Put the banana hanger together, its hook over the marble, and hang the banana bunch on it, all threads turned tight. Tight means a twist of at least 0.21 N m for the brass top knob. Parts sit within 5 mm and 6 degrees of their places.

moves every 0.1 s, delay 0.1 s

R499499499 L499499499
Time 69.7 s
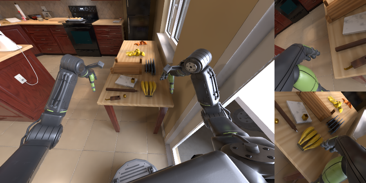C546 R543589348500600500473500596096t515488623i521606624m504606625r487607622l472604602e590598302 L431596360499600500527500404096t515512623i521394624m504394625r487393622l472396602e413592279

R497499500500502500500
R493499502499505500500e497496506
R483500506497507501500e492492512
R470501512496508502500e483489519
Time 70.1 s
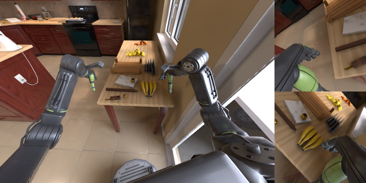C546 R540590349500600499478501598096t515488623i521606624m504606625r487607622l472604602e589598303 L431596360499600500527500404096t515512623i521394624m504394625r487393622l472396602e413592279

R459502517494509504500e474489523
R452503520493511504500e470483526
R450503521493511504500e472478525
R451503521494510504500e473475523
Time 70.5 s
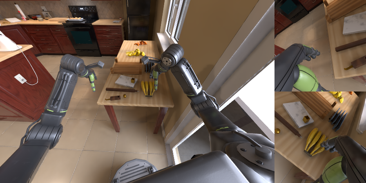C546 R520592358493599488494512599096t515488623i521606624m504606625r487607622l472604602e577589315 L431597360499600500527500404096t515512623i521394624m504394625r487393622l472396602e413592279

R452502521494511504500e470472522
R451500521493512503500e467469521
R454496519493513501500e463465519
R460491516494515498500e460461516
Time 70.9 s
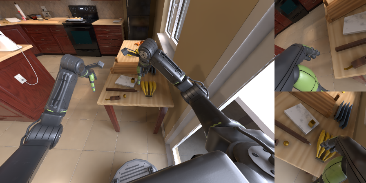C546 R501593366487597480508521597096t515488623i521606624m504606625r487607622l472604602e566579322 L431596360499600500527500404096t515512623i521394624m504394625r487393622l472396602e413592279

R474483509497515493500e464459512
R493476500499514487500e474457508
R509470492502514484500e490449505 L501498498
R520468486505515483500e504436500 Le501499501
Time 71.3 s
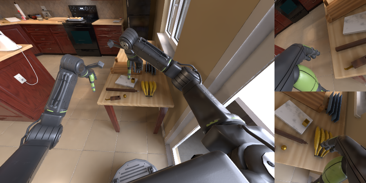C546 R495584369499598478536521591096t515488623i521606624m504606625r487607622l472604602e552556327 L431597360500600500527500404096t515512623i521394624m504394625r487393622l472396602e414592278

R524475486509514489500e518443496
R520489488514510499500e526468495
R513500491514507504500e525483495
R507502494510507504500e515488496
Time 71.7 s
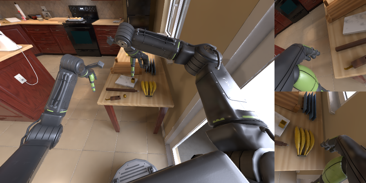C546 R502578365503600495551503586096t515488623i521606624m504606625r487607622l472604602e561539326 L431596360500600500527500404096t515512623i521394624m504394625r487393622l472396602e413592279

R503501497505506503500e505493498
hold
hold
hold
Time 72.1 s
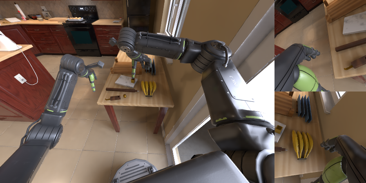C546 R503579364500600500556500583096t515488623i521606624m504606625r487607622l472604602e563537325 L431596360500600500527500404096t515512623i521394624m504394625r487393622l472396602e414592279

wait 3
R500498498
hold
hold
R501499498
B502501499
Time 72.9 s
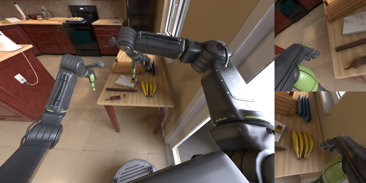C546 R503579364500600499555500583096t515488623i521606624m504606625r487607622l472604602e563537325 L431596360500600500527500404096t515512623i521394624m504394625r487393622l472396602e414592279

B508502495
B516503490
B524505486
B532507482
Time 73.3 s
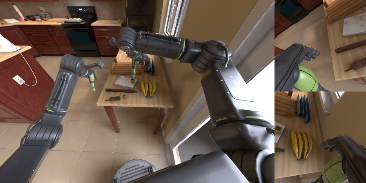C545 R503578365500600500556500583096t515488623i521606624m504606625r487607622l472604602e562537327 L431596361499600500527501404096t515512623i521394624m504394625r487393622l472396602e413592280

B538508478
B544509474
B548510471
B552511469
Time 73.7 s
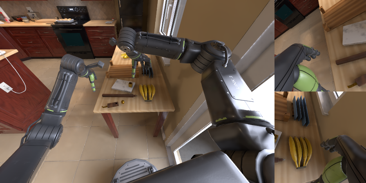C545 R503579364500600499555500583096t515488623i521606624m504606625r487607622l472604602e563537328 L431596360500600500527500404096t515512623i521394624m504394625r487393622l472396602e413592283

B552511469
B553511469
B553510468
B552510469
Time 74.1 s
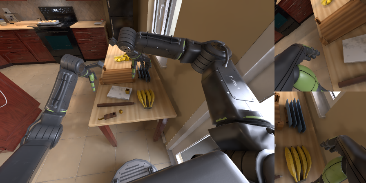C546 R503579364500600499556500583096t515488623i521606624m504606625r487607622l472604602e563537325 L431596360500600500527500404096t515512623i521394624m504394625r487393622l472396602e414592279

B549510471
B544509475
B538508477
B533507480
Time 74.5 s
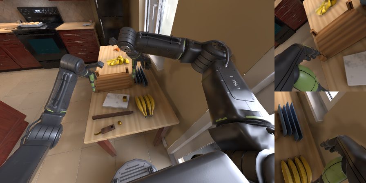C546 R503579364500600499556501583096t515488623i521606624m504606625r487607622l472604602e564537324 L431597359500600500527500404096t515512623i521394624m504394625r487393622l472396602e414592278

B525506485
B518504490
B510503494
hold
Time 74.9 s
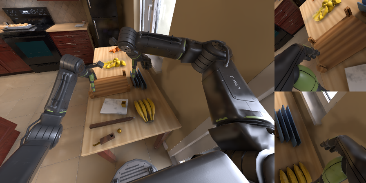C546 R504579363500600499556501583096t515488623i521606624m504606625r487607622l472604602e564537324 L432596359500600500527500404096t515512623i521394624m504394625r487393622l472396602e414592278

hold
hold
hold
hold
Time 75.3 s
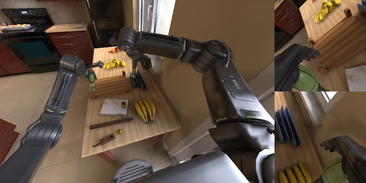C545 R503578364500600500555500583096t515488623i521606624m504606625r487607622l472604602e563537326 L431596360499600500527500404096t515512623i521394624m504394625r487393622l472396602e413592279

hold
hold
hold
hold
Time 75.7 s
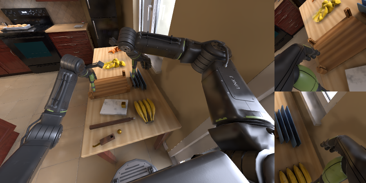C546 R503579364500600499556501583096t515488623i521606624m504606625r487607622l472604602e563537325 L431596360500600500527500404096t515512623i521394624m504394625r487393622l472396602e414592279

hold
L505504494t500490501i500510501m500511500r500511500l500508504
L511511487500501500500t500489501i500512501m500512500r500512500l500509505
L519518479t500486501i500513500m500512500r500512500
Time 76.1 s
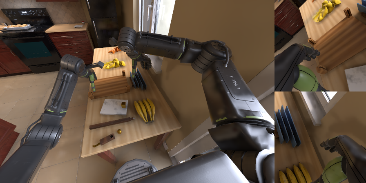C546 R503579364500600499556500583096t515488623i521606624m504606625r487607622l472604602e563537325 L433598358500600500527500404091t515506624i521401626m504400625r487400622l472400605e414595277

L524523474t500497500i500501500m500501500l501505502
L527526471500501500500t500485501i500507501m500504500r500506500l501505502
L528527470t500497500i500503500m500501500
L528528470t500485500i500510500m500505500
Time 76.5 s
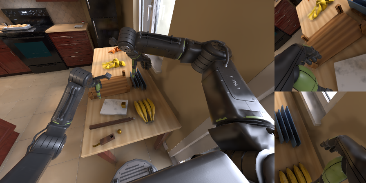C546 R503579364500600499556500583096t515488623i521606624m504606625r487607622l472604602e563537325 L443608348499600500526501403070t515493625i521410626m504407625r488409622l473407608e416606270

L528528470500501499500t500503499i500500499m500504500
L528528470t500493499i500503500l500501500
L528528469499501500500t500507500i500497500
L528528470499502500500t500505500
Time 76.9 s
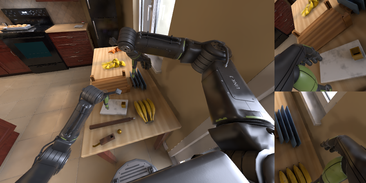C546 R503579364500600499556500583096t515488623i521606624m504606625r487607622l472604602e563537325 L454620337500600501525501403062t515490625i521414625m504411625r488411622l473409609e419613263

L526526472l500501500
L521524477l500501501
L514520484l500501501
L507518492e498504490
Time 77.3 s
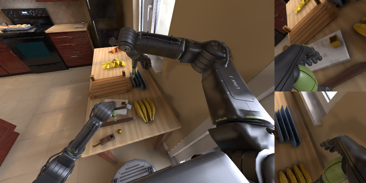C546 R503579364500600499556500583096t515488623i521606624m504606625r487607622l472604602e563537325 L465633325500600500523500403068t515494625i521412626m504412625r488411622l473410609e423621252

L502516497l500499500e496502492
L499509499e497502495
hold
hold
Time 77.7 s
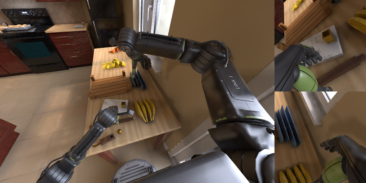C546 R503579364500600499556500583096t515488623i521606624m504606625r487607622l472604602e563537325 L466638324500600500523500403068t515494625i521412626m504412625r488411622l473410609e423622250

hold
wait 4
L500498499
hold
hold
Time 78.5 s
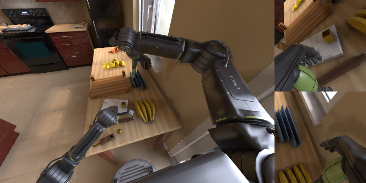C546 R503579364500600499556500583096t515488623i521606624m504606625r487607622l472604602e563537325 L466638323500600500523500403068t515494625i521412626m504412625r488411622l473410609e423622250

hold
L499510500t500496500i500504500m500505500r500505500l500504500
L498520502l500504500
L498525502t500496500i500504500m500505500r500505500l500502500
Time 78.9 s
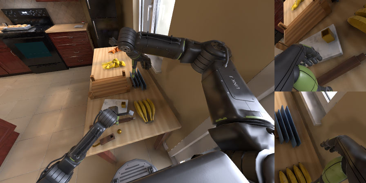C546 R503579364500600499556500583096t515488623i521606624m504606625r487607622l472604602e563537325 L466641324500600500523500403064t515493625i521414626m504414625r488414622l473414610e422622250

L499524501t500496500i500504500m500505500r500505500
L499521500t500496500i500504500m500505500r500505500l499497498
L500517499t500496500i500505500m500505500r500505500l499494498
L500510499t500496500i500505500m500505500r500505500l499492498
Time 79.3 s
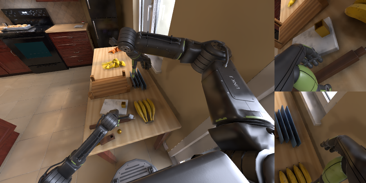C546 R503579364500600499556500583096t515488623i521606624m504606625r487607622l472604602e563537325 L466651325500600500523500403053t515488625i521419626m504420625r488420622l474417611e422624245

Lt500496500i500505500m500505500r500505500
Lt500496500i500506500m500505500r500505500
Lt500496500i500505500m500505500r500505500
Lt500496500i500506500m500505500r500505500
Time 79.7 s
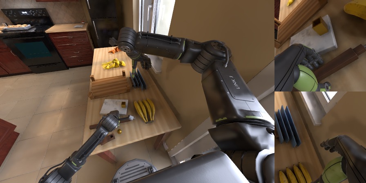C546 R503579364500600499556500583096t515488623i521606624m504606625r487607622l472604602e563537325 L466653325500600500523500403042t515483625i521426626m504427625r488426622l473410609e422624244

Lt500496500i500506500m500505500r500505500
Lt500496500i500506500m500505500r500505500
Lt500496500i500506500m500505500r500505500
Lt500496500i500506500m500505500r500505500
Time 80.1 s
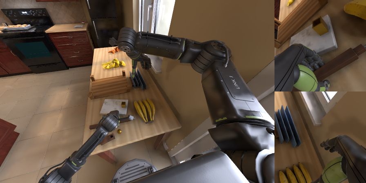C546 R503579364500600499556500583096t515488623i521606624m504606625r487607622l472604602e563537325 L466653325500600500523500403029t515478625i521434626m504434625r488433622l472410609e422624244

Lt500495500i500506500m500505500r500505500
Lt500495500i500506500m500505500r500505500
Lt500495500i500507500m500506500r500505500
Lt499500500i500502500m500506500r500505500
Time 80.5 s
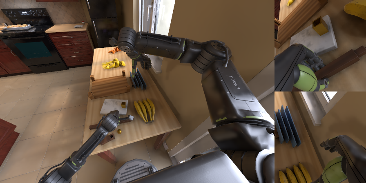C546 R503579364500600499556500583096t515488623i521606624m504606625r487607622l472604602e563537325 L466653325500600500523500403020t515474625i521439626m504439626r488438622l472410609e422624244

Lt500495498i500504498m500501499r500507500
Lt501485496i500507497m500501498
Lt502476493i499510496m500503497r500503499l500501500
Rt500505501i500495501m500494500r500494500l500496502 L500497499501500499500t502475492i499511496m500504498r500504498
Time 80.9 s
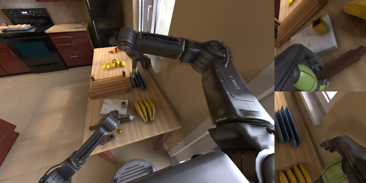C546 R503579364500600499556500583096t515488623i521606624m504606625r487607622l472604602e563537325 L466653325500600500523500403017t516474624i521442625m504441625r487442623l472410609e422624244

R499500496500497500500t500512501i500488501m500488500r500488500l500491505 L500488499t502477493r500505498l500501500
R498501490500494499500t500513501i500487501m500488500r500488500e502496499 L499477499500501498500t501478493r501504498l500502500
R495503478500494497500t500506500i500496500m500495500r500495500l501494503e499495499 L497469500500502494500i500513495
R491505466501494496500i500501500r500496500e495497500 L492465501501502490500l501502500
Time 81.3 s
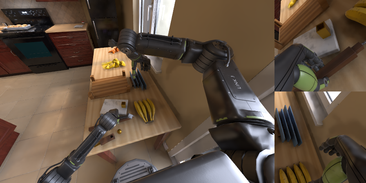C546 R502580360502600499550500587078t515501624i521593626m504594625r488594622l472596607e563536325 L465645325505600500522499402017t517473624i521441626m504441625r488443622l472413609e421623246

R488508456501494495500t500506500i500497500m500498500l500498501e489499501 L483462504501503484500
R487510450500494494500t500502500i500497500m500497500e485500502 L477460507501504478500
R485514449500492495500t500507500m500498500e480497501 L476459510502505475500t500478493r500503499l500501500
R485517450500490497500t500499500m500498500e481498501 L479460512502505475500
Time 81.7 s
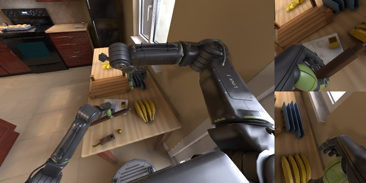C546 R498584342508600501542496590074t515504624i521591626m504593625r488592622l472594608e560536326 L459630327529596501517496401017t517473624i521441625m504441625r488442622l473414609e414621245

R485521452500487500500t500498500m500499500e483505502 L484459514501505474500
R485526454500484503500e484512503 L489456516501506474500t499478493i499512496r500504498l500501500
R485530458500481506500e488516503 L493457517501507475500
R484533461499479507500 L494458516501506475500
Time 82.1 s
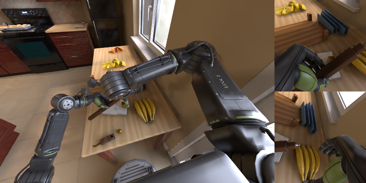C545 R491594322506600504522495597074t515503624i521591626m504592625r488592622l472593608e552537326 L454612334563578499506494400017t516473624i521441626m504441625r487442622l473415609e409617247

R482535465499478507500 L495463514500505477500
R478536468499478506500 L496469511501505480500l500501500
R472535471499480504500 L497481506501504485500
R468534475499482502500e471521497 L499491502500502490500
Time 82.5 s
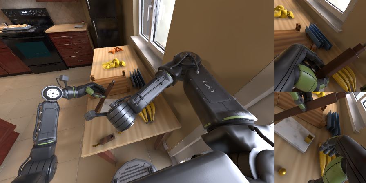C546 R480611305495600502487498599074t515502624i521591626m504592625r488592622l472593608e543549327 L452596339585552493495495400017t516473624i521441626m504441625r487442622l472416609e410614255

R463533480500485500500e466518495 L500497499500501495500
R460532483500487499500e463517492 Lt500479493l500501500e501502501
R459531486500489497500e463519489
R461528489500490497500e470531487
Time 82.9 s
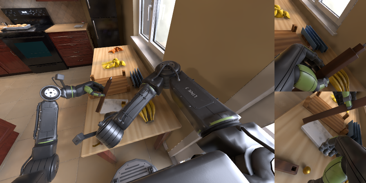C546 R464625298497600501467499594074t515502624i521591626m504592625r488592622l472593608e527557324 L452595340588548493494496400017t516472624i521441626m504441625r487442622l472417609e412614255

R468525491500491497500e483540489
R479522494500492498500e494539491 L502500500i499513495l500501500
R490519498500494499500e503533494
R498516500500495500500e508526496
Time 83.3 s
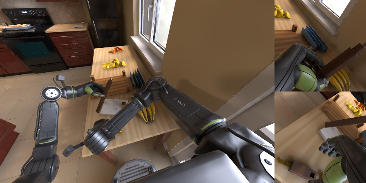C546 R453635295501600500456500590074t515502624i521591626m504592625r488592622l472593608e523570320 L452596340588548493494496400017t516472624i521441626m504441625r487442622l472418609e412614255

R501509500e507515498
R501503500 Lt499479493l500501500
hold
hold
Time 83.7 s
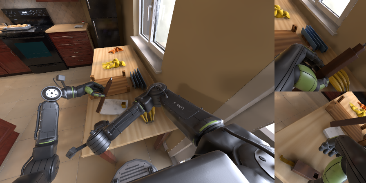C546 R453639295500600500453500588074t515502624i521591626m504592625r488592622l472593608e524577319 L452596340588548493494496400017t516473624i521441626m504441625r487442622l472419609e412614255

hold
Lm500503499l501502500
R502498500 L502499499
R502498500 L503499499
hold
L502498499
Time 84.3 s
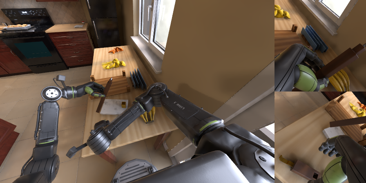C546 R453639295500600500453500588074t515502624i521591626m504592625r488592622l472593608e525577319 L453596340588548493494496400017t515472624i521441626m504441625r487442622l473421609e412614255

hold
hold
R502510496t500505500i500496500m500495500r500495500l501496501e503513497
R503520492e506527492
R504525492t500505500i500496500m500495500r500495500l500495501e508533489
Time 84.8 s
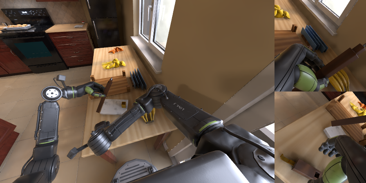C546 R453642294500600500453500588070t515505624i521589626m504589625r488589622l473591609e525579318 L453596340588548493494496400017t515472624i521441626m504441625r487442622l473421609e412614255

R503525494500499501500t500504500i500496500m500495500r500495500l500493501e508528489
R502524497t500504500i500496500m500495500r500495500l500494500e506520492
R501520499t500504500i500496500m500495500r500495500l500495500
R501511499t500504500i500496500m500495500r500495500l500496500
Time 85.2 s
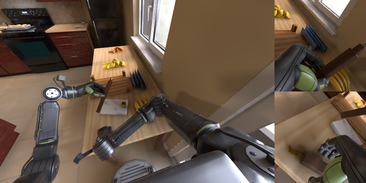C546 R454653292500600500452500588058t515510624i521584626m504582625r488582622l473582609e528592313 L453596340588548493494496400017t515472624i521441626m504441625r487442622l473421609e412614255

Rt500504500i500496500m500495500r500495500l500495500
Rt500504500i500495500m500495500r500495500l500495500
R501499500t500504500i500495500m500495500r500495500l500496500
Rt500504500i500495500m500495500r500495500l500495500 Lr501505498l500501500
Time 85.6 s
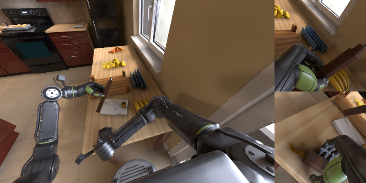C546 R454654292500600500452500588047t515515624i521578626m504576625r488576622l473577609e528592313 L453596340588548493494496400017t515472624i521441626m504441625r487442622l473421609e412614255

Rt500504500i500494500m500495500r500495500l500495500
Rt500504500i500494500m500495500r500495500l500495500
Rt500504500i500494500m500495500r500495500l500495500
Rt500505500i500494500m500495500r500495500l500495500
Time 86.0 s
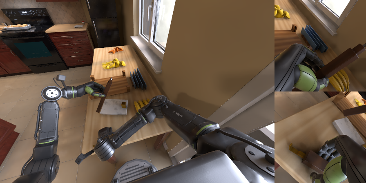C546 R454654292500600500452500588037t515519624i521572626m504570625r488571622l473571609e528592313 L453596340588548493494496400017t515473624i521441626m504441625r487442622l473422609e412614255

Rt500505500i500494500m500495500r500495500l500495500
Rt500505500i500494500m500495500r500495500l500495500
Rt500505500i500494500m500494500r500495500l500495500
Rt500504499i500497499m500499499r500494500l500496500
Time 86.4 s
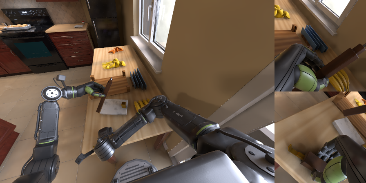C546 R454654292500600500452500588028t515523625i521565626m504565626r488565622l472565609e528592313 L453596340588548493494496400017t515473624i521441626m504441625r487442622l473422609e412614255

Rt501513497i500494498m500498499r500497499
Rt501522494i500491497m500497498r500497499
Rt501524493i500489496m500495498r500497499
R501497499i499487496m500494498r500497499l500498500 L502497499
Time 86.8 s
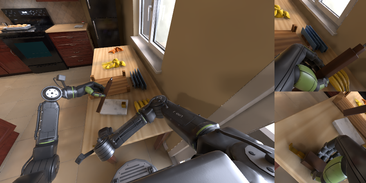C546 R454654292500600500452500588025t516525624i521565626m504564625r487563622l472562609e528592313 L453596340588548493494496400017t515472624i521441626m504441625r487442622l473422609e412614255

R501488499500501500500 L502492499498500499500
R501478499 L503483499497499497500
R502471500500502500500t500522494 L504470498496498496500
R505469502499504500500e499487506 L506459499495498495500
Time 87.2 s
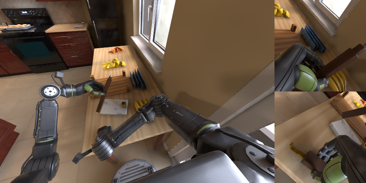C546 R454648292500600500453500588025t516525624i520565626m504564625r487563622l472560609e528591314 L453591339589545492495493400017t515473624i521441626m504441625r487442622l473422609e412613256

R514470509496509500500e508488509 L511456503494499495500
R523473519494514499500e519491511 L518460509494498495500
R529482528495517499500e525494510 L526475518494498495500t498479493l500501500
R530489535498518499500e527495509 L531491526496497495500
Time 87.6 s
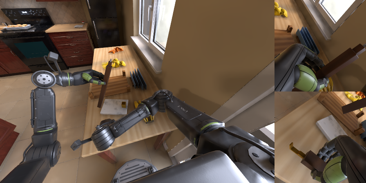C545 R462636300500600493472506596025t516525624i520565626m504564625r487563622l472560609e535586319 L461573344593536491497483401017t515473624i521441626m504441625r487442622l473422609e414605268

R528497539502518499500e524497506 L534508530496497496500e510493513
R525503540506518499500e520499504 L535519531497498496500e502492509
R522506535505517500500t499522493e517501502 L532525530497498497500e503493508
R520506529503516500500e515502501 L530528528497498497500e505492510
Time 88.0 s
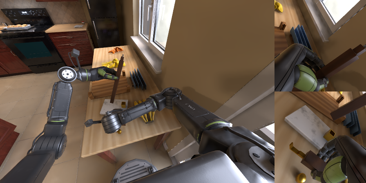C546 R473637317500600498498502600025t516525624i520565626m504564625r487563622l472560609e544585321 L475579357595530492498478402017t515473624i521441626m504441625r487442622l473422609e417602273

R515503520502513500500 L526525524498498497500e502491509
R508501510501509500500 L519522518498498498500e501492507
R503500503501505500500 L510518510499499498500e501497503
L503514503499499498500e502502499
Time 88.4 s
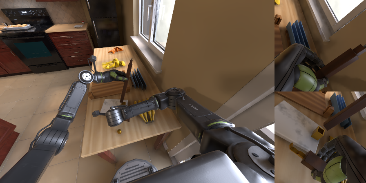C546 R477638323500600500512500599025t516525624i520565626m504564625r487563622l472560609e546586320 L483589366596526492499475403017t515473624i521441626m504441625r487442622l473422609e417599276

L500508499e502503498
hold
hold
Rt498522494r501496499 L500499499t500479494r501506497l500501500
hold
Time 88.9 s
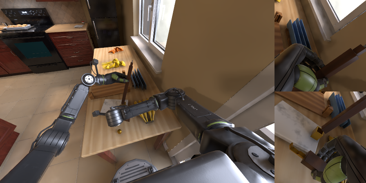C546 R477638323500600500512500599025t516525624i520565626m504564625r487563622l472560609e546586320 L483592366597525493499475403017t515473624i521441626m504441625r487442622l473423609e418600275

hold
R499499499
L499499499
hold
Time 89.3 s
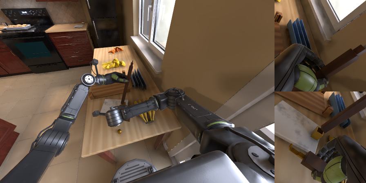C546 R477638323500600500512500599025t515525625i520564625m504564625r488563622l472560609e546586320 L483592366597525493499475403017t515473624i521441625m504441625r488442621l472423609e418600275

hold
L500498498
hold
L501502500501501500500
L501508503503503499500
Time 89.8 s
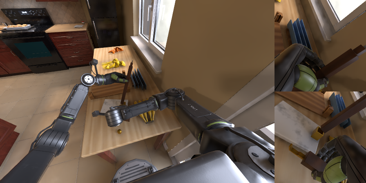C546 R477638323500600500512500599025t515525625i520564625m504564625r488563622l472560609e546586320 L483592366597525493499475403017t515473624i521441625m504441625r488442621l472423609e418600275

R500499499 L501510503503503499500
L501509501
L501506500
L502504500
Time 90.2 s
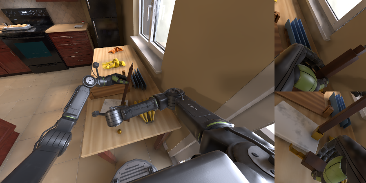C546 R476639323500600500512500599025t515525625i520564625m504564625r488563622l472560609e546586320 L483596367597524490496478403017t515473624i521441625m504441625r488442621l472423609e420602275

L504501501
L506500503r501504498l500501500
L504498502502500499500
L499497497504500496500
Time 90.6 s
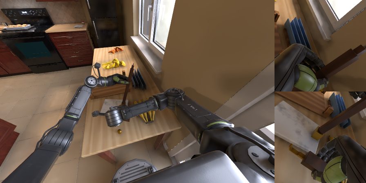C546 R476639323500600500512500599025t515525625i520564625m504564625r488563622l472560609e546586320 L485597368597524490496479402017t515473624i521441625m504441625r488442621l472424609e422601276

L492496491506500493500
L486496487508500491500
L484496485509500491500
L483498484509500490500
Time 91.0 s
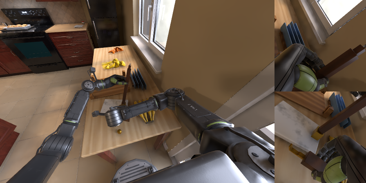C546 R476639323500600500512500599025t515525625i520564625m504564625r488563622l472560609e546586320 L481596365599515492494488401017t515473624i521441625m504441625r488442621l472424609e421606272

L485501485508500491500
Rt500523493 L487504486507500492500t500479493r500503499l500501500
L491503490505500494500
L496501495
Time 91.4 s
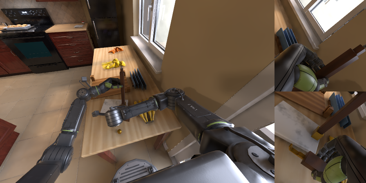C546 R476639323500600500512500599025t515525624i520564625m504564625r488563622l472560609e546586320 L474596359600503494494501400017t515473624i521441625m504441625r488442621l472425609e422614263

hold
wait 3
L502498499
hold
hold
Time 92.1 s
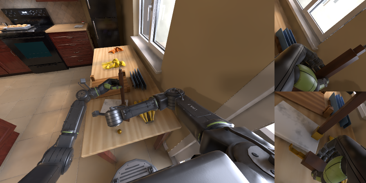C546 R476639323500600500512500599025t515525624i520565625m504564625r488563622l472560609e546586320 L474597358600502494494501400017t515473624i521441625m504441625r488442621l472425609e422614263

hold
L498503496502500499500
L495507493503500498500
L495511494502500498500
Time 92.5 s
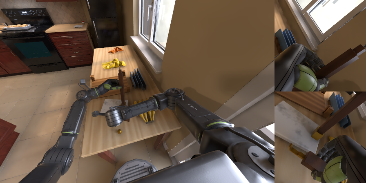C546 R476639323500600500512500599025t515525624i520565625m504564625r488563622l472560609e546586320 L473598357600501494494503400017t515473624i521441625m504441625r488442621l472425609e423615261

L497512496
L500511498
L501509498
L501506499
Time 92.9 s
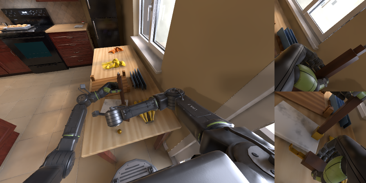C546 R476639323500600500512500599025t515525624i520565625m504564625r488563622l472560609e546586320 L472603356600500494494504400017t515473624i521441625m504441625r488441621l472425609e424617260

L501504499
hold
hold
L500499499t502479493m501503499l500501500
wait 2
Rt501523493i500488496r500495498
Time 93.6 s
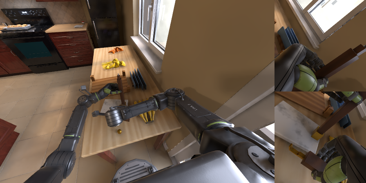C546 R476639323500600500512500599025t515525624i520565625m504564625r488563622l472560609e546586320 L472605356600500494494504400017t514472624i521441626m505440625r488441621l472426609e424617260

R499494499
R497485500501498502500
R494473501501497503500 Lt503479494l500501500
R492461502502496504500e498475510
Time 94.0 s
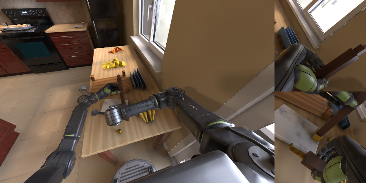C546 R475633323498600501510499599025t515525624i521565625m504564625r487563622l472560609e546584321 L472605356600500494494504400017t515472624i521441626m505440625r488441621l472426609e424617260

R489453502502495505500e495457514
R488450502502495505500e496446514
R488448502502495505500e497446510
R489449502502495505500e497448505 Ll500501500
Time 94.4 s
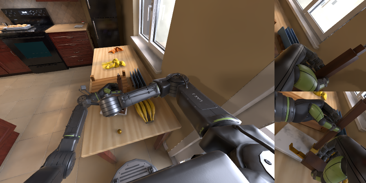C546 R470615325491600503504497600025t515525624i521565625m504564625r487563622l472560609e544569326 L472604356600500494494504400017t515473624i521441626m505440625r488441621l472427609e424617260

R489449503501496504500e498456502 Le501500501
R489448503500497502500e497459499
R489448504499498500500e496454496
R490448505498499497500e494449492 Ll501501500
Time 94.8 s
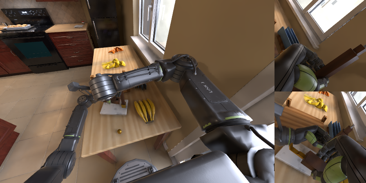C546 R465593327486599504499496600025t515525624i521565625m504564625r487563622l472560609e543548327 L472604356600500494494504400017t515472624i521441626m505440625r488441621l472428609e424617260

R491448507497501494500e489452488
R492448509496502491500e484454484
R495452515495503490500e485456481
R499459525496503492500e490465483
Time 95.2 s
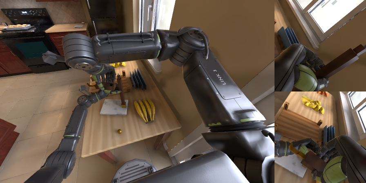C546 R461571331497600499500501600025t515525624i521565625m504564625r487563622l472560609e538527322 L472604356600500494494504400017t515472624i521441626m505440625r488441621l473428609e425617260

R505471535499503496500e497482491
R510485543502502500500
R512497542503500502500
R511504534503500503500
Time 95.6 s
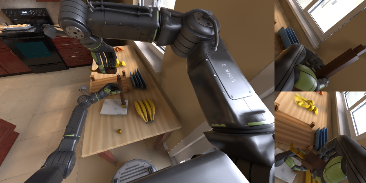C546 R463561347502600498504502600025t516525624i521565625m504564625r487563622l472560609e537518318 L472604357600500494494504400017t515472624i521441626m505440625r488441621l473428609e425617260

R507508521t499522493
R503512508
R501510501
hold
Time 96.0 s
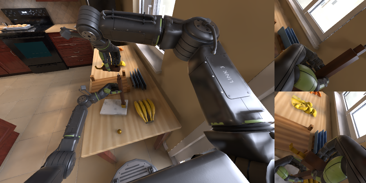C546 R465566355500600500504500600025t515525624i521565625m504564625r487563622l472560609e541522320 L472604356600500494494504400017t516472624i521441626m505440625r488441621l473428609e425617260

hold
hold
hold
R501503500500497501500
R503507502499495501500
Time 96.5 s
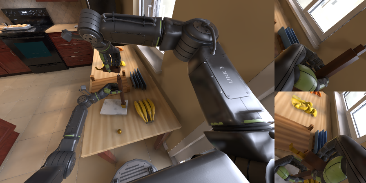C546 R465567355500600500502500600025t515525624i521565625m504564625r487563622l472560609e542523321 L472604356600500494494504400017t516472624i521441626m505440625r488441621l473428609e425617260

R505508503498495501500
R504508503499496501500
R502509501499497500500
R501509500
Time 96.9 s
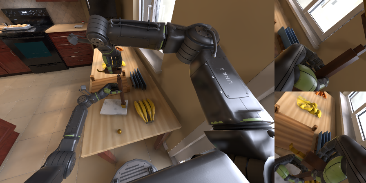C546 R466571356499600498496502600025t515525624i521565625m504564625r487563622l472560609e544526322 L472604356600500494494504400017t516472624i521441626m505440625r488441621l473428609e424617260

R500508499500500500500
R500506499
R500504499 Lt503479493r500503499l500501500
R501503499
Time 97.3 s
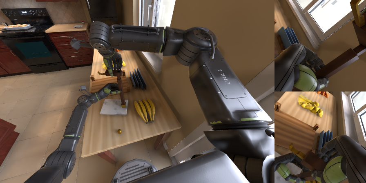C546 R466575357499600497496502600025t515525624i521565625m504564625r487562622l472560609e544528323 L472604356600500494494504400017t516472624i521441626m505440625r488441621l473429609e425617260

hold
hold
hold
R500498499
R500495499e500496498
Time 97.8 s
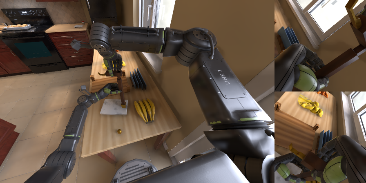C546 R466575357499600498496502600025t515525624i521565625m504564625r487562621l472560609e544528323 L472604356600500494494504400017t516472624i521441626m505440625r488441621l473429609e425617260

R500496498501500502500
R501498497502500503500
R501501497502500502500
R501502499t498522494i500488497m500495499
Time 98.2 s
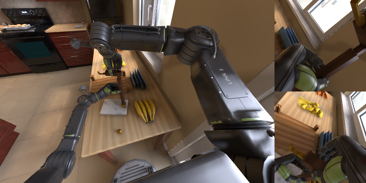C546 R466574356496600499496501600025t515525624i521565625m504564625r487562621l472560609e546527323 L472604356600500494494504400017t516472624i521441626m505440625r488441621l473429609e425617260

R501504499
R501504499
hold
hold
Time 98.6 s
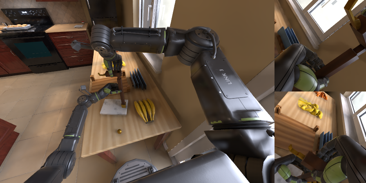C546 R466575356496600500496500600025t515524624i521564626m504564626r487562621l472560609e546527323 L472604356600500494494504400017t516472624i521441626m505440625r488441621l473429609e425617260

R501502499
hold
hold
R500499498
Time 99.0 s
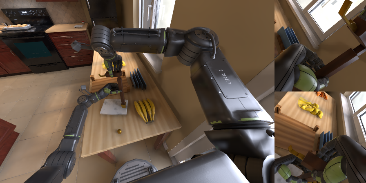C546 R466575356496600500496500600025t515524624i521565626m504564626r487562621l472561609e546527323 L472604356600500494494504400017t516472624i521441626m505440625r488441621l473429609e425617260

R499498498
R498498498
R498498498
R499499498
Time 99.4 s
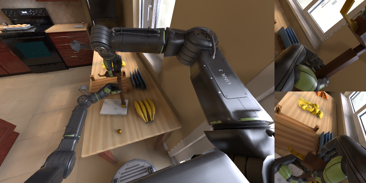C546 R465575356496600500496500600025t515524625i521564626m504564626r487562621l472561610e545527323 L472604356600500494494504400017t516472624i521441626m505440625r488441621l473429609e424617260

R500500499
R500501499
R501501499
Rt498523493r501497499l500498499
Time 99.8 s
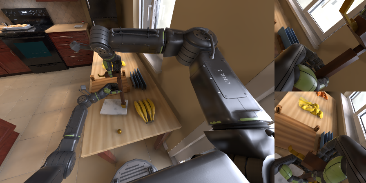C546 R465576356496600500496500600025t515524625i521564626m504564626r487562621l472561610e545528323 L472604356600500494494504400017t516472624i521441626m505440625r488441621l473429609e424617260

hold
R502499499
hold
R502500499
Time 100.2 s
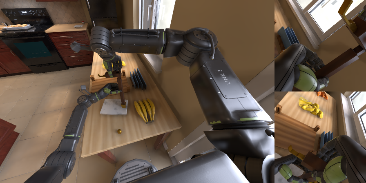C546 R465576356496600500496500600025t515524624i521564626m504564626r488562621l472560609e545528323 L472604356600500494494504400017t516472624i521441626m505440625r488441621l473429609e425617260

R502500500
R501501500
R501501499
hold
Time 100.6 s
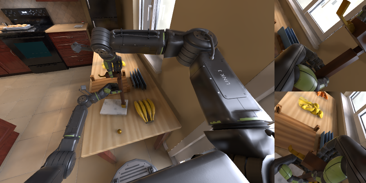C546 R466577356496600500496500600025t515524624i521564626m504564626r488562621l472560609e545528323 L472604356600500494494504400017t516472624i521441626m505440625r488441621l473429609e425617260

hold
hold
R501498499500500503500
R502498499500500506500
R503499499500500507500
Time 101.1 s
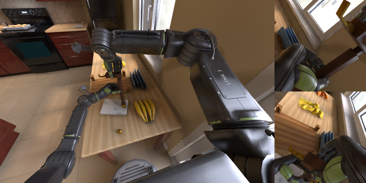C546 R466577356493600500496500600025t515524624i521564626m504564626r488562621l472560609e548529324 L472604356600500494494504400017t516472624i521441626m505440625r488441621l473429609e425617260

R503500499499500506500
R502502500
R501504499500500502500
R500504499
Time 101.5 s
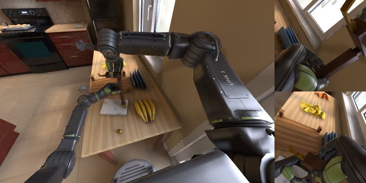C546 R466577356487599499496501600025t515524624i521564626m504564626r488562621l472560609e550530324 L472604356600500494494504400017t516472624i521441626m505440625r488441621l473429609e424617260

R500504499
R501504499
R501504499t499523493m501495498r500498499l501499500
hold
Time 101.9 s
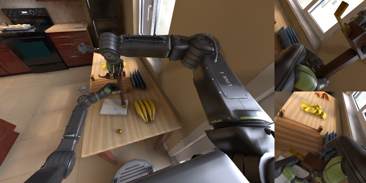C546 R466580356486599499496500600025t515524624i521564626m504564626r488562621l472560609e551532325 L472604356600500494494504400017t516472624i521441626m505440625r488441621l473429609e424617260

hold
Rt499517495i500491497m500496498r500499500
R501500499t499506499i500497499m500499500l500499500
Rt500499500i500501500m500501500r500501500l500501500
R501498499t500497500i500503500m500503500r500503500l500503500
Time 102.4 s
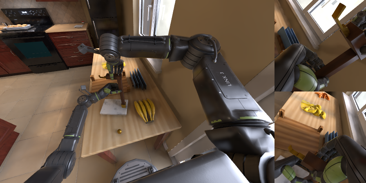C546 R466580356486599499496500600026t515523625i521565626m504564626r488563621l472561609e551532325 L472604356600500494494504400017t516472624i521441626m505440625r488441621l473429609e424617260

R502488499500499500500t500495500i500505500m500505500r500505500e502492498
R504477499500498500500t500485499i500517499m500517499r500513500l499520500
R505470498501497500500t500484500i500520500m500517500r500518501l499523501
R505469497501496500500t500489500i500515500m500516500l500521500 Lt502480494m500504498l500501500
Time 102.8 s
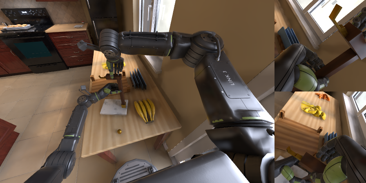C546 R467574356486599499494501600048t515513624i521577626m504576625r488572621l472573610e552528324 L472604356600500494494504400017t516472624i521441626m505440625r488441621l473429609e425617260

R504467495501494500500i500506500m500508500r500512500l501509499
R503470489501492501500l501504499
R501477475503488502500
R497487460505484502500t500501500e515495497
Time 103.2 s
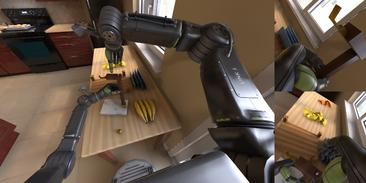C546 R468561353485599499484498599066t515506624i521587626m504587625r487587622l472589609e557524322 L472604356600500494494504400017t516472624i521441626m505440625r488441621l473430609e425617260

R495497451506482503500e515498498
R493505448506481504500e512501499
R492512448506481503500
R491516449505482502500
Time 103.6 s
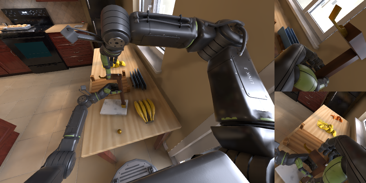C546 R466560335480598503461489592065t515507624i521587626m504587625r487588622l472590609e561523321 L472604356600500494494504400017t516472624i521441626m505440625r488441621l473430609e424617260

R491520451505482500500
R490524453506482498500
R489532458506482493500e479505504
R489539464506482489500e472504503
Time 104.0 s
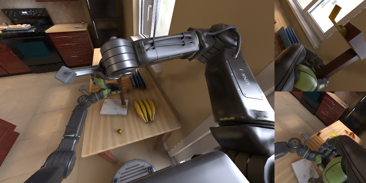C546 R462569314479597506438482576065t515507624i521587626m504587625r487588622l472590609e558526323 L472604356600500494494504400017t516472624i521441626m505440625r488441621l473430609e424617260

R490545475506483485500e468507502
R491549484506484483500e466510501
R495551490505483484500
R500552495503482486500
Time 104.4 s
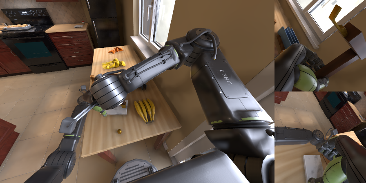C546 R459588303497599512418491556065t515507624i521587626m504587625r487588622l472590609e545529324 L472604357600500494494504400017t516472624i521441626m505440625r488441621l473430609e425617260

R506553499500479490500
R511551502497477495500e517528508
R516549505495475499500
R518547507493475501500
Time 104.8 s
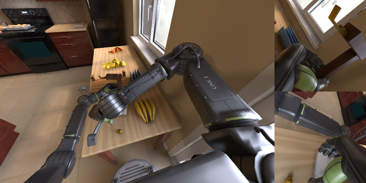C546 R462614302508599513403504523065t515507624i521587626m504587625r487588622l472590609e547543327 L472604356600500494494504400017t516472624i521441626m505440625r488441621l473430609e425617260

R519547508492474502500
R518543507492474502500e519507501
R515534506494478502500e502495499
R509525505496483502500e492492499
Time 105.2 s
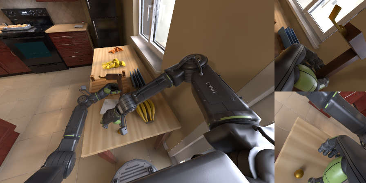C546 R468632304503600504401503489065t515507624i521587626m504587625r488588622l472590609e555549328 L472605356600500494494504400017t516472624i521441626m505440625r488441621l473430609e424617260

R507522502497486501500e494504500 Le498499501
R503518501499488501500e499518501
R502517500500490500500
R501510498
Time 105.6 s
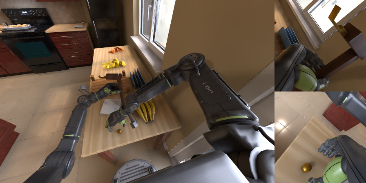C546 R471642306500600500405500468065t515507624i521587626m504587625r488588622l472590609e554549328 L472604357600500494494504400017t516472624i521441626m505440625r488441621l473430609e424617260

R500501498500498500500
hold
hold
R502509497501500500500t500505500i500496500m500495500r500495500l500496500
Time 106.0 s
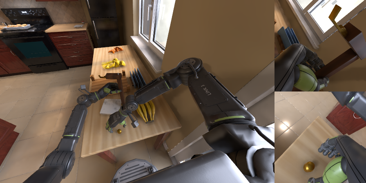C546 R471644305500600499407500463065t515507624i521587626m504587625r488588622l472590609e554553328 L472603356600500494494504400017t516472624i521441626m505440625r488441621l473430609e424617260

R504518495e499516499
R503521495t500505500i500496500m500495500r500495500l500496500e502522499 Le502496501
R501518498t500504500i500496500m500495500r500495500l500496500e502518499
R501512497t500504500i500495500m500495500r500495500l500495500e499513499
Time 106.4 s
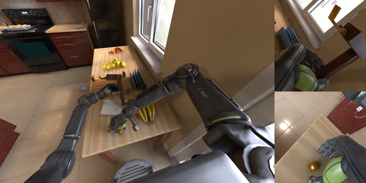C546 R472653304500600500407500463056t515512624i521583626m504582625r488582622l473585609e554561327 L472605356600500494494504400017t516472624i521441626m505440625r488441621l473430609e424618260

R500501499t500504500i500495500m500495500r500495500l500496500
Rt500504500i500495500m500495500r500495500l500496500
Rt500504500i500494500m500495500r500495500l500496500
Rt500504500i500494500m500495500r500495500l500496500
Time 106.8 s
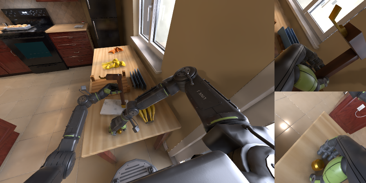C546 R472654304500600500407500463046t515516624i521577626m504576625r488577622l473580609e554562327 L472605356600500494494504400017t516472624i521441626m505440625r488441621l473430609e424617260

Rt499504500i500494500m500495500r500495500l500496500
Rt499504500i500494500m500495500r500495500l500496500
Rt500504500i500494500m500495500r500495500l500496500
Rt500505500i500494500m500495500r500495500l500496500
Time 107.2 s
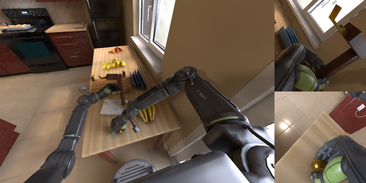C546 R472654304500600500407500463034t515521625i521570626m504570625r488570622l473574609e554562327 L472605356600500494494504400017t516472624i521441626m505440625r488441621l473430609e424617260

Rt500505500i500494500m500495500r500495500l500495500
Rt500505500i500494500m500495500r500495500l500495500
Rt500505500i500493500m500495500r500495500l500495500
Rt500502499i500498499m500499499r500493500l500492500
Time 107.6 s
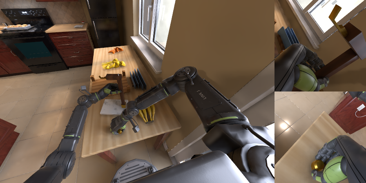C546 R472654304500600500407500463022t515526625i521562626m504564626r488563622l473568609e554562327 L472605356600500494494504400017t516472624i521441626m505440625r488441621l473430609e424617260

Rt501510498i500495498m500498499l500492500
Rt502519494i499492496m500497498
Rt502523493i499489496m500495498
R500497498i499488496m500494498
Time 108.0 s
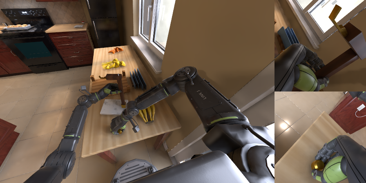C546 R472654304500600500407500463020t515528624i521561626m504563625r488557622l473560609e554562327 L472605356600500494494504400017t516472624i521441626m505440625r488441621l473430609e424617260

R500486498i499486496m500492497r500499500l500498500
R500474499t502519494
R500467500501500500500
R499463502502499498500
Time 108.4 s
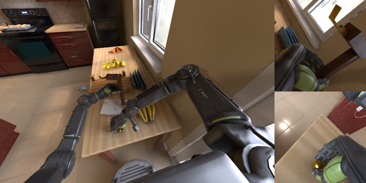C546 R472647304500600500407500463019t515529624i521562626m503563625r488556622l473558609e556556328 L472605356600500494494504400017t516472624i521441626m505440625r488441621l473430609e424617260

R496457509503499495500e498468500
R492452516505499493500e490463498
R490450521507500492500
R491451522506500492500
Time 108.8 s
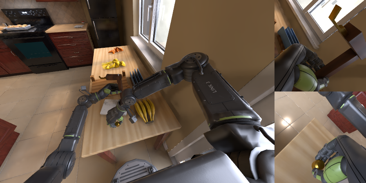C546 R470629310508599507408510462019t515529624i520562626m503563625r488556622l473558609e553541327 L472604356600500494494504400017t516472624i521441626m505440625r488441621l473430609e424617260

R493448522505500494500
R496449520503500496500e499477495
R498447518501500499500e504479495
R500447517499500501500e508483495
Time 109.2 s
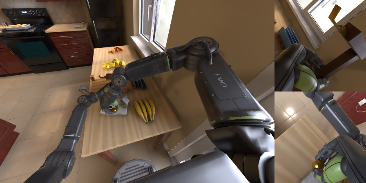C546 R468610319515598513409519463019t515529624i520562626m503563625r488556622l473558609e553533325 L472604356600500494494504400017t516472624i521441626m505440625r488441621l473430609e424617260

R503446516498501503500
R504446515497501504500
R505446515497500504500
R506448517496499504500e505491496
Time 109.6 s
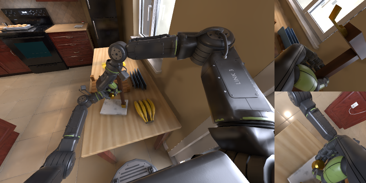C546 R468584328511599510408514463019t515529624i520562626m503563625r488556622l473558609e558526323 L472604356600500494494504400017t516472624i521441626m505440625r488441621l473430609e424617260

R506449521496498505500t501519494e501492497
R507454526496496505500e496498500
R509466534496493504500e487505503
R510480539496490503500e478509504
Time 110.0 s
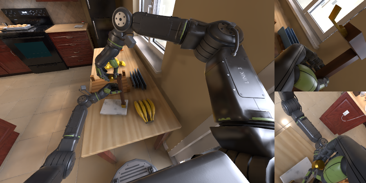C546 R471564339504600504409505458019t515529624i520561626m503563625r488556622l473558609e557525322 L472605356600500494494504400017t516472624i521441626m505440625r488441621l473430609e424617260

R509493537497489503500e475511504
R507501529499491502500
R505509517500494500500
R502512505
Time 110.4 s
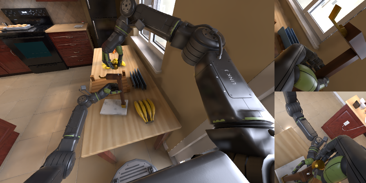C546 R474562353500600500415500447019t514529624i520561626m503563625r488556622l473558609e549528323 L472604356600500494494504400017t516472624i521441626m505440625r488441621l473430609e424617260

R501509500
R501502499
hold
hold
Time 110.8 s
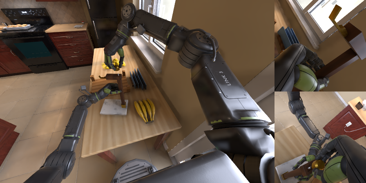C546 R474566354500600500417500445019t514529624i520561626m503563625r488556622l473558609e548531324 L472604356600500494494504400017t516472624i521441626m505440625r488441621l473430609e424617260

R501503498
R502508498499500500500
R503510498
R502509498499500500500
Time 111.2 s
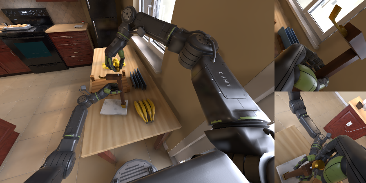C546 R475569354500600499417500445019t514529624i520561626m503563625r488556622l473558609e550533325 L472604356600500494494504400017t516472624i521441626m505440625r488441621l473430609e424617260

R501507498
R501505498
R501504498
R500503498
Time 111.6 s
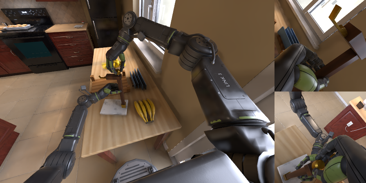C546 R475571354500600499417500445019t514529624i520561626m503563625r488556622l473558609e550534325 L472604356600500494494504400017t516472624i521441626m505440625r488441621l473430609e424617260

R500502499
hold
hold
R501498498
hold
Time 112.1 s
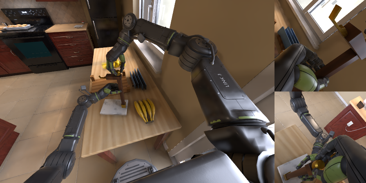C546 R475573354500600499417500445019t514529624i520561626m503563625r488556622l473558609e551535325 L472604356600500494494504400017t516472624i521441626m505440625r488441621l473430609e424617260

hold
R500500499500503500500
R500502499500506500500
R500502498500512500500e512497499
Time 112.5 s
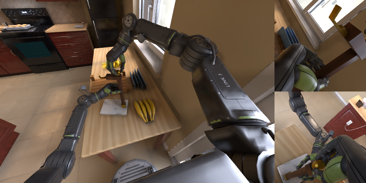C546 R475573354500600499414500448019t514529624i520561626m503563625r488556622l473558609e552535325 L472604356600500494494504400017t516472624i521441626m505440625r488441621l473430609e424617260

R500501498500518500500
R500500499500528500500
R500500500500537500500e528484493
R500500500501542500500
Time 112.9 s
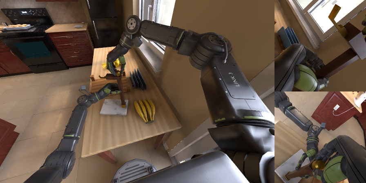C546 R474574354500600498401500486019t514529624i520561626m503563625r488556622l473558609e562530324 L472604356600500494494504400017t516472624i521441626m505440625r488441621l473430609e424617260

R499500500501545499500
R499500500500545500500e504461482
R499500500500544500500e491453477
R499499500500543500500
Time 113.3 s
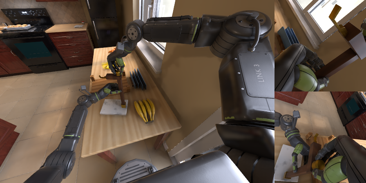C546 R474574354500600499409500542019t514529624i521561626m503563625r488556622l473558609e566519318 L472604357600500494494504400017t516472624i521440626m505440625r488441621l473430609e424617260

R499499500500544500500e467455473
R499499500500546500500
R500499500500548500500e458477481
R500500500499552500500e463500499
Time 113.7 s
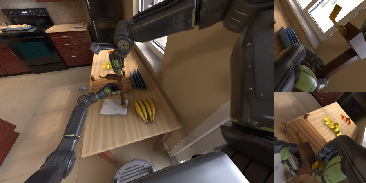C546 R474574355500600499462501592019t514529624i521561626m503563625r488556622l473558609e551498305 L472604357600500494494504400017t516472624i521440626m505440625r488441621l473430609e424617260

R500500501499557500500e464520514
R501500501500560500500e461532521
R502500500500560500500e456531514
R502500498499553500500e459528508
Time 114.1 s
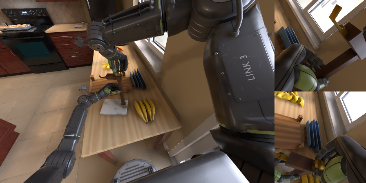C546 R474574356500600499546501589019t514529624i520561626m503563625r488556622l473558609e534508310 L472604356600500494494504400017t516472624i521440626m505440625r488441621l473430609e424617260

R501500497499542500500e468532509
R502500497499533500500e476533511 Lt501480494i499514495m499504499l500501500
R503500498499526500500e482528508
R503500499499516500500
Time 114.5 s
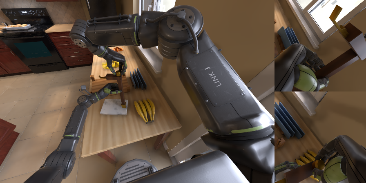C546 R474574356500600499584500554019t514529624i521561626m503563625r488556622l473558609e524519314 L472604356600500494494504400017t515473624i521441626m504441625r488441621l473431609e424617260

hold
hold
R501500498500495500500t502516496i500489496m501494498e505504504
R501500499500487500500t501506499i500496499m500498499
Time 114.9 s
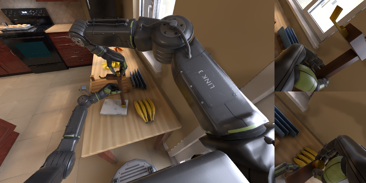C546 R474574356501600499586500551019t514528624i521561626m504563625r488556622l473558609e523521315 L472604356600500494494504400017t515473624i521441626m504441625r488441621l473431609e424617260

R501500500500468501500t500499500i500501500m500501500r500501500l500501500
R500500499500450501500t499498500i499503500m500504500r500503500l500503500
R501500498500441500500t499496499i499505500m500506500r500506500l500506500
R501499498500439500500t499496499i500508499m500506500r500508499l500510500
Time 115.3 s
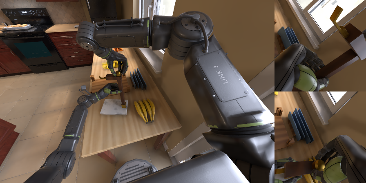C546 R474574356500600499548501588024t515525624i520564626m504565625r488558622l473560609e534519317 L472604356600500494494504400017t515473624i521441626m504441625r488441621l473431609e424617260

R501499498500439501500t500497500i501507499m500503500r500509500
R501499498500440501500t500500501i501503499r500508500l500508500e553516507
R501498497500444501500
R500498497500447501500i500499500
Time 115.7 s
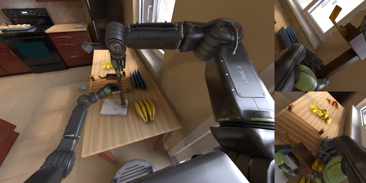C546 R474574354501600498453502588032t514523625i521570625m504570625r488569621l473571609e561525322 L472604356600500494494504400017t515473624i521441626m504441625r488441621l473431609e424617260

R501498498500450501500l499501500
R501499498500452501500e514524505
R501499498500453501500
R501498498500452501500e489538510
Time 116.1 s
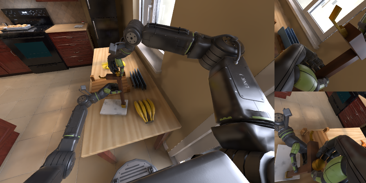C546 R474574354501600498407501536031t515524625i521570625m504570625r488570621l472572609e567535324 L472605356600500494494504400017t515473624i521441626m504441625r488441621l473431609e424617260

R501499498500450501500e475543511
R502501499500448501500
R502500500501446501500
R501498499501457501500
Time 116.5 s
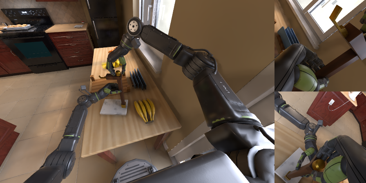C546 R475574354500600498404500471031t515524625i521570625m504570625r488570621l472572609e559547327 L472604356600500494494504400017t515473624i521441626m504441625r488441621l473431609e424617260

R499498498500479500500
R500498498
R502499498501499500500
R502499499501500500500
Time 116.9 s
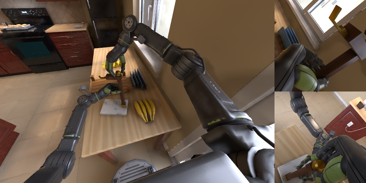C546 R475574354500600498417499444031t515524625i521570625m504570625r488570621l472572609e548547327 L472604356600500494494504400017t515473624i521441626m504441625r488441621l473431609e424617260

hold
Rt500507499i500497500m500495500r500495500l500495500
hold
R500499499i500497500m500495500r500495500l500495500
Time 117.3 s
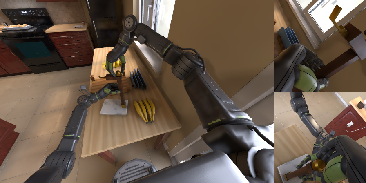C546 R475574354500600499417499445026t515527624i521568625m504567625r488567622l472569609e548547327 L472604356600500494494504400017t515473624i521441626m504441625r488441621l473431609e424617260

Rt500499500i500497500m500499500r500496500l500496500
Ri500497500m501500500
Ri500497501
Rt500501500i500501501m500499500r500498500l500498500
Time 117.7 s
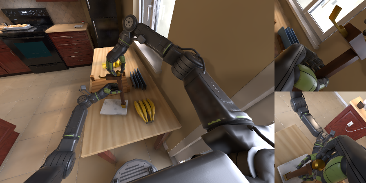C546 R475574354500600499417499445023t515527624i521564625m504566625r488562621l472564609e548547327 L472604356600500494494504400017t515473624i521441626m504441625r488441621l473431609e424617260

Rt501514497i500496499m500496499r499500500l500500499
Rt503523492i500490496m500493497
Rt502521493r500499500l500499500
R500499499500510500500t502519494m500492497r501497500l500497501
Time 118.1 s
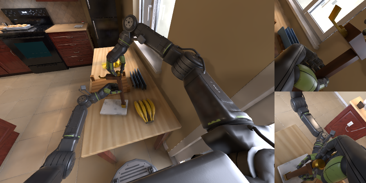C546 R475574354500600499417499445019t515531624i521563625m504565625r487562622l472564609e548547327 L472604356600500494494504400017t515473624i521441626m504441625r488441621l473431609e424617260

R500499499500529499500t501517495
R500499499500544499500t501516495l500498500e538497499
R501499500500549500500i499492498
R500499500500549500500t501516495m501492498
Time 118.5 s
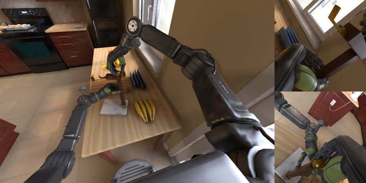C546 R475574354501600499400501497018t515531624i522563625m504565625r488559621l472561609e562546327 L472604356600500494494504400017t515472624i521441626m504440625r488441621l473431609e424617260

R499499500500550500500t501518494i499491497
R499499500500549500500t501520493i499490497m501491497
R500499500500549500500t501521493i499489497
R500499501500550500500t501520493i499490497
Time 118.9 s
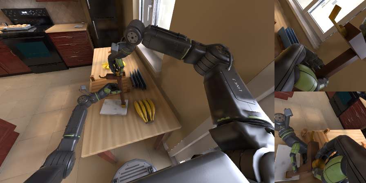C546 R474574354500600499423501564018t515531624i521563625m504565625r488559621l472561609e567538325 L472604357600500494494504400017t515472624i521440626m503440626r488441621l473431609e424617260

R500499501500552499500t501519494
R500499501500556499500t501518494i499491497 Lt500480494m501505498l500501500
R500499500500559500500t501517494i499492497m500492497
R500498500500560500500t501517495
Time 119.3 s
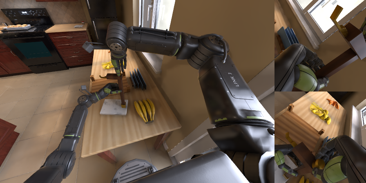C546 R474574355500600499493501600018t515530624i521563625m504565625r488559621l472561609e552531324 L472604357600500494494504400017t515472624i521440626m504440626r488441621l473432609e424617260

R501498499500560499500i499493498e445480488
R501498498500556499500e447469480
R501498498500550500500e452474478
R502497499501542500500e461497487
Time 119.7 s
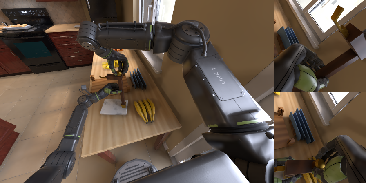C546 R475574355500600498563501578019t515530624i521563625m504565625r488559621l472561609e536524320 L472604356600500494494504400017t515472624i521441626m504440626r488441621l472432609e424617260

R502497499501531500500t500516495
R502498499500516500500
L499499500500500500500
hold
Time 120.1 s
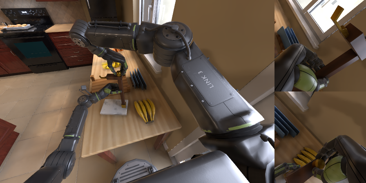C546 R475574356500600499587500549019t515530624i521563625m504565625r488559621l472561609e524524316 L472604356600500493493504400017t515473624i521441626m504441625r488441621l472432609e425617260

L499499499
R501498499500498500500t500510498i500496499m500495499
R501498500500494500500t500502500i500499500m500499500
R501497500500484500500t500499500i500502500m500502500r500502500l500502500
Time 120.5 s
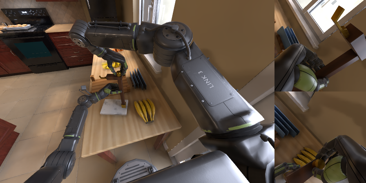C546 R475574356500600499585500553020t515529625i521564625m504565626r488559621l472561609e524524316 L472604356600500493493504400017t515473624i521441626m504441625r488441621l472432609e425617260

R501498500500465501500t500497500i500504500m500504500r500504500l500504500e530484503
R502499499500448501500t499497499i500505500m500505500r500505500l500505500
R502499498500441500500i500503500m500503500
R501500499500440500500
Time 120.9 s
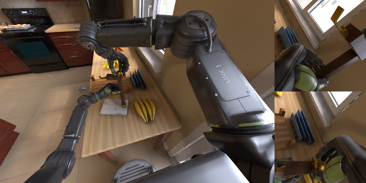C546 R474573356500600499534501594030t516524624i521568625m504570626r488564621l472566609e541519319 L472604356600500494494504400017t515473624i521441626m504441625r488441621l472432609e424617260

R500500499500439501500
R501500499500440501500
R501500498500443501500e543521505
R500499498500447501500
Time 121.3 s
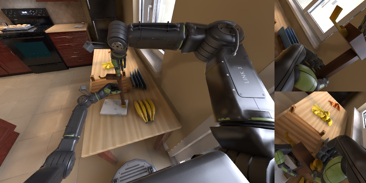C546 R474574355501600498450502587029t515525624i521568625m504570626r488564622l472566609e562526322 L472604356600500494494504400017t515473624i521441626m504441625r488441621l472432609e424617260

R500499498500450501500t500499500r500504500l500504500
R500500498500453501500
R500500498500453501500r500505500l500505500
R500499498500452501500i500501500e485537510
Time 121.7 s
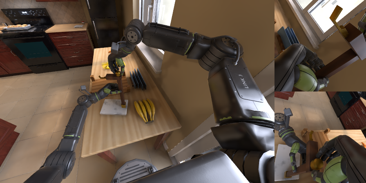C546 R474574355501600498405501532030t515524624i521568625m504570626r488568622l472570609e567537324 L472604356600500494494504400017t515473624i521441626m504441625r488441621l472432609e424617260

R501500498500450501500
R501501498500447500500
R500499498501446501500 L500499499
R500499497500461501500
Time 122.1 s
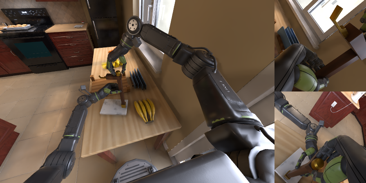C546 R475574355500600498409500458030t515524624i521569625m504570626r488570622l473572609e552546327 L472604356600500493493504400017t515473624i521441626m504441625r488441621l472432609e424617260

R500499498500483501500
hold
hold
hold
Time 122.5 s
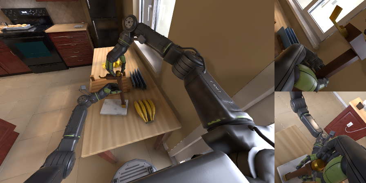C546 R475574354499600498417498444030t515524624i521569625m504570626r488570622l473572609e548546327 L472604356600500493493504400017t515473624i521441626m504441625r488441621l472432609e424617260

hold
Rt500504500i500496500m500494499r500495500l500495500
hold
Ri500496500r500495500l500495500
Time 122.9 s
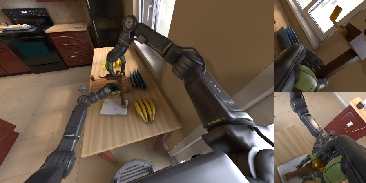C546 R475574355500600498417499445024t515527624i521566625m504565625r488566622l472568609e548546327 L472604356600500493493504400017t515473624i521441626m504441625r488441621l472432609e424617260

Rt500503500i500496500m500497500r500496500l500496500
Rt501507499m500499500r500495500l500495500 Lt501479493r500502499l500501500
Rt502519494i500491497m500496498
Rt503530488i499486494m501492496l500498500
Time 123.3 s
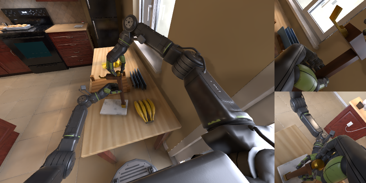C546 R475574355500600498417499445020t515529624i521564625m504564625r488561622l473563609e548546327 L472604356600500493493504400017t515473624i521441626m504441625r488441621l472432609e424617260

Rt503527490i499486495m501492497
R500498498501506500500t502526490i499485495m501490497r500498500l500498500
R500498499501523499500
R500498499500540499500t502524491l500499500
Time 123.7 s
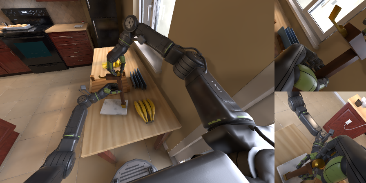C546 R475574354500600499413499451018t515531623i521564625m504565625r488559622l473561609e550546327 L472604356600500493493504400017t515473624i521441626m504441625r488441621l472433609e424617260

R501498500500548500500t502522492i499487496m500491497e541491496
R501499500500550500500t502520493i499488496
R500499500500549500500t502519494i500489497m500492497
R499499499500547500500t501517494e510477494
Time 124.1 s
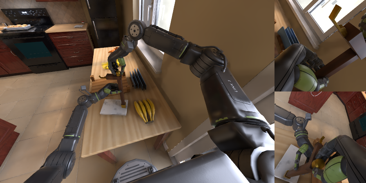C546 R475574355500600499402500519019t515530624i521564625m504564625r488559622l473561609e565543326 L472605356600500494494504400017t515472624i521440626m504440625r488441621l472433609e424617260

R499499500499547499500t501516495i500490497m500493498
R499498500499549500500i499491497e488471495
R499498500500551500500t501516495
R500499500500554499500t501516495
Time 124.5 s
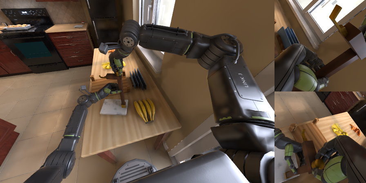C546 R474574355500600498438501578019t515530624i522563625m503564625r488559622l473561609e566532324 L472604357600500494494504400017t515472624i521440626m504440626r488441621l472433609e424617260

R500498500500558499500i499492498m501494498e455479496
R500498500500561500500
R500498500500560500500e445491493
R501498499500557499500
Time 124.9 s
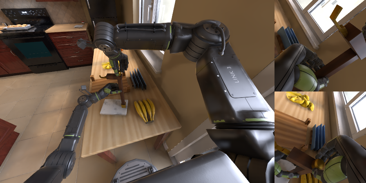C546 R474574356500600498529502596019t515529624i521563625m504564625r488558622l473561609e543523321 L472604357600500494494504400017t515472624i521440626m504440626r488441621l472433609e424617260

R502498498500554499500e447494486
R502498498500545500500t501515496
R502498498501536500500
R502498499500522500500
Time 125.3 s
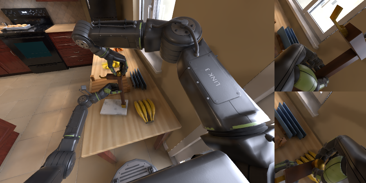C546 R475574356500600499583501556019t515529624i521563625m504564625r488558622l473561609e526523316 L472604356600500493493504400017t515472624i521441626m504440625r488441621l472433609e425617260

R502498499t501515496i500493498
R502498498500501500500t501514496
hold
R501498499t500512497i499495498m500495498
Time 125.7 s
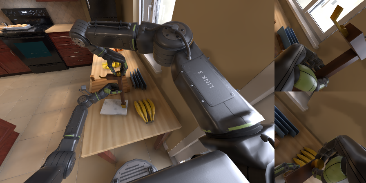C546 R475574355500600499587500549019t515529624i522563625m504564625r488558622l473561609e524524316 L472604356600500493493504400017t515472624i521441626m504440625r488441621l472433609e424617260

R501498499500496500500t500505499i499498499m500498499
R501498499500490500500t500499500i500501500m500501500r500501500l500501500
R501498500500473501500t500497500i500503500m500503500r500503500l500503500e523487503
R501498500500453501500t499496500i500504500m500505500r500505500l500505500
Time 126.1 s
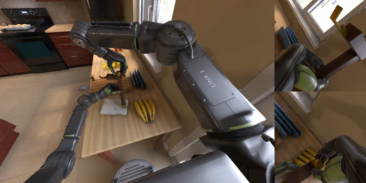C546 R475574356500600499581500559022t516527624i521564625m504565625r488559622l473561609e525523316 L472604356600500493494504400017t515472624i521441626m504440625r488441621l472433609e425617260

R502499499500442500500i500504500
R502500499500440500500r500503500l500503500
R500499499500439501500t500499499
R500500498500439501500e553515507
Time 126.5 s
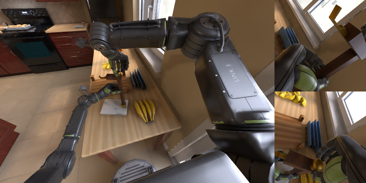C546 R474574356501600498499502600030t515524624i521568625m504569625r488564622l473566609e551521321 L472605356600500494494504400017t515472624i521441626m504440625r488441621l472433609e424617260

R500500498500442501500t499500500r500506500l500506500
R500499498500447501500t500501500l500505500
R500499499500450501500
R500499499500452501500i500501500e513524505
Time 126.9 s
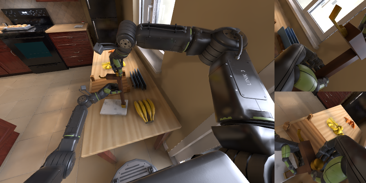C546 R474574355501600499433502574030t515524624i521569625m504569625r488569622l473571609e564527323 L472604356600500494494504400017t515472624i521441626m504440625r488441621l472433609e424617260

R501499498500453501500
R500499498500452501500e492536509
R501500498500450501500e477539511
R501501498500448500500 Lt502480494m500506497r500501500l500501500
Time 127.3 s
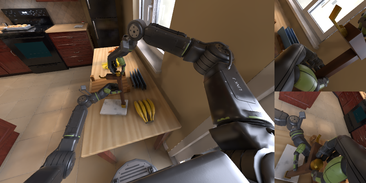C546 R474574355500600498400500504030t515524624i521569625m504569625r488570622l473572609e563543326 L472604356600500494494504400017t515472624i521441626m504440625r488441621l472433609e424617260

R501500498500447500500
R500499497500454501500
R500499497501474501500
hold
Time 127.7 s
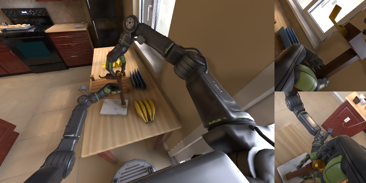C546 R475574354500600498416499445030t515524624i521569625m504569625r488570622l473572609e549546327 L472604356600500494494504400017t516472624i521441626m504441625r487440621l472433609e424617260

hold
R501499500500500500500
hold
hold
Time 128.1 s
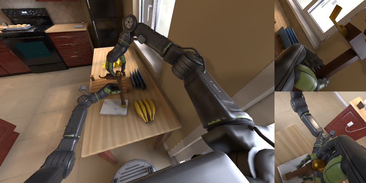C546 R475574355500600498417499444030t515524624i521569625m504569625r488570622l473572609e548546327 L472604356600500494494504400017t516472624i521441626m504441625r487440622l472433609e424617260

Rt500504501i500496500m500495500r500495500l500495500
hold
Rt500504500i500496500m500494500r500495500l500495500 Lt501480494r500503499l500501500
Rt500501500i500495500r500496500l500496500
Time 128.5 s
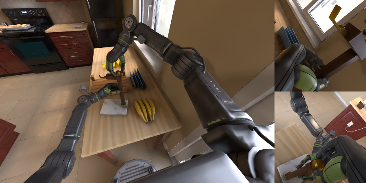C546 R475574355500600498417499444023t515527625i521566625m504565626r488565622l473567609e548546327 L472604356600500493493504400017t515472624i521441626m504441625r487441621l472434609e424617260

Rt500509498i499497499m500498499r500495500l500495500
Rt501520494i499492498m500495498
R501499498500508500500t502526491i499490496m500494497 Lm500505498l500501500
R500499499500525499500t501516495i500493498m500495498
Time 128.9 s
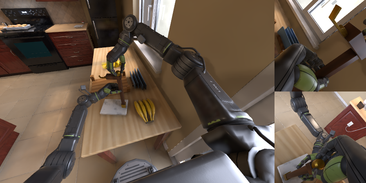C546 R475574354500600498414499448019t515531624i521564625m504565626r488560622l473562609e550546327 L472604356600500493493504400017t515472624i521441626m504441625r487441621l472435609e424617260

R500498500500541499500t501513496e536496499
R500498499501548500500e540487496
R501499499501550500500 Ll500501500
R500499500500549500500t502515495m501493497
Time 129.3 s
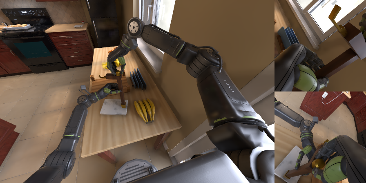C546 R475574354501600499401501512019t515530624i521564625m503565626r488560622l473562609e565542326 L472604356600500494494504400017t515472624i521441626m504440625r487441621l472435609e424617260

R499499500499547500500t502517494i499492497
R499499500500547500500t501518494i499491497 Ll501501500
R499498500500549500500e489470495
R500498500500551500500t501520493i499490497m500492497
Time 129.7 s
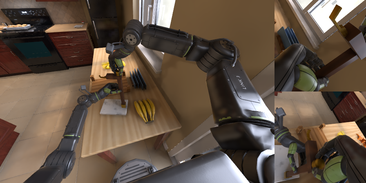C546 R474574355500600499425501567019t516531624i521564625m504565625r488560622l473562609e567536324 L472604357600500494494504400017t515472624i521440626m504440625r487441621l473436609e424617260

R500498500500555500500e465474496
R500498500500559500500t501518494i500491497m500493497
R500498500500560499500t501520493i500490497e446484494
R500498500500560499500
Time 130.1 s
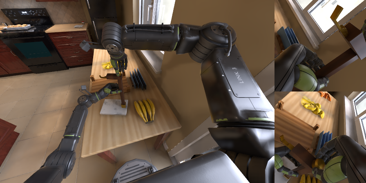C546 R474574355500600498509502600019t516530624i521564625m504564625r488560622l473562609e549523321 L472604357600500494494504400017t515472624i521440626m504440625r487441621l473437609e424617260

R501498499500558499500e445497491
R501498498500553500500e449494486
R501498498501544500500
R502497498501534500500
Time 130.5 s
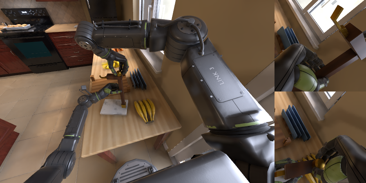C546 R475574356500600499577501564019t515531624i521564625m504565625r488560622l473562609e528521317 L472604356600500493493504400017t515472624i521441626m504440625r487441621l473437609e425617260

R503498499500520500500t501517495i499492498
Rt501512496i499494498m501494498
R502498499t501513496
Rt501516495i499493498
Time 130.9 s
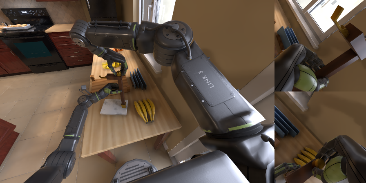C546 R475574356500600499587501549019t515530624i521564625m504565625r488560622l473562609e524523316 L472604356600500493493504400017t515472624i521441626m504440625r487441621l473437609e424617260

Rt500510497i500496499m500496498
R501498499500496500500t500504499i500498499m500498499
R501498499500489500500t500499500i500501500m500501500r500501500l500501500
R501498500500470500500t500497500i500503500m500503500r500503500l500503500e524488503 Lt500480494i499515494l500501500
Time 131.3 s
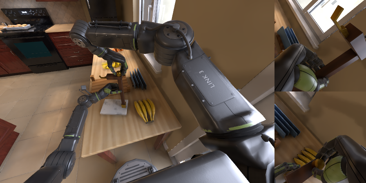C546 R475574356500600499583500556021t516529624i521565625m504565625r488560622l473562609e526523316 L472604356600500493493504400017t515472624i521441626m504440625r487441621l473437609e425617260

R501498500500452500500t499497500i500504500m500504500r500504500l500504500
R502499499500443500500i500502500
R501499498500439501500r500502500l500502500
R500499499500439501500i500499500
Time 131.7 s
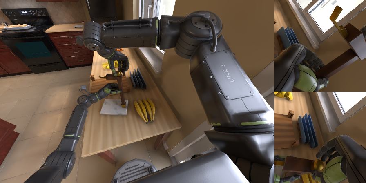C546 R474574356500600499530501595029t516525624i521568625m504569625r488564622l473566609e540519319 L472604356600500494494504400017t515472624i520441626m504440625r487441621l473438609e424617260

R500499499500440500500e552515507
R500499498500443500500
R500499497500446501500t499502499
R501500498500449501500t500501499e526524504
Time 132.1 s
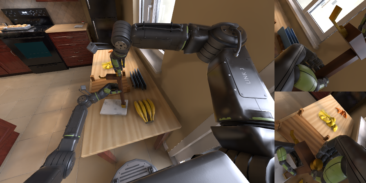C546 R474574355501600499439502579028t515525624i521567625m504569625r488565622l473566609e564528323 L472604356600500494494504400017t515472624i520441626m504441625r487441621l473438609e424617260

R501499499499452501500t500499500r500502500l500502500
R500499498499453501500i500501500r500505500l500506500
R499499498500452501500e490539510
R500499498500450501500e478540510
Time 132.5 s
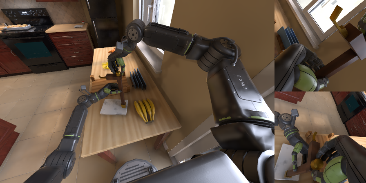C546 R474574355501600499404501529029t515525624i521567625m504569625r488568622l473570609e567535324 L472604356600500494494504400017t515472624i520441626m504441625r487441621l473438609e424617260

R501501498500448501500
R501500498500446501500i500501500
R500499498500455501500
R499498498501476501500i500501501
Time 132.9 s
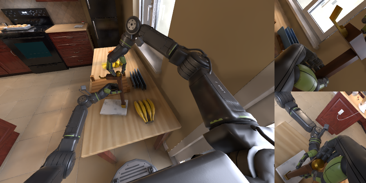C546 R475574355500600498414499450029t515524624i521568625m504569625r488570622l473572609e550547327 L472605356600500493493504400017t515473624i520441626m504441625r487441621l473438609e424617260

R500499498501493500500
hold
R502499499
hold
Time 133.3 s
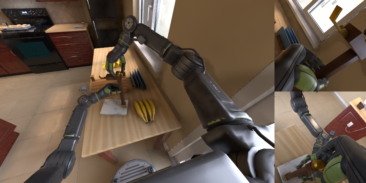C546 R475574354500600498417499444030t515524624i521569626m504569625r488570622l473572609e548547327 L472605356600500493493504400017t515472624i520441626m504441625r487441621l473438609e424617260

Rt500504500i500494500m500496500r500495500l499496500
Rm500495500
Rt500504500i500494499m500495500r500495500l500495500
Rt500499500i500498499m500501500r500494500l500493500
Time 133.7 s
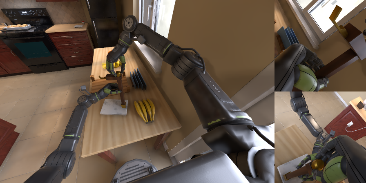C546 R475574354500600498417499445023t515527624i521564626m504565625r488565622l472569609e548546327 L472605356600500493493504400017t515472624i520441626m504441625r487441621l473438609e424617260

Rt501509498i500494498m500499499l500493500
Rt502520494i499490497m500496498r500496500
R500499499500502500500t502524492i499487496m500494498
R500499499500518500500t502520493i499488496
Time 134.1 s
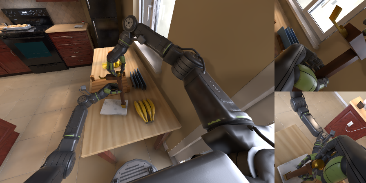C546 R475574355500600498417499445020t515530624i521563625m504565625r488560622l472562609e548546327 L472605356600500494494504400017t515473624i520441625m504441625r487441621l473438609e424617260

R500499499500536499500i499487496m501493498r500499500l500499500e536499499
R501498500500546499500t502519494e541489496
R501499500500549500500t502520493i499486496
R500499500500550500500t503522493
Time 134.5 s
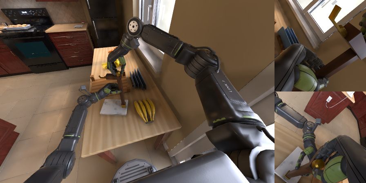C546 R475574355501600499400501495019t515530624i521563625m504565625r488559622l472561609e560544327 L472604356600500494494504400017t515472624i520441626m504440625r487441621l473438609e424617260

R499499500500549500500
R499499500500547499500t502520494i499487496
R499499500500548499500t502518494i499488496m500494498e493472495
R500499500500550500500t502516495i499489497
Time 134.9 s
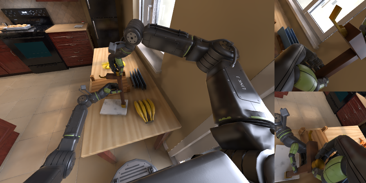C546 R474574355500600498427501568019t515530624i521563625m504565625r488559622l472560609e566533324 L472604357600500494494504400017t515472624i520441626m504440625r487441621l473438609e424617260

R500499500500553500500t502515495m500495498e471473496
R500499501500557499500i500490497
R500499501500560499500t501514496
R500499500500560500500i500491497e445489493
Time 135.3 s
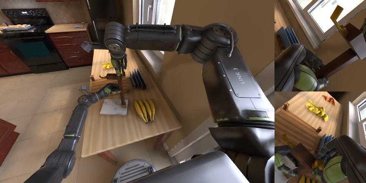C546 R474574356500600498501502600019t515529624i522562625m504564625r488559622l472560609e551524322 L472604357600500494494504400017t515472624i520440626m504440625r487441621l473438609e424617260

R501499499500558500500t501515496
R501499498500555499500t502516495e447495487
R502499498500548499500e453495486
R501498498500539500500e464507492
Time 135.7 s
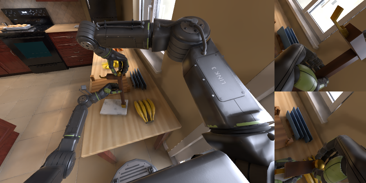C546 R475574356500600498567501574019t515529624i522562625m504564625r488559622l472560609e534522319 L472604356600500493493504400017t515472624i520441626m504440625r487441621l473438609e424617260

R502498499500525500500
R502498499500511500500
R502498499500503500500
hold
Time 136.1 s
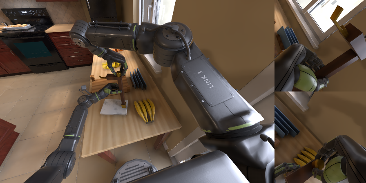C546 R475574356500600499587500549019t515529624i522562625m504564625r488559622l472560609e524524316 L472604356600500493493504400017t515472624i520441626m504441625r487441621l473438609e424617260

hold
R501498499500495500500t501509498i499495499m500498499
R501498499500487500500t499500500i500499500m500499500
R501498500500468500500t500498500i500502500m500502500r500502500l500502500e526485502
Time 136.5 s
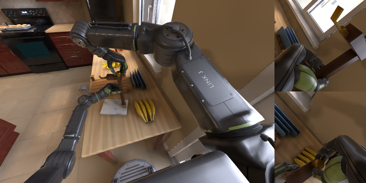C546 R475574356501600499582500557021t515528624i522563626m504565625r488559622l472560609e526523317 L472604356600500493493504400017t515472624i520441625m504441625r487441621l473438609e425617260

R501499500500450501500t499496500i500504500m500504500r500505500l500505500
R502499498500441501500m500505500
R502499499500439501500m500502500
R501499499500439500500
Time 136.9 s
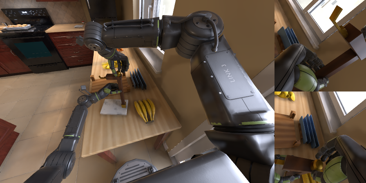C546 R474574356500600498527502596029t515524624i522567626m504569625r488563622l472565609e540519319 L472604357600500494494504400017t515472624i520441626m504441625r487441621l473438609e424617260

R500500499500440500500e551516507
R500500498500443501500 Lt499480494i500514495l500501500
R500499498500447501500i500502500r500506500l500507500
R500499498500450501500m500501500
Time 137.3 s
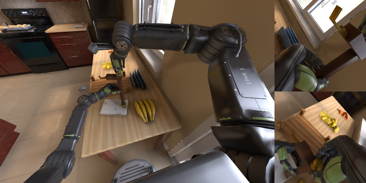C546 R474574355501600499437502578029t515524624i522567626m504568625r488565622l472567609e565528323 L472604356600500494494504400017t515472624i520441626m504441625r487441621l473439609e424617260

R500499499500452501500i499502500l500505500e512525505
R500499499500453501500
R500499498500452501500e490537509
R501500498499450501500e476538510
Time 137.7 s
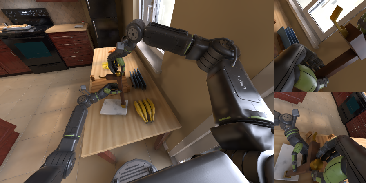C546 R474573355501600499404501527030t515524624i521569626m504569625r488569622l472572609e567535324 L472604356600500494494504400017t515472624i520441626m504441625r487441621l473439609e424617260

R501501498499448501500
R501499498500446501500
R500499498501457501500
R500499498501479501500
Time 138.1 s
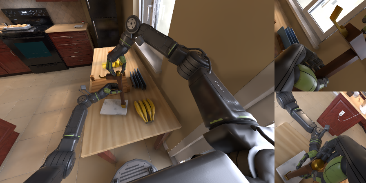C546 R475574355500600498411499454030t515524624i521569626m504569625r488570622l472572609e554546327 L472604356600500493493504400017t515472624i520441626m504441625r487441621l473439609e424617260

R501499498501495500500
hold
hold
hold
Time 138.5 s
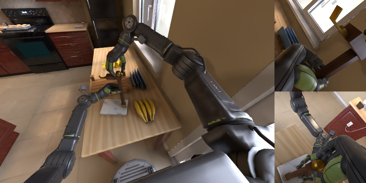C546 R475574354500600498417499445030t515524624i521569626m504569625r488570622l472572609e548546327 L472604356600500493494504400017t515472624i520441626m504441625r487441621l473439609e424617260

Rt500505500i500494500m500496500r500495500l500495500
hold
Rt500505500i500494500m500496500r500495500l500495500
Rt500499500m500496500r500496500l500496500
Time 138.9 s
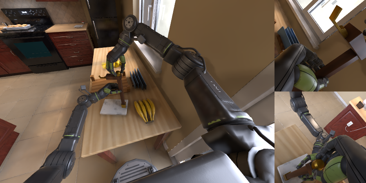C546 R475574354500600499417499445023t515527624i521564626m504566625r488565622l472567609e548546327 L472604356600500493493504400017t515472624i520441626m504441625r487441621l473439609e424617260

Rt501510497i500494498m500498499r500495500l500495500
Rt502520494i500489497m500497499
R500499499500503500500t503525492i499488496m500496498
R500498499500519499500t502523492i499488496m500495498
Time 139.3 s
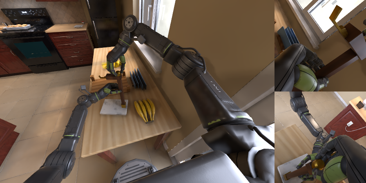C546 R475574355500600498416499446019t515530624i521563626m504565625r488560622l473562609e549546327 L472604356600500493493504400017t515472624i520441626m504441625r487441621l473439609e424617260

R500499499500537499500i499486495m500493497r500498500l500498500e534498500
R501499500500547500500t502520493e541490497
R501499500501549500500m501493498
R500499500500550500500t502519494i499487496
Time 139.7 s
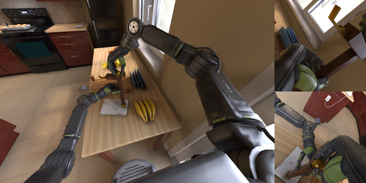C546 R475574355500600499400501506019t515530624i521563625m504565625r488558622l473560609e564543326 L472604357600500494494504400017t515472624i520440626m504440625r487441621l473439609e424617260

R499499500500548500500i499488496m500494498
R499499500500547499500t502517495i499489497e502476495
R499499500500549499500t502516495m500495498
R500499501500550500500i499490497e481470495
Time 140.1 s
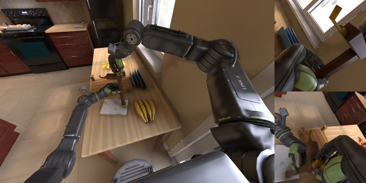C546 R474574355501600499428501570019t515530624i521563626m504565625r488558622l473560609e566534324 L472605357600500494494504400017t515472624i520440626m504440625r487441621l473439609e424617260

R500499501500553500500t502515496
R500499500500558500500m500496499
R500499500500560500500e448483495
R500499500500561499500i500491497
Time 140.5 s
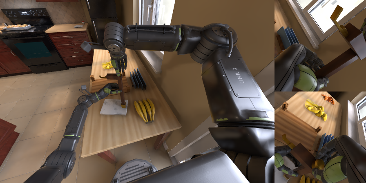C546 R474574355500600498503502600019t515529624i521563626m504565625r488558622l473560609e550523322 L472604357600500494494504400017t515472624i520440626m504440625r487441621l473439609e424617260

R501499499500558499500t501515496
R501499498500554500500t501514496e449495487
R502499498500546500500e456495486
R502498498500538500500e465508492
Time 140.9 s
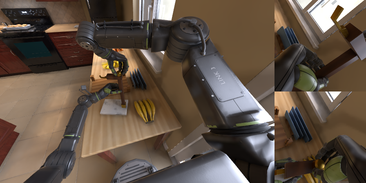C546 R475574356500600499574501567019t514529624i521562625m504565625r488558622l473560609e529521317 L472604356600500493493504400017t515472624i520441626m504440625r487441621l473439609e425617260

R502499499500525500500i499492498
hold
R502498499500502500500
hold
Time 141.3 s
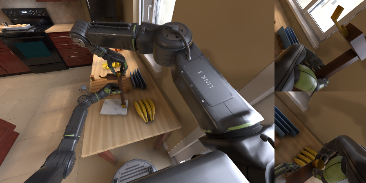C546 R475574356500600499587500549019t515529624i521563626m504565625r488558622l473560609e524524316 L472604356600500493493504400017t515472624i520441626m504440625r487441621l473439609e424617260

Rt502512497i499492498
R501499499500496500500t501506499i500496499m500498500
R501499499500492500500t500499500i500501500m500501500
R501498499500477500500t500498500i500503500m500503500r500503500l500503500e518488502
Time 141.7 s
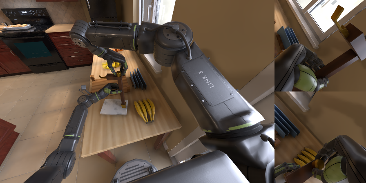C546 R475574356500600499584500554021t515528625i521563626m504565625r488558622l473560609e525524316 L472604356600500493493504400017t515472624i520441626m504440625r487441621l473439609e424617260

R501499500500457501500t499496500i500504500m500505500r500505500l500505500e537482504
R502500500500444501500t499497500i500504500m500503500r500505500l500505500
R502500499500440500500
R501498499500439500500
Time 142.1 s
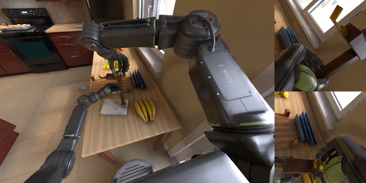C546 R475574356500600498536501593029t515524625i521568626m504569625r488563622l473565609e538519318 L472604357600500494494504400017t515472624i520441626m504440625r487441621l473439609e424617260

R500499499500440501500t499499499
R500499498500442501500
R500499498500445501500t500500499i500502500r500506500l500506500e538520504
R500499498500448501500t501501500i500501499 Lt501480493l500501500
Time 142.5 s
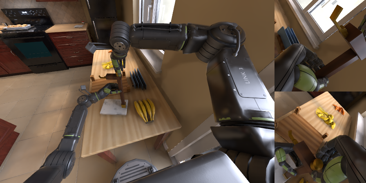C546 R474574355501600498452502588031t514523624i521568626m504569625r488564622l473566609e560524322 L472604356600500494494504400017t515472624i520441626m504440625r487441621l473439609e424617260

R500499499500451501500r500505500
R500499499500453501500m500501500
R500499498500453501500e495536509
R501499498500452501500e482539510
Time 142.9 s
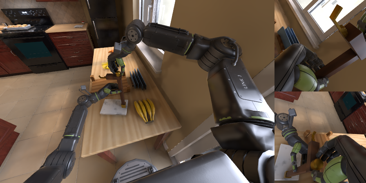C546 R474574355501600499403501526030t515524624i521569625m504569625r488570622l473572609e567538325 L472604356600500494494504400017t515472624i520441626m504440625r487441621l473440609e424617260

R501500498500449501500
R501500498500446501500
R500499498501450501500
R500499498501470501500
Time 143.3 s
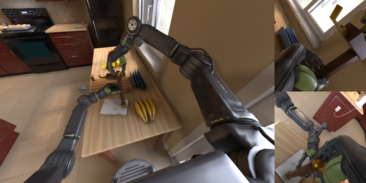C546 R475574355500600498412499452030t515524624i521569625m504570625r488570622l473572609e551546327 L472604356600500494494504400017t515472624i520441626m504441625r487441621l473440609e424617260

R500499498501490500500
hold
R502499499500500499500
R501499499
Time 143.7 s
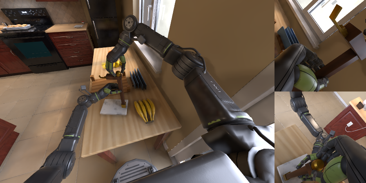C546 R475574355500600498417499445030t515524624i521569625m504570625r488570622l473572609e548546327 L472604356600500494494504400017t515472624i520441626m504440625r487441621l473440609e424617260

hold
Rt500504500i500497500m500495500r500495500l500495500
hold
Rt500504500i500497500m500495500r500495500l500495500
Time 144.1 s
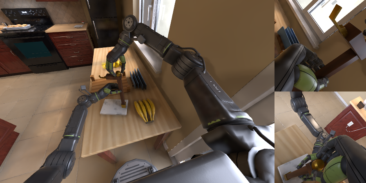C546 R475574354500600498417499445027t515526624i521568625m504567625r488567622l473569610e548546327 L472604356600500493493504400017t515472624i520441626m504440625r487441621l473440609e424617260

Rt500503500i500497500m500496500r500496500l500496500
Rt500498500i500497500m500499500
Ri500497500
Rt500507499m500497499r500497500l500497500
Rt501521495i499493498m501494498
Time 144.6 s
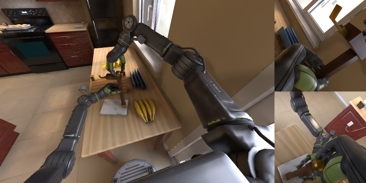C546 R475574354500600498417499445024t515526624i521564625m504565626r488562622l473564609e548546327 L472604356600500493494504400017t515472624i520441626m504440625r487441621l473440609e424617260

Rt503531488i499487495m501491496
Rt503529489i499486495m501490496
R500499499500504500500t502523492i499487496r500498500l500498500
R500498499500521500500t501515495i500491497m500491497
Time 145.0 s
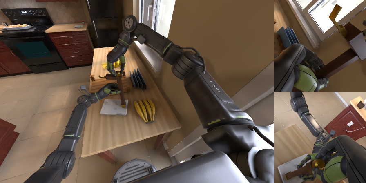C546 R475574355500600498416499445018t516531624i521564625m504565625r488560622l473562609e549546327 L472604356600500493493504400017t515473624i520441626m504441625r487441621l473440609e424617260

R500499499501539499500t501514496i500491498e536498500
R501499499501548499500t500512497i500492498m500492498e540489497
R501499500500550500500t501514496
R500499500500549501500t501516496e523481494 Lt500481494i500515494l500501500
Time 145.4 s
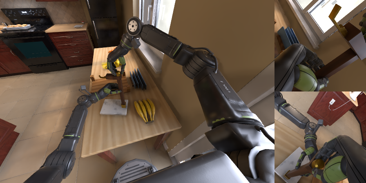C546 R475574354501600499401501489019t515530624i522563625m504564626r488558622l473560609e561544327 L472604356600500494494504400017t515472624i520441626m504440625r487441621l473440609e424617260

R499499500500548500500t501515496i499493498
R499499500500548500500
R499499501500549500500t500512496i499494498e489475496
R500499501500550500500t500511497i499495499m500494498e480471495
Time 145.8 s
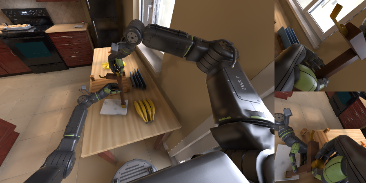C546 R474574355500600499423501564019t516529624i521563625m504564626r488558622l473560609e566533324 L472604357600500494494504400017t515472624i522441626m504440625r487441621l473441609e424617260

R500499500500554500500
R500499500500558500500t500511497i500496499m501495498
R500499500500560500500m501495498e448484495
R500499500500561500500t499510497
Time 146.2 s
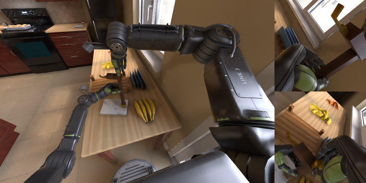C546 R474574355500600499494501600020t516529624i521563625m504563626r488558622l473560609e550523322 L472604357600500494494504400017t515472624i522441626m504440625r487441621l473441609e424617260

R501499499500558499500t499511497
R502499498500554499500t500512497e448494487
R502499498500545500500t501513497
R502498498500537500500t501515496i499495499m500494498
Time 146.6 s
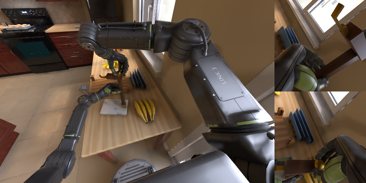C546 R475574356500600498563501577020t515528624i521562625m504563626r488558622l473560609e533522318 L472604356600500493493504400017t515473624i522441626m504441625r487441621l473441609e424617260

R502498499500523500500
R502499499500509500500
Rt501513496i500495498
hold
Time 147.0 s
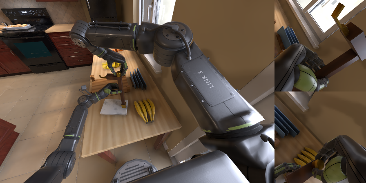C546 R475574356500600499587500549019t515529624i521563625m504564626r488558622l473560609e524524316 L472605356600500493493504400017t515473624i522441625m504441625r487441621l473441609e425617260

Rt501511497i500496499m500495498
R501498499500496500500t500505499i500498500m500498499
R501498499500491500500t500499500i499500500m500501500
R501498500500475500500t499498500i500502500m500503500r500503500l500503500e520489502
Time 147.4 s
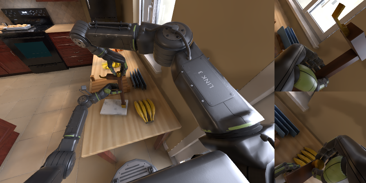C546 R475574356500600499585500553021t516528624i521563625m504564626r488558622l473560609e525523316 L472605356600500493493504400017t515473624i522441625m504441625r487441621l473441609e425617260

R501499500500455501500t499496500i500505500m500505500r500505500l500505500e538483504
R501499499500444501500t499496500i500505500m500506500r500512500l500508500
R501499499500440500500t499498500i500504500m500503500r500509500l500508500
R501499499500439500500r500506500l500507500
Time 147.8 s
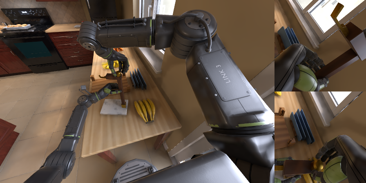C546 R475574356500600498545501589030t516523625i521567625m504568626r488564622l473565610e539518318 L472604356600500494494504400017t515473624i522441625m504441625r487441621l473441609e424617260

R500500499500439501500
R500499498500442501500t500501499e548519506
R501499498500446501500t500502500
R500498498500449501500
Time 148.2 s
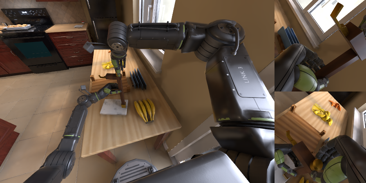C546 R474574355501600498450502587031t515523624i521569625m504570626r488570622l473572610e564526322 L472604356600500494494504400017t515473624i522441625m504441625r487441621l473441609e424617260

R500499498500451501500
R500499498500453502500
R500499498500452501500e493534509
R501499499500451501500e480539510
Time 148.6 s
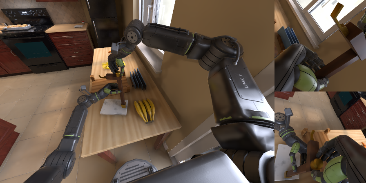C546 R474574355501600498409501540030t515524625i521569625m504570626r488570622l473572610e568535324 L472604356600500494494504400017t515473624i522441625m504441625r487441621l473441609e424617260

R501500498500449501500
R501500498500447500500
R500499497501452501500
R499499497501471501500
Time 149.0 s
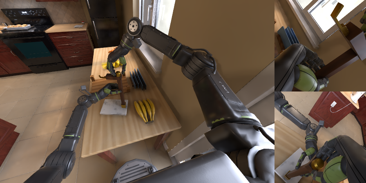C546 R475574355500600498405500468030t515525625i521569625m504570626r488570622l473572610e555547327 L472605356600500493493504400017t515473624i522441625m504441625r487441621l473441609e424617260

hold
hold
hold
hold
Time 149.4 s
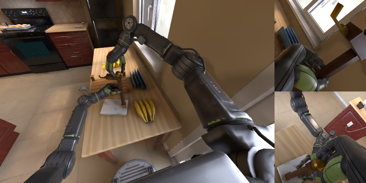C546 R475574354500600499417499445030t515525625i521569625m504570626r488570622l473572610e548546327 L472605356600500493493504400017t515473624i522441625m504441625r487441621l473441609e424617260

Rt500503500i500498500m500497500r500497500l500498500 Lt501479494i498515494m501505497r501502499l500501500
Rt500506500i500495500m500494500r500494500l500495500 Lt502470489i498520491m501508496r501504499
Rm500494500 Lt502468488i498521490l500501500
Rt500505500i500495500m500494500r500494500l500495500 Lt503467488i499522491m500509497l500502500
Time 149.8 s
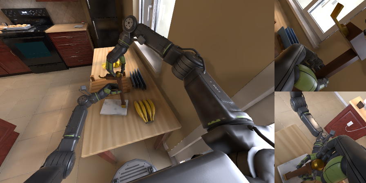C546 R475574354500600499417499445025t515527625i521567625m504567626r488567622l473570610e548546327 L472605356600500493493504400016t515473624i520441625m504441625r488441621l473441609e424617260

Rt500502499i500499500m501498499r500494500l500494500 Li501521491
Rt501516495i500493498m501495498l500494500 Lm500509496
Rt502528489i499488495m501493496 Lt502467487i497522490l500502500
Rt503534486i499483494m500490496 Li495522490
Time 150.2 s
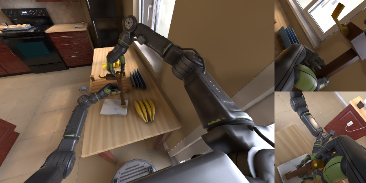C546 R475574354500600499417499445021t516529625i521564625m504564626r488560622l473563610e548546327 L472605356600500494494504400016t516473624i524442626m504442625r488442621l473443609e424617260

Rm500489495
Rt503531487
Rm501488495 Li495523489l500502500
hold
hold
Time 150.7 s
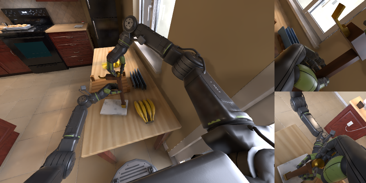C546 R475574354500600499417499445018t516532624i521564625m504565626r488559622l473561610e549547327 L472605356600500493493504400016t515473624i522442625m504442625r488442621l472446609e424617260

R501498499500515500500 Li498522490l501500500
R501498499500532499500e530501500
R502499498500543499500
R502499498500548500500e536490496
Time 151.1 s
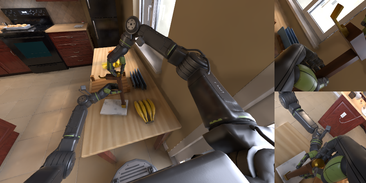C546 R475574354501600499406500465018t516532624i521564625m504565626r488559622l473561610e555547327 L472604356600500493493504400016t515473624i522442626m504442625r488442621l473446609e424617260

R501498498500550500500
R500499498500549500500
R499499498500548500500
R499499498500547499500
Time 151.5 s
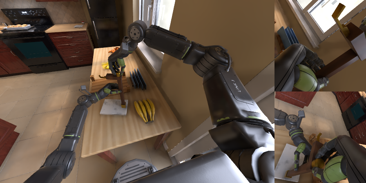C546 R475574354500600499406500535018t516532624i521564625m504565626r488559622l473561610e568541325 L472604356600500493493504400016t515473624i522442626m504442625r488442621l473446609e424617260

R499499499499548499500 Lt504466487r500504498l499500500
R498499499499551500500
R498499498500555500500
R498499498500557499500
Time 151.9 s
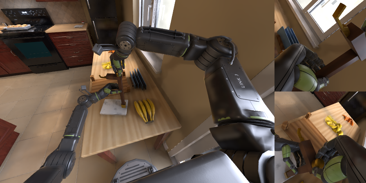C546 R475574354500600498452501588018t516532624i521564625m504565626r488559622l473561610e562533324 L472604356600500493493504400016t515473625i522442626m504442625r488442621l473446609e424617260

R499499498500554499500
R499498498500544499500
R499498497499534500500e466491493
R500498498499529500500e471484489
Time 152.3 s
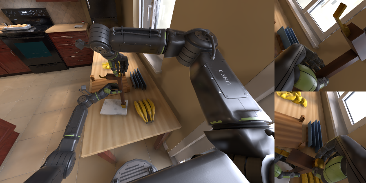C546 R474574354500600499526500596018t516532624i522564625m504565626r488559622l473561610e544528323 L472604356600500493493504400016t515473625i522442626m504442625r487442621l473446609e424617260

R501498498500528500500e472482487
R500498498500528500500e472486487
R500498498499528500500e472494489
R499498499499528500500
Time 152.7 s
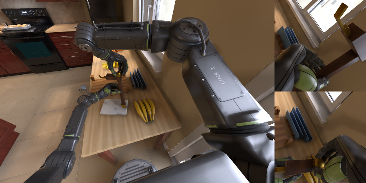C546 R474574354500600499564500576018t516532624i522564625m504565626r488559622l473561610e532522318 L472604356600500493493504400016t515473625i522442625m504442625r487442621l473446609e424617260

R500498499500525501500 Lm501507497r501503499l499500500
R501498498500515501500
hold
R501498498499501500500
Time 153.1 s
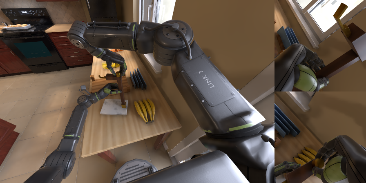C546 R474574354500600500587500550018t516532624i522564625m504565626r488559622l473561610e524523315 L472604356600500493493504400016t515473625i522443625m504442625r488442621l472446609e425617260

hold
Rt502530487i499482493
R501498498500498501500t501523491i499486495m500490496
R501498499499494501500t500508498i499495499m500497499
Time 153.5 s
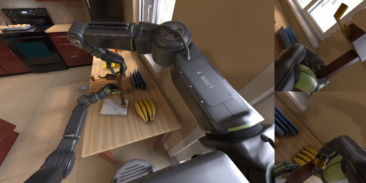C546 R474574354501600499587500549018t516532624i522564625m504565626r488559622l473561610e523523315 L472604356600500493493504400016t515473625i522443625m504442625r488442621l472446609e424617260

R502498499499487501500t500499500i500501500m500501500r500501500l500501500
R502498499500468501500t500497500i500503500m500503500r500504500l500504500e527486504
R502498499500450501500t499496500i500505500m500505500r500506500l500506500
R504499498500442500500t498494500i499505500m500505500r500509500l500508500
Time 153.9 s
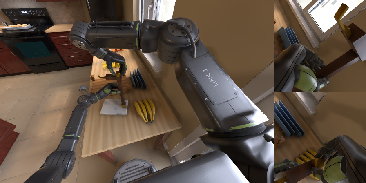C546 R474574354500600499573501568023t517529624i522567626m504567626r488560622l473562610e529520316 L472604356600500493494504400016t515473625i522443625m504442625r488442621l472446609e425617260

R503499499500440500500m500502500r500508500l500508500
R502499500499440500500t499497500i500499500
R502500500499440501500m500499500r500502500e554519508
R502499500500444501500i500498500l499500500
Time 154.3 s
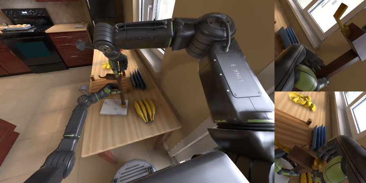C546 R474574354501600498482502598032t515524624i521571626m504570626r488570622l473572610e558523321 L472604356600500494494504400016t515473625i522442625m504442625r488442621l472446609e424617260

R502499500500448501500t500501500
R501499500500451501500e524524504 Lt505465486r500502499l501500500
R501500500500454501500
R501499500500455501500
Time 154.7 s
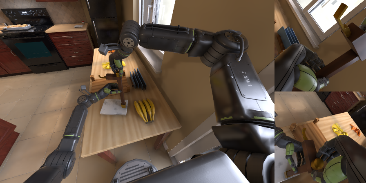C546 R475574354501600499419501559031t515524624i521570626m504570626r488570622l472572610e568532323 L472604356600500493493504400016t516473625i522442626m504442625r488442621l472446609e424617260

R500499500500453500500e489538510
R500499500500450500500e474545511
R500501499500447500500
R498501498500445501500
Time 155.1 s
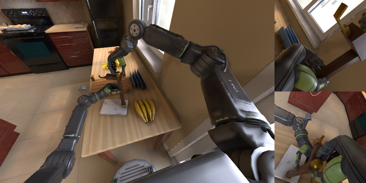C546 R475574354500600498400500492030t515525624i521570626m504570626r488570622l472572610e559547327 L472605356600500494494504400016t516473625i522442626m504442625r488442621l473446609e424617260

R496499496500456501500
R497499496500477501500
R500498498501494500500
hold
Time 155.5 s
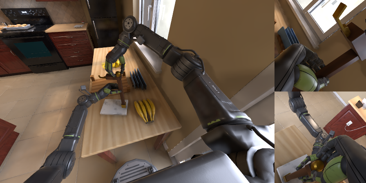C546 R474574354500600498417498444031t515524624i521570626m504570626r488570622l472572610e548547327 L472604356600500494494504400016t516473625i522442626m504442625r488442621l473446609e425617260

hold
hold
R501499500i500494500m500494500r500494500l500495500
hold
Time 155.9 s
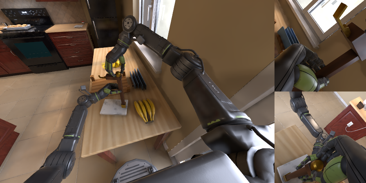C546 R474574354500600498417499445031t515524624i521570626m504570626r488570622l472572610e547547327 L472604356600500493494504400016t516473625i522442626m504442625r488442621l473446609e424617260

Ri500494500m500494499r500494500l500494500
R501500499i500494500m500494499r500494500l500494500
Ri500494500m500494500r500494500l500494500
Ri500499500r500494500l500494500
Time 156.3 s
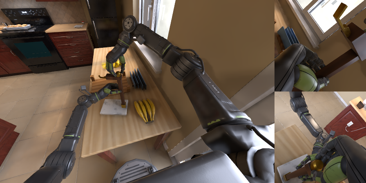C546 R474574354500600498417499445023t515524625i521562626m504562625r488561622l472564610e548547327 L472604356600500493493504400016t516473625i522442626m504442625r488442621l473446609e424617260

R501499499t500508498i500496498m500499499r500495500l500495500
Rt501521494i499489496m501497497
Rt503531489i499483494m501494496
Ri499483494m501492497
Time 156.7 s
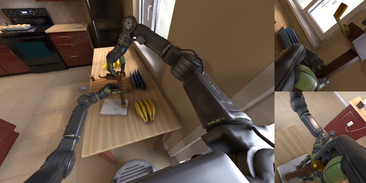C546 R474574354500600498417499445021t515526624i521561626m504561625r488556622l472558610e548547327 L472604356600500494494504400016t516473625i522442626m504442625r488442621l473446609e424617260

Rt502528490i499482493m500491496r500499500l500499500 Lm500506498r500502500
Rt502527491m500490496
Rt501521494i498484495m500492497
hold
R500498498500506500500t501522493
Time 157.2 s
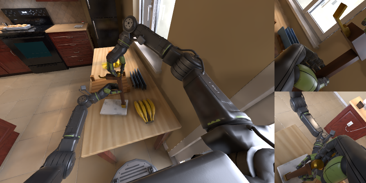C546 R474574354500600498416499445019t516528624i521561626m503561625r488555622l472557610e548547327 L472604356600500494494504400016t516473625i522442626m504442625r488442622l473446609e424617260

R500499499500517500500i499485494 Lm501507497r500503499
R500499499500525499500
R500499499500528499500
R500499499501528500500
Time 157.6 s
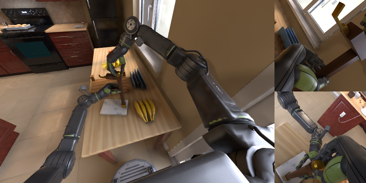C546 R474574354501600498405500469019t514527624i521560626m503561625r488555622l472557610e556548327 L472604356600500494494504400016t516473625i522442626m505441625r488442622l473446609e424617260

R500499499501528500500t505523493i499486495
R500499500500528500500e516493498
R500499500500528500500
R500499500500528500500t506524492m501491496
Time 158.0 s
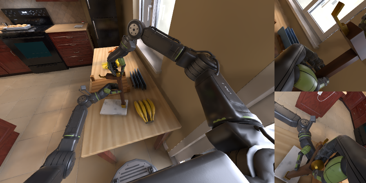C546 R474574354500600499400500505019t513527624i522560626m504561625r488555622l472557610e563547327 L472605356600500494494504400016t516473625i522442626m505441625r488442622l473446609e424617260

R500499500500528500500t506528490i498484494m501490496
R500499500500529500500t507531488i498482493m501489495
R500499500500529499500t508532488
R500499500500529499500m500488495e494486499
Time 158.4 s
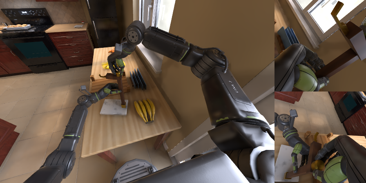C546 R474574354500600499413500549019t511527624i521560625m504562625r488555622l472557610e566542326 L472605357600500494494504400016t516472624i522441626m505441626r488441622l473446609e424617260

R500498500500529500500t511532487
R501498500500525500500
R501498500500518500500t514533487
R501498500500513499500 Lt504467486r501504499l501501499
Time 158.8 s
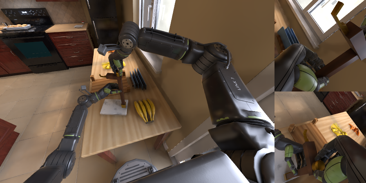C546 R473574355499600499434500576018t511527624i521558625m503562626r488555622l472557610e564539325 L472605357600500494494504400016t516472624i522441626m505441626r487441622l473446609e424617260

R502498500499510499500
R501499499500499500500 L500498499
Rt514533487i499486494m501486494
hold
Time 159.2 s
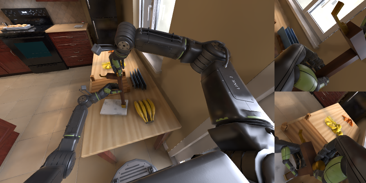C546 R473574355499600500442500582018t511527624i521558625m503563626r488555622l472557610e563538325 L472605357600500494494504400016t516472624i522441626m505441626r488441622l473446609e425617260

hold
hold
R500498498t511527490i500488495m501489495 Lt503473491i498519492m500506498l501500500
Rt504511498i500495499m500496499 L499499498t501489497i499507497m500502499r500501500l501500500
R501497499t499499500i500501500m500501500r500501500l500501500 Lt500501500i500499500m500499500r500499500l500499500
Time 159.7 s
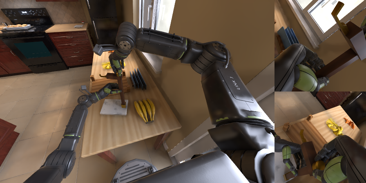C546 R473574355500600499441500580018t513527624i522558625m503563626r488555622l472557610e563538325 L472604357600500494494504400017t516473625i522441626m505441626r488441622l474446609e424617260

Rt499497500i499503500m500503500r500503500l500503500 Lt500503500i500497500m500497500r500497500l499497500
Rt499496500i499505500m500504500r500506500l500506500 Lt500505500i500496500m500496500r500496499l499495500
R500497499t501487499i499515499m500513499r500521500l500519500 L498499499t500513499i500484499m500484499r500486499l498481501
R500489498t502484499i500523499m501514499r500520500l500523500 L489499500501501501500t500521500i499474499m500480500r500473500l499475502
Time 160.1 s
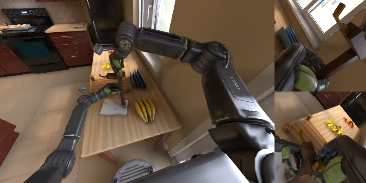C546 R474574355500600499441500581031t512521624i520565625m503569626r488563622l472565610e563538325 L471605357600500493493504400030t516479624i522434626m505434626r488435622l473438609e424617260

R500479498t503490500i500518500m501513499 L478498501502502503500t499529500i499467500m500468500r500465500l500465497
R500472498500499500500i501508501r500510499l500510499 L472498498505503505500t499523500i499474500m499474501r500474500l499477496
R500470499t501501501 L472498493508504506500m499481499r500484499l501486495
R502466502500498500500 L475500478513505508500l500492497
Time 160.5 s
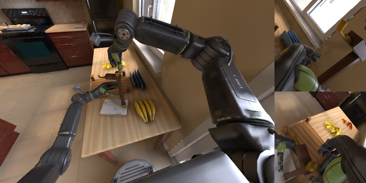C546 R474565355500600499440500580057t515511624i521582625m504582625r488580622l472584609e562535325 L462605356599506490490509401091t515507625i521400626m504402627r488401622l472406607e420614262

R504464507501497501500r500501500e496484496 L479501464519506510500l501495498
R508466518502494500500 L486503453522507512500
R513469528502492499500 L495503450523508513500l500498499
R518470533501490498500 L510504451520508516500
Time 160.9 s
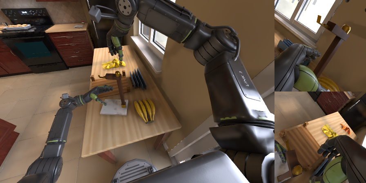C546 R476551361500600501435499576055t515512625i521582626m504582625r488582621l472585609e561528323 L455606340596525486478533408096t515509624i521398625m504397625r488397622l472400604e414616254

R521469533500490497500 L524504456517508519500
R522470530499491499500 L537505462514507521500
R522473527499493501500 L545505468511506523500
R517480520499495502500 L550505474508505523500
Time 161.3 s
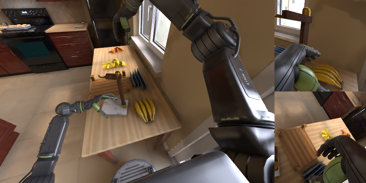C546 R485537377501600500425501566055t515512625i521582626m504582625r488582621l472585609e556524322 L468611321579559486454543422096t515509624i521398625m504397625r488397622l472398604e411620241

R512488513500496502500 L552506479506505522500
R506495506 L553509484507506521500
L553512489508508521500
R500499499500500500500 L552515495508510521500
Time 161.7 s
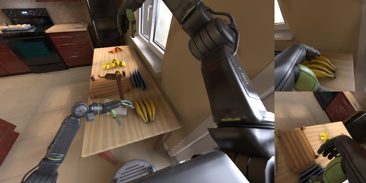C546 R488534381500600499423500563055t515512625i521582626m504582625r488582621l472585609e554523322 L490616314554583487434532432096t515509624i521398625m504397625r488397622l472398604e414619248

L551519500508511520500
L549524507508514518500
L545527512508515516500
L542529515508516515500
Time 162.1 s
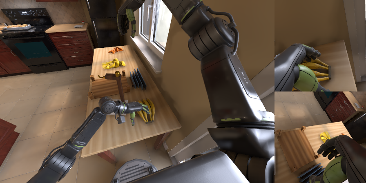C546 R488534381500600499423500563055t515512625i521582626m504582625r488582621l472585609e553523321 L510627318526596489415517449096t515509624i521398625m504397625r488397622l472398604e427615264

L538529515508516515500
L529527512508513513500
L520525508507510510500e516484519
L510523503506507507500e502485515
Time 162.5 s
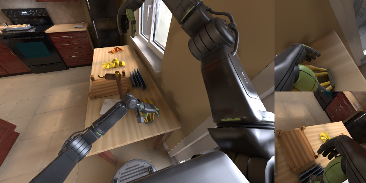C546 R488534381500600499423500563055t515512625i521582626m504582625r488582621l472585609e553523321 L521638323506600495406504467096t515509624i521398625m504397625r488397622l472398604e438611272

L502520500505504505500e496490509
L499512498e497496503
L499503499
hold
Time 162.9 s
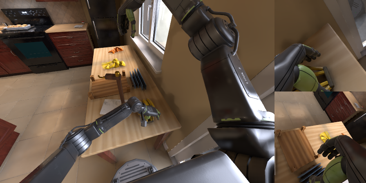C546 R488534381500600499423500563055t515512625i521582626m504582625r488582621l472585609e553523321 L523646324500600500404500473096t515509624i521398625m504397625r488397622l472398604e438606277

hold
hold
hold
L498498499
R498498498
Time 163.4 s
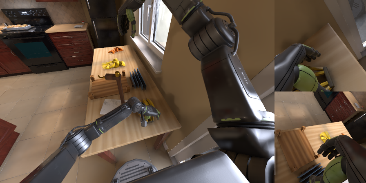C546 R488534381500600499423500563055t515512625i521582626m504582625r488582621l472585609e553523321 L523646324500600500404500473096t515509624i521398625m504397625r488397622l472398604e437606277

hold
hold
hold
Lm500502500
Lt500501500i498499500m500515499r500508501l500502501
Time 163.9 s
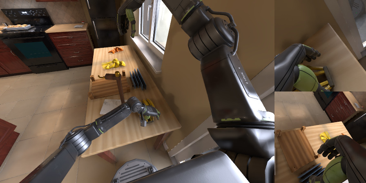C546 R488534381500600499423500563055t515512625i521582626m504582625r488582621l472585609e553523321 L522646324500600500404500472096t515509624i521398625m504397625r488397622l472398604e437606277

L499499498t500502499i496498499m500539486r500536494l501519506
Lt500503499i495497499m502552464r501556472l505550497
Lm502540454r502550449l507560470
Lm502518465r502525456l505539452
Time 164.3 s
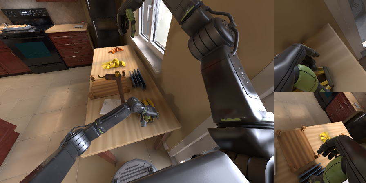C546 R488534381500600499423500563055t515512625i521582626m504582625r488582621l472585609e553523321 L522646324500600500404500473073t515511623i516395624m505452591r489454593l477449599e437606277

Ll502512461
Ll500499483
Lr500500498
Lr500500498l500500498
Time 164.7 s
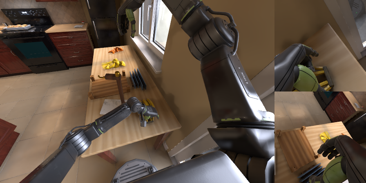C546 R488534381500600499423500563055t515512625i521582626m504582625r488582621l472585609e553523321 L522646324500600500404500472072t515512623i515394624m506456575r490460568l478461560e437606277

Lr500500498
Lr500500498
L499502500t500486502i499511502r500500498
L499512502t500485502
L500519502500499500500t500488501e500499501
L499519500t500498500i500505500e498497503
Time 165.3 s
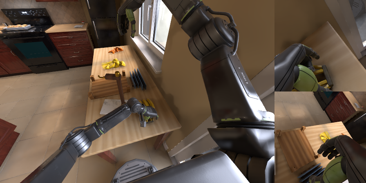C546 R488534381500600499423500563055t515512625i521582626m504582625r488582621l472585609e553523321 L522651325500600500404500472053t515498625i515405626m506456575r490460567l478461560e438607276

L499513500t500499500e499499501
L499506499i500504500e500501500
Lt500495500i500504501m500500499r500499499
Lt501485500i501514501m500500497r500500497l501499498
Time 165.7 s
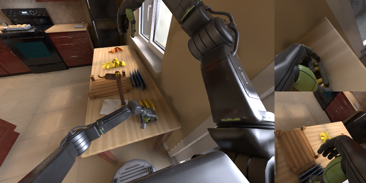C546 R488534381500600499423500563055t515512625i521582626m504582625r488582621l472585609e553522321 L522654325500600500404500472050t515497625i515409626m506456575r490460566l478461559e437606277

Lt501476498i502523499l501499497
Lt501485499i501514499m500500497r500500497
Lt500489499i501511499m500500497r500500497l501500497
Li501511499m500500497r500500497
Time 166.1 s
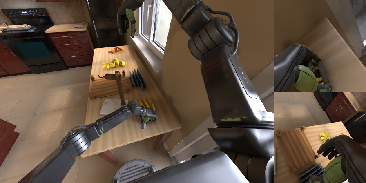C546 R488534381500600499423500563055t515512625i521582626m504582625r488582621l472585609e553522321 L522654325500600500404500472035t516487625i515418626m506456571r490460563l479461557e437606277

Lt500483497i501518497m500500497r500500497l500500498
Lt500482497i501519497m500500497r500500497l500500498
Lt500481497i501520497m500500497l500499498
Lm500500497r500499497l500499498
hold
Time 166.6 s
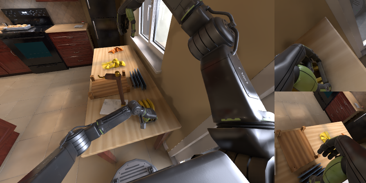C546 R488534381500600499423500563055t515512625i521582626m504582625r488582621l472585609e553522321 L522654325500600500404500472033t515486625i515419626m506456566r490460559l479460553e437606277

Lt501482497i502519497m501500497l500499499
hold
Lm500499498r500499499l500499499
hold
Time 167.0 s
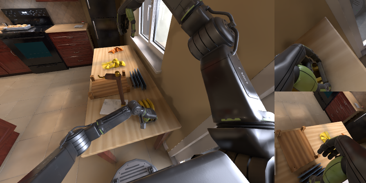C546 R488534381500600499423500563055t515512625i521582626m504582625r488582621l472585609e553522321 L522654325500600500404500472033t515485624i515419626m507455563r490459557l478459551e437606277

hold
L499488501r500498499
L498475504
L498463507
L497457508
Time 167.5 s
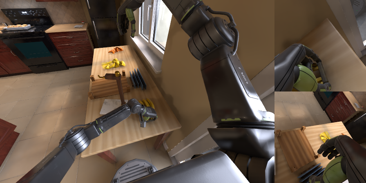C546 R488534381500600499423500563055t515512625i521582626m504582625r488582621l472585609e553522321 L522649326500600500404500472033t515485624i515420626m506455563r490457556l478458551e436605278

L497454509
L497454509e495469520
L497454509e495466520
L497453509e498469517
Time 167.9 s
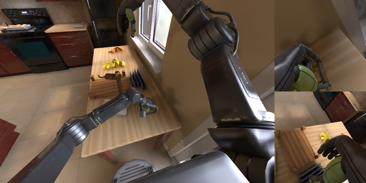C546 R488534381500600499423500563055t515512625i521582626m504582625r488582621l472585609e553522321 L521629330500600500404500472033t515485624i515420626m506455563r490457556l478458551e434591287

L497454508e497466516
L496453508e497465515
L493451507501499500500
L489449504501498500500
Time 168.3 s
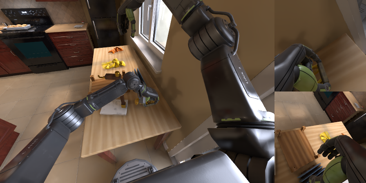C546 R488534381500600499423500563055t515512625i521582626m504582625r488582621l472585609e553522321 L519612334500600500404500472033t515485624i515420626m506455563r490457556l478458551e433581291

L481449498502496500500
L473453492504494500500
L464457486505492500500
L458465481506490500500
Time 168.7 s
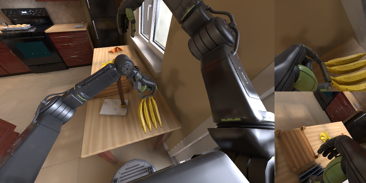C546 R488534381500600499423500563055t515512625i521582626m504582625r488582621l472585609e553522321 L510589333500600504406502465033t516485624i516420626m506455563r490457556l478458551e423569292

L455474478506489500500
L453478476505489500500e459500481
L451485478504488500500t501483497i501515497
L449490481502488500500t501488498i501510498
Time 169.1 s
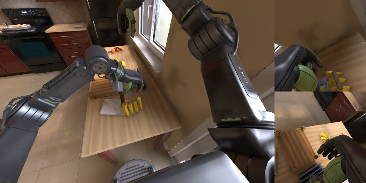C546 R488534381500600499423500563055t515512625i521582626m504582625r488582621l472585609e553522321 L491578324499599513413506451008t516469622i517437623m506455563r490457556l478458551e406568284

L457493488500490500500t498505503i498496503m500501512r500503510l501503509
R500499498 L477497495t498507503i498494503
Lt498504503i498496503
Lt500497501i500502501m500500503
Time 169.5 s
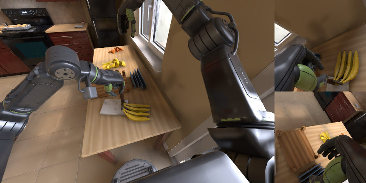C546 R488534381500600499423500563055t515512625i521582626m504582625r488582621l472585609e554522322 L477576320499599514419507441007t515469624i515437625m506456573r490460565l479461559e398568279

Lt500495500i500504500
Lt500494500i501506500
Lt500495500i501506500
Lt500496500i501505500
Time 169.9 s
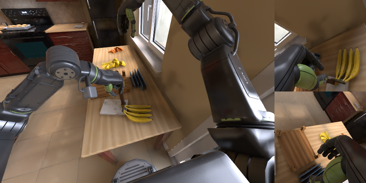C546 R488534381500600499423500563055t515512625i521582626m504582625r488582621l472585609e553522321 L477576320498599514419507441000t515463624i516442626m506457575r490460566l479461560e397568278

Lt500495500i501506500
Lt500497499i500504499
Lt501490496i502511496m500500498r500500499l500499498
Lt502482493i503519492m500500497r500500497l501500497
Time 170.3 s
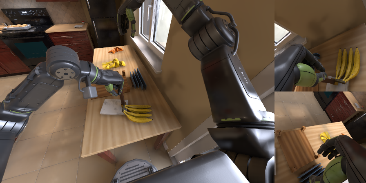C546 R488534381500600499423500563055t515512625i521582626m504582625r488582621l472585609e553522321 L477576321498599514419507441000t515460624i517448626m506457575r490460566l479461560e397568278

Lt501492498i501505498m500500497l501500497
Lt500495499i499500500m500500497r500500497l500500497
Lt500497499i498498500r500499499l500499499
Lt500495498i500504498
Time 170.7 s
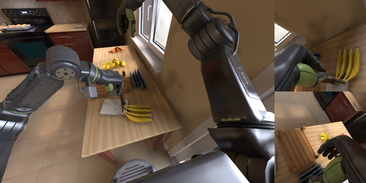C546 R488534381500600499423500563055t515512625i521582626m504582625r488582621l472585609e553522321 L477576321498599514419507441000t515459624i517448626m506456571r490460563l479461556e397568278

L501503498500496500500t500503501i500497501m500500501r500500501l500500501
L502508497499492500500t500522502i498478503m500500503r500500502l500500502
L504522495497488502500t501531501i499469501m500500504r500501503l500501503
L505536494496485503500t500532499i499470498l500500502
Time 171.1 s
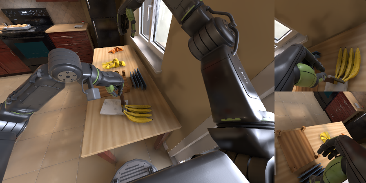C546 R488534381500600499423500563055t515512625i521582626m504582625r488582621l472585609e553522321 L478579320497599512424506435009t514470626i516435628m506457572r491460563l479461557e398570279

L505546494497482501500t500520498i500480497r500500502l500500502
L504551496499480497500i500491498
L500553499501478493500t501503499i500498499
L498553504502476491500
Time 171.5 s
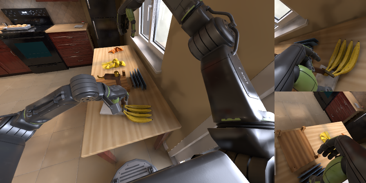C546 R488534381500600499423500563055t515512625i521582626m504582625r488582621l472585609e553522321 L479600318496600507445504417047t514496624i515410626m506456574r491460566l479461560e399583274

L500551512500475493500
L503548521497475497500
L506540524495478500500
L507533522495481502500
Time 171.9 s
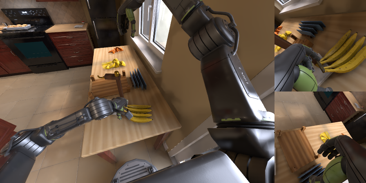C546 R488534381500600499423500563055t515512625i521582626m504582625r488582621l472585609e554522322 L480619324502600506475506403047t516496624i515411625m506456574r491460566l479461560e404595271

L505526513496487502500
L502520504498492501500e509506501
L499511499
L499502499501499500500
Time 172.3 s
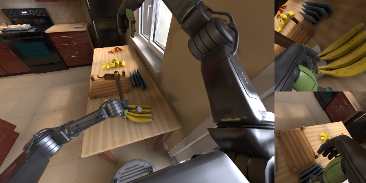C546 R488534381500600499423500563055t515512625i521582626m504582625r488582621l472585609e553522321 L481632330500600499496499400047t516496624i515411625m506456574r491460566l479461560e412600272

hold
hold
hold
hold
L499509502
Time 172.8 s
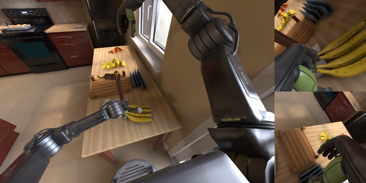C546 R488534381500600499423500563055t515512625i521582626m504582625r488582621l472585609e553522321 L481633330500600500497500400047t516496624i515411625m506456574r491460566l479461560e412600273

L498520504
L498524503
L499521501
L500513498501497500500
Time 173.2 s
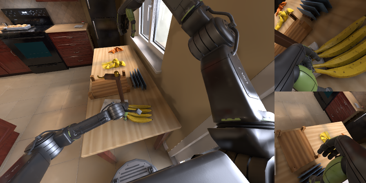C546 R488534381500600499423500563055t515512625i521582626m504582625r488582621l472585609e553522321 L481641331500600500497500400047t516496624i515411625m506456574r491460566l479461560e413603270

L502505495500495499500
L503500494500495499500
L503498494500495500500
L502499494500494501500
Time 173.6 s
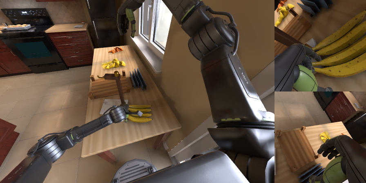C546 R488534381500600499423500563055t515512625i521582626m504582625r488582621l472585609e553522321 L482644330501600500503500400047t516496624i515411625m506456574r491460566l479461560e415605269

L502499494500494500500
L502499494500495500500
L502499494500495500500
L503499494500494500500
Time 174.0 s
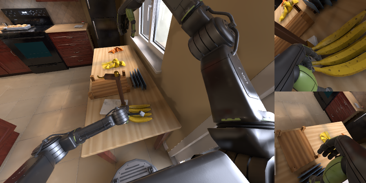C546 R488534381500600499423500563055t515512625i521582626m504582625r488582621l472585609e553522321 L482643328500600500511500401047t516496624i515410625m506456574r491460566l479461560e417607269

L503499494500494500500
L503499494500495500500
L503499494500495500500
L503499495500494500500
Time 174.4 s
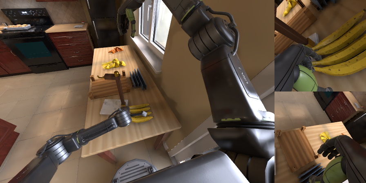C546 R488534381500600499423500563055t515512625i521582626m504582625r488582621l472585609e553522321 L484644326500600500520500402047t516496624i515410625m506456574r491460566l479461560e420609269

L503499495500494500500i499502500e506501503
L502499495500495500500
L503499495500495500500
L503499495500494500500
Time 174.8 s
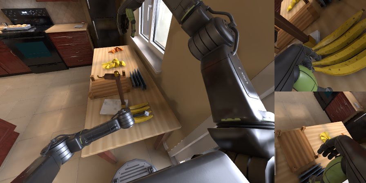C546 R488534381500600499423500563055t515512625i521582626m504582625r488582621l472585609e553522321 L485643324501600500527500404047t516496624i514411625m506456574r491460566l479461560e422609269

L503499494500494500500
L503499494500495501500i501501501
L504499495500495501500
L504499495500494500500
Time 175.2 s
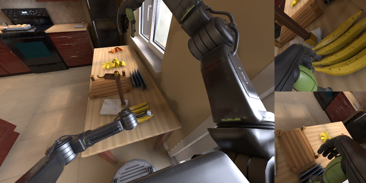C546 R488534381500600499423500563055t515512625i521582626m504582625r488582621l472585609e553522321 L487643322500600500535500406047t516496624i514411625m506456574r491460566l479461560e426610269

L503499495500494500500
L503499496500495500500
L504499496500495500500
L504499495500495500500i500501499
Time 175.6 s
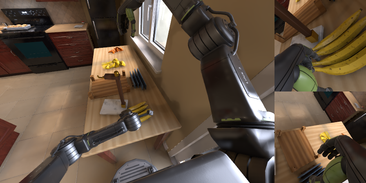C546 R488534381500600499423500563055t515512625i521582626m504582625r488582621l472585609e553522321 L488643321500600500543500410047t515496624i515411626m506456574r491460566l479461560e429612269

L504499495500495500500
L503499495500494500500
L503499496500495500500
L502499497500497500500
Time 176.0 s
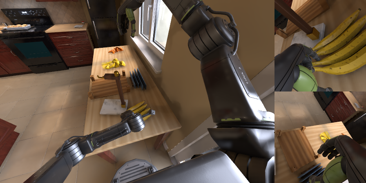C546 R488534381500600499423500563055t515512625i521582626m504582625r488582621l472585609e553522321 L490643319500600500550500413047t515496624i515411625m506456574r491460566l479461560e433613269

hold
hold
hold
L499488500t500502501i500498501
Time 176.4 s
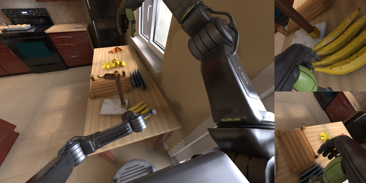C546 R488534381500600499423500563055t515512625i521582626m504582625r488582621l472585609e553522321 L491643319500600500552500415047t515496624i515411625m506456574r491460566l479461560e435613269

L499477501e497487513
L500474502501501499500i500498500e485461534
L495479502500500500500e479449540
L489482502499498501500e483460527
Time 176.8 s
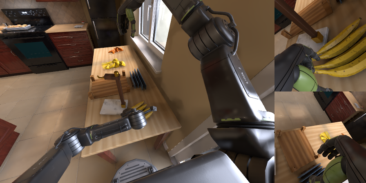C546 R488534381500600499423500563055t515512625i521582626m504582625r488582621l472585609e553522321 L490634320500600501552500415050t515498625i515409625m506456574r491460566l479461560e430600280

L482488505499496500500e483472514
L477494508500494500500e479476508
L476502508500494500500e480482504
L482508506500496500500e486493499
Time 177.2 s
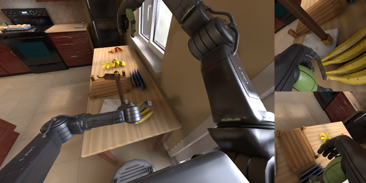C546 R488534381500600499423500563055t515512625i521582626m504582625r488582621l472585609e553522321 L482632323500600500558500419050t515498625i515409625m506456574r491460566l479461560e422590284

L490512503e493502496
L497512500e498505496
L500507499e500503498
hold
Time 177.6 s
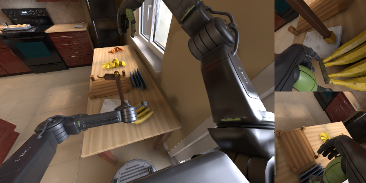C546 R488534381500600499423500563055t515512625i521582626m504582625r488582621l472585609e553522321 L479637324500600500559500420050t515498625i515409625m506456574r491460566l479461560e420591283

hold
L500499499t500501499i500502500
L501500499t500497499i500505500
L501501500t500496500i500506500
L501501500t500494500i500506500
Lt500494500i500506500
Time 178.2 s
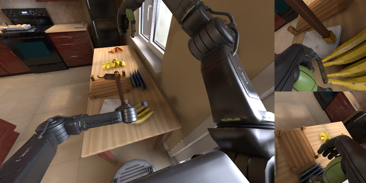C546 R488534381500600499423500563055t515512625i521582626m504582625r488582621l472585609e553523321 L479637324500600500559500420046t515496624i515413625m506456574r491460566l479461560e421591283

Li500500501
Lt500495500i500498500
Lt500495500i500498500
Li500498499
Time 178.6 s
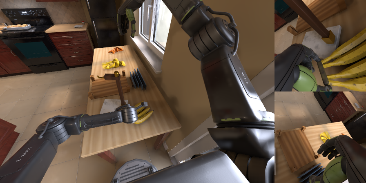C546 R488534381500600499423500563055t515512625i521582626m504582625r488582621l472585609e553523321 L480637324500600500559500420039t515490624i515415626m506456574r491460566l479461560e421591283

Li500503500l500500499
Lt501491500i501511500m500500497r499500497l500500498
Lt501484498i501518499l501500497
Lt501483498i501518499m500500497r500500497
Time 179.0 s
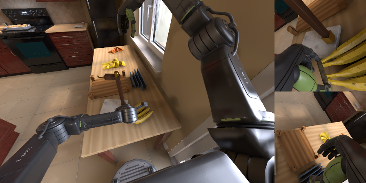C546 R488534381500600499423500563055t515512625i521582626m504582625r488582621l472585609e553523321 L480637324500600500559500419036t515487624i515415625m506456573r490460565l478461559e421591283

Lt501480497i501519498m500500497r500500497l501499497
Li502519498m500500497
L500497499m500500497r500500497l500500498
L502488501m500500497r500500497l500500498
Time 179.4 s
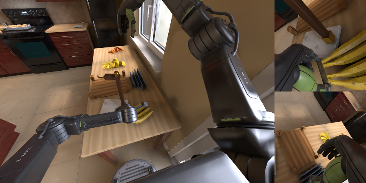C546 R488534381500600499423500563055t515512625i521582626m504582625r488582621l472585609e553523321 L480637324500600500559500420033t515485624i515418626m506456569r490460561l479460555e421591283

L505477503e503484510
L506469504m500500497r500499497l500499498e504471516
L507465504e504462518
L508463504e504459517
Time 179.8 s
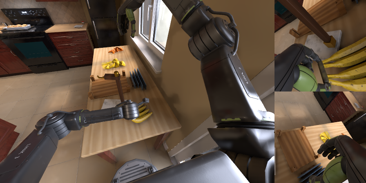C546 R488534381500600499423500563055t515512625i521582626m504582625r488582621l472585609e553522321 L482628326500600500559500419032t515484624i516418626m506456565r490459558l478459553e423581289

L507463505m500499498r500499499l500499498e506457515
L507462505e505457512
L507462505e506456509
L508463505r499499499e509456507
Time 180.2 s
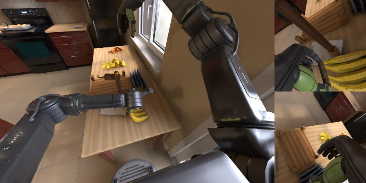C546 R488534381500600499423500563055t515512625i521582626m504582625r488582621l472585609e553522321 L485613328500600500559500419032t515484624i516418626m506455563r490458556l478458551e426562294

L508463505e509453504
L507463505e509453501
L507460505e509453498
L506458504e507453494
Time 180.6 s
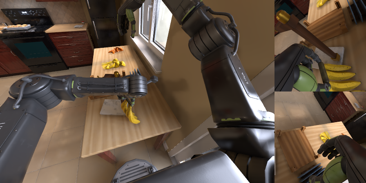C546 R488534381500600499423500563055t515512625i521582626m504582625r488582621l472585609e553523321 L489598331500600500559500419032t514484624i516419626m506455563r490458556l478458551e430542295

L503454502501501499500e504452490
L496456495501503499500e493458486
L487461487502506500500e482470485
L476469478502508500500e468482484
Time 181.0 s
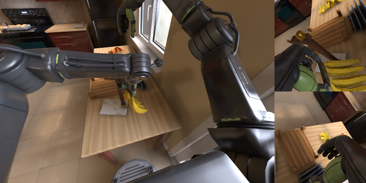C546 R488534381500600499423500563055t515512625i521582626m504582625r488582621l472585609e553522321 L489580330501600501557501418032t515484624i516419626m506455563r490458556l478458551e427524289

L466478472503509499500e456490480
L459486469503511499500e448497475
L456493469503511500500t503482497r500499500e445503471
L453497477502511500500e443510466
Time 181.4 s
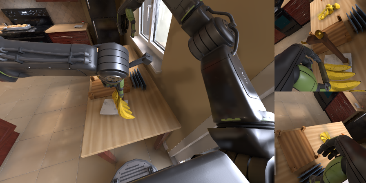C546 R488534381500600499423500563055t515512625i521582626m504582625r488582621l472585609e553522321 L477572321502600505546504411032t515484624i516419626m506455563r490458556l478458551e412522282

L450498488501511500500e443515460
L450499504499509500500e451522462
L452500517499507500500e462525467
L456501529498506500500
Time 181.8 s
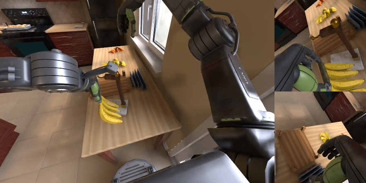C546 R488534381500600499423500563055t515512625i521582626m504582625r488582621l472585609e554523322 L454573317503600506530505405032t516484624i516419626m506455563r490457556l478458551e386531263

L461501536498506501500
L465500541498506501500
L470499542499507501500
L479497544499510501500
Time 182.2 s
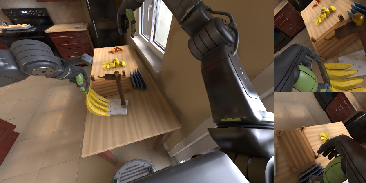C546 R488534381500600499423500563055t515512625i521582626m504582625r488582621l472585609e554522321 L436574333503600502521501402032t517484624i516419626m506455563r490457556l478458551e381537259

L488495545499513502500t500482497e511502517
L498493541500514502500e516499522
L507492535501513501500e517500522
L513493525501511500500e515500518
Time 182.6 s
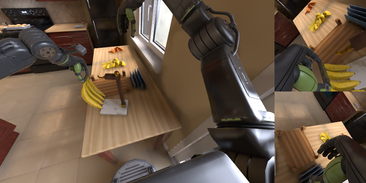C546 R488534381500600499423500563055t515512625i521582626m504582625r488582621l472585609e554522321 L431573349501600499505499400032t516484624i516419626m506455563r490457556l478458551e385538265

L516494514501508500500
L517495505501505500500
L517496500500503500500
L510497498
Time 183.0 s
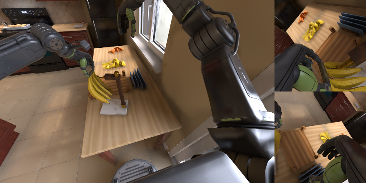C546 R488534381500600499423500563055t515512625i521582626m504582625r488582621l472585609e554522321 L436572357500600500493500400032t515484624i516419626m506455563r490457556l478458551e390538271

hold
L501498499501500500500
hold
hold
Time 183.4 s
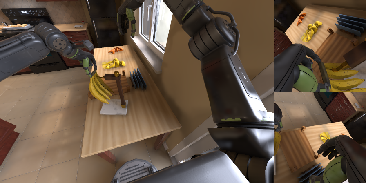C546 R488534381500600499423500563055t515512625i521582626m504582625r488582621l472585609e554522321 L438572357500600500492500400032t515484624i516419626m506455563r490457556l478458551e391538272

L501497498
hold
L502497498
L504496498
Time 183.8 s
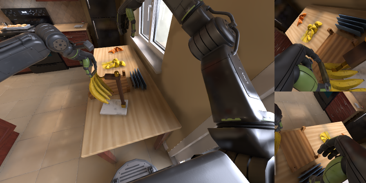C546 R488534381500600499423500563055t515512625i521582626m504582625r488582621l472585609e554522321 L438572357500600500492500400032t515484624i516419626m506455563r490457556l478458551e391538272

L506496497501499500500
L507497497
L506498497501499500500
L506497498
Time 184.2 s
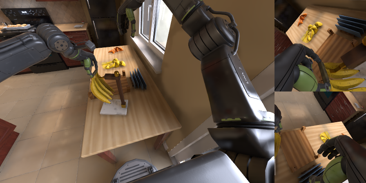C546 R488534381500600499423500563055t515512625i521582626m504582625r488582621l472585609e554522321 L440572356500600501493501400032t515484624i516419626m506455563r490457556l478458551e391537272

L506497498
L507497498
L507498498
L507498498
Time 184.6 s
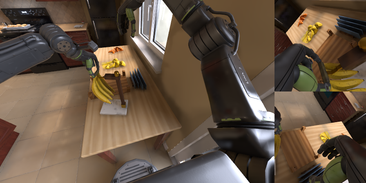C546 R488534381500600499423500563055t515512625i521582626m504582625r488582621l472585609e554522321 L443572356500600501493501400032t515484624i516419626m506455563r490457556l478458551e392537273

L506498498
L506499498
L505500498
L504501499
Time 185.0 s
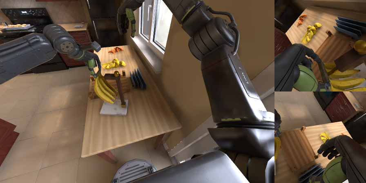C546 R488534381500600499423500563055t515512625i521582626m504582625r488582621l472585609e554522321 L445572356500600501493501400032t515484624i516419626m506455563r490457556l478458551e393537274

L503502499
L503503498
L502503498
L501502499
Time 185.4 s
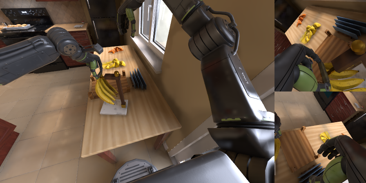C546 R488534381500600499423500563055t515512625i521582626m504582625r488582621l472585609e554522321 L446574356500600501493501400032t515484624i516419626m506455563r490457556l478458551e393538274

L501502499
L501503499
L501503499
L500503498
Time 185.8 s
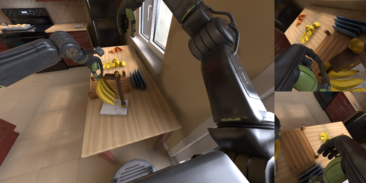C546 R488534381500600499423500563055t515512625i521582626m504582625r488582621l472585609e554522321 L447577356500600501493501400032t515484624i516419626m506455563r490457556l478458551e393539275

L500503498
L501504498
L500497499
L500497499
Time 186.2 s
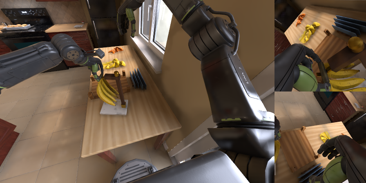C546 R488534381500600499423500563055t515512625i521582626m504582625r488582621l472585609e554522321 L447578356500600502493502400032t515484624i515419626m506455563r490457556l478458551e393540275

L501498499
hold
hold
hold
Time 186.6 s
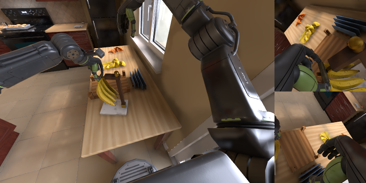C546 R488534381500600499423500563055t515512625i521582626m504582625r488582621l472585609e554522321 L447578356500600501493501400032t515484624i516419626m506455563r490457556l478458551e393540274

Lt503483497i501517497
Lt501492499i500508499
Lt499500500i500499500
Lt499502500i500498500
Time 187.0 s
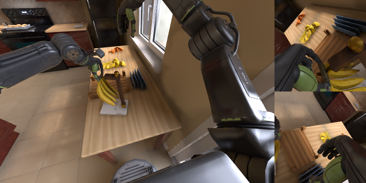C546 R488534381500600499423500563055t515512625i521582626m504582625r488582621l472585609e554522321 L447578356500600501493501400033t516485624i515418625m506455563r490457556l478458551e393540275

L501496499t500504500i501496500
L501487499t500513500i500489500m500501503r500502502l500501502
L500477499t500514500i500489500m500501507r500503504l500501503
L498471500500501500500t500509500i500495500m500502507r500502507l501502506
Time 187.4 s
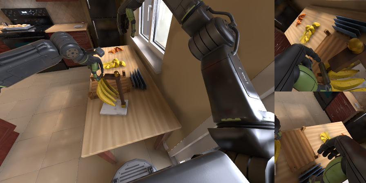C546 R488534381500600499423500563055t515512625i521582626m504582625r488582621l472585609e554522321 L447574356500600502493502400046t515494625i515409626m506456565r490458557l478459552e394538275

L494471501500502501500t500502500i500501500m500500506l501501504
L483480507500504502500m500500505r500500504
L471492513501507503500l500500502
L460503518501510502500r500500502
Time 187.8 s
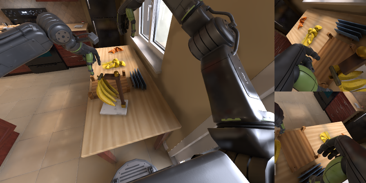C546 R488534381500600499423500563055t515512625i521582626m504582625r488582621l472585609e553522321 L443565358499600501490501401052t515499625i515408626m506457572r490460563l478460556e394535275

L454509520501513501500r500500502l500500502e493514496
L453511518501514499500e496512500
L457509516500512498500
L469505511500509498500l501500501
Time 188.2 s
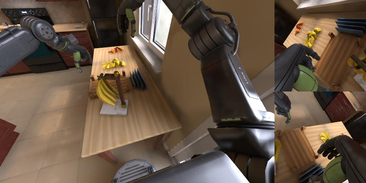C546 R488534381500600499423500563055t515512625i521582626m504582625r488582621l472585609e554522321 L422568367499600502470502404051t515499625i515408626m506457574r490460566l478460559e392541274

L481502506499506499500
L492500502l501501501
L499499499500501500500
hold
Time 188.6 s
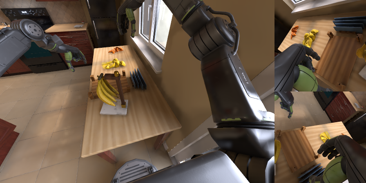C546 R488534381500600499423500563055t515512625i521582626m504582625r488582621l472585609e554522321 L415570370501600501464501407051t515499625i515408626m506457574r490460566l479461559e393542275

hold
hold
hold
L502499499
hold
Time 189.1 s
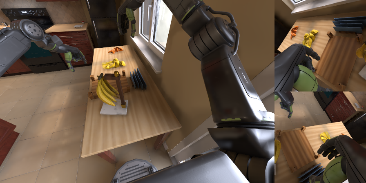C546 R488534381500600499423500563055t515512625i521582626m504582625r488582621l472585609e554522321 L415570370501600501463502407051t515499625i515408626m506457574r490460566l479461560e393542275

hold
hold
hold
hold
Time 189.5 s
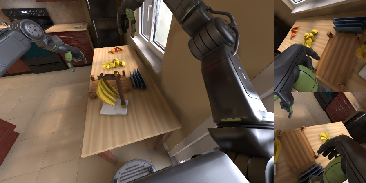C546 R488534381500600499423500563055t515512625i521582626m504582625r488582621l472585609e554522321 L415570370501600501463502407051t515499625i515408626m506457574r490460566l479461560e393542275

hold
hold
hold
hold
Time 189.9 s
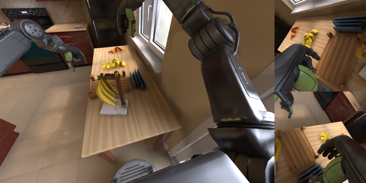C546 R488534381500600499423500563055t515512625i521582626m504582625r488582621l472585609e554522321 L415570370501600501463502407051t515499625i515408626m506457574r490460566l479461560e393542275

done
